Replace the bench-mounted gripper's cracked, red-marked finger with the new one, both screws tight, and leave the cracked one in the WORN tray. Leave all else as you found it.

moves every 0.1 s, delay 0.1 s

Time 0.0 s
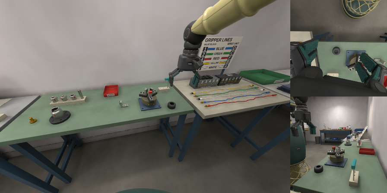C535 R549563370500600500400500506112e582458264

hold
B501500506
B504500521
R498500501 B508500538
B510500548
B510500548
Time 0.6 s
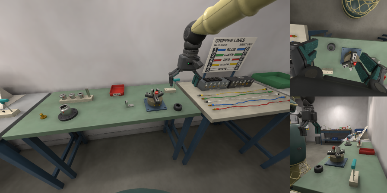C535 R549563370500600500400500506112e582458264

B508500539
B504500521
hold
R502499498
hold
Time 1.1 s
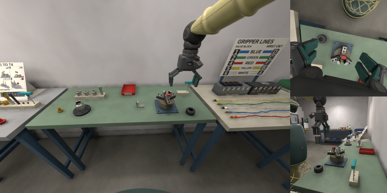C535 R549563370501600500400501506112e582458264

hold
hold
R499500500
hold
hold
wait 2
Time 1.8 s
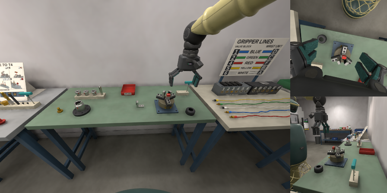C535 R549563370500600500400500506112e582458264

hold
Re500496502
R500501500e500493504
Re499490505
Re499489505
Re500487506
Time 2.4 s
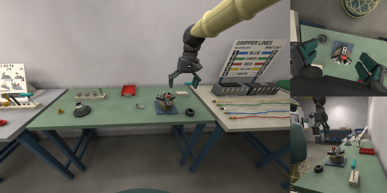C535 R549567370500600500400500506112e581458266

Re500485507
Re499484508
Re498483509
Re498482510
R499500500e499482511
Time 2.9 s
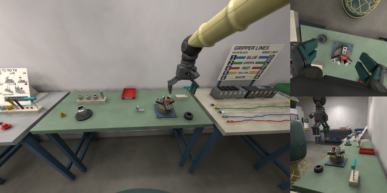C535 R549577370500600499400500506112e581458271

Re499482511
Re498482511
Re498482511
Re498482511
Re497483512
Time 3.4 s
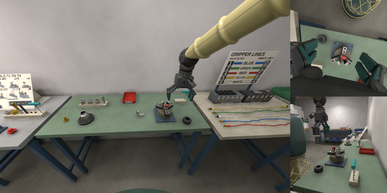C535 R549590370500600500400500506112e580462277

R500500500e497485511
Re498487509
R500499500e498489508
Re498490507
Re499492506
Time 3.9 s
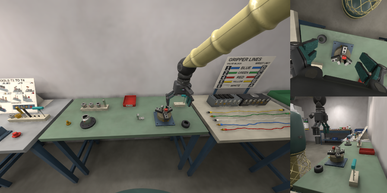C535 R549598370500600500400500506112e579463282

R499499500e499494504
Re499496503
hold
hold
hold
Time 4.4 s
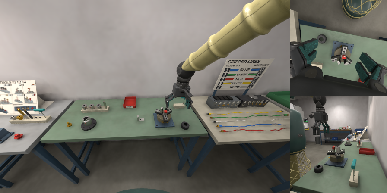C535 R549601370500600500400500506112e578464284

hold
R508501512500500500488
R518504525500499500500
R526507536500498500500
R530508543500498500500
R531507545500498500500
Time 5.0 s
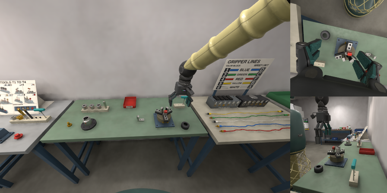C535 R560603385500600499400500503100e584470294

R531507545501498500500e519522529
R532507545501498499500e518523528
R532508545501498499500
R532508546501498500500
R532507546501498500500
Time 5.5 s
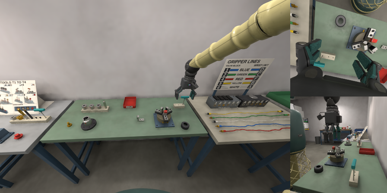C535 R577608410500600499400500499100e594484310

R532507545501498499500
R531508545501498499500
R529507542
R526507537501498500500
R517511525
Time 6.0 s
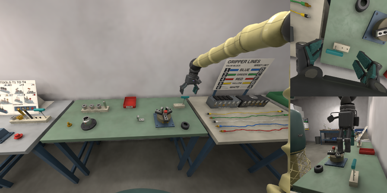C535 R592611431500600499400500496100e600500325

R508514513e505515511
R501508505
hold
R499499500
hold
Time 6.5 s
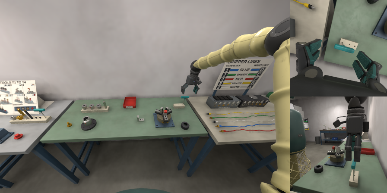C535 R596616437500600500400500495100e601505329

R500500500
hold
R496504499
R490515498
R487524498
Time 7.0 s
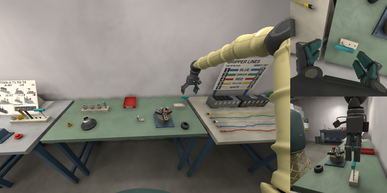C535 R595618437500600500400500495100e600506330

R488527499500499499500
R492525499501499499490
R496522499
R499515499
R500507500
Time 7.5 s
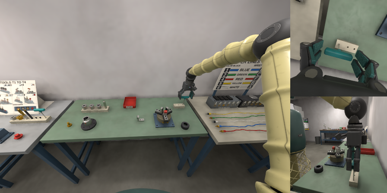C535 R591632436501600500400501494090e598510334

hold
hold
R500499500500500500460
R500500500500500500460
R500500500500500500460
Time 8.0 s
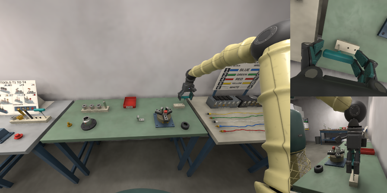C535 R591632436501600501400501494079e598510334

R499499500500500500490
R499499500500500500490
R500500500500500500490
hold
hold
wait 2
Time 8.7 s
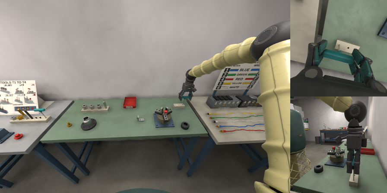C535 R591632436500600500400500494074e598510334

R499490499
R499481499
R499474499
R499470500e502490491
R499460500e503486487
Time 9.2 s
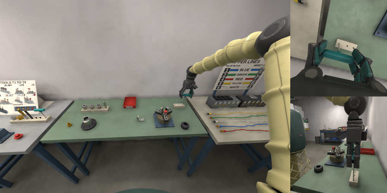C535 R591620436501600501400501494074e598505330

R499452498499501500500
R494448493500507500500
R487451486500514500500
R477465475499523500500
R468480466499532500500
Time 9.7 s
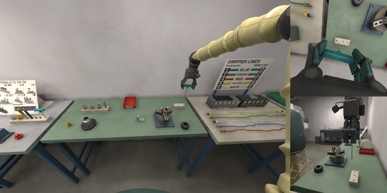C535 R583597428501600501402500522074e591490319

R464492461500538500500
R463496458500540501500
R463499458499540501500e455472475
R464500459499539501500e452476475
R463501459499539500500e447478474
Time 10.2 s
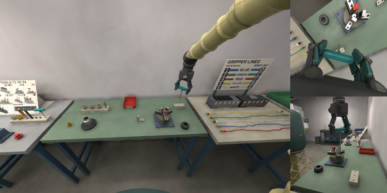C535 R564595405500600501445499583074e566473305

R463500459499540500500
R462499458499540501500
R463500458499539501500
R465500460499538501500
R466502463500537501500e462493471
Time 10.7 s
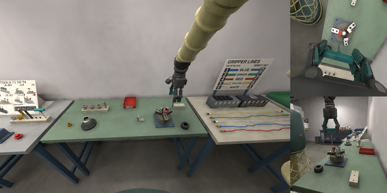C535 R546596385500600501510499600074e534465289

R473510472500528500500e490495483
R484520483499518501500e500500499
R493524494499509501500e501504510
R497521500e501505513
R498511501e501503509
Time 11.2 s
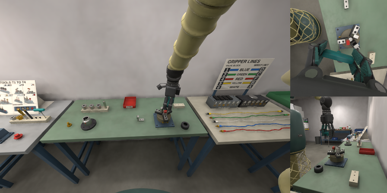C535 R538605376501600500540500592074e531465287

Re500501503
hold
hold
hold
hold
R501503500
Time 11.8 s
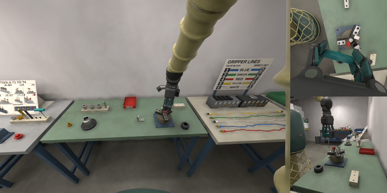C535 R538606377501600501540499592074e531466288

R502507501
R502509501
R501508500
R500505500
R500504500
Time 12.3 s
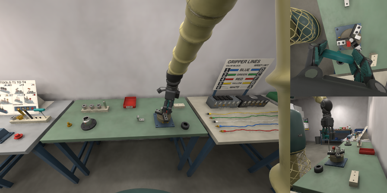C535 R538610377501600500540499592074e531467291

R500504500
R500504500500496500500
R500502500500478500500
R500501500500458500500
R500502500500450501500
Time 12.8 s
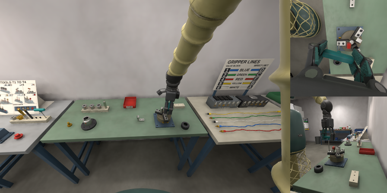C535 R539611377501600501508499600074e539467293

R500502500500448501500e554500507
R500502500500448500500
R500502501500447500500
R499502501500448501500e554508510
R500502500500448501500
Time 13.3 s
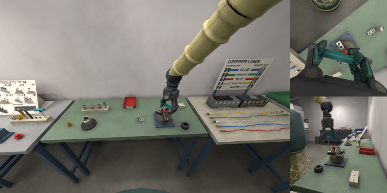C535 R538611377501600500415501553074e565468296

R500502500500448501500e553514510
R500502500500448501500
R500503500500448501500
R500503500500449501500e551522512
R500503500499448501500
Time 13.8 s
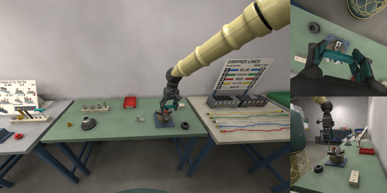C535 R538611378501600501409501458074e591476300

R500503500499447501500
R500503500499448501500e543528512
R500503500499448500500
R500503500499448500500e537531512
R500504500499448501500
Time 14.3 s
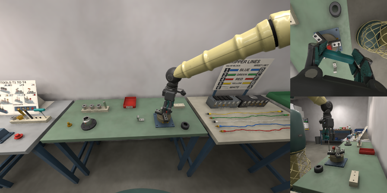C535 R538610378501600501476501403074e612489306

R501504500499448501500
R500504500499448500500e526528511
R500504499499448499500e522527511
R500504499499447499500e520526510
R500504499499448500500e519526509
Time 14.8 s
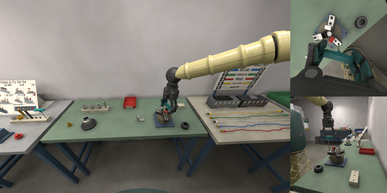C535 R538610378500600501575500434074e626503310

R501504499499450500500e517524508
R501504499499455499500e513521507
R501504499499460499500
R501504499499463499500
R501504499499464499500
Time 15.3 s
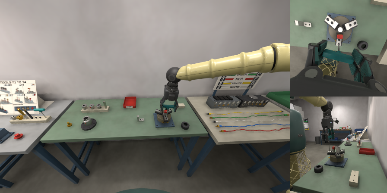C535 R538610378499600501600500508074e633513313

R501504500499463499500e507515506
R501504500499466498500e506514506
R501504500500479499500
R501504500500493499500
hold
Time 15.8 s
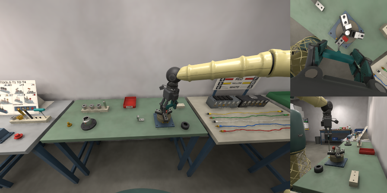C535 R538610378499600500589500546074e636518314

hold
R501498500500503499500
R501493500500509499500
R501492500500527499500
R499496500500545499500e489481496
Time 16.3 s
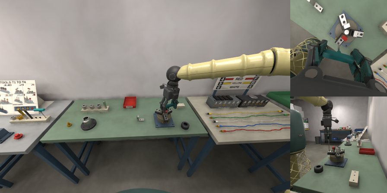C535 R538608378500600500598500519074e634515313

R498498500500553500500e488481496
R499500500500553500500
R500499500500553500500e485478493
R499498500500554500500
R499499501500554500500e482477493
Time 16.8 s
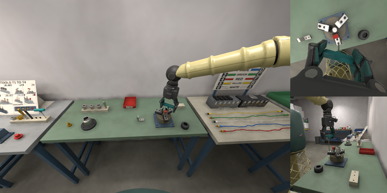C535 R538608378500600500566500425074e626503310

R499500501500554500500
R500500500500554500500
R500499500500554500500e476475490
R500498499500554500500
R501499500500553500500e471474490
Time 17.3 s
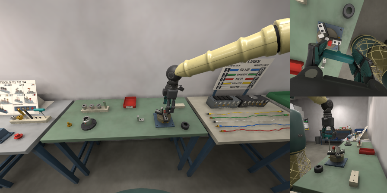C535 R538608378500600500469500405074e613489305

R500499500500553500500
R500499499500553500500e464475490
R500499499500554500500
R500499499500554500500
R500499500500553500500e456479490
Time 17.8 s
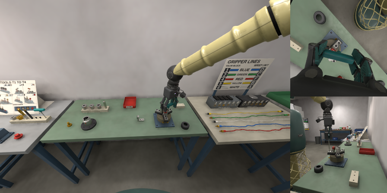C535 R538608378499600500402499478074e592475299

R500499500500553500500
R501499499500553500500
R500499499500554500500e452486491
R499499499500554500500
R499500499500553500500
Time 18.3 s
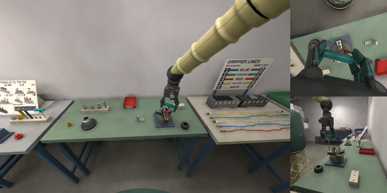C535 R539608378500600501424499565074e566467294

R499499499500553500500
R499499498499553500500e451497494
R499499499500553500500
R499500500500554500500
R499500499500554500500e450506495
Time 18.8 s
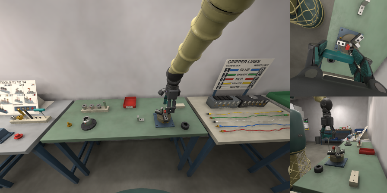C535 R538608377501600500527500596074e537466290

R498499499500553500500
R499499500500550500500e475505498
R499500500500547500500e494501500
R501501500500537501500e501500500
R500500500500524501500e504499500
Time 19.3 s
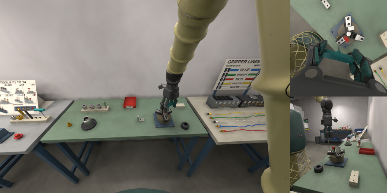C535 R538608377501600500588500548074e525468289

R499499500500513500500e505499500
hold
R500500500500501500500
hold
hold
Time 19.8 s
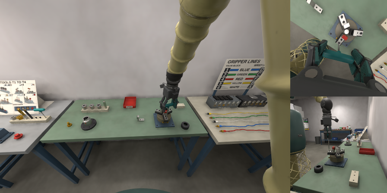C535 R538608377500600500593500537074e526467289

R500501500
R501502501
R501503501
R500504500
R499504499
R500503500
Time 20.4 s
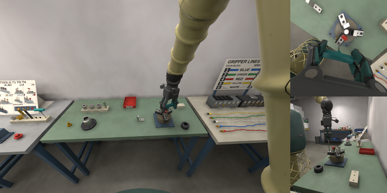C535 R538610377500600500593500537074e526468291

R500503500
R500504500
R500503500500484500500
R500502499500463500500e536494505
R500502500500451500500
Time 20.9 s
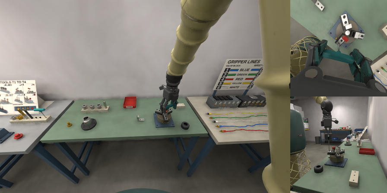C535 R539611378501600501580499561074e533467292

R501502500499448500500e553496507
R500502500499447500500
R500502500499448501500
R500502500500448501500
R500502500500447501500e554507509
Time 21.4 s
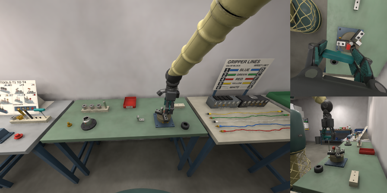C535 R538611378501600501483499599074e558467295

R500502500499447500500
R500502501499447500500e554514510
R500502500500448501500
R500502500500448501500
R500502500500447501500e550521511
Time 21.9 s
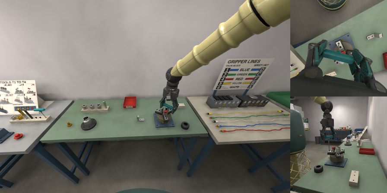C535 R538610378501600501408500539074e585473299

R500502500500447500500
R500502500500448501500e547526512
R500502500499448501500
R500502500499447501500e542529512
R500502500499448501500
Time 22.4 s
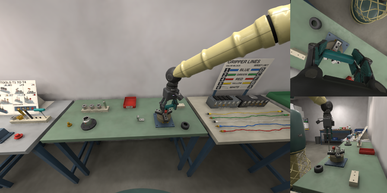C535 R538610378500600500418500443074e608486304

R500502500500448501500e535530511
R500502500500447501500
R500502500499447500500e528530510
R499502500499447500500
R499502500499448500500e522527509
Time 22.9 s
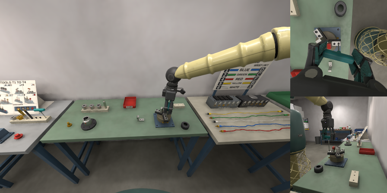C535 R538610378500600500493500400074e623500309

R500502500500448500500
R500502500500448501500e518525508
R500502500499448500500
R500502500500447500500e514523507
R500502500500448500500
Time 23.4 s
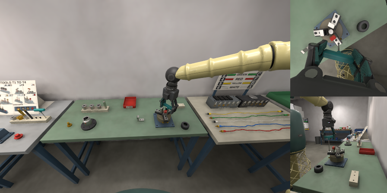C535 R538610378501600500580499440074e632512313

R500498500500466500500
R500494500500490500500
R500493500500517500500e499495497
R499495499500538500500e494487495
R499499499500548500500e489482494
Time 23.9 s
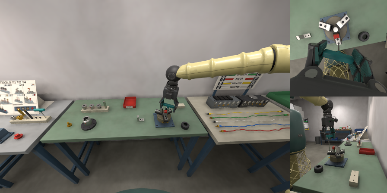C535 R537608378500600500574500433074e632512313

R500499500500551500500
R500499500500552500500e486478493
R500499500500552500500
R500499500500552500500e482477492
R499499499500551500500
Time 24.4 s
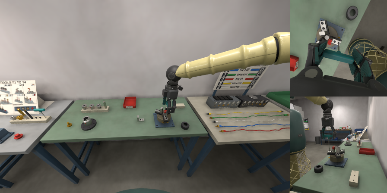C535 R538608378500600500484499401074e624500308

R499499499500551500500e478476491
R499499500500552500500
R500499500500552500500e473474491
R500499500500552500500
R500499500500551500500e468474490
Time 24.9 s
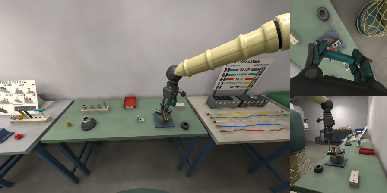C535 R538608378499600500413499451074e609486303

R499499500500551500500
R500499500500551500500e462476489
R500499499500551500500e460478489
R500499499500551500500e458480490
R500499500500552500500
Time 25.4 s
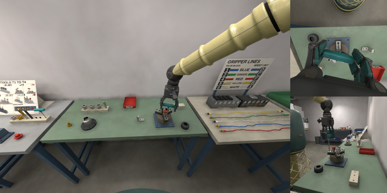C535 R538608377499600500411499546074e588473298

R499499500500551500500e454483491
R499499500500551500500
R500499500500551500500e453489491
R500499499500551500500
R500499500500551500500e452494493
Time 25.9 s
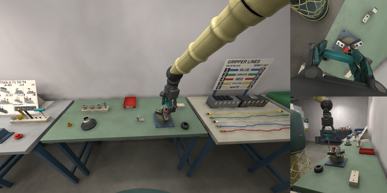C535 R538608377500600501490499599074e561466293

R500499500500551500500
R500500500500552500500e452499494
R500499499500551500500
R500499499500540500500
R499499500500525500500
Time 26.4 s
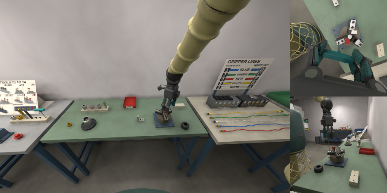C535 R538607377501600501576499565074e537466290

R500500500500513500500
hold
hold
R499500500500500500500
hold
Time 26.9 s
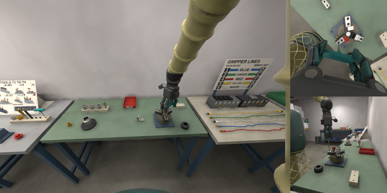C535 R538608377501600501581499559074e533466290

R500502500
R500505500
R500505500
R499504500
R499503500
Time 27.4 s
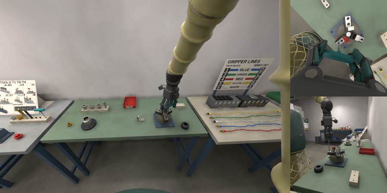C535 R538610377501600500581499559074e533467291

R500504499
R500503500500484500500e519498504
R500502500500463500500
R501502500499451501500
R501502500499447501500e555500507
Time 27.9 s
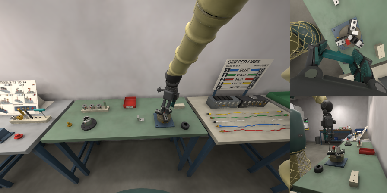C535 R538610378501600501537499593074e545466293

R500502500500447500500
R500502500500448500500e553505509
R500502501499448501500
R500502501499447501500
R500502500500448501500e551514509
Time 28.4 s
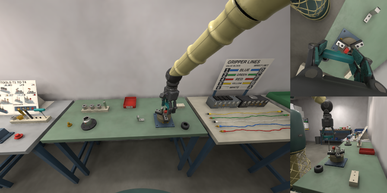C535 R538610378501600500442500581074e572469297

R499502500500448500500
R500502500500447500500e550520510
R500502500500447501500
R500502500500447502500
R500502500500448501500e546526512
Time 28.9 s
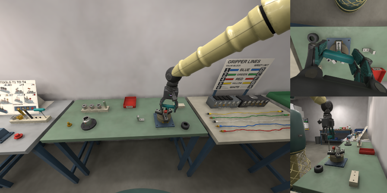C535 R538610378500600500400500505074e596478301

R499502501500448501500
R500502501499447501500
R500502500499448501500e537530511
R500502500500447501500
R500502500500448501500e530530510
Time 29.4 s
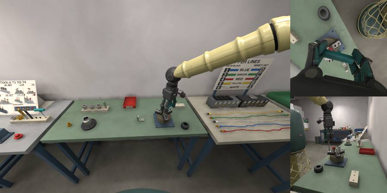C535 R538610378500600500442500419074e616493307

R500502500499448500500
R500502500499447500500e524528510
R499502500499448500500
R500502500500447501500e520526508
R500502500500447501500
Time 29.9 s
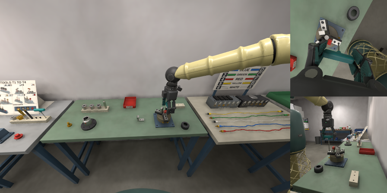C535 R538610378501600500537499407074e627506311

R500502500500448500500e516524507
R499502500500448500500
R500502500500447500500e513523506
R500502500500448501500
R500498500500465501500
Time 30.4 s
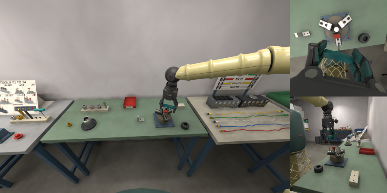C535 R537610378501600500599499486074e634517314

R500494500500490501500
R499493500500517500500e498494497
R499495499500539500500e493487496
R499499500500549500500e490482495
R500499500500551500500
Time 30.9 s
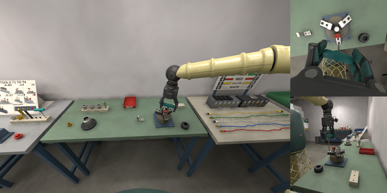C535 R537608378500600499577500436074e633513313

R500499499500552500500e487479493
R500499499500551500500
R500499500500551500500e484478493
R499499500500552500500e483478493
R499499500500552500500
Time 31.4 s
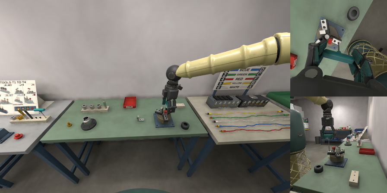C535 R537608377500600500489500401074e624501309

R500499500500552500500e478475492
R500499500500551500500
R500499500500552500500e474475491
R499499500500551500500
R500499500500552500500e468475490
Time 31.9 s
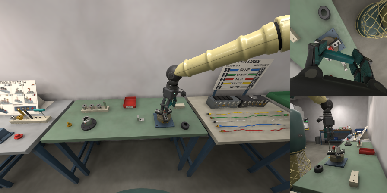C535 R538608378499600500411499455074e610487304

R500499500500551500500
R500499499500551500500e463476489
R500499499500551500500
R500499500500552500500e458478490
R499498500500551500500
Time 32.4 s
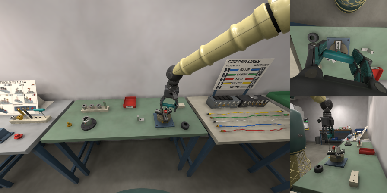C535 R538608378500600500414499551074e589474298

R499499500500551500500e455483491
R500499500500551500500
R500499500500551500500
R500499500500551500500e452490492
R500499500500552500500
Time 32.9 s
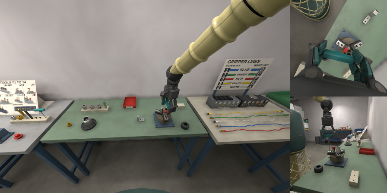C535 R538608378500600501485500599074e564466294

R500499500500551500500e453496493
R499500499500550500500
R500500499500540500500
R500499500500526500500
R500500500500513500500
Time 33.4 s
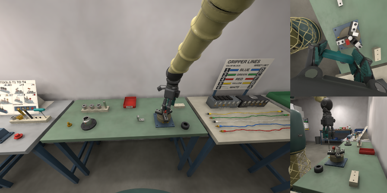C535 R538607378501600500563499578074e541465291

R500500500500504500500
hold
hold
R500503499
R500506499
R500505500
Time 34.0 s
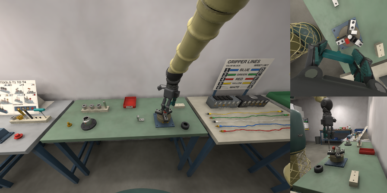C535 R538608377501600500564499577074e540466291

R500503500
R500503500
R500504500500497500500
R500502500500479500500e525500505
R500502500500458500500
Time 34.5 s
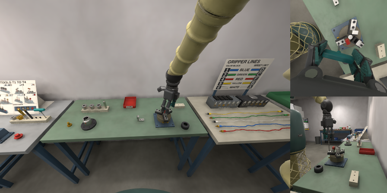C535 R538610378501600500559499581074e544466293

R501502500499449501500
R500502500499448501500e553505508
R499502500500448500500
R499502500500448500500e551510510
R500502501499448500500
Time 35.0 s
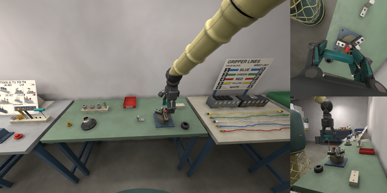C535 R538610378501600501468499595074e570468296

R500502501499448501500
R500502500500447501500e552518510
R499502500500448501500
R499502500500448501500e548524511
R500502500500448501500
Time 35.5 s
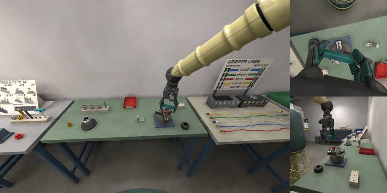C535 R538610378501600500401501515074e595478301

R500502500500448501500e545527511
R500502500499448501500
R499502500499448501500
R499502500499448501500e534529510
R499502500500448500500
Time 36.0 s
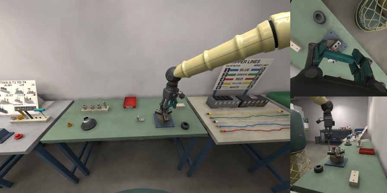C535 R538610378501600500433501426074e614491307

R500502500499447501500e529530510
R500502500499448501500
R500502500500448501500e523528509
R499502499500448500500
R499502500500447500500e518525508
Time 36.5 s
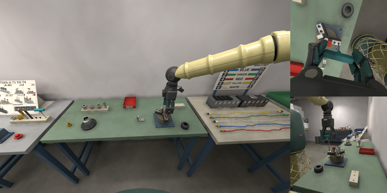C535 R537610378501600500526500403074e626505311

R499502500500447500500
R500502500500448500500e515524507
R500502500500448500500
R500502500499448501500e513522506
R500502500499448501500
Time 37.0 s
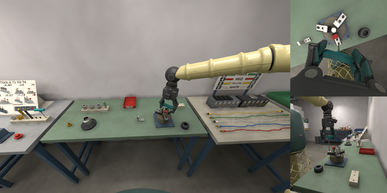C535 R537609378501600500592499461074e634516314

R500501500500452500500e510518504
R499497500500473500500
R499493500500498500500
R499493499500524500500
R499497499501543500500e494485495
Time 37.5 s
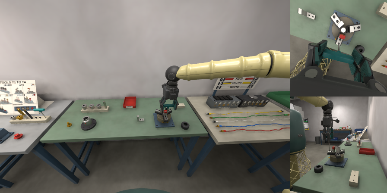C535 R537608378501600500600499505074e635518314

R499499500501550500500
R500500500500551500500
R500499500500551500500e489481494
R499498499500551500500
R500499499500552500500e486480493
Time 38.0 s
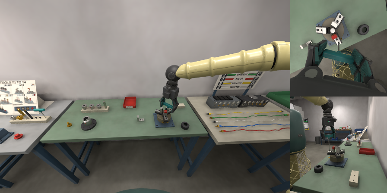C535 R538608378501600500561499421074e629508311

R499499500500551500500
R499499500500552500500e483477492
R500499500500551500500
R500500500501551500500e480476491
R500499500501551500500
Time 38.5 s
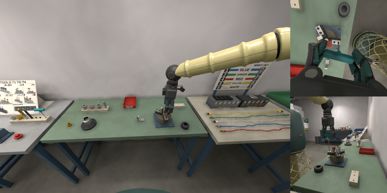C535 R537608378500600500458500409074e620495307

R500499500500552500500
R499499500500552500500e472475491
R499499500500552500500
R500499500500551500500
R500498500500551500500e463476489
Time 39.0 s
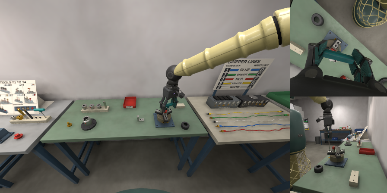C535 R538608378500600500401500486074e602481302

R500498500500551500500
R500499500500552500500
R500499500500551500500e458481490
R500499500500551500500
R501500499500551500500
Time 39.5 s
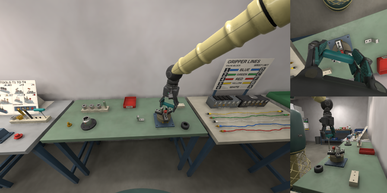C535 R538607378500600500434500575074e579470296

R500499499500551500500e454487491
R499499499500551500500
R500499500500551500500
R500500500500549500500e455496493
R499499500501536500500
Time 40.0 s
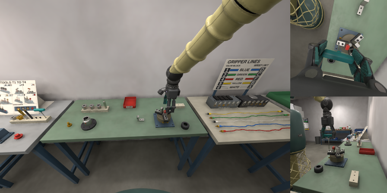C535 R538607378500600500517500599074e553465292

R500499500501521500500
R501500499500510500500
hold
R499500500
R499499500500500500500
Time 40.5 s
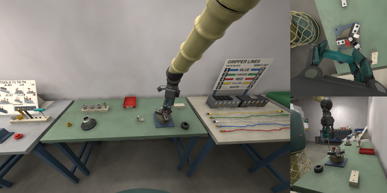C535 R538607377501600501545499590074e547465291

R500500500
R500503500
R500505500
R500505500
R500503500
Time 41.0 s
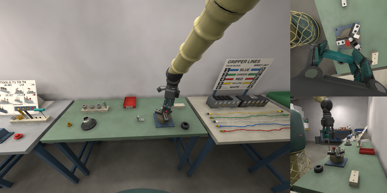C535 R538609377500600501545499589074e547465292

R500503500
R500504500500497500500
R500503500500478500500e524501505
R500502500500458500500
R500502500500450501500
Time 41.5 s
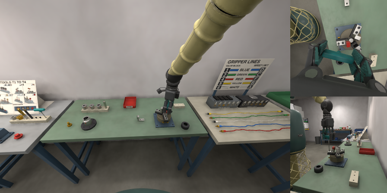C535 R539610378501600501523499597074e556466294

R500502501500448501500e553508509
R499502501500448500500
R499502501500448500500e551514510
R499502500500448500500
R500502500500448501500e551519511
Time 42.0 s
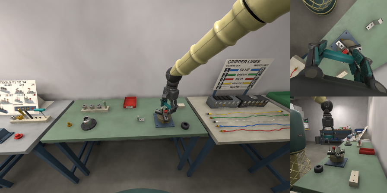C535 R538610378501600500425500566074e581471298

R499502500500448501500
R499502501500448501500e547524512
R499502500500448501500
R499502500500447501500e544528511
R499502500499448501500
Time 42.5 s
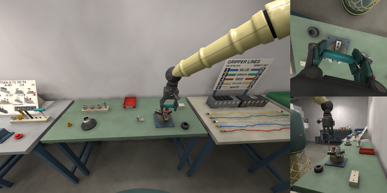C535 R538610378501600501404501473074e604483304

R499502500499448501500e537530512
R499502500499448501500
R500502500500447501500e531530510
R500502500500448501500
R499502500499448500500e524528510
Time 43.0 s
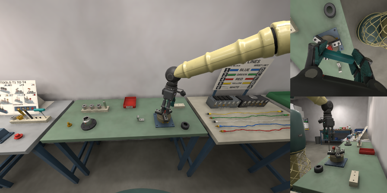C535 R538609378500600500469500405074e621498308

R499502500500448500500
R499502500500448500500
R499502499500447500500e518525508
R500502500500448500500
R500502500500448501500
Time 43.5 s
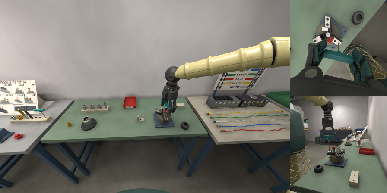C535 R537609378501600500563499422074e630510313

R500502500500448501500e514522505
R499502500500448500500e513523507
R499502500500448500500
R500502500500448501500e510520505
R500501500500451501500
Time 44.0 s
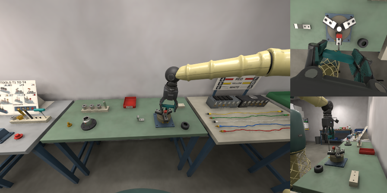C535 R537609378501600500600499510074e636521315

R500497500500473501500
R499493500500498500500
R498492500500524500500e497492497
R498496500500543500500e494487496
R500500500500550500500e491483495
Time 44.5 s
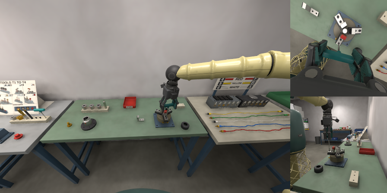C535 R537607378500600500600500508074e636519315

R500500500500551500500
R499499499500552500500e490481494
R499498499500551500500
R500499500500551500500e488480494
R500499500500552500500
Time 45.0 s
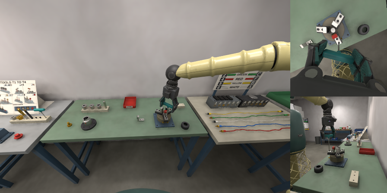C535 R537607377500600500562500422074e630508311

R499499500500552500500e484479494
R499499500500552500500
R500500500500551500500e481477492
R500499500500551500500e480477492
R500499500500551500500
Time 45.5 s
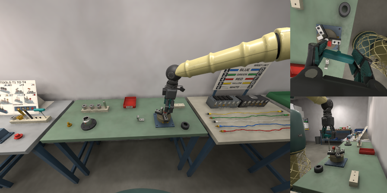C535 R537607378500600500468499405074e620496307

R499499500500552500500e474474491
R499499500500552500500
R500499500500552500500e469475489
R500499500500551500500
R500499500500551500500e464476489
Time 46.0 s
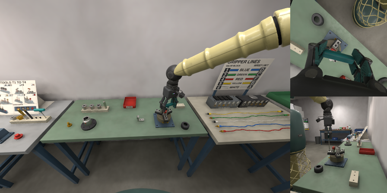C535 R538607378499600500401499485074e603482302

R500498500500551500500
R500499500500551500500e459478490
R500499499500552500500
R500499499500551500500e455482490
R500499500500551500500
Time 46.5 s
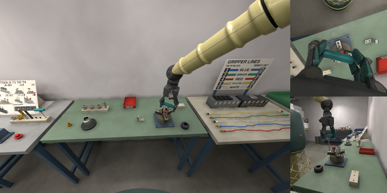C535 R538607378500600501433499575074e580470296

R500499500500551500500e453488491
R500499499500551500500
R500499499500549500500e454492492
R500499500500536500500
R500500500500522500500
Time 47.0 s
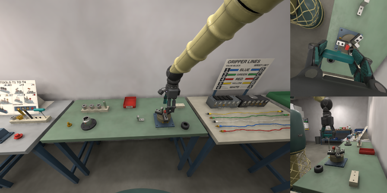C535 R538607378500600501512499599074e556465292

R500500500500510500500
hold
hold
hold
R500503500
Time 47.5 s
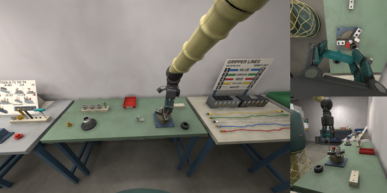C535 R538607378500600501525499597074e553465292

R500505499
R500505500
R500504500
R500504500
R500504500500497500500
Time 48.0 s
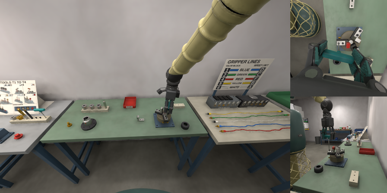C535 R538610377501600501525499597074e553466293

R500502500500479500500e524503505
R500502500500459500500
R501502500500449501500
R500502501500448501500e552511509
R499502501500448500500
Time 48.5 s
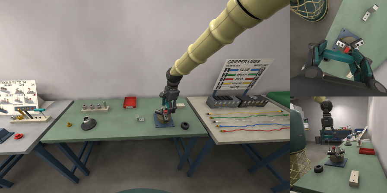C535 R538610378500600501455499589074e572469296

R499502501500448500500e550517511
R499502500500448501500
R499502500500448501500e550522511
R499502500500448501500
R499502501499448501500
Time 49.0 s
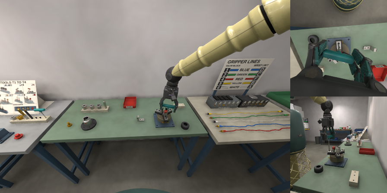C535 R538610378501600501401501511074e596478301

R499502501499449501500e542528512
R499502500500448501500
R500502499500448501500e537529510
R499502500500448501500
R499502500499448501500e530529510
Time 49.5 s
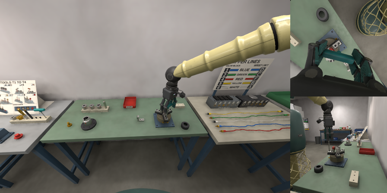C535 R537609378501600500435501424074e615492307

R499502500499448501500
R500502500499448500500e524527509
R500502500500448500500
R500502500500448501500e520525508
R499502499500448500500
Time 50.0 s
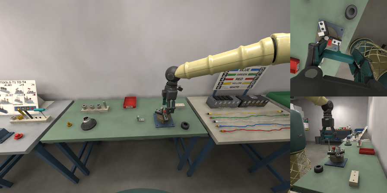C535 R537609378501600500529499404074e627506311

R499502499500448500500e516523507
R499502500500448500500
R500502500500448501500e514523505
R500502500500448501500
R500501500500448500500e512521505
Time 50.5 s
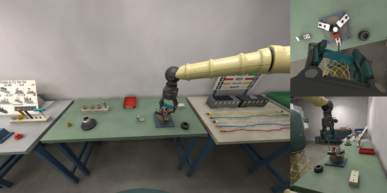C535 R537609378501600500596499471074e634517314

R500501500500448500500
R500501500500448500500e510519504
R500501500500452501500
R500501500500469501500
hold
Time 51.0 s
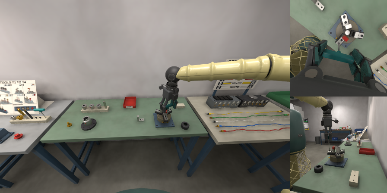C535 R537609377500600500584500554074e638525316

hold
R499501500500500500500
hold
hold
R499497500500502500500
R499494500500506500500
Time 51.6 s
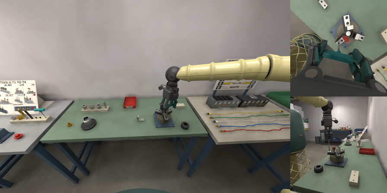C535 R537609377501600500585499553074e638525316

R499494500500516500500e499496498
R500498501500526500500
R500500501500537500500
R500499501501545500500e493485496
R499498501501549500500
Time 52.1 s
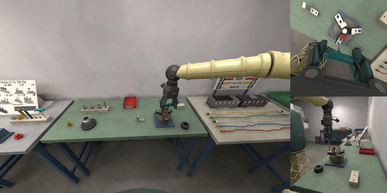C535 R537607378501600500600499509074e636519314

R499499501500550501500
R500499501500550500500e490483495
R500499501500551500500
R500499501500551500500e488481495
R500498502500550500500
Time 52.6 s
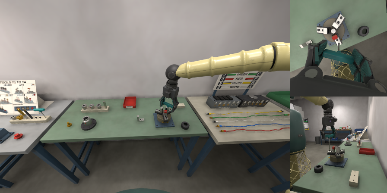C535 R538607379500600500564500423074e630509312

R500499502500551500500e485479494
R500499501501551500500
R500498501501550500500e482478492
R499498501500550500500
R499499501500550500500e478477493
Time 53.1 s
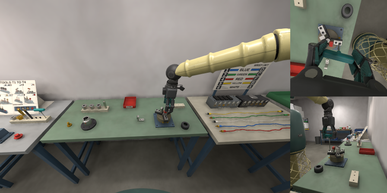C535 R538607379500600500472500404074e620497308

R500499501500551500500
R500499501500551500500
R500498501500550500500e471476492
R499499502500551500500
R500499502500551500500e466477491
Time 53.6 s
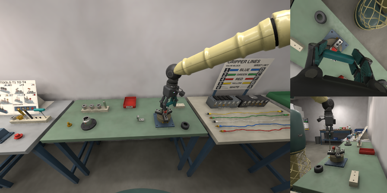C535 R538607380500600500402500478074e605483303

R500498501500550500500
R500498501500550500500e461479490
R500499501500551500500
R499499501500551500500e457482492
R499499501500550500500
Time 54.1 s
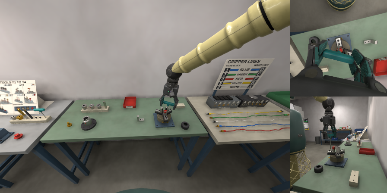C535 R538606381500600500427500569074e583472299

R500499501500550500500e456487492
R500499501500549500500
R500499502500549500500e455491493
R500499501500544500500
R500499501500539500500e464496496
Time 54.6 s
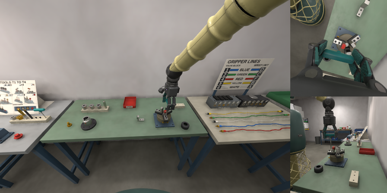C535 R538606382500600500512500599074e559467295

R500499501500530500500
R500500500500522500500
R500500500500512500500
hold
hold
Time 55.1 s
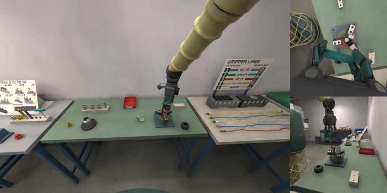C535 R539606382500600500546500589074e549466294

hold
R500503500
R499507500500499500500
R499508500500498500500
R500507500
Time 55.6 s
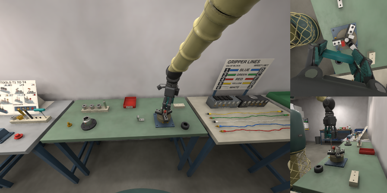C535 R538608382500600500545500589074e549467296

R500505500500499500500
R500504500
R500503500
R500503499500496500500e505502502
R500502500500478499500e522502504
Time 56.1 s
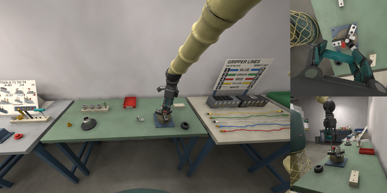C535 R539611382500600500541500591074e550468297

R500502500500458499500
R500502501500449500500
R500502500500447501500e551509508
R499502500500448501500
R499502500499447500500e551515510
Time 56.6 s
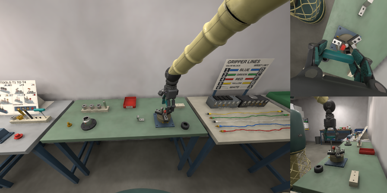C535 R538611383500600501454500589074e572471300

R499502500499448500500
R499502500499447501500
R499502500500447501500e548522511
R500502500500448501500
R500502500500447501500e544526511
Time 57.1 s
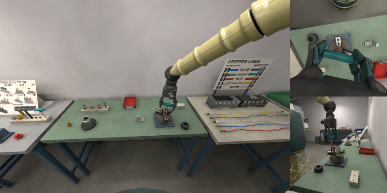C535 R538610383501600500400501509074e596481305

R499502500500448500500
R499502500500448500500e537528511
R500502500499447500500
R500502500499447501500
R500502500499448501500e529528509
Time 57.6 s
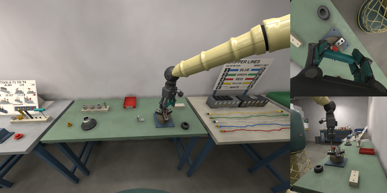C535 R537611383501600500431501427074e615495310

R500502500500448500500
R500502500500448500500e524527508
R500502500500448500500
R500502500499448501500e519525507
R499502499499447500500
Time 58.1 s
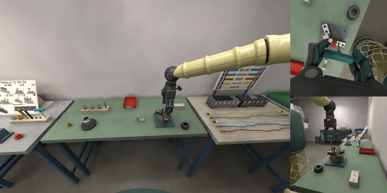C535 R537610383501600500523500403074e626508314

R499502499500447500500e516524506
R500502499500447500500
R501502500500447501500e514522505
R500502500500447500500
R500502500500448500500e509520506
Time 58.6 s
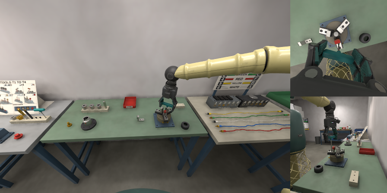C535 R537610382500600500597500477074e633519317

R500502500500447500500
R500501500499451500500e510519504
R500497500500472500500
R500493500500498500500
R499493500500524500500
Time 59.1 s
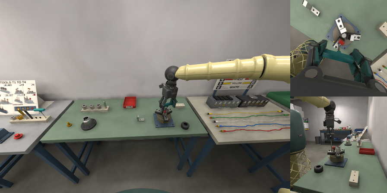C535 R537609382500600500593500537074e636524318

R498497499500543500500e493485496
R499499499500550500500
R500499500501551500500e492483495
R499499500500551500500
R498499500500552500500
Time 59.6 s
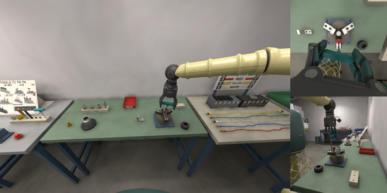C535 R537608382500600500586500449074e632515315

R499499500500552500500e487480494
R499499500500551500500
R500499500500551500500e486480494
R500499500500552500500
R499499500500552500500e482477493
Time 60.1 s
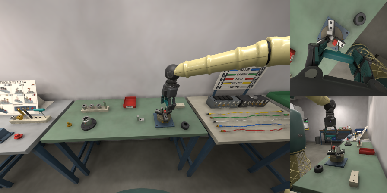C535 R537608382500600500504500400074e624503312

R499499500500552500500
R500499501500552500500e478476492
R500499501500551500500
R500499500500551500500e474476492
R500498500500551500500
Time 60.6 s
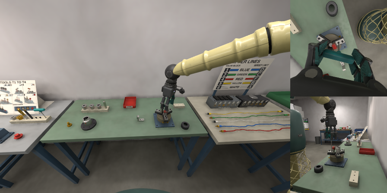C535 R537608383500600500418500442074e611490308

R500499500500551500500e469476491
R500499500500552500500
R501499500500551500500e464477490
R501499500500551500500e463479490
R501499500500552500500
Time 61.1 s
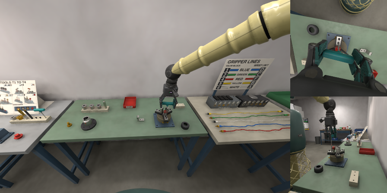C535 R538608383500600500407500537074e592477303

R500499500500552499500e457482490
R499499499500551499500
R500499499500551500500
R501499499500550501500e457488491
R501499499500548500500e459491493
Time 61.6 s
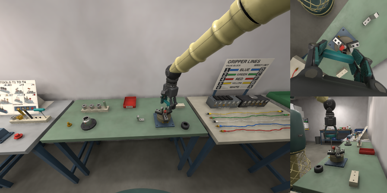C535 R538608383500600500471500596074e567469298

R500499500500536500500
R500500499500521500500
R500500499500510500500
hold
hold
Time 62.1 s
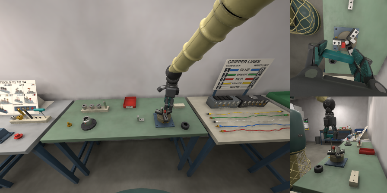C535 R538608383500600500519500598074e557467296

hold
hold
R500503500
R499506500
R499506500
R499504500
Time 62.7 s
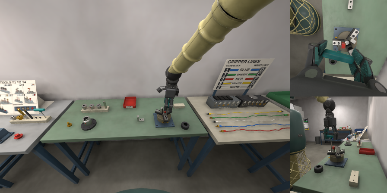C535 R538610382500600500518500598074e557468297

R500503499
R500503499500497500500
R500502500500478500500
R500502500500458500500e540507507
R500502501500450500500
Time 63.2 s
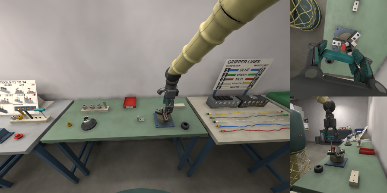C535 R538611383501600501486500599074e564469299

R500502501500448500500e551513510
R500502501500448500500
R499502500500447501500
R499502500500447501500e548521511
R499502500500447501500
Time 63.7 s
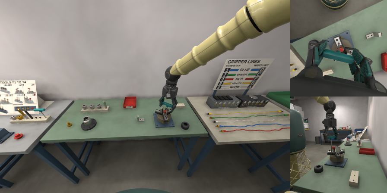C535 R538610383501600500405501532074e589477304

R500502501500448501500e544525511
R499502500500448501500
R499502500500447501500e540528511
R499502500499447501500
R500502500499447501500e536530510
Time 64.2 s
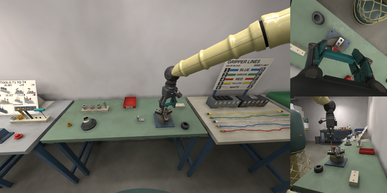C535 R537610383501600500416501446074e609490309

R500502500499448501500
R500502500500448501500e529529509
R499502500500447501500
R500502500500447500500e522526508
R500502500500448500500
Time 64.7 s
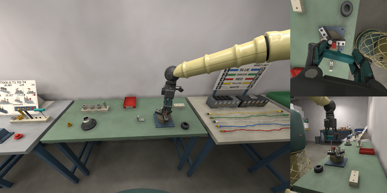C535 R537610383501600500500500400074e623504313

R500502500500448500500e518525507
R500502500500447500500
R500502500500448500500e515523506
R500502500500448500500
R500502500500448500500e513521505
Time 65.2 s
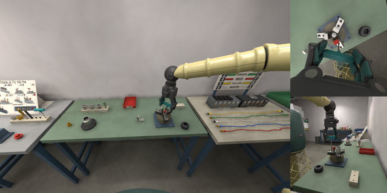C535 R537610382501600500588499453074e631515316

R500502500500447501500
R500502500499447501500e513521504
R500501500500447500500
R500501500500447500500e510519504
R500501500500452501500
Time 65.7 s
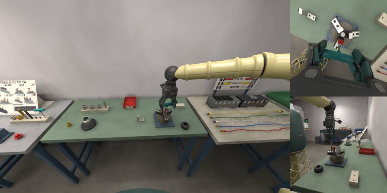C535 R537610382501600501587499549074e636525318

R500497500499473501500
R500493500500498501500
R499493500500523500500e498492497
R499496499500542500500e495488497
R499499500500550500500e492484496
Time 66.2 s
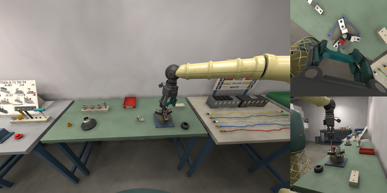C535 R537608382500600500598500521074e636524318

R499500500500551500500
R499499499500551500500e491482495
R499498499501551500500
R500499500500552500500e489481495
R500500500500553500500e488482495
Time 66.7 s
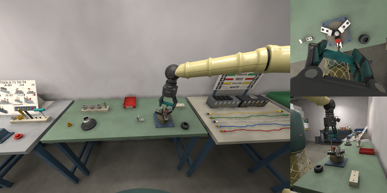C535 R537608382500600500571500430074e631513315

R499500500500554500500
R499499500500554500500e484478494
R499498500500554500500
R500499501500554500500e482478494
R500499501500554500500
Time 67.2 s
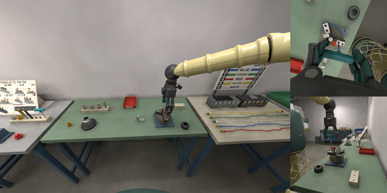C535 R537608383500600500475500403074e622501311

R500499500500554500500
R500499500500553500500e475475491
R500499500500553500500
R500499500500553500500e471475491
R500499500500554500500
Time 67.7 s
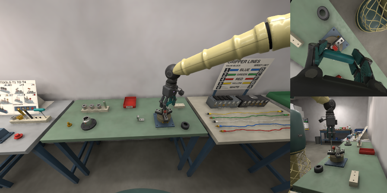C535 R537608383500600500408500462074e607487306

R500499500500554500500e465476490
R500499500500553500500
R500499500500553500500e459477490
R500499500500553500500
R500499500500554500500e455481490
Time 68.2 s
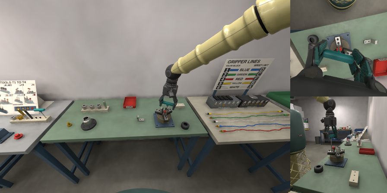C535 R538608383500600500427500568074e585475301

R500499499500554500500
R501499499500554500500e453486490
R500499499500553500500
R500499499500553500500e451492492
R500499499500554500500
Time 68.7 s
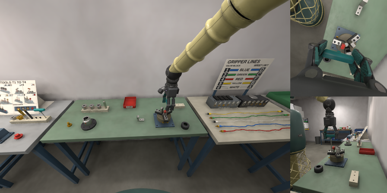C535 R538608383500600500510500599074e559467296

R499499499500554500500e451497493
R499499499500553500500
R500500499500542500500
R500500499500526500500
R500500500500513500500
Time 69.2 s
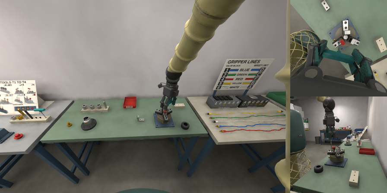C535 R538608382500600501581500558074e537467294

hold
hold
R499503500
R499505500500500500500
R500505500
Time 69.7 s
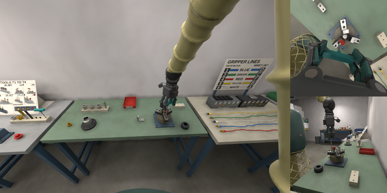C535 R538609382500600500583500555074e535468294

R500504500
R500503499
R500503499500497500500
R500502500500478500500e524499504
R500501500499458500500
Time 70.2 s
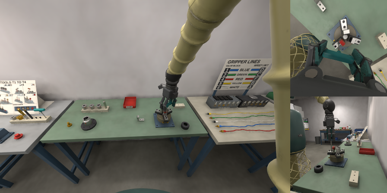C535 R538610382501600501575499566074e539468296

R501501501499449500500e551500508
R501501501499448501500
R500501501500448501500
R499501500500447500500e551507508
R499501500500448500500
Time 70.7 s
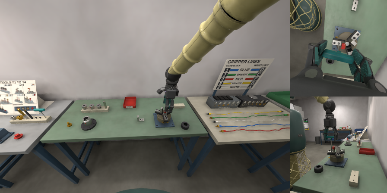C535 R538610383501600501477500597074e565469299

R500502501499448501500
R500502501499448501500e550516510
R499502500500447500500
R499502500500448500500e548520510
R499502500500447501500
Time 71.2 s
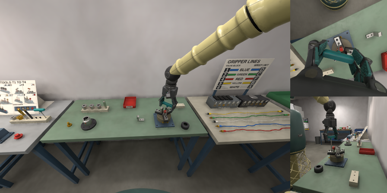C535 R538610383502600500406501534074e589477304

R500502500499447501500
R500502500499447501500e542526510
R499502500500448501500
R499502500500448501500e537528510
R499502500499447501500
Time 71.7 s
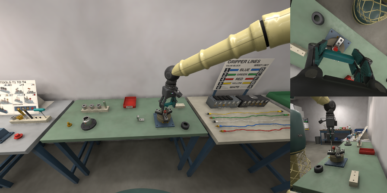C535 R537610383501600500421501439074e609490308

R500502500499447501500e532529510
R500502500499448501500
R500502499500448501500e525527508
R499502499500448500500
R499502499500448500500e520526508
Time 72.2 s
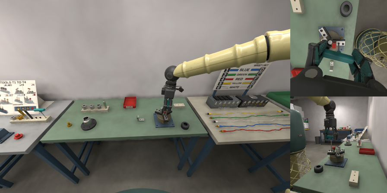C535 R537610383501600501498501400074e623503313

R500502500499448500500
R500502500499447500500e517525507
R500502500500447500500
R500501499500448500500e514521505
R500501500500448500500
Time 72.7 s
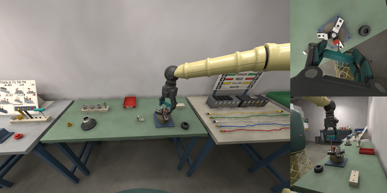C535 R537610382501600500583500444074e631515316

R500501500499452500500e511519505
R500497500500473501500
R500493500500498501500
R499493500500524500500
R499497499500542500500e491483495
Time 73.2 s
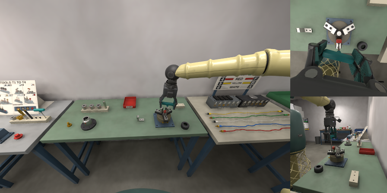C535 R537608382500600500591500460074e633518316

R498499500500550500500
R500499500500551500500e488481495
R500499500500551500500
R499499500500552500500e486479494
R499499500500552500500
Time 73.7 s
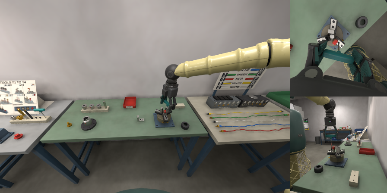C535 R537608382500600500517500401074e626507313

R499499500500551500500e482478493
R500499500500552500500
R500499500500552500500e478477493
R499498501500551500500
R500499501500552500500e474476492
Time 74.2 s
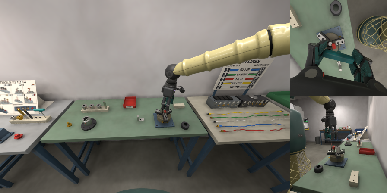C535 R537608383500600500427500432074e615494309

R500499500500552500500
R500499500500551500500e469476491
R500499500500551500500e468477491
R500499500500551500500
R500499500500551500500e462478490
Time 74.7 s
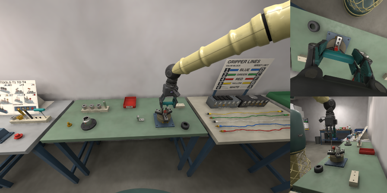C535 R537608383500600500401500515074e597480304

R500499500500551500500
R501499500500552500500e458481491
R501499499500551500500
R500499499500552500500e455485491
R500499499500551500500
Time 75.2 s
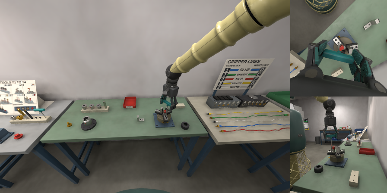C535 R538608383500600500458500591074e574470299

R500499499500551500500
R500499499500551500500e454493493
R499499499500551500500
R500500499500549500500
R500499499500536500500e468500496
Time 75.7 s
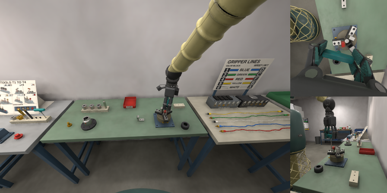C535 R538608382500600500552500585074e547467295

R499499500500521500500
R501500500500510500500
hold
hold
hold
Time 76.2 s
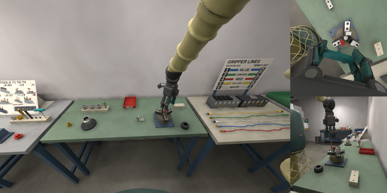C535 R538607382500600501568499573074e543467294

hold
R500503500
R499505499
R499505499
R500504500
R500503500
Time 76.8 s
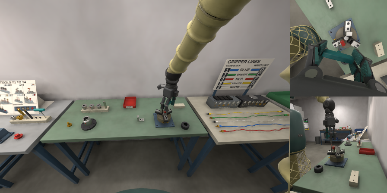C535 R538610382500600501568499573074e543468295

R500503500500497500500
R500502500500478500500
R500501500500458500500e541501506
R500501500499450501500
R500501501499448501500
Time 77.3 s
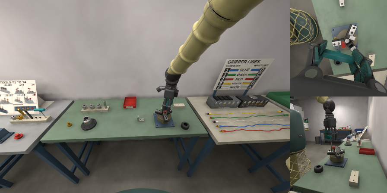C535 R538610382500600500513500599074e556468297

R499501501499448500500e551509509
R499501500500448500500
R500501500500448501500
R499501500499448501500e550516511
R499501501499448500500
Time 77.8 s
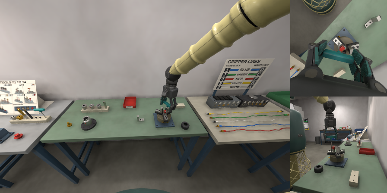C535 R538610383501600500424501565074e581474302

R499501501500448501500e547521511
R499501500500448501500
R499501500500448501500e544525510
R499502500499449501500
R499502500499448501500e539528510
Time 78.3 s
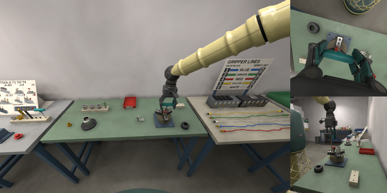C535 R537610383501600500402501481074e603485307

R499502499500448501500
R499502499500448501500e533528509
R499502500499448501500
R500502500499447501500e528528510
R500501499499448501500
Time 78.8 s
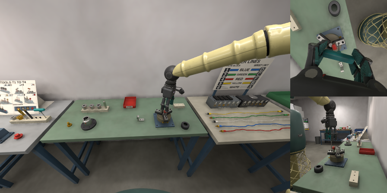C535 R537610383501600500472500404074e619499311

R499501499500448500500e522526508
R499501499500448500500
R499501500499448500500e517525507
R500501500499448500500
R500501499500449501500e515522505
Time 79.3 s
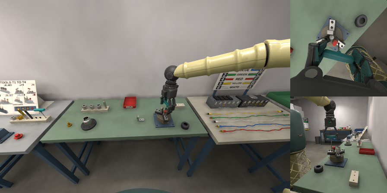C535 R537609383501600500558499418074e629511315

R500501499500449501500
R500501499500448500500e512521505
R499501500500448500500
R500501500499452500500e509518505
R500497500500473500500
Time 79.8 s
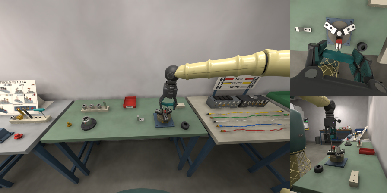C535 R537609382501600500600499500074e635521317

R500493500500498500500
R499492499500524500500
R498496499500543500500e493485496
R498499500501550500500e491484496
R499500500500551500500
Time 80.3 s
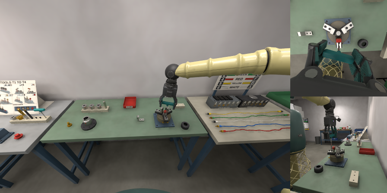C535 R537608382500600500589500454074e632516315

R499499500500552500500e488480494
R499498500500551500500
R499499500500551500500e486479494
R499499500500552500500
R499499500500552500500e483478494
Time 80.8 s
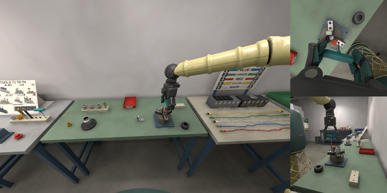C535 R537607382500600500509500400074e624504312

R499499501501551500500
R500500501501551500500e480477492
R500499500500551500500
R500498500500551500500e476476491
R500499500500552500500
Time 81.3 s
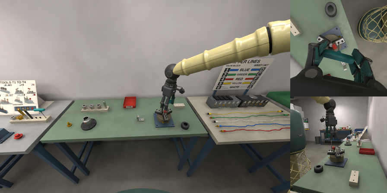C535 R537607383500600500416500446074e613492308

R500499500500551500500
R500499501500551500500e469476490
R500499500500551500500
R501499500500551500500e464478490
R500498500500551500500
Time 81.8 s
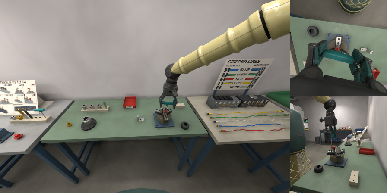C535 R538607383500600500408500540074e594479303

R500499499500552500500e459480490
R500499499500552500500
R501499499500551500500e456484490
R501499499500551500500
R500500499500552500500e454489491
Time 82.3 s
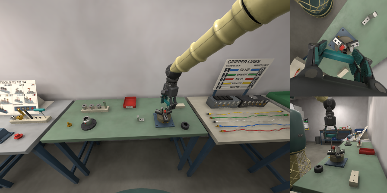C535 R538607383500600500485500599074e570469298

R499499499500551500500
R500499499500548500500e456494492
R500499499500536500500
R500500500500521500500
R500500500500510500500
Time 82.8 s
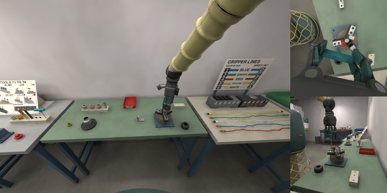C535 R538607382500600500550500587074e550467295

hold
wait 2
R500500500500500500500
R500502500
R500504500
R500505500
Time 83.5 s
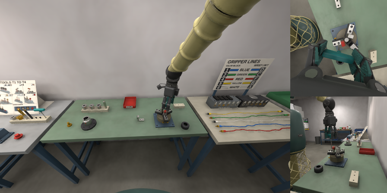C535 R538608382500600500550500586074e549467295

R500504500
R500504500
R499504499
R499503500500489500500e513501503
R500502500500468500500
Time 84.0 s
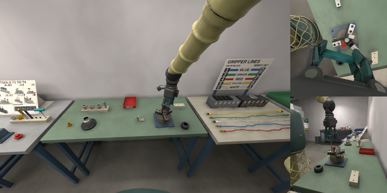C535 R538610382500600501549500587074e550468297

R500502500500453500500e547505508
R501502500500448500500
R500502501499448500500
R499502501499447500500e550514511
R499502501500447500500
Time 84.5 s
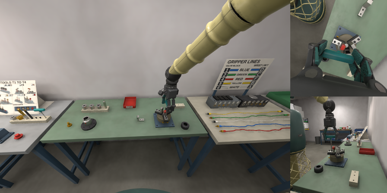C535 R538610383501600500462500593074e575472301

R500502501500448501500e550518510
R500502501500448501500
R499502500500448501500e546523510
R499502500500448501500
R499502500500448501500e541526511
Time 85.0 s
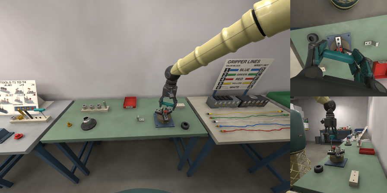C535 R538610383501600500400501509074e598481305

R499502500499447501500
R499502500499448501500e537529511
R499502500500448501500
R500502500500447501500e532529509
R500502500499447501500
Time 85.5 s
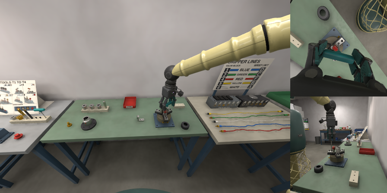C535 R537609383501600500430501428074e615495310

R500502500499448501500e526528509
R499502499500448500500
R499502499500448500500e520525508
R500502500499447500500
R500501500499447500500e518525506
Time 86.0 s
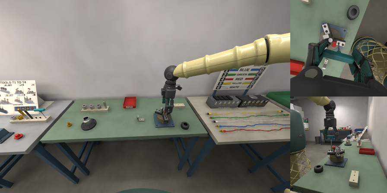C535 R537610383501600500532500405074e626508314

R500501499500448501500
R500501499500448501500
R500501500500448500500e514521505
R500501500500448500500
R501501500500448501500e511521505
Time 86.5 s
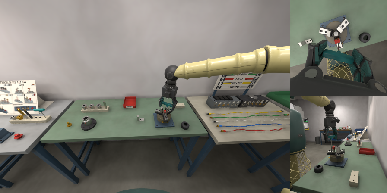C535 R537609382501600500597499475074e633519317

R500501500500448501500
R500499501500462500500e507514503
R499494501500486500500
R499492500500512501500
R499494499501535501500
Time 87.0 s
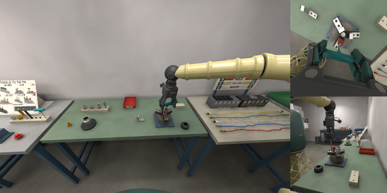C535 R537608382500600500597500525074e636523317

R499499499501547500500e493484495
R499499500500551500500
R499499500500551500500e490483496
R500499500500552500500
R500500500500552500500
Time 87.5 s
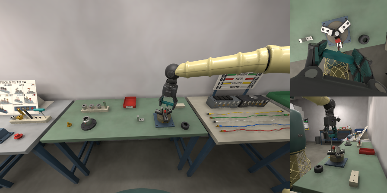C535 R537607382500600500579500439074e631513315

R499499500500552500500e486479495
R499499500500552500500
R499499501500551500500e485479494
R499499500500552500500
R500499500500552500500e481477492
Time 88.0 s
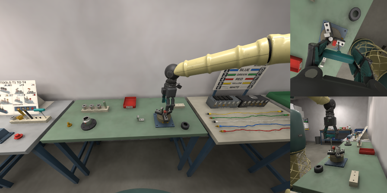C535 R537607382500600500492500400074e622501311

R500498500501551500500
R500499501500551500500e477477492
R500499501500552500500
R500499501500552500500e473476491
R500498500500551500500
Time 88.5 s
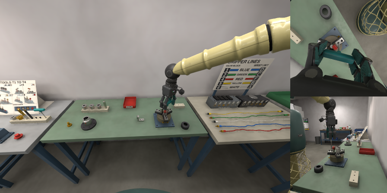C535 R537607383500600500408500462074e609488307

R500499499500551500500e467476490
R500499500500551500500
R500499500500551500500e463478490
R500499500500551500500
R501499499500551500500e459481490
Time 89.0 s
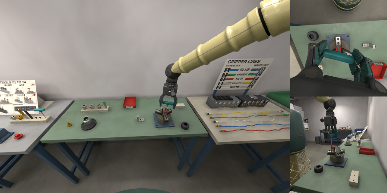C535 R538607383500600500412500548074e588475301

R500499499500552500500
R500499499500551500500e455485491
R500499499500551500500
R500500499500551500500e454491492
R500499499500542500500
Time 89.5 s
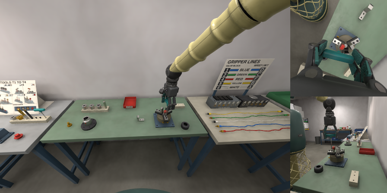C535 R538607382500600500493500600074e563468297

R500499500500528500500
R500500500500515500500
R500500500500506500500
hold
hold
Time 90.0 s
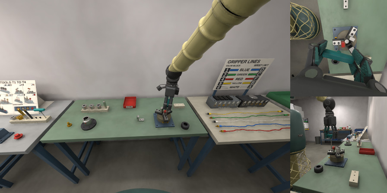C535 R538607382500600500531500595074e555467295

hold
R500503500500500500500
R500505499
R500505499
R500504500
R500504500e503502504
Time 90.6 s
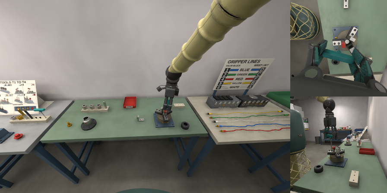C535 R538609382500600500531500595074e555467296

R500504500500497500500e506502504
R500503500500478500500e522504505
R500502500500458500500
R500502501499450500500e548509509
R500502501499448500500
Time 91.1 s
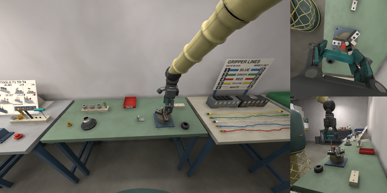C535 R538610383501600501489499599074e569470299

R500502501500448501500
R499502500500448501500e549517510
R499502500500447500500
R499502501500448500500e545522511
R499502500500448501500
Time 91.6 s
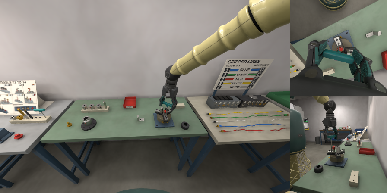C535 R538610383501600500407501536074e592479304

R499502500499447501500
R499502500499448501500e540527511
R499502500500448501500
R499502500500448501500e536529510
R499502500499448501500
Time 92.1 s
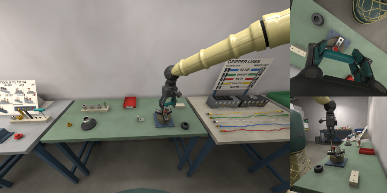C535 R537609383502600501419502442074e611492309

R500502500499448501500
R499502500499447501500e527528508
R499502499500448501500
R500501499499448500500e522526508
R500501499499448500500
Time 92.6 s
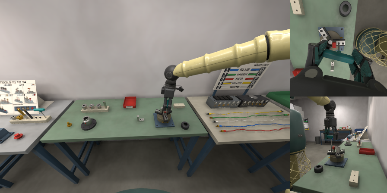C535 R537609383501600501494501400074e624505313

R500501500500447500500
R500501499500448500500e516523506
R500501500500448500500
R500501500499448501500e514522505
R500501500500448500500
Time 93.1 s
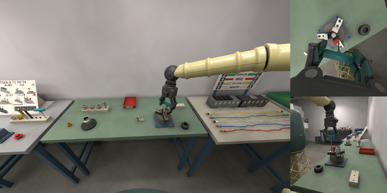C535 R537609382501600500581500441074e632517316

R500501500500448500500e512520504
R500501500500448500500
R500501500500448500500e510519504
R500501500500452500500
R500501500500470501500
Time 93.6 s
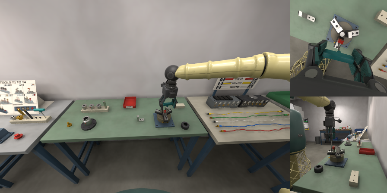C535 R537609382501600501594499535074e637526318

hold
R499501500500499500500
hold
hold
R500497500500503501500
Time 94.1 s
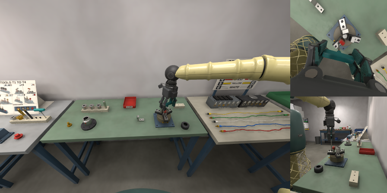C535 R537609382500600500586499551074e637526319

R500492500500504501500
R499481500
R500472501500503500500e500491494
R506469506500513500500e500489492
R513473513500525500500e499487491
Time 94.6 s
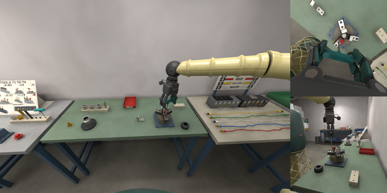C535 R538600383499600500590500545074e638522315

R518484518500535500500e499489493
R520494521500541499500e498491495
R521500522500543499500e497492497
R522500523500543500500e497492497
R522500523500543500500e496492497
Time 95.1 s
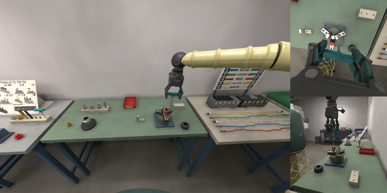C535 R549594394500600500597500474074e637518312

R522500522501543499500e495493498
R522500522501544499500e495492499
R522500522500544500500e494492500
R522500523500544500500e493492501
R522500523501543500500e492493501
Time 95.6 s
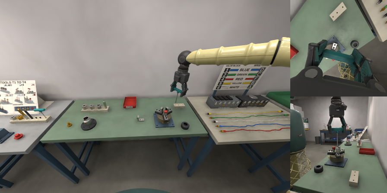C535 R561595406500600499544500410074e633514313

R522500522501543499500e491492502
R522500521500543500500e490493503
R522499522500543500500e489493504
R522500523500544499500e488494505
R521500523501544499500e487494506
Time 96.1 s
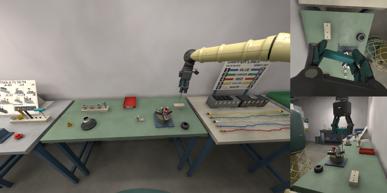C535 R575595420500600499456499410074e628510315

R521500522501543500500e487495507
R522500522501543500500e487496508
R522502522500543500500e485497510
R520512521500540499500e486502512
R518523519501536499500
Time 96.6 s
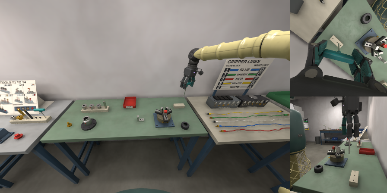C535 R586596432499600500407499464074e620509320

R512534512501524499500
R506540506501512500500
R501541502
R500538500500501500500e504516509
R499531499
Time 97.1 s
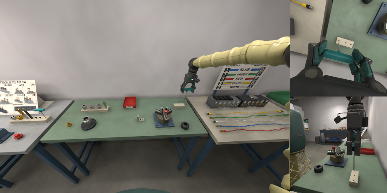C535 R590616436500600501400500495074e619516327

R499523499
R499511500
hold
hold
hold
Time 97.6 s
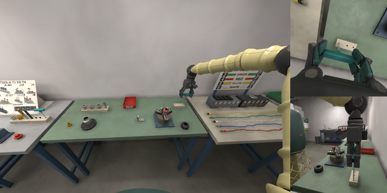C535 R591624436500600500400500495074e619519328

R500503500
R499507500
R499507500
R500506500
R500507499
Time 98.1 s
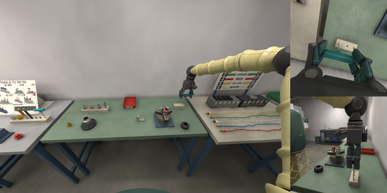C535 R590627436500600500400500495074e619520329

R500509499
R499510500
R499509500
R500505500
hold
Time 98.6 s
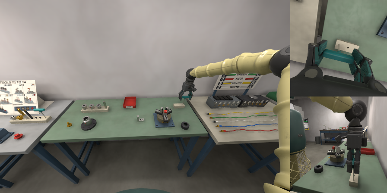C535 R590632436500600500400500495074e618522330

hold
hold
R499500500500500500520
hold
hold
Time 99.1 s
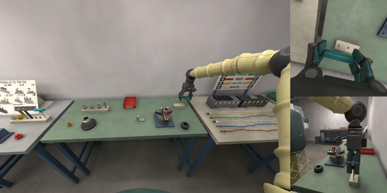C535 R590632436500600500400500495094e618522331

R500499500
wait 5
R499499499
hold
hold
hold
R499485500e503496496
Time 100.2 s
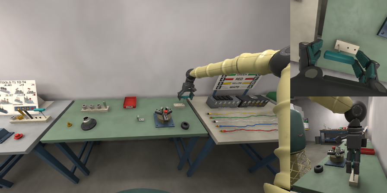C535 R590632436500600500400500495094e618522330

R498470499500498500500
R494461493501490500500
R487463485500480500460
R480477476500469500460e513489482
R476494469500460500460e517497484
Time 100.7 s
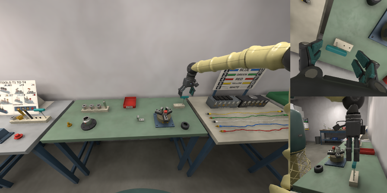C535 R587616432500600501404500473087e623514323

R474501467499455500460e517501487
R473501467499454500467e516502489
R472500467499455500500e516503489
R473501466499455500500e515504490
R474501467500455500500e513505492
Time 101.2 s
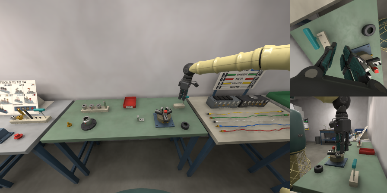C535 R571616412500600500465500406022e631515316

R473501467500455500500e512506493
R473501467499455500500e510506495
R473501466499455500500e509507496
R473501466499455500500e508507497
R474501467499455500500e507507499
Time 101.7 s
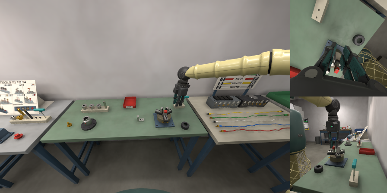C535 R556616393500600500549500413022e637517312

R473501467500455500500e506507500
R473501467500456500500e504506501
R473500467499455500500e502506502
R474502469499457500500e501507504
R479512476499465500500
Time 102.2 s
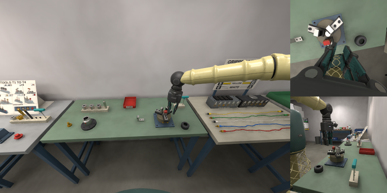C535 R543617377501600501596500472022e638520313

R485522485499474500500
R492525495499486501500
R497521500
R499511501
hold
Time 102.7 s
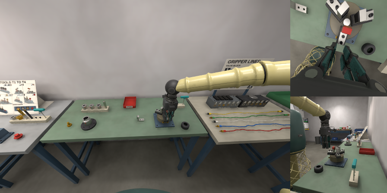C535 R537627372500600500600500504022e636525318

R500500500
hold
R500500500
hold
R499502501
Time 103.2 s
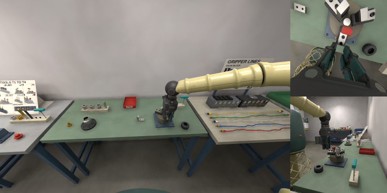C535 R538627372500600500600500504022e637525318

R499507502e500505504
R500510503500499500500e499507505
R500510503e499504504
R500507502501499499500e499502503
hold
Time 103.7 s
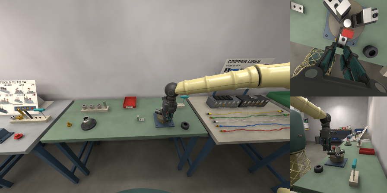C535 R538632373500600500600500505022e636527320

R499500500500500500500
hold
R500500500500500500485
hold
hold
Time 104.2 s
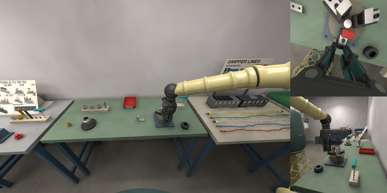C535 R538632373500600500600500505019e636527320

hold
hold
hold
R499499499500500500497
hold
hold
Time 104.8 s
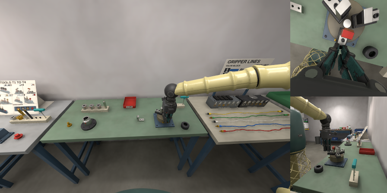C535 R538632373501600500600499505009e636527320

hold
R499493500
R498485499
R499476498
R499469497500502500500e504490489
R497464498500511500500
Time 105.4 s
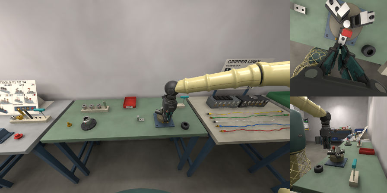C535 R538622372500600501600500504009e637523316

R493466500500522500500
R489478504500533500500
R486493506500542500500e481482504
R486500507500545500500
R487500507500545501500
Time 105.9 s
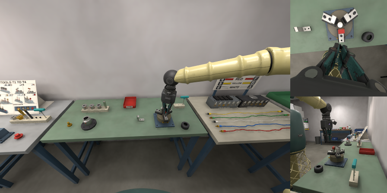C535 R533613374501600500586500450009e629512316

R486499507500546501500e476481504
R485499506500546500500e474481504
R486500507500545500500e472480503
R487499507500545500500e471479501
R486499507501546500500e470478500
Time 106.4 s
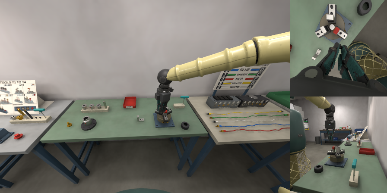C535 R524613378500600500508500400009e614501317

R486499507501546500500e468479499
R486499507500546501500e467479498
R486499507500546501500e465479497
R486499507500545500500e463479497
R486499507500546500500e461480496
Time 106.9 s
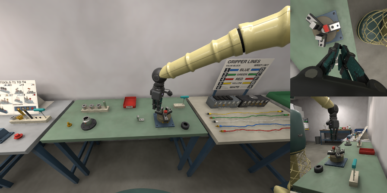C535 R517612382500600500429500430009e595489317

R486499506500546500500e460481495
R486499507501545500500e459482494
R486500507501545500500e458484494
R486500506500545500500
R486499506500545500500
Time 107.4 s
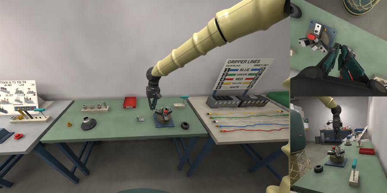C535 R510613386500600500400500501009e571480314

R486499507500546501500
R486499507500545501500e457492492
R487499507500545500500e457494492
R487501507500546500500e455496492
R486505507501545500500e454500494
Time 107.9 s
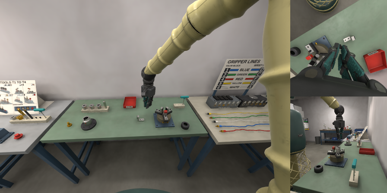C535 R502613390500600500445500583009e546476310

R487520506501541500500
R489535505500536500500
R493543504500523500500
R497544502500510500500
R500535500
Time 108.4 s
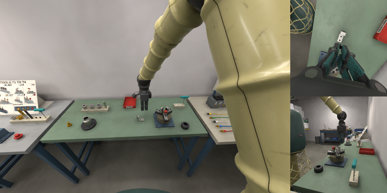C535 R498628392501600500495500600009e527484316

R501524500
R500512500
R499503499501500500500
hold
hold
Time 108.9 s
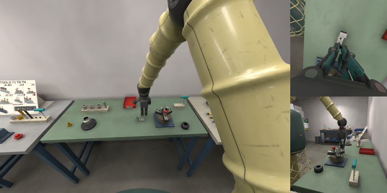C535 R497637392500600500496500600009e525487319

R496509500e501505506
R493518500
R493520500e499512512
R494515500e505510512
R498512499e505508510
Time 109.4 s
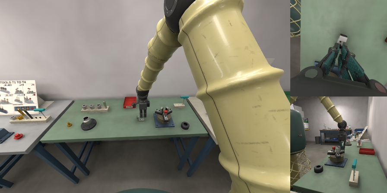C535 R495644392500600500495500600009e526492324

R500510500
R499508500
R499506500
R500507499
R501509500
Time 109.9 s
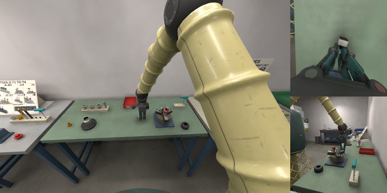C535 R494649392500600500495500600009e525495326

R500506500
hold
hold
hold
R500500500500500500512
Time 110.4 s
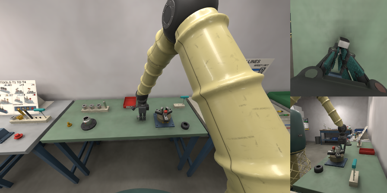C535 R494651392500600500495500600009e524496327

hold
hold
hold
hold
hold
R501486500
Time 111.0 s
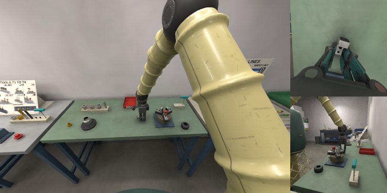C535 R494651392500600500495500600021e524496327

R502470500
R503456499
R504449499500499500500e517473476
R505446499499494500500
R508449498499487500500
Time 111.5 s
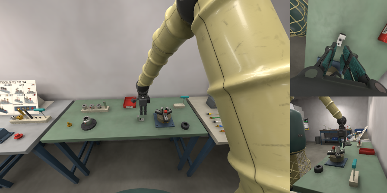C535 R497625392500600500489500599021e532483316

R511462497500474500500
R513477495500461500500e546492499
R515491495499456499500e550500506
R515498495499455499500
R513500495499455500500
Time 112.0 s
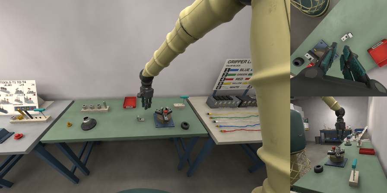C535 R504616389500600500424500565021e554479314

R512500494500456500500
R514501494500456500500e544510509
R514501494500455499500e546513509
R514500495500455500500
R513500494500456500500
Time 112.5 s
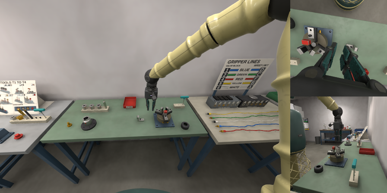C535 R511616386500600500400500493021e579485318

R513500494500455499500e540518506
R513500494500455499500e540520506
R513501494499456500500e538520505
R513501494499456500500e535520504
R513501494500455499500e534521503
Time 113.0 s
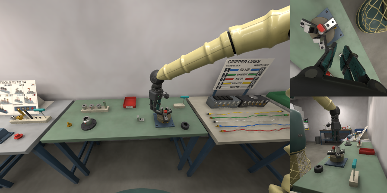C535 R518616383500600500440500420021e600496320

R513500494500455499500e533521501
R513500494500456500500e531521500
R513500494500456500500e530521500
R513500494500455500500e528521500
R513501494499456500500e526520499
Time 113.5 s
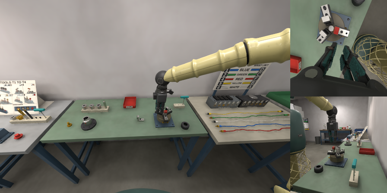C535 R525616380500600500521500402021e618507320

R513501495500456499500e524520498
R513500495500455499500e523520497
R513500494500455500500e523519496
R513500494500455500500e522518495
R513500494499455500500e520517495
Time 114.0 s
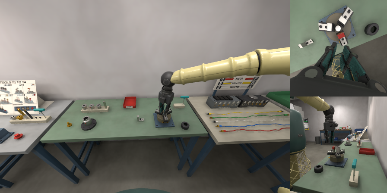C535 R533616377500600501588500452021e631518318

R512502494499458499500e519518496
R510513497500466499500
R506524501500476500500
R503526503500488500500
R500521503
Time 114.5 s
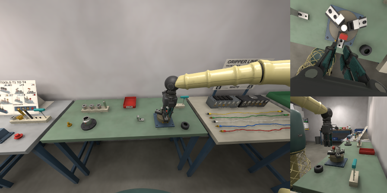C535 R537625376500600500600500505021e636527319

R499511501
R499503500500500500500
R500499500
hold
hold
hold
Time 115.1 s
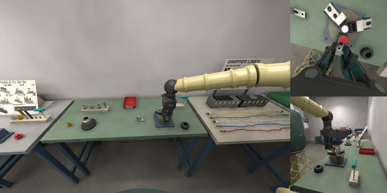C535 R537627377500600500600500505021e636528320

R500504501
R500509503e500507504
R499511503
R499509502
R500505501
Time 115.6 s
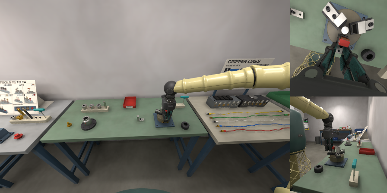C535 R537631378500600500600500505021e635530322

R500501500
hold
R499499500500500500486
hold
hold
hold
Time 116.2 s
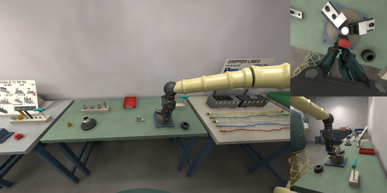C535 R537631378500600500600500505009e635530322

hold
R499500500500500500497
hold
hold
R499493500
R499485499
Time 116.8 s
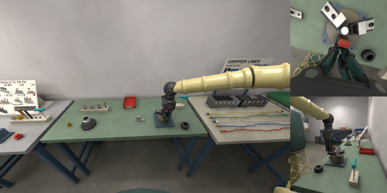C535 R537631378500600500600500505009e635529322

R499476498
R499469497500502500500e504490490
R497464498500511500500
R494466499500522500500
R489478502500533500500
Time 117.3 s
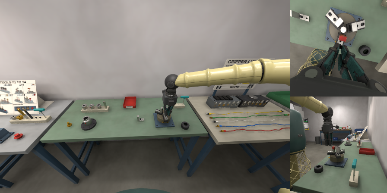C535 R536614377500600500599500488009e635521317

R487492504500542500500e483482503
R486499506500545500500e481484506
R487500506500545500500e479482504
R486500505500545500500e477481503
R486499505500546500500e476480502
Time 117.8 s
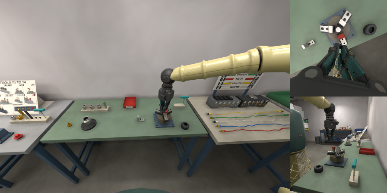C535 R529612380500600500558500418009e624511319

R487499505500546500500e476479501
R487500505500546500500e475479501
R486499505501546501500e473479500
R486499505501545501500e471478498
R487499505500546500500e469478498
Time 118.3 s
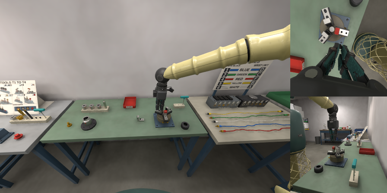C535 R523613382500600500482500402009e609499319

R487499505500546500500e467479498
R487500505500545500500e466479497
R487499506500545500500e464479496
R486499505500546500500e462480495
R486499505500546500500e460481494
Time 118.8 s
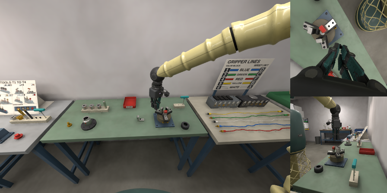C535 R515613386500600500413500451009e589488318

R487499505501545500500e459482493
R487499505501545500500e459483493
R487500505500546500500
R486499505500545501500
R486499505500545501500
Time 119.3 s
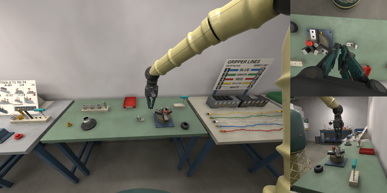C535 R508613389500600500407500536009e566479314

R487499505500545500500e456492491
R487501505500545500500e456495492
R487505505500545500500e455497493
R487519505500542500500e454505501
R489535504501536500500e457513510
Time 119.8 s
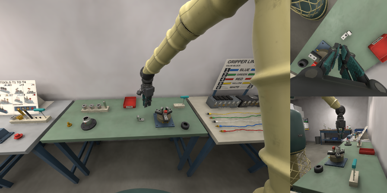C535 R501614391500600500467500594009e541478311

R493544503500523500500
R498543502500510500500
R501535500
R500524499
R499511500
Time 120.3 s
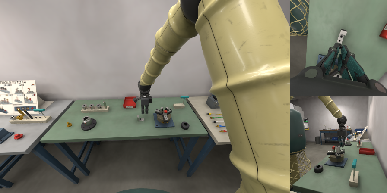C535 R499637392500600500495500600009e530487320

R500503500
hold
R500500499
hold
hold
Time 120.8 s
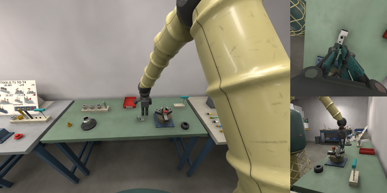C535 R499638392500600500495500600009e530488320

R501509501
R502519501
R501521501
R501516500
R500512500
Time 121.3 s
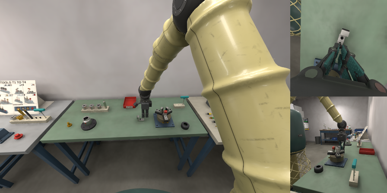C535 R499645393500600500495500600009e528492324

R500510500
R500508500
R500506500e503504504
R500507500
R500508500
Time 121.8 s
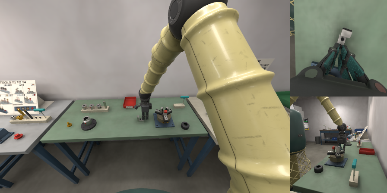C535 R499649393500600500495500600009e528495327

R500506500
hold
hold
R500500499500501500500
R500500500500501500512
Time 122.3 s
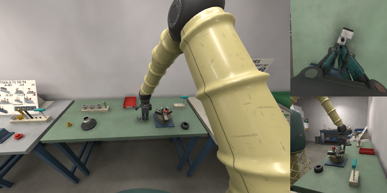C535 R499651393500600500495500600009e528495328

hold
hold
hold
R499500499
hold
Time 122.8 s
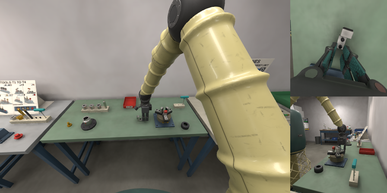C535 R499651393500600500496500600021e528496328

R500500500
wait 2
R500486500
R501471500
R501458499
R502451498500499500500e514474476
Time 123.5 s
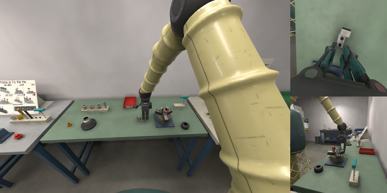C535 R500643393500600500496500600021e530489322

R503447499500495500500
R505449499499490500519
R508460498499477500500
R511473498500463500500e544491496
R513487498500457500500e548499504
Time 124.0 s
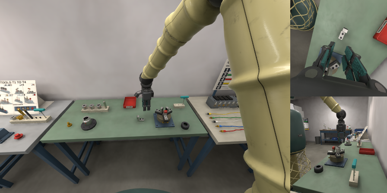C535 R503617392500600500462500592040e545478312

R513496498500457500500e545505509
R511500497500457499500e543508510
R511500497500456499500
R512500497500457500500
R512500496499457500500
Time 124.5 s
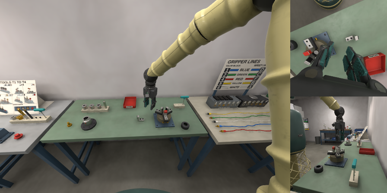C535 R509616391500600501409500541040e569482316

R511501496500457499500e541515509
R511500497500457499500
R512500497500457500500
R512500497500457500500
R512500497500457500500e536520506
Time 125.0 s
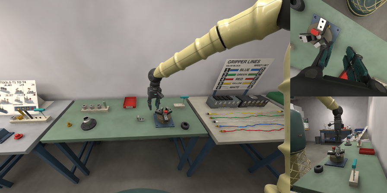C535 R516616389500600501408500460040e590491320

R511500497500457500500e536522505
R512500497500457499500e533522504
R512500497500457499500e531521503
R511500497499457500500e529520503
R511500497499456500500e527520502
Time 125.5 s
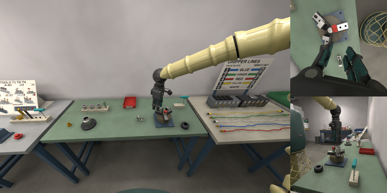C535 R523615387500600500476500403040e609502322

R511500497500457500500e526520501
R511500496500457500500e525520500
R511499497500457499500e523519499
R511500497500457499500e522519499
R511500497500456500500e522519498
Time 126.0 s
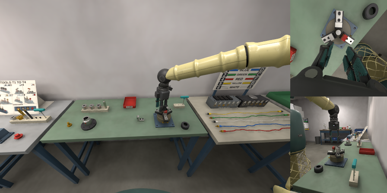C535 R529615385500600500555500417040e622513322

R512500496500456500500e521518497
R511500496500457500500e519517497
R511500497500458500500e518517497
R510501498500461499500e515515498
R509504498500466500500e512514499
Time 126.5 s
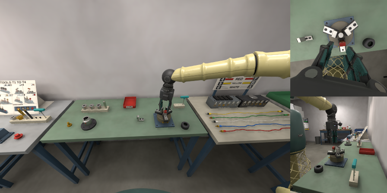C535 R535615384500600500597500476040e633522320

R506510498500477500500e508512501
R502515499500489500500e503509503
R500511499e500505503
Re500502501
R500499500500500500500
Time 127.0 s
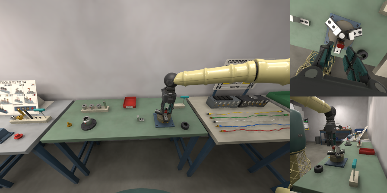C535 R537620383500600500600500505040e635527321

hold
hold
R499509500
R499517500
R500519501
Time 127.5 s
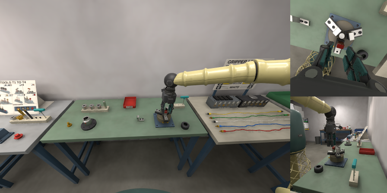C535 R537623383500600500600500505040e634528322

R500516501
R499509500
R499502499
hold
R500499500500500500472
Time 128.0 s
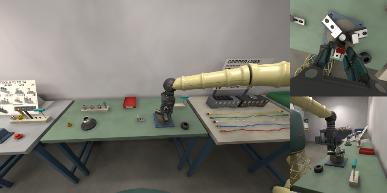C535 R537628383500600500600500505040e634529323

hold
hold
hold
hold
hold
R499493500e501500499
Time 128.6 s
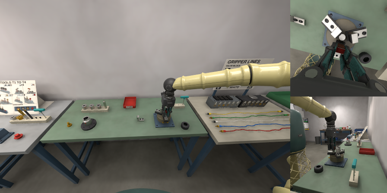C535 R537628383500600500600500505021e634529323

R499484500e502497496
R499470499e502490492
R498460501500501500500e499484491
R487462510500511500500e486481500
R475471520500522500500e472481511
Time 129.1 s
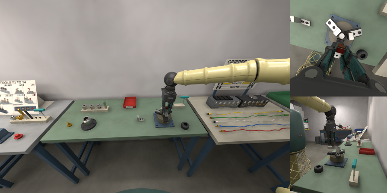C535 R535612386499600500600501498021e632523321

R465485530500529499500e459483521
R460495534500534499500e452486526
R459500535500536500500e450490526
R459500535501537501500e449491523
R459500535501536500500e448493521
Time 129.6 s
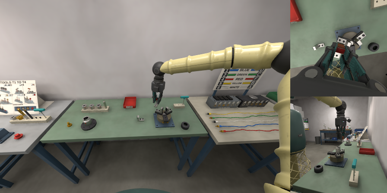C535 R516609401500600499583499445021e607516334

R458500535501537500500e447496521
R458501536501537500500e446498519
R459501535502536500500e446500517
R459501535502536500500
R459500535502536500500
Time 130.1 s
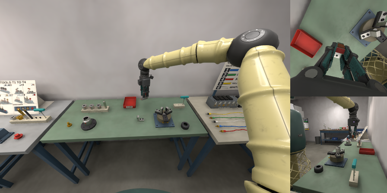C535 R491609423500600499522499402021e576516344

R459500535501537500500
R459501535501537500500e444516512
R460505535501536500500
R461511535502535500500
R466523530502531500500
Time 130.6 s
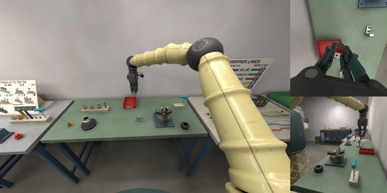C535 R471610440500600499461499408021e544526351

R472535524501525500500
R484542516501515500500
R493543508501507500500e490528508
R499534503501503500500
R501524500
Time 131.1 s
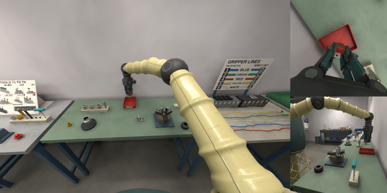C535 R460631449500600499433500426021e531543356

R501512500
hold
hold
hold
hold
hold
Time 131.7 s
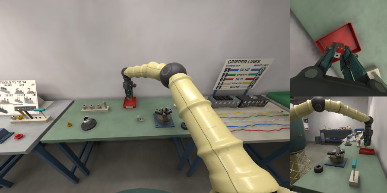C535 R461634449500600500433500426021e531544357

hold
R501500499
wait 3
R498510500
R498521500
R498525500
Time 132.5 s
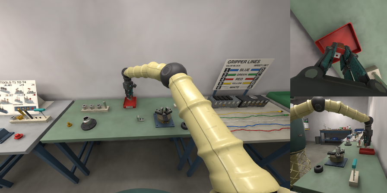C535 R460639449500600499433500426021e530547357

R500520501
R500514500
R500509499
R500504500
hold
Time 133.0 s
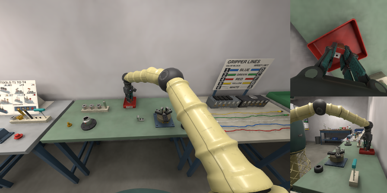C535 R460647449500600500433500426021e530551358

hold
hold
hold
R500500500500500500521
hold
hold
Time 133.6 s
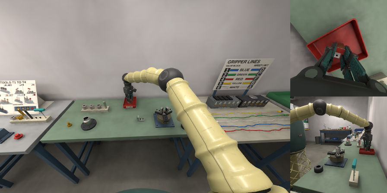C535 R460647449500600500433500426035e530551358

hold
hold
hold
R500485499
R500469499e505484496
R500455499e506479494
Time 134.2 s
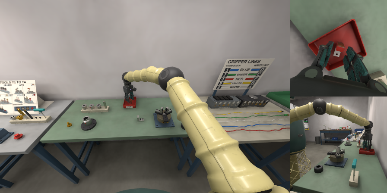C535 R460638449500600500433500426042e531547357

R501451496500503500500
R507456487500516500500
R512467475500529501500
R516481467500538501500
R518493463499543500500e517455480
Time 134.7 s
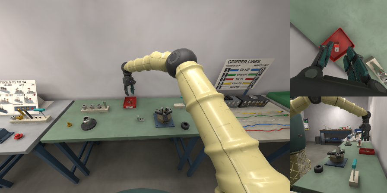C535 R465620440500600501410500457042e537525350

R519500462499545500500
R519500463499545501500
R519499462499545501500
R519499461499545500500e497462471
R518500461499545500500
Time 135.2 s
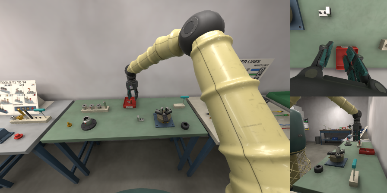C535 R476620419500600501408499540042e540501336

R518500462499545500500
R519500462499545500500
R518502462499544500500e483472468
R517510464499542500500e481480473
R516521469499538500500e479489481
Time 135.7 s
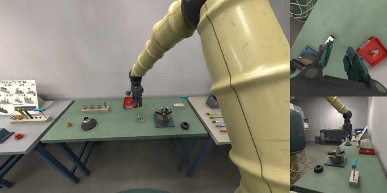C535 R487623397500600501476499597042e530485318

R511531479499526500500
R506536489499514500500e492511510
R502532496e502514517
R501523499500501500500e503512514
R500512499e501507507
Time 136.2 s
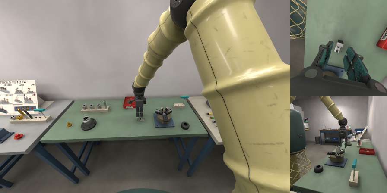C535 R489639392500600500496500600042e527489321

Re500502502
hold
hold
R500509501
R500518501
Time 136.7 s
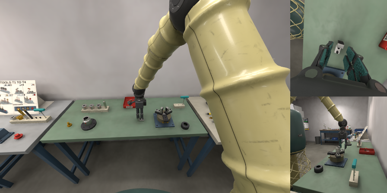C535 R489641392500600500496500600042e526491323

R500521501
R500517501
R500509499
hold
R500500500
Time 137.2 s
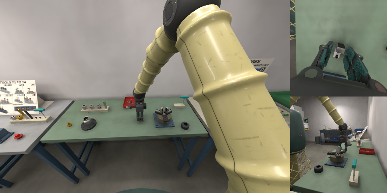C535 R489648392500600500496500600042e525495326

R500500500500500500470
hold
hold
hold
hold
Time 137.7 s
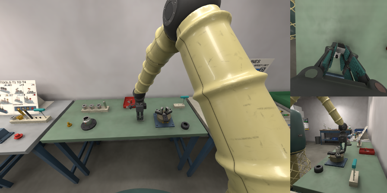C535 R489648392500600500496500600021e525495326

hold
R500485500
R500470500e508483486
R500456499e512477480
R500449499500499500500e513475476
R501446499500497500500e516475475
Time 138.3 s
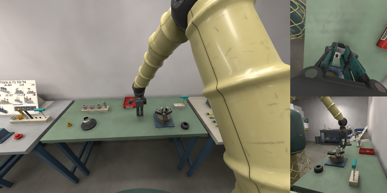C535 R489627392500600501494499600021e529485318

R502447499499493500500e519477478
R507453498499480499500e530482485
R512463498499467499500e542488494
R516478498499460499500e546496502
R517492497499456499500e546503509
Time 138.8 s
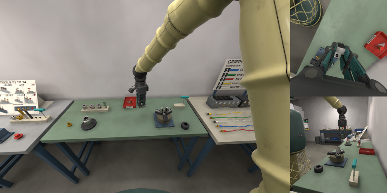C535 R494608391501600500452500588021e547477311

R516500497499455499500e544507511
R515500497500456499500e543509511
R516500496500456499500
R516500497500456499500
R516500497500456499500
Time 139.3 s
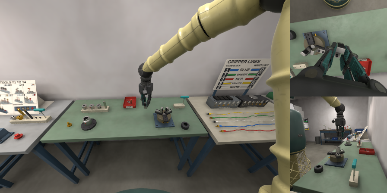C535 R504608389502600501401502512021e570482316

R516501497500456499500e542515508
R516500497500456499500e543518508
R516500497500456499500e541518506
R515500497500456499500e539518504
R515500496501456500500e538519503
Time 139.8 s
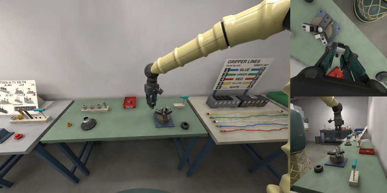C535 R512608388502600503420503440021e593491319

R515500496501455500500e539521502
R516500497500456499500e537522502
R516500497500456499500e535523502
R515500497501456500500e535523500
R515500496501456500500e534524499
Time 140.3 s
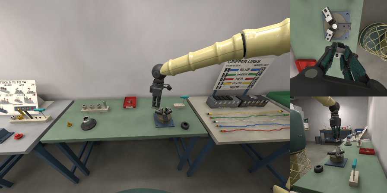C535 R520608386498600505493505400021e613503320

R516500496500456500500e532525499
R515501497500455500500e530525498
R515500497500455500500e528524497
R515500496500456500500e526524497
R515500496500455501500e525523497
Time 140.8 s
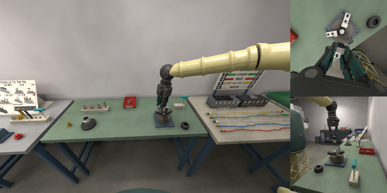C535 R529608384495600502570506429021e629516319

R516500497500455501500e522522497
R515501497500457500500e519521497
R514507497500460500500e515522500
R511515498499466500500
R506526500499480500500
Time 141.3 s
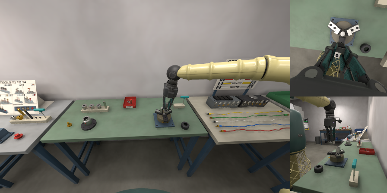C535 R537611383493600497600507498021e639529318

R502534502500492500500
R500531502e500514508
R499521501e502512505
R500511500e501506502
hold
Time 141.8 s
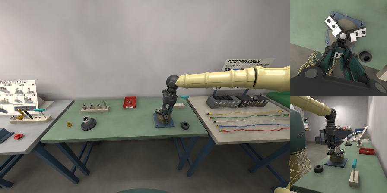C535 R538625383493600496600507506021e639535321

hold
hold
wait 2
R499499500
R498499500
hold
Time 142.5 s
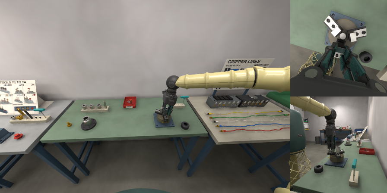C535 R538625383493600496600507505021e639534321

hold
hold
R501503500
R501505499
R500505499500500499500
R500504500
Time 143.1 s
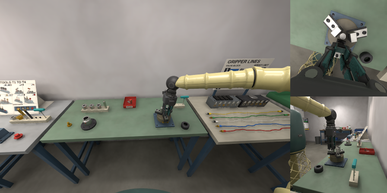C535 R538626383494600497600506505021e638535322

hold
R501501501
R501501502
R501501503
R500501502501500498500
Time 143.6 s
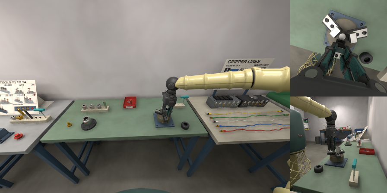C535 R538627384494600496600506505021e638535322

R499502501503500496500
R498502500504500495500
R498502499504500496500
R499501499502500498500
hold
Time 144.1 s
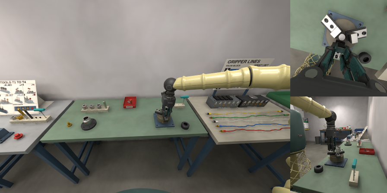C535 R538628383500600501600500505021e636532323

hold
R500500500500500499521
hold
hold
R499500500
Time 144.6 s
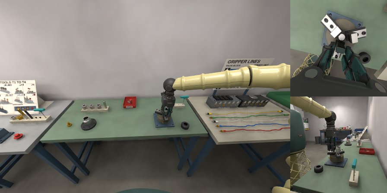C535 R538628383501600501600499505042e635532323

hold
hold
hold
R500487500
R501473501500502500500e503491493
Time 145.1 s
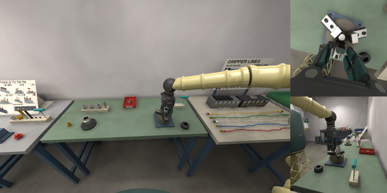C535 R537626383501600501600499505042e635531323

R506466506500512500500e504489490
R513468512500523500540e503487489
R520481519500533500540e503490491
R523494524500540501540
R524501525500542501540
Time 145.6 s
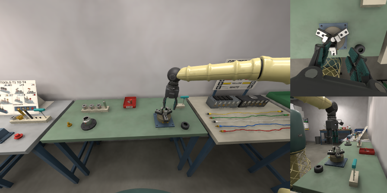C535 R546614392500600500591500458080e637526318

R525502525500543500520e499496498
R525501524500543500500e498497499
R525501524500543500500e497496500
R525501525500542499500e496495501
R524501525500542499500e495495502
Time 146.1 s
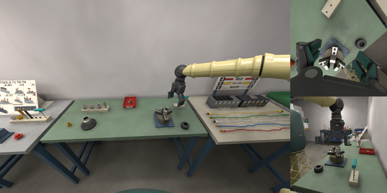C535 R561615407500600499523499403100e636523318

R524500525501543500500e494495502
R524500524501543500500e494495502
R525501524501543499500e493496504
R525501525500542499500
R525501525500542500500
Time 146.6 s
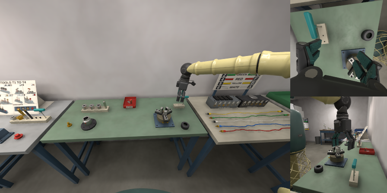C535 R575616421500600499444499417100e632521320

R524500524501543500500e490497506
R524500524501543499500e490499507
R525501524501542499500
R522503523501538499500
R519505519500533500500
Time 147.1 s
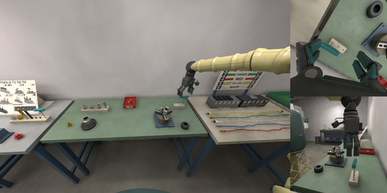C535 R588617434500600500402500481100e625520324

R512511512500521500500e495506508
R505515505501510499500e499508506
R501511501e500504503
R500503500
hold
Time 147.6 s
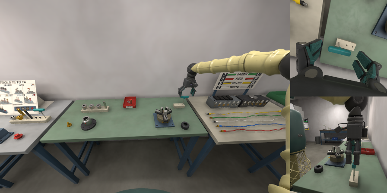C535 R591622436500600500400500495100e624523327

R499500499500500500500
R499501500
R498510501498500498500
R496519502497499497490
R496523502498499497500
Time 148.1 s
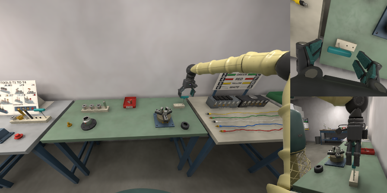C535 R590626437502600498400502495096e622524330

R498521500
R500511499
hold
hold
R499499500500500500460
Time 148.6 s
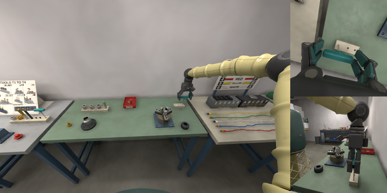C535 R589632437504600497400503494090e620526332

R500500500500500500460
R500500500500500500460
R500500499500500500460
R499500499500500500490
R499500500500500500490
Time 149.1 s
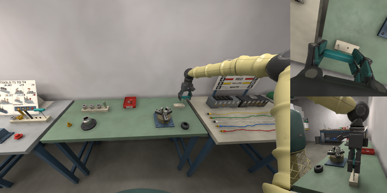C535 R589632437504600498400503494074e620526332

R499500500500500500490
hold
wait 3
R499491500
R499482500e502495495
R499476500e502493494
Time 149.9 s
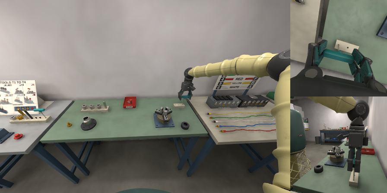C535 R589628437504600497400504494074e620524331

R499472500e501490494
R500463500e500486492
R500454499e499483490
R497448496500496500500e499481487
R493450492500489500500e500481486
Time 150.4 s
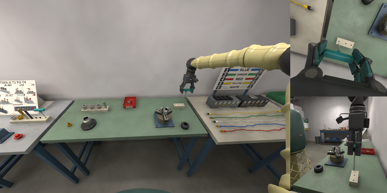C535 R589607436503600498400503492074e621516325

R487462485499476500500e505485485
R482475479499464500500e512491484
R479488476500458501500e516497485
R478496475500457501500e517501487
R477500475499457501500e516504489
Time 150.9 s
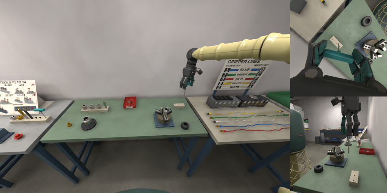C535 R579594425504600501426503433074e627512317

R477500475499457501500e516505490
R478500475499458501500e515506491
R478500474500457500500e514507492
R477500474500457500500e513507493
R477499475499457501500e512508495
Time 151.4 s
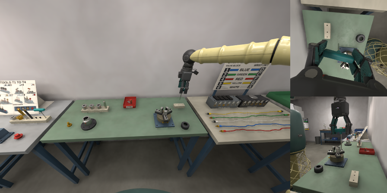C535 R567595411502600503500503400074e635515312

R478499475498457501500e510509497
R478501474499457500500e509509498
R477501475499458500500e508508499
R478500475499458500500e506508500
R478499475499457500500e505508500
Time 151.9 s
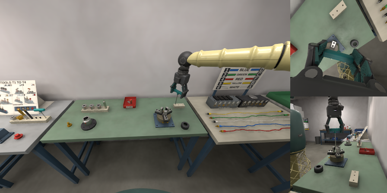C535 R554594396500600502579501438074e640519311

R478499474499457500500e504508501
R477500474499457500500e503507503
R477500475499457500500e502507504
R478500476499458500500e500506505
R479502476499460500500e500507505
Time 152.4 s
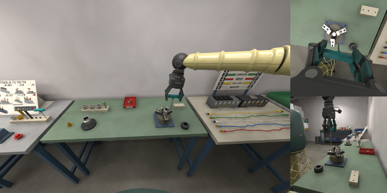C535 R542595382500600501599500515074e641523312

R483508481499467500500e499508507
R488515488499476500500e498509508
R493519495499487500500e499509507
R497518500500496500500e499508506
R499511501
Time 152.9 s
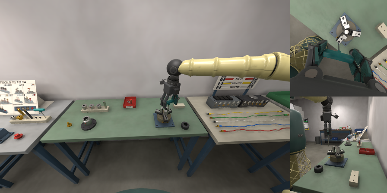C535 R537602377500600500589500545074e640527316

hold
hold
hold
R501503501
R501507501
R500509501
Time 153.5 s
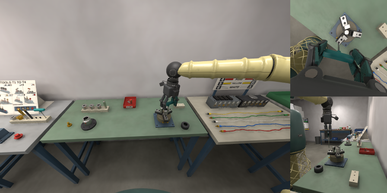C535 R538605378500600500590500544074e640528316

R499508501500501500500
R499506500
R500504499
R500503499
R500503500500503500500
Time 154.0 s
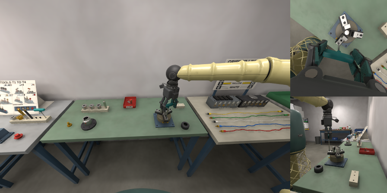C535 R538608378500600500590500544074e640529317

R499503500500522500500e498497500
R499501500500541500500
R499501499500549500500e495486496
R499501499500551500500
R500501500500551500500e494485495
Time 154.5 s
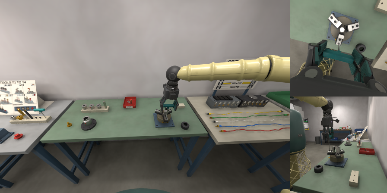C535 R538609378500600500599500483074e638523315

R500501500500552501500
R499501500500551500500e492484496
R499501500500551500500
R499501500500551500500e490482495
R500501500500551500500
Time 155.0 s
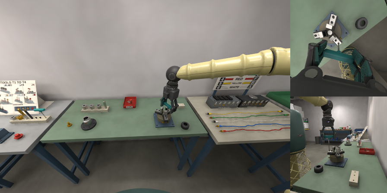C535 R538609378500600500531500405074e633514313

R500501500500551500500e487480495
R500501500500552500500
R500501500500551500500e484479494
R500501500500551500500
R500501500499552500500e480477494
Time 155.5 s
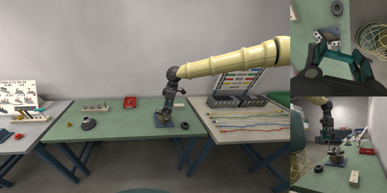C535 R538609378499600500446500416074e625502309

R500501500499551499500e478477495
R500501500499551499500
R500501500500551499500e473475492
R500501500500552499500
R500501500500551499500e467474492
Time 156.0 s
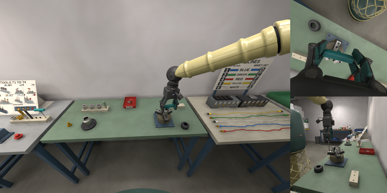C535 R538609378499600500400499508074e612488305

R500501500499551499500
R500501500499551500500
R500501500500551499500e460476491
R500501499500551499500
R500501500500551499500
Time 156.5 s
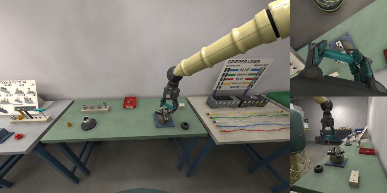C535 R538609378499600500443499582074e592476300

R500501500499551499500e453482492
R500501500499551499500
R500500499500546499500e457487492
R500496499500526499500
R500492500500501500500
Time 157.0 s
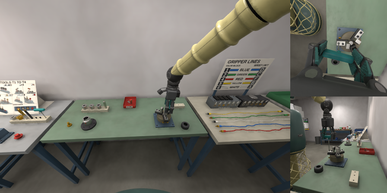C535 R539609378500600500530500595074e572468295

R500494500500476500500
R500498500500457500500
R499500500500449500500e546516509
R499499500500449500500
R500499500500449500500e545521511
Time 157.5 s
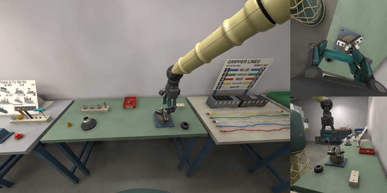C535 R538607377500600500467500594074e590474298

R499499500500449500500e543523511
R499500500500449500500e540525511
R499500499500449500500
R499500499500449500500e534526510
R499500499500448500500
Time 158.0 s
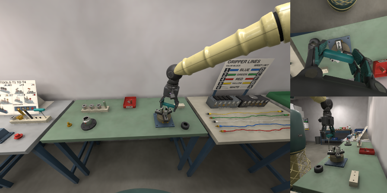C535 R538607377500600500403500524074e611487303

R500500500500449500500e529526509
R499500500501448500500e527527509
R499500500501449500500
R500500499500448500500e522525509
R500499499500449500500
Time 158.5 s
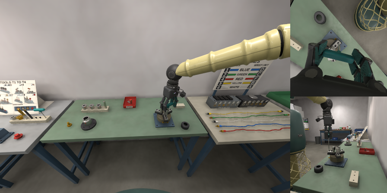C535 R538606377500600500427500432074e625501308

R500500500500449500500e517524508
R500500500500448499500
R500500500500449500500e514522507
R500499500500448500500
R500500500500449500500e512521506
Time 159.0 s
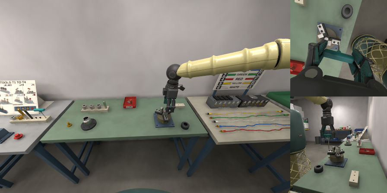C535 R538606377500600500517500401074e634513312

R499500501500448500500
R500500501500448500500e510519505
R500499500500448500500
R499500500500449500500e509518505
R499499501500449500500
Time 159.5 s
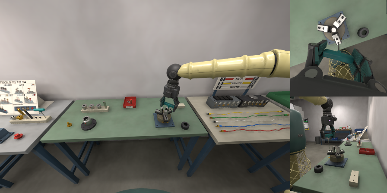C535 R538606378500600500595500469074e639523315

R499500501500451500500e506516505
R499500500500463500500
R500500500500478500500
R500499500500490500500
hold
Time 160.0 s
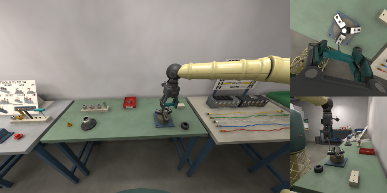C535 R538606378500600500596500527074e640528316

hold
hold
R499503499
R499506499
R499506499
R500504499
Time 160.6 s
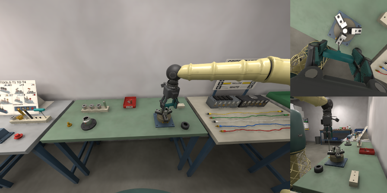C535 R538608378500600500596500527074e640529317

R500503500
R499503500500503500500
R499502500500521500500e498497500
R499501500500541500500
R500501500500550500500e495487496
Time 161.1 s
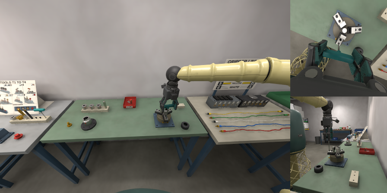C535 R538609378500600500600500495074e639527316

R499501500500551500500
R499501500500551500500e493485496
R499501500500551500500
R500501500500551500500e492484496
R500501500500552500500
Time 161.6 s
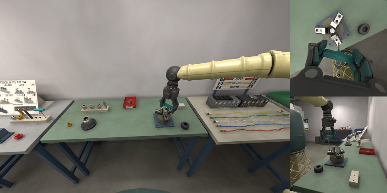C535 R538609378500600500560500420074e635518314

R500501500500552500500e489482496
R499501500500551499500
R499501500500550499500e486481496
R500501500500551500500
R501501500500552500500e485479493
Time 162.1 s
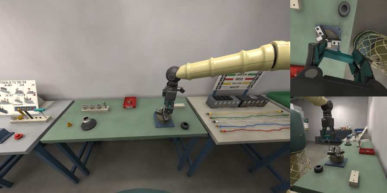C535 R538609378500600500466500406074e629507311

R500502500500551500500
R500502500500551500500e480476494
R500502500500551500500
R500502500499551500500e476476493
R500502500499551499500e474477493
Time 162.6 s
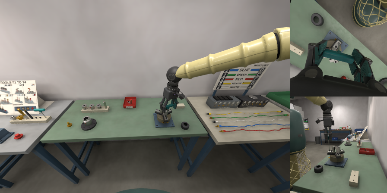C535 R538609378499600501403499476074e618494307

R500502500499551499500
R500502500499551499500e467474492
R500501499500551499500
R500501499500551499500e462475492
R500501499499551499500
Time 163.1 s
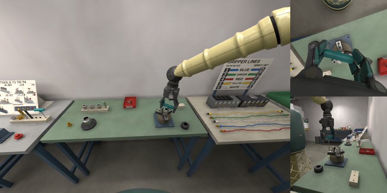C535 R538609378499600500434499575074e601480302

R500502500499551499500e457478492
R500501500499551499500
R500501499499551499500e454482492
R500501499500550499500
R500501499500547500500
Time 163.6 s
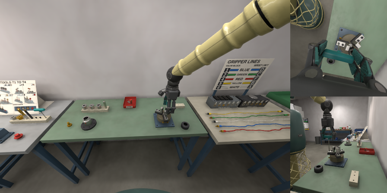C535 R539609378499600500517500599074e577470297

R500497499500526500500e476493494
R500493500500501499500
R500493500499475499500e524504501
R499496500500456500500e542512507
R499500501500449500500e547516509
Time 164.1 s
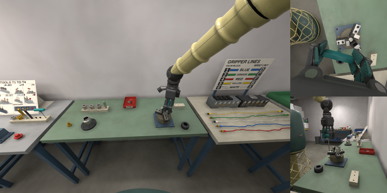C535 R539607378500600500524500597074e580470296

R500500501500449500500
R499500500500449500500e543521511
R498499500500449500500
R499500500500449500500e540524511
R499500500500449500500
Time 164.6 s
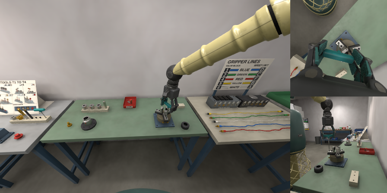C535 R538607378500600500431500573074e603482302

R499500500500449500500e535526510
R499500500500448500500
R499500500500448500500e529527510
R499499499500449500500
R499500499500449500500e524525508
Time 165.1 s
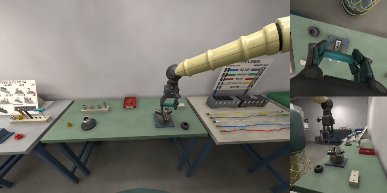C535 R538607378500600500402500482074e620496307

R499500499500449500500e522526509
R500500499500449500500
R500500499500448500500e518523507
R499499499500449500500
R500500500500449500500e514522507
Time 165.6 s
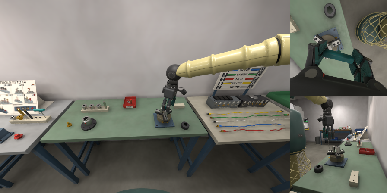C535 R537607377500600500461500408074e630509311

R500500500501448500500
R500500500500448500500e512521506
R500499500500448500500
R500500500500449500500e510519505
R500499500501449500500
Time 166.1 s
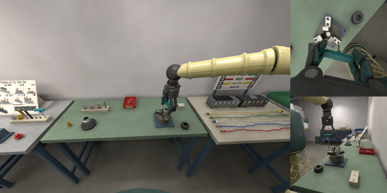C535 R538606377500600500564500423074e637520314

R500500500500449500500e507517505
R500500500500449499500
R500500500500450500500e506516505
R499499500500463500500
R499499500500478500500
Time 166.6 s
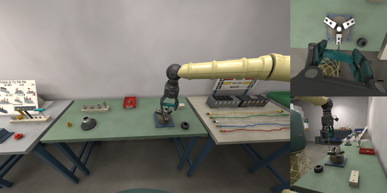C535 R538606377500600500600500501074e640527316

R499500500500490500500
hold
hold
R500503500
R500506500
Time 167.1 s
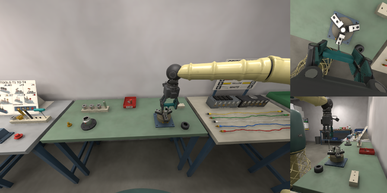C535 R538606378500600500599500510074e640528316

R500505499e501505502
R500503499
R500503500
R499504500500503500500
R499503500500521500500
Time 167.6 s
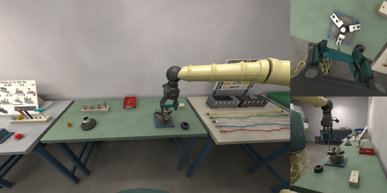C535 R538609377499600500600501509074e641530317

R499501500500541500500e495489498
R499501500500550500500
R499501500500552500500e494486496
R500501500500551500500
R500502500500551500500e493485496
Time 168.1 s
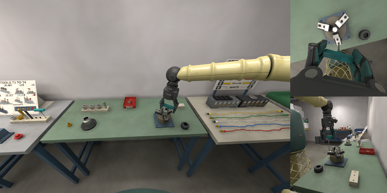C535 R538609378500600500575500434074e637522315

R500502500500551500500
R500502500500551500500e490482496
R499502501499550500500
R500502501499551500500e487481496
R500502500500551500500e487481495
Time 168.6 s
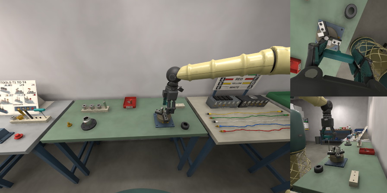C535 R538609378499600500487500401074e632512312

R500502500500551499500
R500502500500551500500e483479495
R500502500499551500500
R500502500499551500500e480478494
R500502500500551499500e479477494
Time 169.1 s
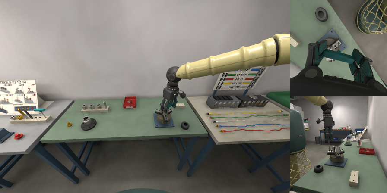C535 R538609378499600500406499465074e623500309

R500502499500551499500
R500502499499551500500e473474492
R500502500499551500500e471475493
R500502500499551499500e468475493
R500502500499551499500
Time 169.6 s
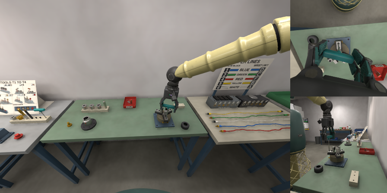C535 R538610378499600500413499550074e609486304

R500502499500551499500e462475491
R500502499500551499500
R501502500499551500500e458478491
R500502500499551500500e457481492
R500502499499551499500
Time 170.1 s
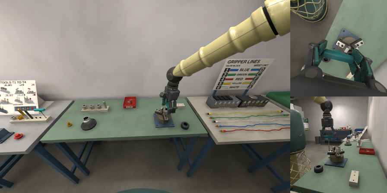C535 R539610378499600500494500600074e588474299

R500502499500551499500e452483492
R500501499500547499500
R500497499500526500500
R500493500500501499500
R500493500500475499500e522504501
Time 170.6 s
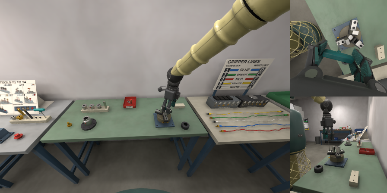C535 R539608377500600500559500581074e572468295

R500497500500457500500e542512507
R500500501500450500500
R500500501500448500500e546519511
R498499501500448500500e547523512
R499499501500449500500
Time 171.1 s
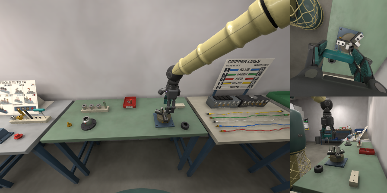C535 R538608378500600500481500598074e596477300

R499500500500449500500e539525511
R498500500500449500500
R499500500500449500500e533526510
R499500499500449500500e532527510
R499500499500449500500e529527510
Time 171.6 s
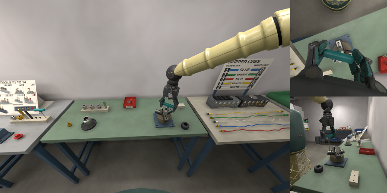C535 R538607378500600500407500538074e615491305

R499500500500448500500
R499500500500448500500e523525509
R499500499500449500500e522525508
R500500499500448500500e520525507
R500500499501448500500
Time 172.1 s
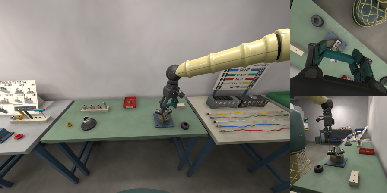C535 R538607378500600500424499435074e627504310

R499499499501449500500e515522507
R499499499500449499500
R500500500500448499500e512521507
R500500500500448500500
R500500499500449500500e511520505
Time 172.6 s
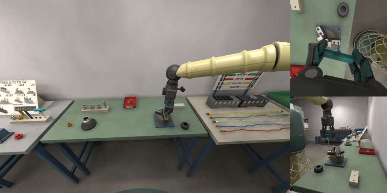C535 R538607377500600500503500400074e635516313

R500500499500449500500
R500500500500448500500e509518505
R500499501500448500500
R500499500500449500500e507517505
R500499500500451500500
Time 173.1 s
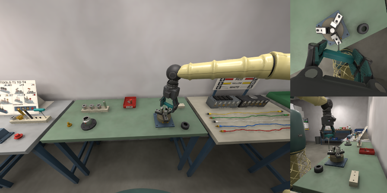C535 R538606377499600500590500456074e639525315

R500500500500464499500
R499500500500478500500e502508503
R499500500500490500500
R500500500
hold
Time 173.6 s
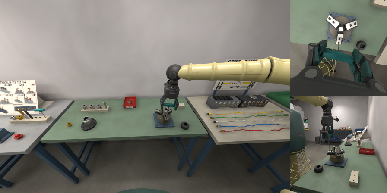C535 R538607377500600500600500494074e640529316

R499499499500500500500
R499500500
R500503500
R500506499
R499505499
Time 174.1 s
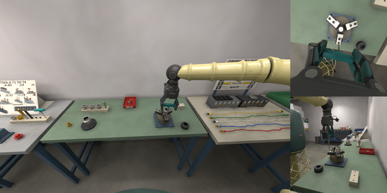C535 R538608377500600500600500494074e641529317

R499504500
R500503500
R500504500500503500500
R500502500500522500500
R499501500500541500500e495490498
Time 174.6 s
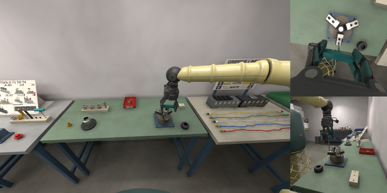C535 R538610377500600500599500487074e640528317

R499502500500550500500
R499502500500551500500e493486497
R500502500500551500500
R500502501499552500500e492485497
R500502501499551500500
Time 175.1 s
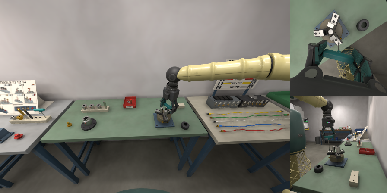C535 R538609378499600500538500408074e637520315

R499502500500551499500e490483497
R500502500500552499500
R500502500500551500500e489481495
R500502500500551500500
R500502500500551500500e485479495
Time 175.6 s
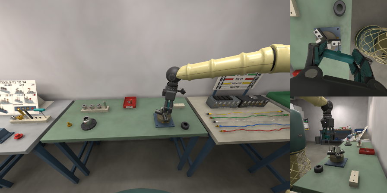C535 R538610378499600501444500417074e630510312

R500502500499551500500
R500502500499551500500e482478494
R500502500499551500500e481478494
R500502499499551500500e479477494
R500502499499551499500e476476494
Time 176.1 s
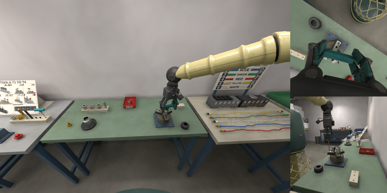C535 R538610378499600500400499500074e621498308

R500502499499552499500
R500502500499551500500e471474492
R501502500500551500500e469475492
R501502500500551499500e465475492
R500502499499551499500
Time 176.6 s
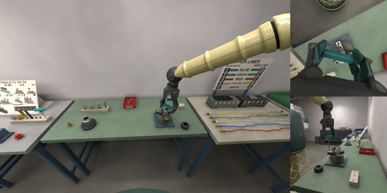C535 R538610378499600501445499583074e606484303

R500502499499552499500e459476492
R500502499499551499500
R501502499499551500500e455480492
R500502499499552500500e455482492
R500501499499551499500
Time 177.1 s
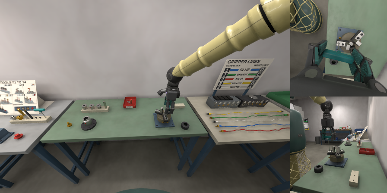C535 R539610378499600500530500596074e583472298

R500501499499547499500e454486493
R499497499500526499500
R500493499500502499500e487494493
R500493500500478500500e504499497
R499497501500462500500e526506503
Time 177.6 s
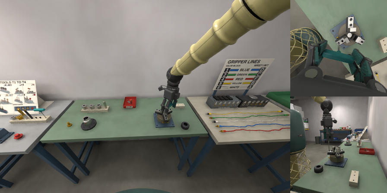C535 R539608377500600500563500578074e572468295

R500500501500454500500
R501500501500450500500e545516509
R500499500500449500500
R499499500500449500500e544521511
R498500501500449500500
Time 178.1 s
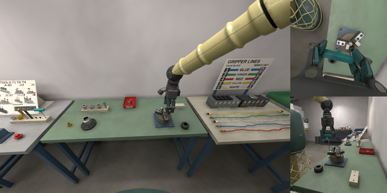C535 R538608378500600500474500597074e595477300

R499501501500449500500e539524511
R499500500500449500500e539526510
R499499500500449500500
R498500500500449500500e531526510
R498500500500449500500
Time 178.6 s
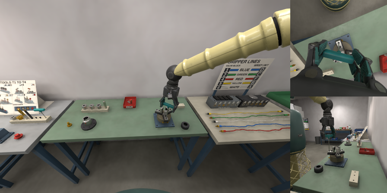C535 R538608378500600500409500541074e614490305

R499500499500448500500e527526509
R499499499500448500500
R499500499500449500500e522525508
R499500499500449500500
R500500499500448500500e518524507
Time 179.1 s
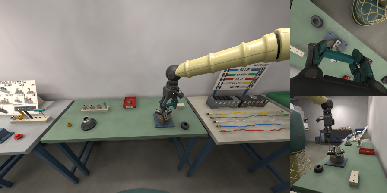C535 R537607378500600500416500446074e627504310

R500499499500448500500
R499500499500449500500e514522507
R499500500500449500500
R500500500500448500500e512521506
R500499499500448500500
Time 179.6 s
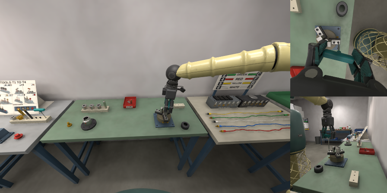C535 R537607377500600500509500400074e635516313

R500500499500448500500e510519505
R500500500501449500500
R500500500500449500500e509517504
R500499500500449500500
R500499500500459500500e505513504
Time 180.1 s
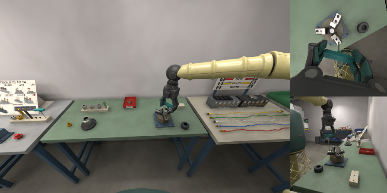C535 R537607377500600500588500453074e639525315

R500500500500474500500
R500500500500487500500
hold
R499500500500499500500
hold
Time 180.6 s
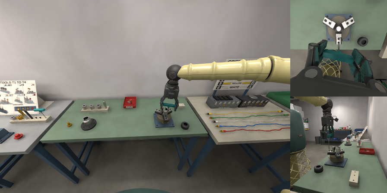C535 R538607377500600500597500477074e640527316

hold
R500502499
R500505499
R499506500
R499504500
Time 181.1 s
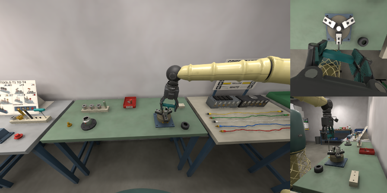C535 R538609377500600500597500477074e640528317

R499503500
R499503499500501500500
R500503500500516500500e499499500
R500502500500536500500
R500502500500548500500e494488497
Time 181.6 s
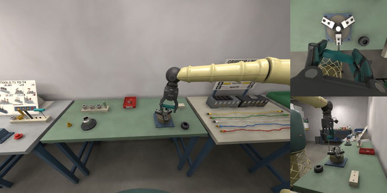C535 R538610377500600500592500460074e639526316

R499502500500552500500
R500502501499552500500e492485497
R500502501499552500500
R500502500500552500500e491483496
R500502500500552499500
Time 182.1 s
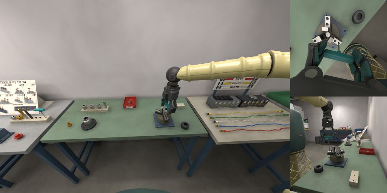C535 R537610378499600500509500400074e635517314

R500502500499552500500e489482496
R500502500499552500500e489483496
R501502500500552500500
R501502500500552500500e485479494
R500502500499551499500
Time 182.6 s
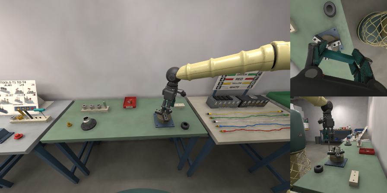C535 R538610378499600501421500438074e628506311

R500502500499551500500e481478495
R500502500499551500500e481478494
R500502499499552500500e478477494
R500502499499552500500
R500502499499551499500e472475493
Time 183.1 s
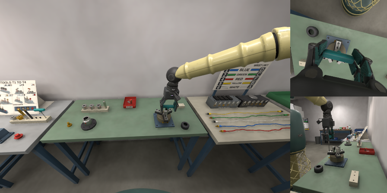C535 R538610378499600500402499522074e617493307

R500502500499551499500
R501502500499551500500e467475492
R501502500500551500500e466476491
R501502499500552499500e461476491
R500502499499552499500
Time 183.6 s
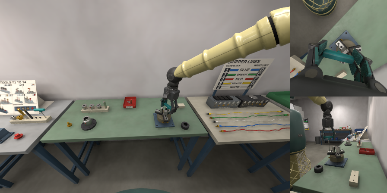C535 R538610378499600501473499596074e599480302

R500502499499551499500e456478492
R500502499499551499500
R501502499499551500500e454483493
R500502499499551500500e455486493
R500501499500551499500e453488493
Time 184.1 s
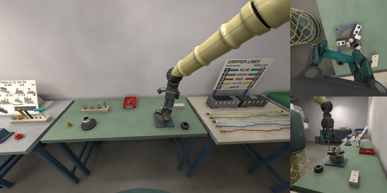C535 R539611378499600500557501582074e576470298

R500498499500534499500e463491492
R499494499500509499500
R500493500500484499500e499498496
R500495501500464500500
R500499501500454500500
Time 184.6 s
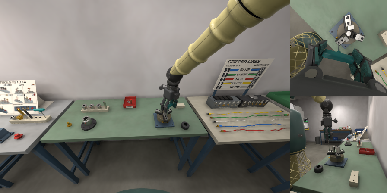C535 R539608377500600500573500568074e571468295

R501501501500450500500e545513509
R500500501500447500500
R499499501500447500500e548520510
R498500500500447500500
R499500501500447500500e544524511
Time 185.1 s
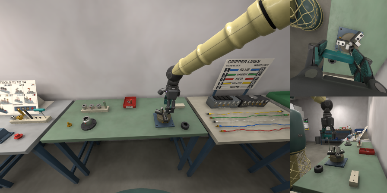C535 R538608378500600500473500596074e595477300

R499500501500447500500
R499500500500446500500e539527511
R498500500500447500500
R498500500500446500500e532528511
R498499499500446500500
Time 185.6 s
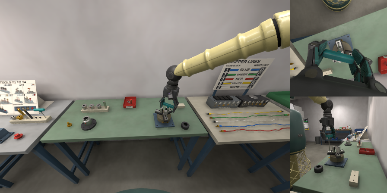C535 R538608378500600500403500526074e615492306

R499500499500447500500e526527509
R499500499500446500500
R499500500500447500500e521526509
R499500499500446500500
R499500499500446500500e517524507
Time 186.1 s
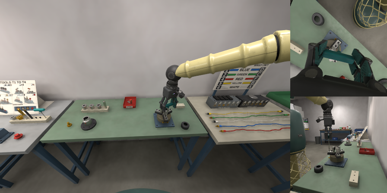C535 R537608378500600500421500438074e628506310

R499499499500446500500
R500499499500447500500e514522506
R499500499500447500500
R500501499500447500500e512521506
R500500499500449500500
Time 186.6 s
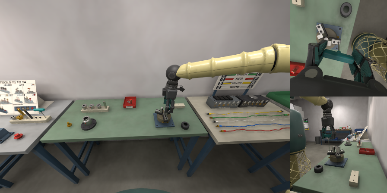C535 R537607377500600500513500401074e635517314

R500499500500449500500e510518505
R500499499500448500500
R500500500500449500500e508517504
R500500500500449500500
R501500500500448500500e507516504
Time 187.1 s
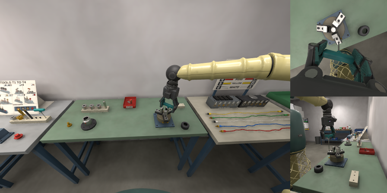C535 R537607377500600499593500464074e639526316

R500499500500448500500
R500500500500449500500e505515504
R500499501500451500500
R500500501500462500500e505518505
R500500500500477500500
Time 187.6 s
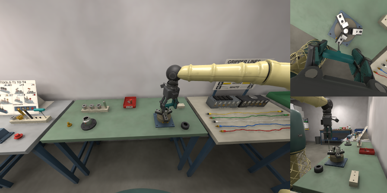C535 R538607378500600500586500551074e642535318

R500500500500489500500
R499499500
hold
hold
R500503500
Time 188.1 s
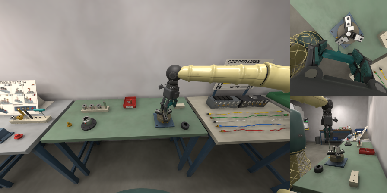C535 R538607378500600500580500559074e643536319

R500506499e501506502
R499505499
R499504500
R500504500
R500503500500503500500
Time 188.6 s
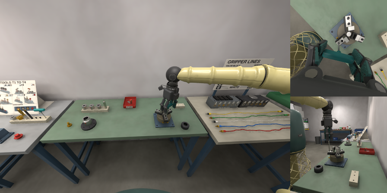C535 R538610377500600500581500559074e643538319

R499502500500521500500
R499501500501541500500e497491498
R499501500501549500500
R499501500500550500500e497489497
R499501501500551500500
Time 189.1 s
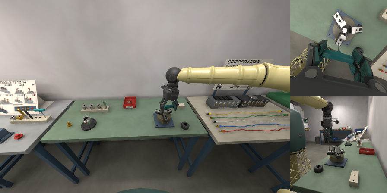C535 R538610378500600500600500493074e641533318

R499501501500551500500e496488497
R499502500500551500500
R499502500501550500500e496487496
R500502500501550500500
R500502501500550500500e495486496
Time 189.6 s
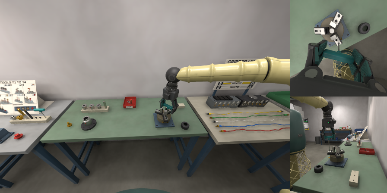C535 R537610378500600500558500419074e638525316

R500502501500550500500
R500502501500551500500e493485496
R500502500500551500500
R500502500500550500500e491483496
R500502500500550500500
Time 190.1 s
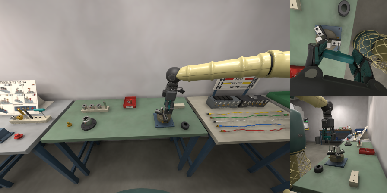C535 R538610378499600500456500410074e634516314

R500502500500550500500e488481495
R500502500500551499500e487482496
R500502500499551500500
R500502500499551500500e484479495
R500502499499551500500
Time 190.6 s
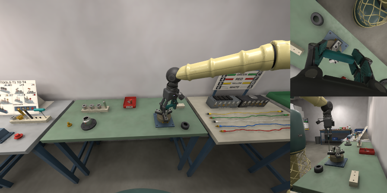C535 R538610378499600500401499486074e627505311

R500502499500550500500e480477494
R500502500500550499500
R500502500499550500500e476476494
R500502500499550500500e476478494
R501502499500545500500
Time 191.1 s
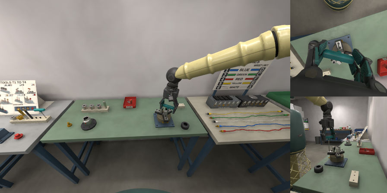C535 R538611378499600500432499573074e616492307

R500502499500539500500e476481494
R500502500499537499500
R500502500499537499500e474483496
R500502499500537500500
R501502499500535500500
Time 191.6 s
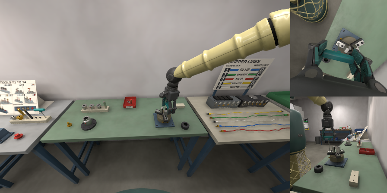C535 R538611378500600500489500599074e603482303

R501501500499523500500e482490497
R500501500
hold
hold
R500501500500497499500
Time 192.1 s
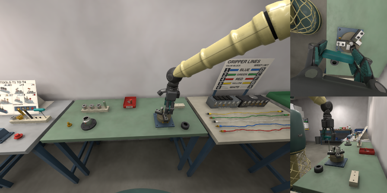C535 R538611378499600500514500599074e599480302

R500500500500493499500e505503502
R500497500500494500500
R500494500500495500500
R500494500500485499500
R499496500500472499500e519512504
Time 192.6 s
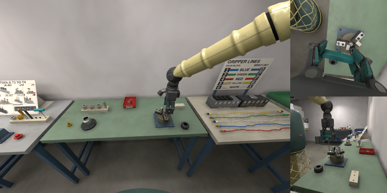C535 R539609378500600500498500600074e602481302

R499499501500460500500e530521508
R501500502500452500500
R500499502500448500500e532527509
R498498501500447500500
R499498501500447500500e527527509
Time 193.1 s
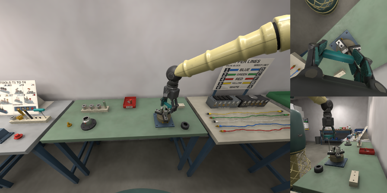C535 R538608379500600500420500560074e618494307

R500498501500447500500
R500499502500447500500e521525509
R499499502500446500500e519526509
R499499501500447500500e517524508
R499499501500447500500e515523507
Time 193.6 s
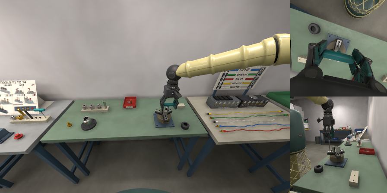C535 R538607379500600500407500464074e630508311

R499498501500446500500
R499498502500447499500e511520507
R500498502500448499500
R500499501500449500500e509518506
R499498501500449500500
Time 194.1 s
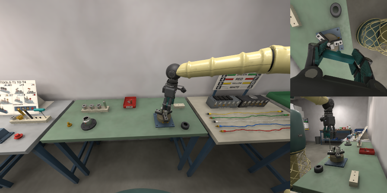C535 R538606380500600500482500402074e635519315

R499498501500450500500e508517505
R499498501500450500500
R500499502500450500500e506516504
R499498501500449500500
R499498501500449500500e505515505
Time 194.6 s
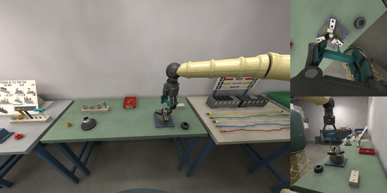C535 R538605381500600500571500429074e639527317

R499498501500449500500
R499499502500450500500e504515505
R499499501500452500500
R500499501500454500500e503511503
R500498501500462500500
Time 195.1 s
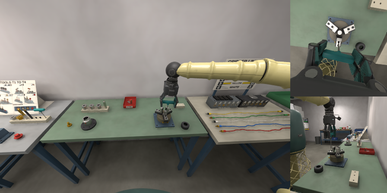C535 R538604382500600500599500515074e641534319

R499498501500471500500e502508503
R499499501500482500500
hold
R500500500500499500500
hold
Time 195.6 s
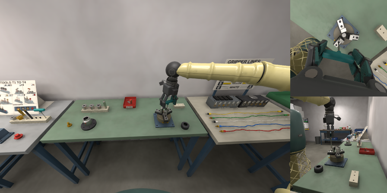C535 R538604382500600500590500544074e641537320

hold
R500503500500499500500
R500506500500498500500
R499508501500498500500
R499508501500498500500
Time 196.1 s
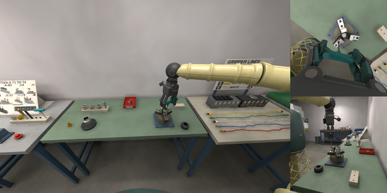C535 R538607383500600500589500546074e641538321

R499507500
R500504499
R500503499
R500503500500503500500
R499503500500522500500e499498500
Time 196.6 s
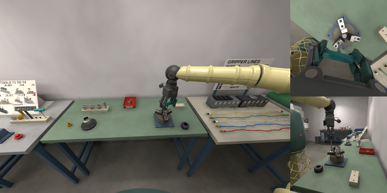C535 R538609383500600500591501541074e641539321

R499501500500542500500
R499501499500550500500e496490498
R499501500500551500500
R499501500500551500500e495488498
R499501500500551500500
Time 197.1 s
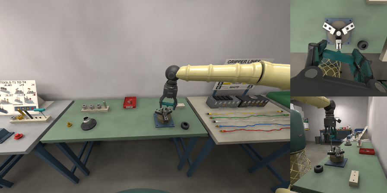C535 R537609383499600500586500450074e640533320

R499501500500551500500e494487497
R499502500500552500500
R499502500500551500500e494486497
R499502500500551500500e494487498
R499502501500551500500
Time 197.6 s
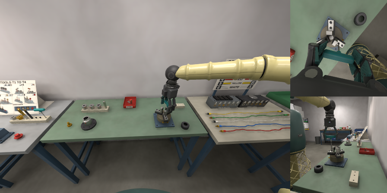C535 R537609383499600500515500401074e637525318

R500502501500551500500e491484497
R500502500500551499500e492485497
R500502500500552499500
R500502500500552500500e489482495
R500502500500551500500
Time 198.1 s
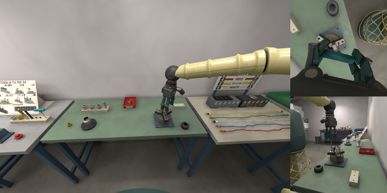C535 R537609383499600501420500440074e632515316

R501502500500551500500e488482496
R501502500499551500500
R500502500499551499500e484479495
R500502499499551499500
R500502499499551499500e480477494
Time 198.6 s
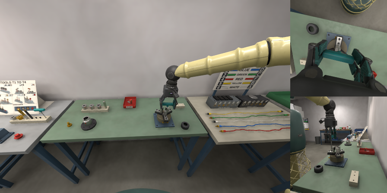C535 R538609383499600500406499534074e624504312

R500502499499551499500e480478495
R501502500499551499500
R501502499500551500500e474475493
R500502499500551499500e473476493
R500502499499551499500
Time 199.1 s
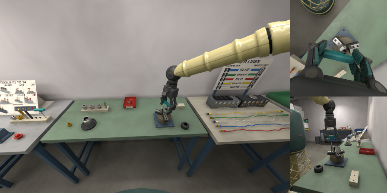C535 R538610383499600501476499597074e612491308

R500502499499551500500e465475492
R500501499499547500500e468478492
R500497499500527499500
R500493499500501499500
R500494500500475499500e519511503
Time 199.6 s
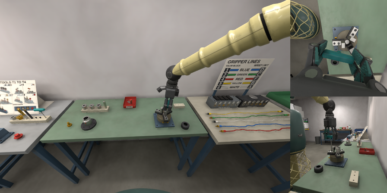C535 R538608382500600500525500597074e600482304

R500497500500457500500e532522509
R500500502499450500500e533526511
R498500501500448500500
R497499500500449500500e527526509
R498499500500449500500
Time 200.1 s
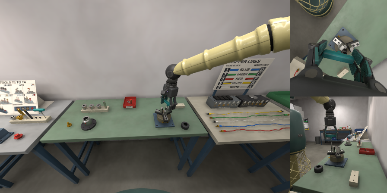C535 R538607383500600500431500572074e616494309

R500500500500448500500e523525509
R499500500500448500500e522525509
R498500500500448500500
R499500499500448500500e516523507
R499499499500449500500
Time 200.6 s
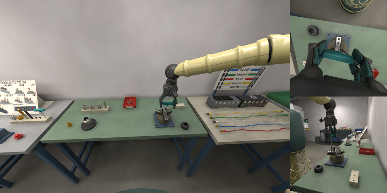C535 R537607382500600500402500481074e627508313

R499500499500449500500e514521506
R499500499501449500500
R500500499500449500500e512520505
R500499499500449500500
R500500500500449500500e510519505
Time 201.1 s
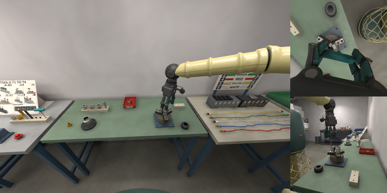C535 R537607382499600500461500408074e634518316

R499500499500448499500
R499500499500448500500e508518505
R500499499500448500500
R501500500500448500500e507517504
R500499500500448500500
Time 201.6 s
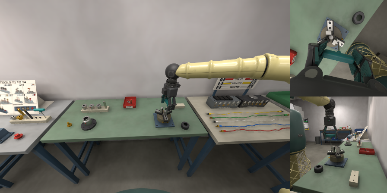C535 R537607382500600500548500412074e638528318

R500500500500448500500e506516504
R500499500500449500500
R501500500500449500500e505514503
R500500501500449500500
R499499501500451500500e503513504
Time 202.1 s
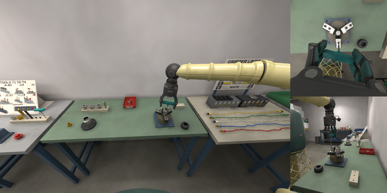C535 R537606382500600500600500501074e641535320

R500499500500463500500
R500500500500478500500
R500500500500490500500
hold
hold
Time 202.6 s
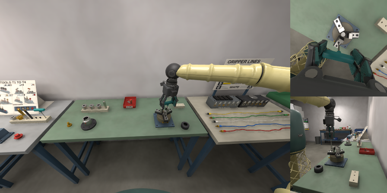C535 R538607382500600500595500531074e641538321

R499503500
R499505500
R499505500
R500504500
R500504499
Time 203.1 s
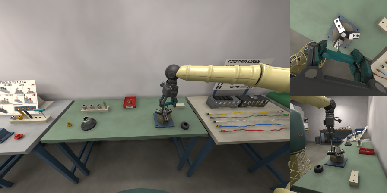C535 R538609382500600500595500531074e641538321

R500504499500503500500
R499502500500522500500e500499500
R499501500500541500500
R499501500500550500500e497490498
R499501500500551500500
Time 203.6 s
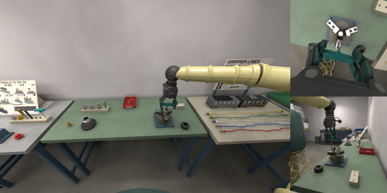C535 R537610383500600500595500469074e641536321

R499501500500551500500e496488497
R499501500500551500500
R499501500500551500500e495487497
R499502500500551500500
R499502500500552500500e494486497
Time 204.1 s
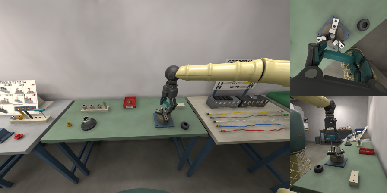C535 R537610383499600500536500407074e638528319

R500502501500552500500
R500502501500551500500e492486498
R500502500500551499500
R500502500500551499500e491484497
R500502500500551500500
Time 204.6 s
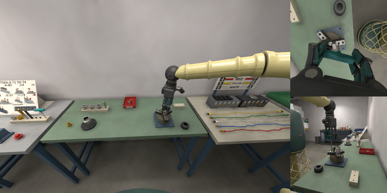C535 R537610383500600501434500425074e634520317

R501502500500551500500e490483496
R500502500499551500500
R500502500499552500500e487481496
R500502500499552499500e487481496
R500502500500551500500
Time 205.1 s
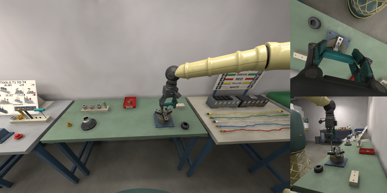C535 R538610383499600500401499514074e628509314

R501502500500551500500e484479494
R500502499500551500500
R500502500499551500500e480477494
R500502500499551499500e477477495
R500502499499552499500
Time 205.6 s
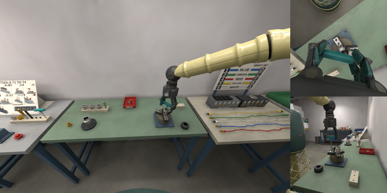C535 R538610383499600500456500590074e618497310

R500502499500551499500e473475492
R500502499500551499500
R501502499499552500500e467475492
R500501499499548500500e469478492
R500497499500527499500
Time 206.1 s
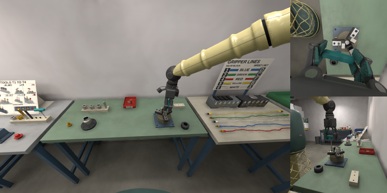C535 R538610383499600500544500590074e602484306

R500493499500501499500
R500493500500475499500e518510502
R500497501500457500500e530521508
R500500502500449500500e532526510
R498500501500448500500e530527510
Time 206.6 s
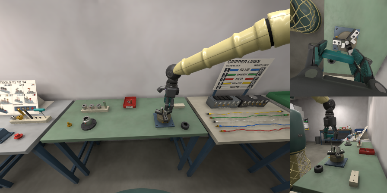C535 R538608383500600500482500598074e611490307

R498500500500449500500
R499499500500449500500e524524509
R499500500500449500500e523525509
R499500500500449500500e519525509
R498500500500448500500e517524508
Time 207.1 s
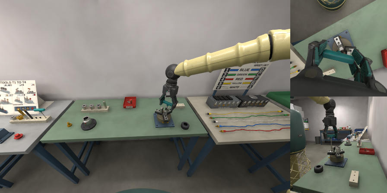C535 R537608383500600500408500539074e624503312

R498499500500449500500e515522508
R499500499500449500500
R499500499500448500500e513521506
R499500499500448500500
R499500499500448500500e511519506
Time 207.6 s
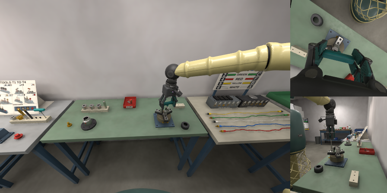C535 R537607383500600500417500444074e631515315

R499499499501448500500e511519505
R499500499501449500500e509518505
R500500499500448499500e508518505
R500499499500448499500
R500499499500449500500e507516504
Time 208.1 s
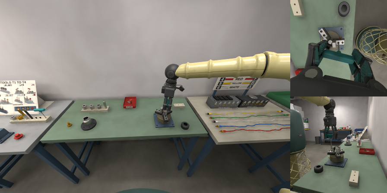C535 R537607382500600500493500400074e637524318

R500499499500449500500
R500501500500449500500e506516504
R500500500500449500500
R500500500500449500500e505515503
R500499500500448500500
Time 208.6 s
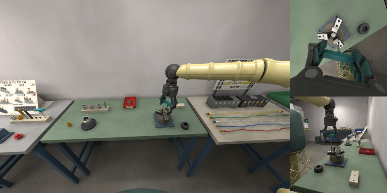C535 R537607382499600500585501447074e640533319

R500500500500448499500e504514504
R500499500500451500500
R500500500500464500500
R500499500500478500500e501506502
R500500500500490500500
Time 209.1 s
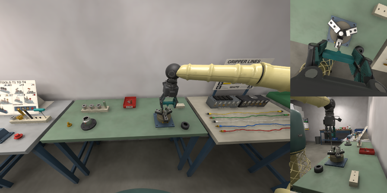C535 R537607382500600500599500510074e641538321

hold
hold
hold
R499502500
R499505500
R499505500
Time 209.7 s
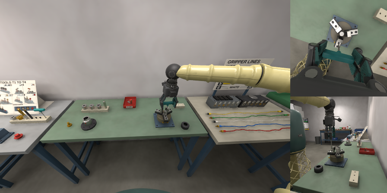C535 R537608382499600500599500512074e642539321

R500504499
R500503499
R499503500500503500500
R499502500500521500500e497497501
R499501500500541500500
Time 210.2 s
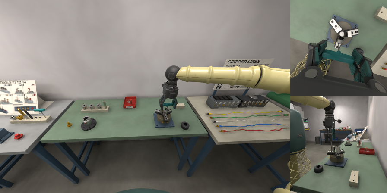C535 R537610382500600500600500499074e641539321

R499501500500550500500e497490498
R499501500500552500500
R499501500500552500500e496488497
R499501500500552500500
R500501500500551500500e495487497
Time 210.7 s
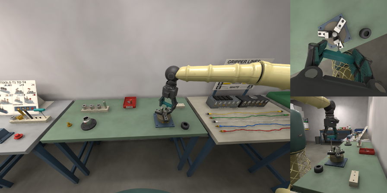C535 R537610382500600500562501422074e639531320

R500501501500551500500
R500502501499551500500e494487498
R500502501500552500500e494488498
R500502500500551499500
R500502500500551499500e491484497
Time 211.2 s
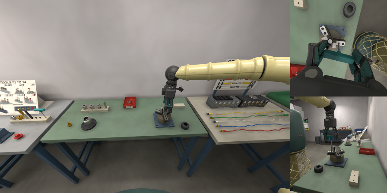C535 R537610383499600500460500408074e636524318

R500502500500551500500
R500502500500551500500e492484496
R500502500500551500500
R500502500499551500500e489482496
R500502500499552500500e488483496
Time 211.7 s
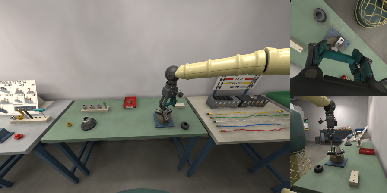C535 R538610383499600500402499482074e631514315

R501502500499552500500e487481496
R501502500500551500500e486480495
R500502500500551499500
R500502500499551499500e480477495
R500502500499551499500e481479495
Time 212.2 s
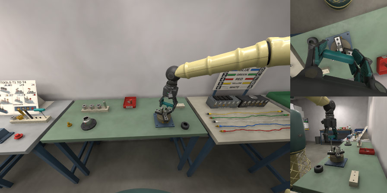C535 R538610383499600500425499566074e623503312

R500502499500551499500
R501502499500552499500e475475492
R500502499500551500500
R500502499499551500500e472476493
R500502499499551499500e469476493
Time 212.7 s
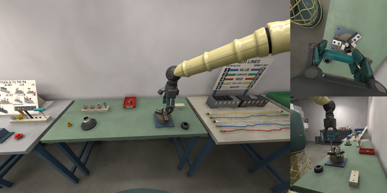C535 R538610383499600500513500599074e610489308

R500501499500547499500
R500497499500526499500
R500493500500502499500e488490494
R500493500500479500500e501498498
R499497500500462500500e518511504
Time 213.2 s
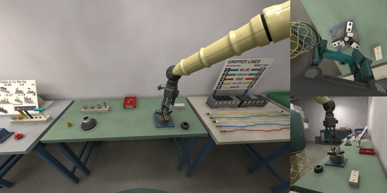C535 R538608382500600500550500587074e601482304

R499500501500454500500e529521509
R500500502500450500500e531525510
R499500501500449500500e530526510
R498499500500449500500e527526510
R498499501500449500500e524525509
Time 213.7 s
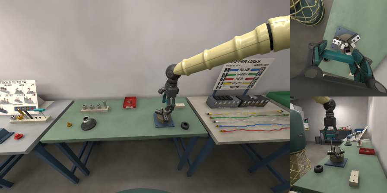C535 R538608383500600500468500595074e616495309

R499500501500448500500e522525508
R499500500500448500500e520524508
R499500500500448500500e518523508
R499500500500449500500e516522507
R498500499500449500500e514521507
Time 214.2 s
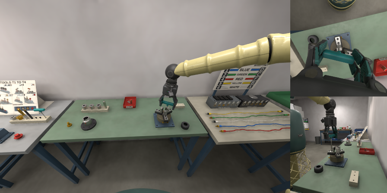C535 R537608383500600500401500515074e627508313

R498500499500449500500e513520506
R499500499501448500500
R499499499500448500500e511519505
R499499499500449500500
R500500499500448500500e510519505
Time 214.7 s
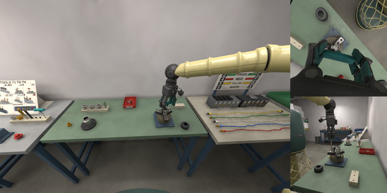C535 R537607383500600500426500432074e633518316

R500500499500449500500
R499500499500448500500e508518505
R499499499500448500500
R500500499500448500500e507516504
R500500499501448500500
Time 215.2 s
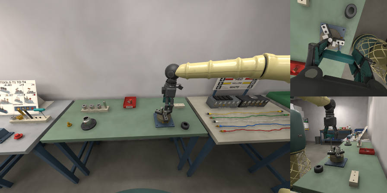C535 R537607382500600500526500403074e638528319

R500500500501449500500e506515503
R500499500500449500500
R501499500500448499500e505515504
R501499500500449499500
R500500500500459500500
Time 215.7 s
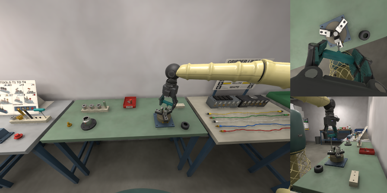C535 R537607382500600500591500459074e641535320

R500500500500474500500e502508502
R499499500500487500500
R500500500
hold
hold
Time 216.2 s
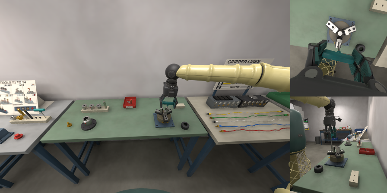C535 R538607382500600500600500493074e641538321

R499503499
R499506499
R499506500
R499504500
R500503499
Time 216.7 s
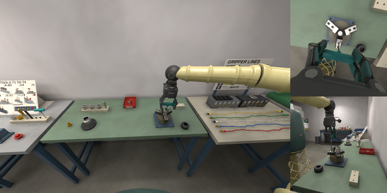C535 R537610382500600500600500493074e641538321

R500503499500503500500
R499502500500521500500e498497500
R499502500499541500500
R499502500499550500500e496489498
R499502500500552500500
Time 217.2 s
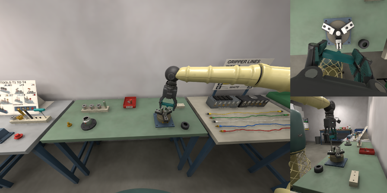C535 R537610382500600500583500444074e640535320

R499502501500552500500e495488498
R500502501499552500500
R500502501499552500500e494487498
R500502500500552499500e494487498
R500502500500552499500
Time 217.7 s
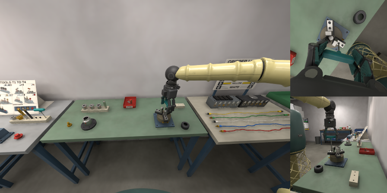C535 R537610383499600500509500400074e638527319

R500502500499552499500e492485498
R500502500499553500500
R500502500500551500500e492484496
R500502500500551500500
R500502500499552500500e490483497
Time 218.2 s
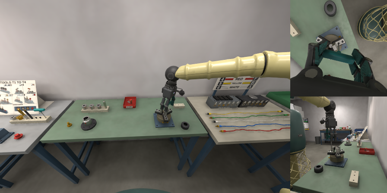C535 R537610383499600501422500438074e633518316

R501502500499552500500
R501502500499551500500e488482496
R501502500499552500500e487482496
R500502500499552499500e485480495
R500502500500552499500
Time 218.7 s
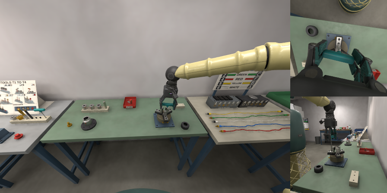C535 R538610383499600500409499540074e627508314

R500502499500552499500e481477494
R501502499500552500500
R501502499499552500500e479477494
R501502499499551500500
R500502499499552499500e472475493
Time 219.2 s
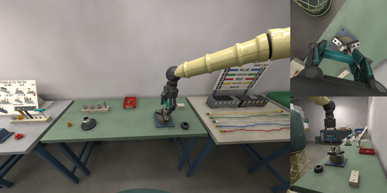C535 R538611383499600500474499597074e616495309

R500502499499552499500
R500502499499549500500e469476493
R500502499500539500500e475482495
R500502499500528499500
R499502499499522499500e463479493
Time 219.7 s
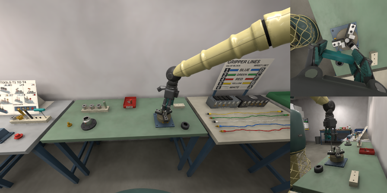C535 R538611382499600501557500582074e602484306

R499502499499522500500e442471489
R499500500500517499500e442473488
R499495500500505498500e465484491
R500492500500488499500e489493494
R501495500500470500500e513502500
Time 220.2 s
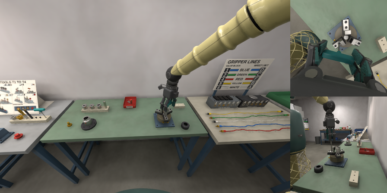C535 R538609382500600500575500566074e583473301

R501498501500458500500e530512506
R500500502500452500500
R500500502500450500500e540521509
R499499501500449500500e542525511
R499499501500449500500
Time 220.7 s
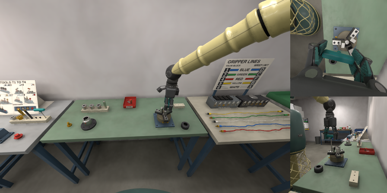C535 R538608383500600500490500599074e601483305

R498500501500449500500e534525510
R498500501500449500500
R499500500500449500500e529526509
R499500500500449500500
R498500500500448500500e523525509
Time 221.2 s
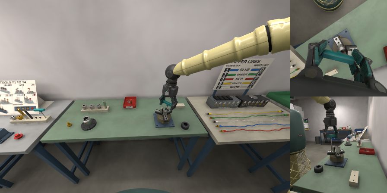C535 R538608383500600500416500555074e618496310

R498499500500448500500
R498500499500448500500e519524508
R498500499500449500500
R499500499500448500500e516523507
R499499499500449500500
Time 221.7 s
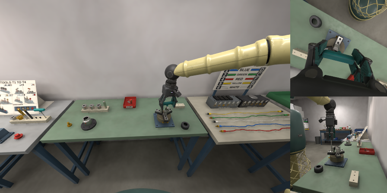C535 R537608383500600500413500451074e628509314

R499500499500449500500e513521506
R499500499500448500500
R499500499500448500500e512520505
R500499498500449500500
R500500499500449500500e510518504
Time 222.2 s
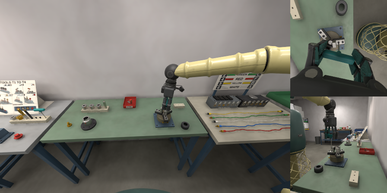C535 R537608382500600500484500401074e634520317

R500500499500448500500
R500500499500448500500e508516504
R500499499500448500500e508517504
R500499500501449500500
R501500500501452500500e505514503
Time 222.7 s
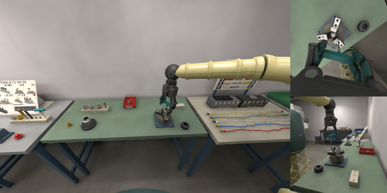C535 R537607382500600500580501441074e638529319

R500500499500466500500
R500500500500480500500
R500499500500491500500
hold
hold
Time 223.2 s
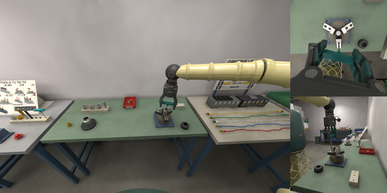C535 R537607382499600500596501473074e640532319

R499501500
R499503500500499499500
R499505500
R499505500500500500500
R499505500
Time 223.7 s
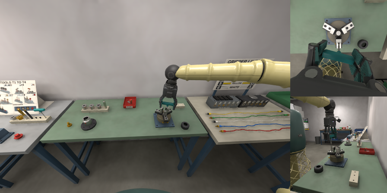C535 R537609382500600500596500474074e639532320

R500504500
R500504500500504500500e501504501
R499502500500522500500e500499500
R499502500500541500500
R500502500500550500500e495487497
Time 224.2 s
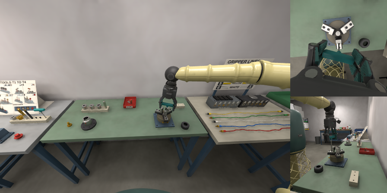C535 R537611382500600500588500452074e638530320

R500502500500552500500
R500502500500551500500e493486497
R500502500499551500500
R500502500499552500500e491485498
R500502500499552500500
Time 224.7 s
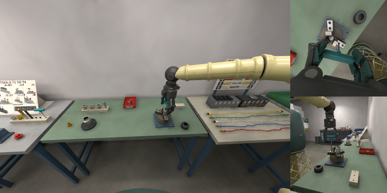C535 R537611383500600501499501400074e635522318

R500502500499551500500e491484497
R500502500499551500500e490485497
R500502500499552500500e489483497
R500502500499552500500
R501502499499551500500e487481496
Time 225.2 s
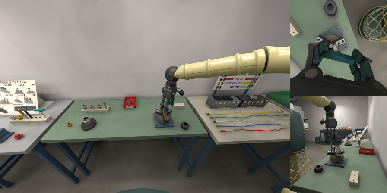C535 R537611383500600501422500438074e629512315

R500502499499551500500
R501502500499552500500e484480495
R500502500499552500500e483480495
R500502499499552500500e481478494
R500502499500551500500e478476493
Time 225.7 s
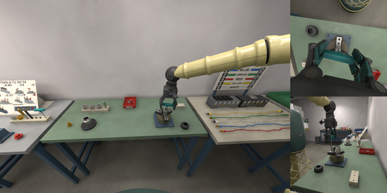C535 R538611383499600500405499531074e621501312

R500502499500551500500e477477493
R501502500499552500500
R501502500499551500500e470475493
R500502499499551499500e469476493
R500502499500552499500
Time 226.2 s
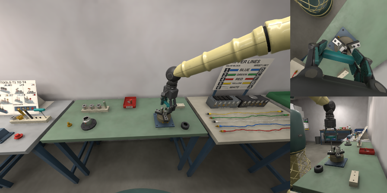C535 R538611383499600500483500599074e607487307

R500502499499551499500e462476492
R500502499499551500500
R500502499500549500500e460479492
R500501499500542499500
R500502499499533499500
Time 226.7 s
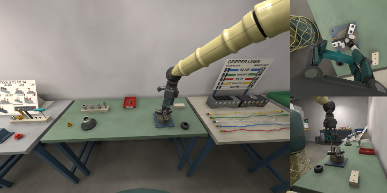C535 R538611383499600501569500573074e586476303

R500502499499530499500e444482491
R500499499500521500500e440482489
R499494499501506499500
R499492500501487499500e488495494
R501495501500467500500e513502500
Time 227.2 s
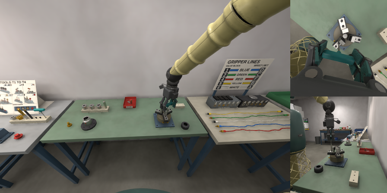C535 R539610382500600501585500552074e568469298

R501498501500455500500e535509506
R500500501500451500500e545514509
R500500501500448500500e547517510
R500500501500447500500e546520510
R499500501500447500500e544522510
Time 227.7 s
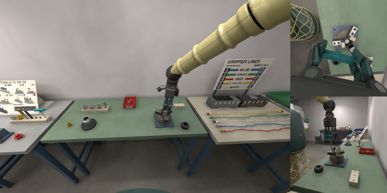C535 R538609383499600500502500600074e590477303

R499500501500446500500e542524510
R499499501500446500500e539525510
R499499501500446500500e536526511
R499500501501446500500e533526510
R499500500501446500500e530526510
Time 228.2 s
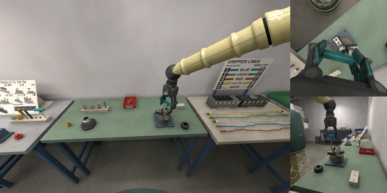C535 R538609383500600500415500552074e611490308

R498500500500447500500e527526510
R498500500500447500500e524526510
R498500500500447500500e521526509
R498500499500447500500
R499500499500447500500e517523507
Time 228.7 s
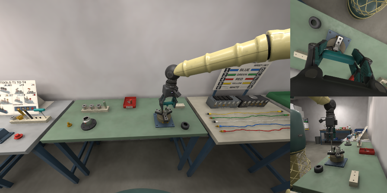C535 R537609383500600500411500454074e624504312

R499499499500446500500e517524507
R499500499500446500500e515523507
R499500499501446500500
R499500499501447500500e512520505
R499499498500448500500
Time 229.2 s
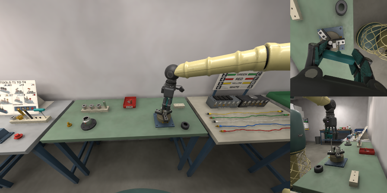C535 R537608383500600500484500401074e632516316

R500500499500449500500e510518505
R500499499500448500500e510519505
R500500498500448500500
R500500499500449500500e507516504
R500500499500449500500
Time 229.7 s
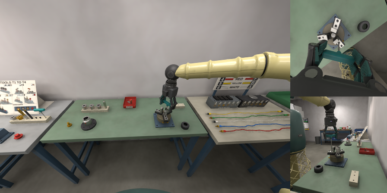C535 R537608382499600500574500433074e637526318

R500499500500449500500e506516504
R500499500501449500500
R500500500501449500500e505515503
R500499500500449499500
R500500500500459499500e502511504
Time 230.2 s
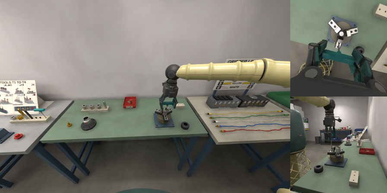C535 R537607382500600500594500533074e640533320

R500500500500474500500
R500500500500487501500
hold
hold
R500503500500500499500
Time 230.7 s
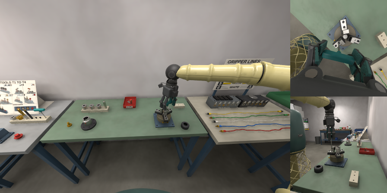C535 R537608382499600500583501556074e641536320

R500506500
R500506500
R500504500
R499503499
R499504500500503500500
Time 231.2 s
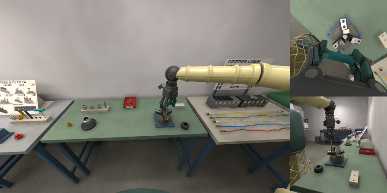C535 R538610382500600500583500556074e641536321

R499503500500521500500e500499500
R499501500500541501500
R499501500501549500500e497489497
R499501500500550500500
R499501501500551500500e495487497
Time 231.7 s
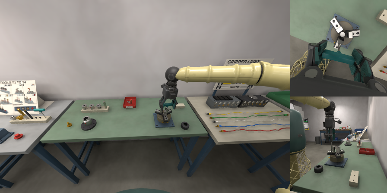C535 R537611382500600500600500499074e639532320

R499501501500551500500
R499501500501551500500e494486497
R499501500501550500500
R499501501500550500500e493485497
R499501501500550500500
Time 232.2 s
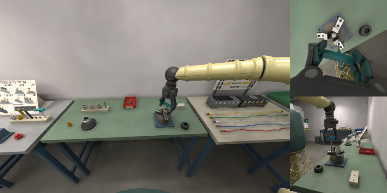C535 R537611383500600500555501417074e636524318

R499502501500551500500e491484497
R500502501500551500500
R500502501500551500500e491484496
R500502500500550500500
R500502500500550500500e488482496
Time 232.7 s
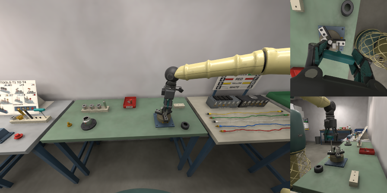C535 R537611383500600500462500407074e630514316

R500502500500551500500
R500502500499551500500e485481496
R500502500499550500500e485482496
R500502500499550500500
R500502499499551500500e481478494
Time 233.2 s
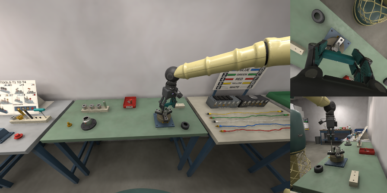C535 R537611383499600500402499479074e622503313

R500502499499551499500e480478494
R500502499499551500500
R500502500500551500500e475476493
R500501500500549500500
R500501500500544500500e473479493
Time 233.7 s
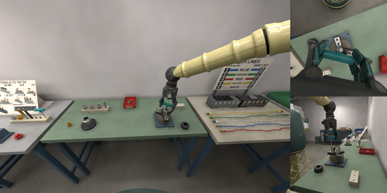C535 R538611383499600500428500569074e610490309

R500501500500539500500
R500501499500537500500e474483495
R500501499500537499500
R500501499499537499500e471484495
R500501500499535500500
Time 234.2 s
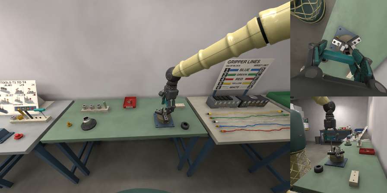C535 R538612383499600500492500600074e596481305

R500501500500523500500
hold
hold
R500501500500497500500
R500500500500493500500
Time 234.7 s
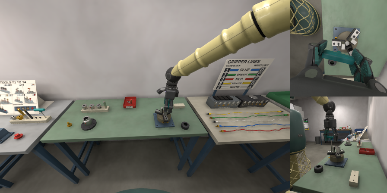C535 R538612383499600500517500599074e592478304

R500497500500494499500
R500492500e505500497
R500480500
R501469500500498500500
R505462505500494500500
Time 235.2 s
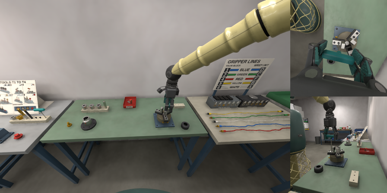C535 R538606383500600500510500599074e594477300

R513463514500488500500e522503491
R525478526499477500500e534518505
R535494536499468500500e538530517
R538503540500465499500e536534521
R538503539501464499500e532533520
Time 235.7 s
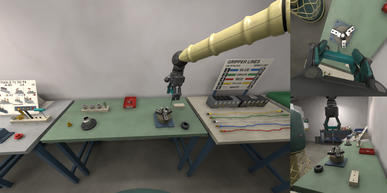C535 R552593397500600499464501593074e611487303

R537501538501463499500e528533518
R538501539501464499500e524533518
R538502540501464499500e521532518
R537502540501464500500e517531517
R537503539501465500500e513530517
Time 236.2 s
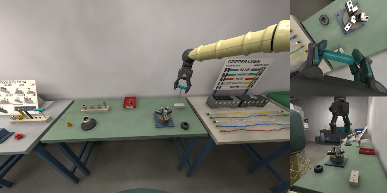C535 R571594417500600500416500554074e624506313

R537505538502465499500e511531518
R532515534502469499500
R526526528501475499500
R516535518501483499500
R507540509501491500500e505522511
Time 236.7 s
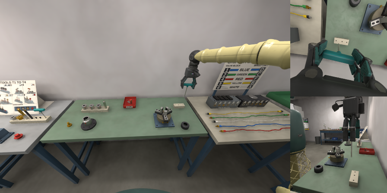C535 R589605435500600501400500499074e628521323

R502541503e505520509
R500540501e503516507
R498533500e502512505
R498523499e501509504
R499510499e501504502
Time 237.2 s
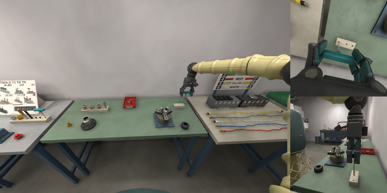C535 R590623436499600501400499496074e629529327

R499502499
hold
hold
R500504501
R501508501499500500500
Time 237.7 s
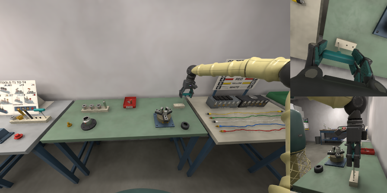C535 R590625436499600501400499496074e629530327

R501508500
R500507500
R499508499
R499509500
R499510500
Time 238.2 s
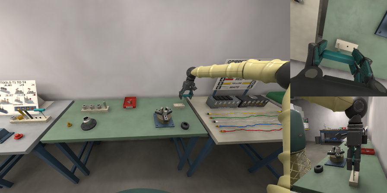C535 R590630437499600500400499496074e629532329

R500510500
hold
R500501500
hold
hold
R499500500500500499520
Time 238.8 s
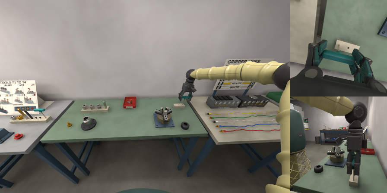C535 R590633437499600500400499496074e629533329

hold
hold
hold
hold
hold
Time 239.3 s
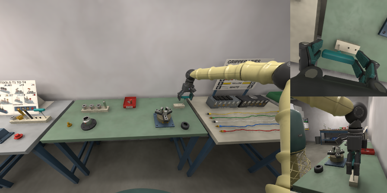C535 R590633437500600500400500496094e629533330

hold
hold
hold
R500488500e503498496
R500476499
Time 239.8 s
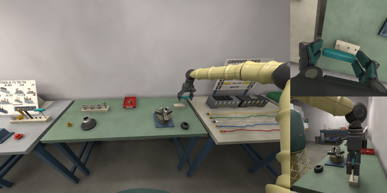C535 R590633436500600500400500496094e629533329

R500465498
R498458496
R498458487e507481483
R498463477
R499471473500500501500
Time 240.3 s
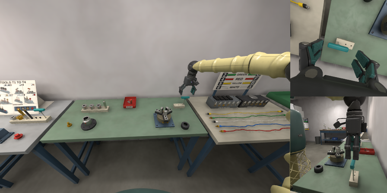C535 R590611431500600501400500496094e632523321

R498478475
R498485480
R498490485
R499495492
hold
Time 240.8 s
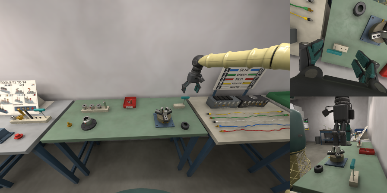C535 R589603422499600501400499496094e636517313

hold
hold
hold
hold
hold
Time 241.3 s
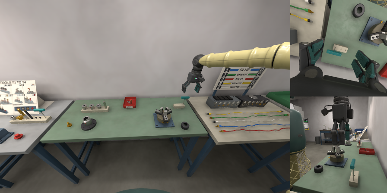C535 R589603422499600501400499496094e636517313

hold
hold
hold
hold
hold
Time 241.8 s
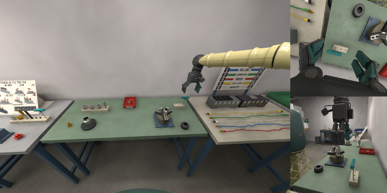C535 R589603422499600501400499496094e636517313

hold
hold
hold
hold
hold
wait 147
done
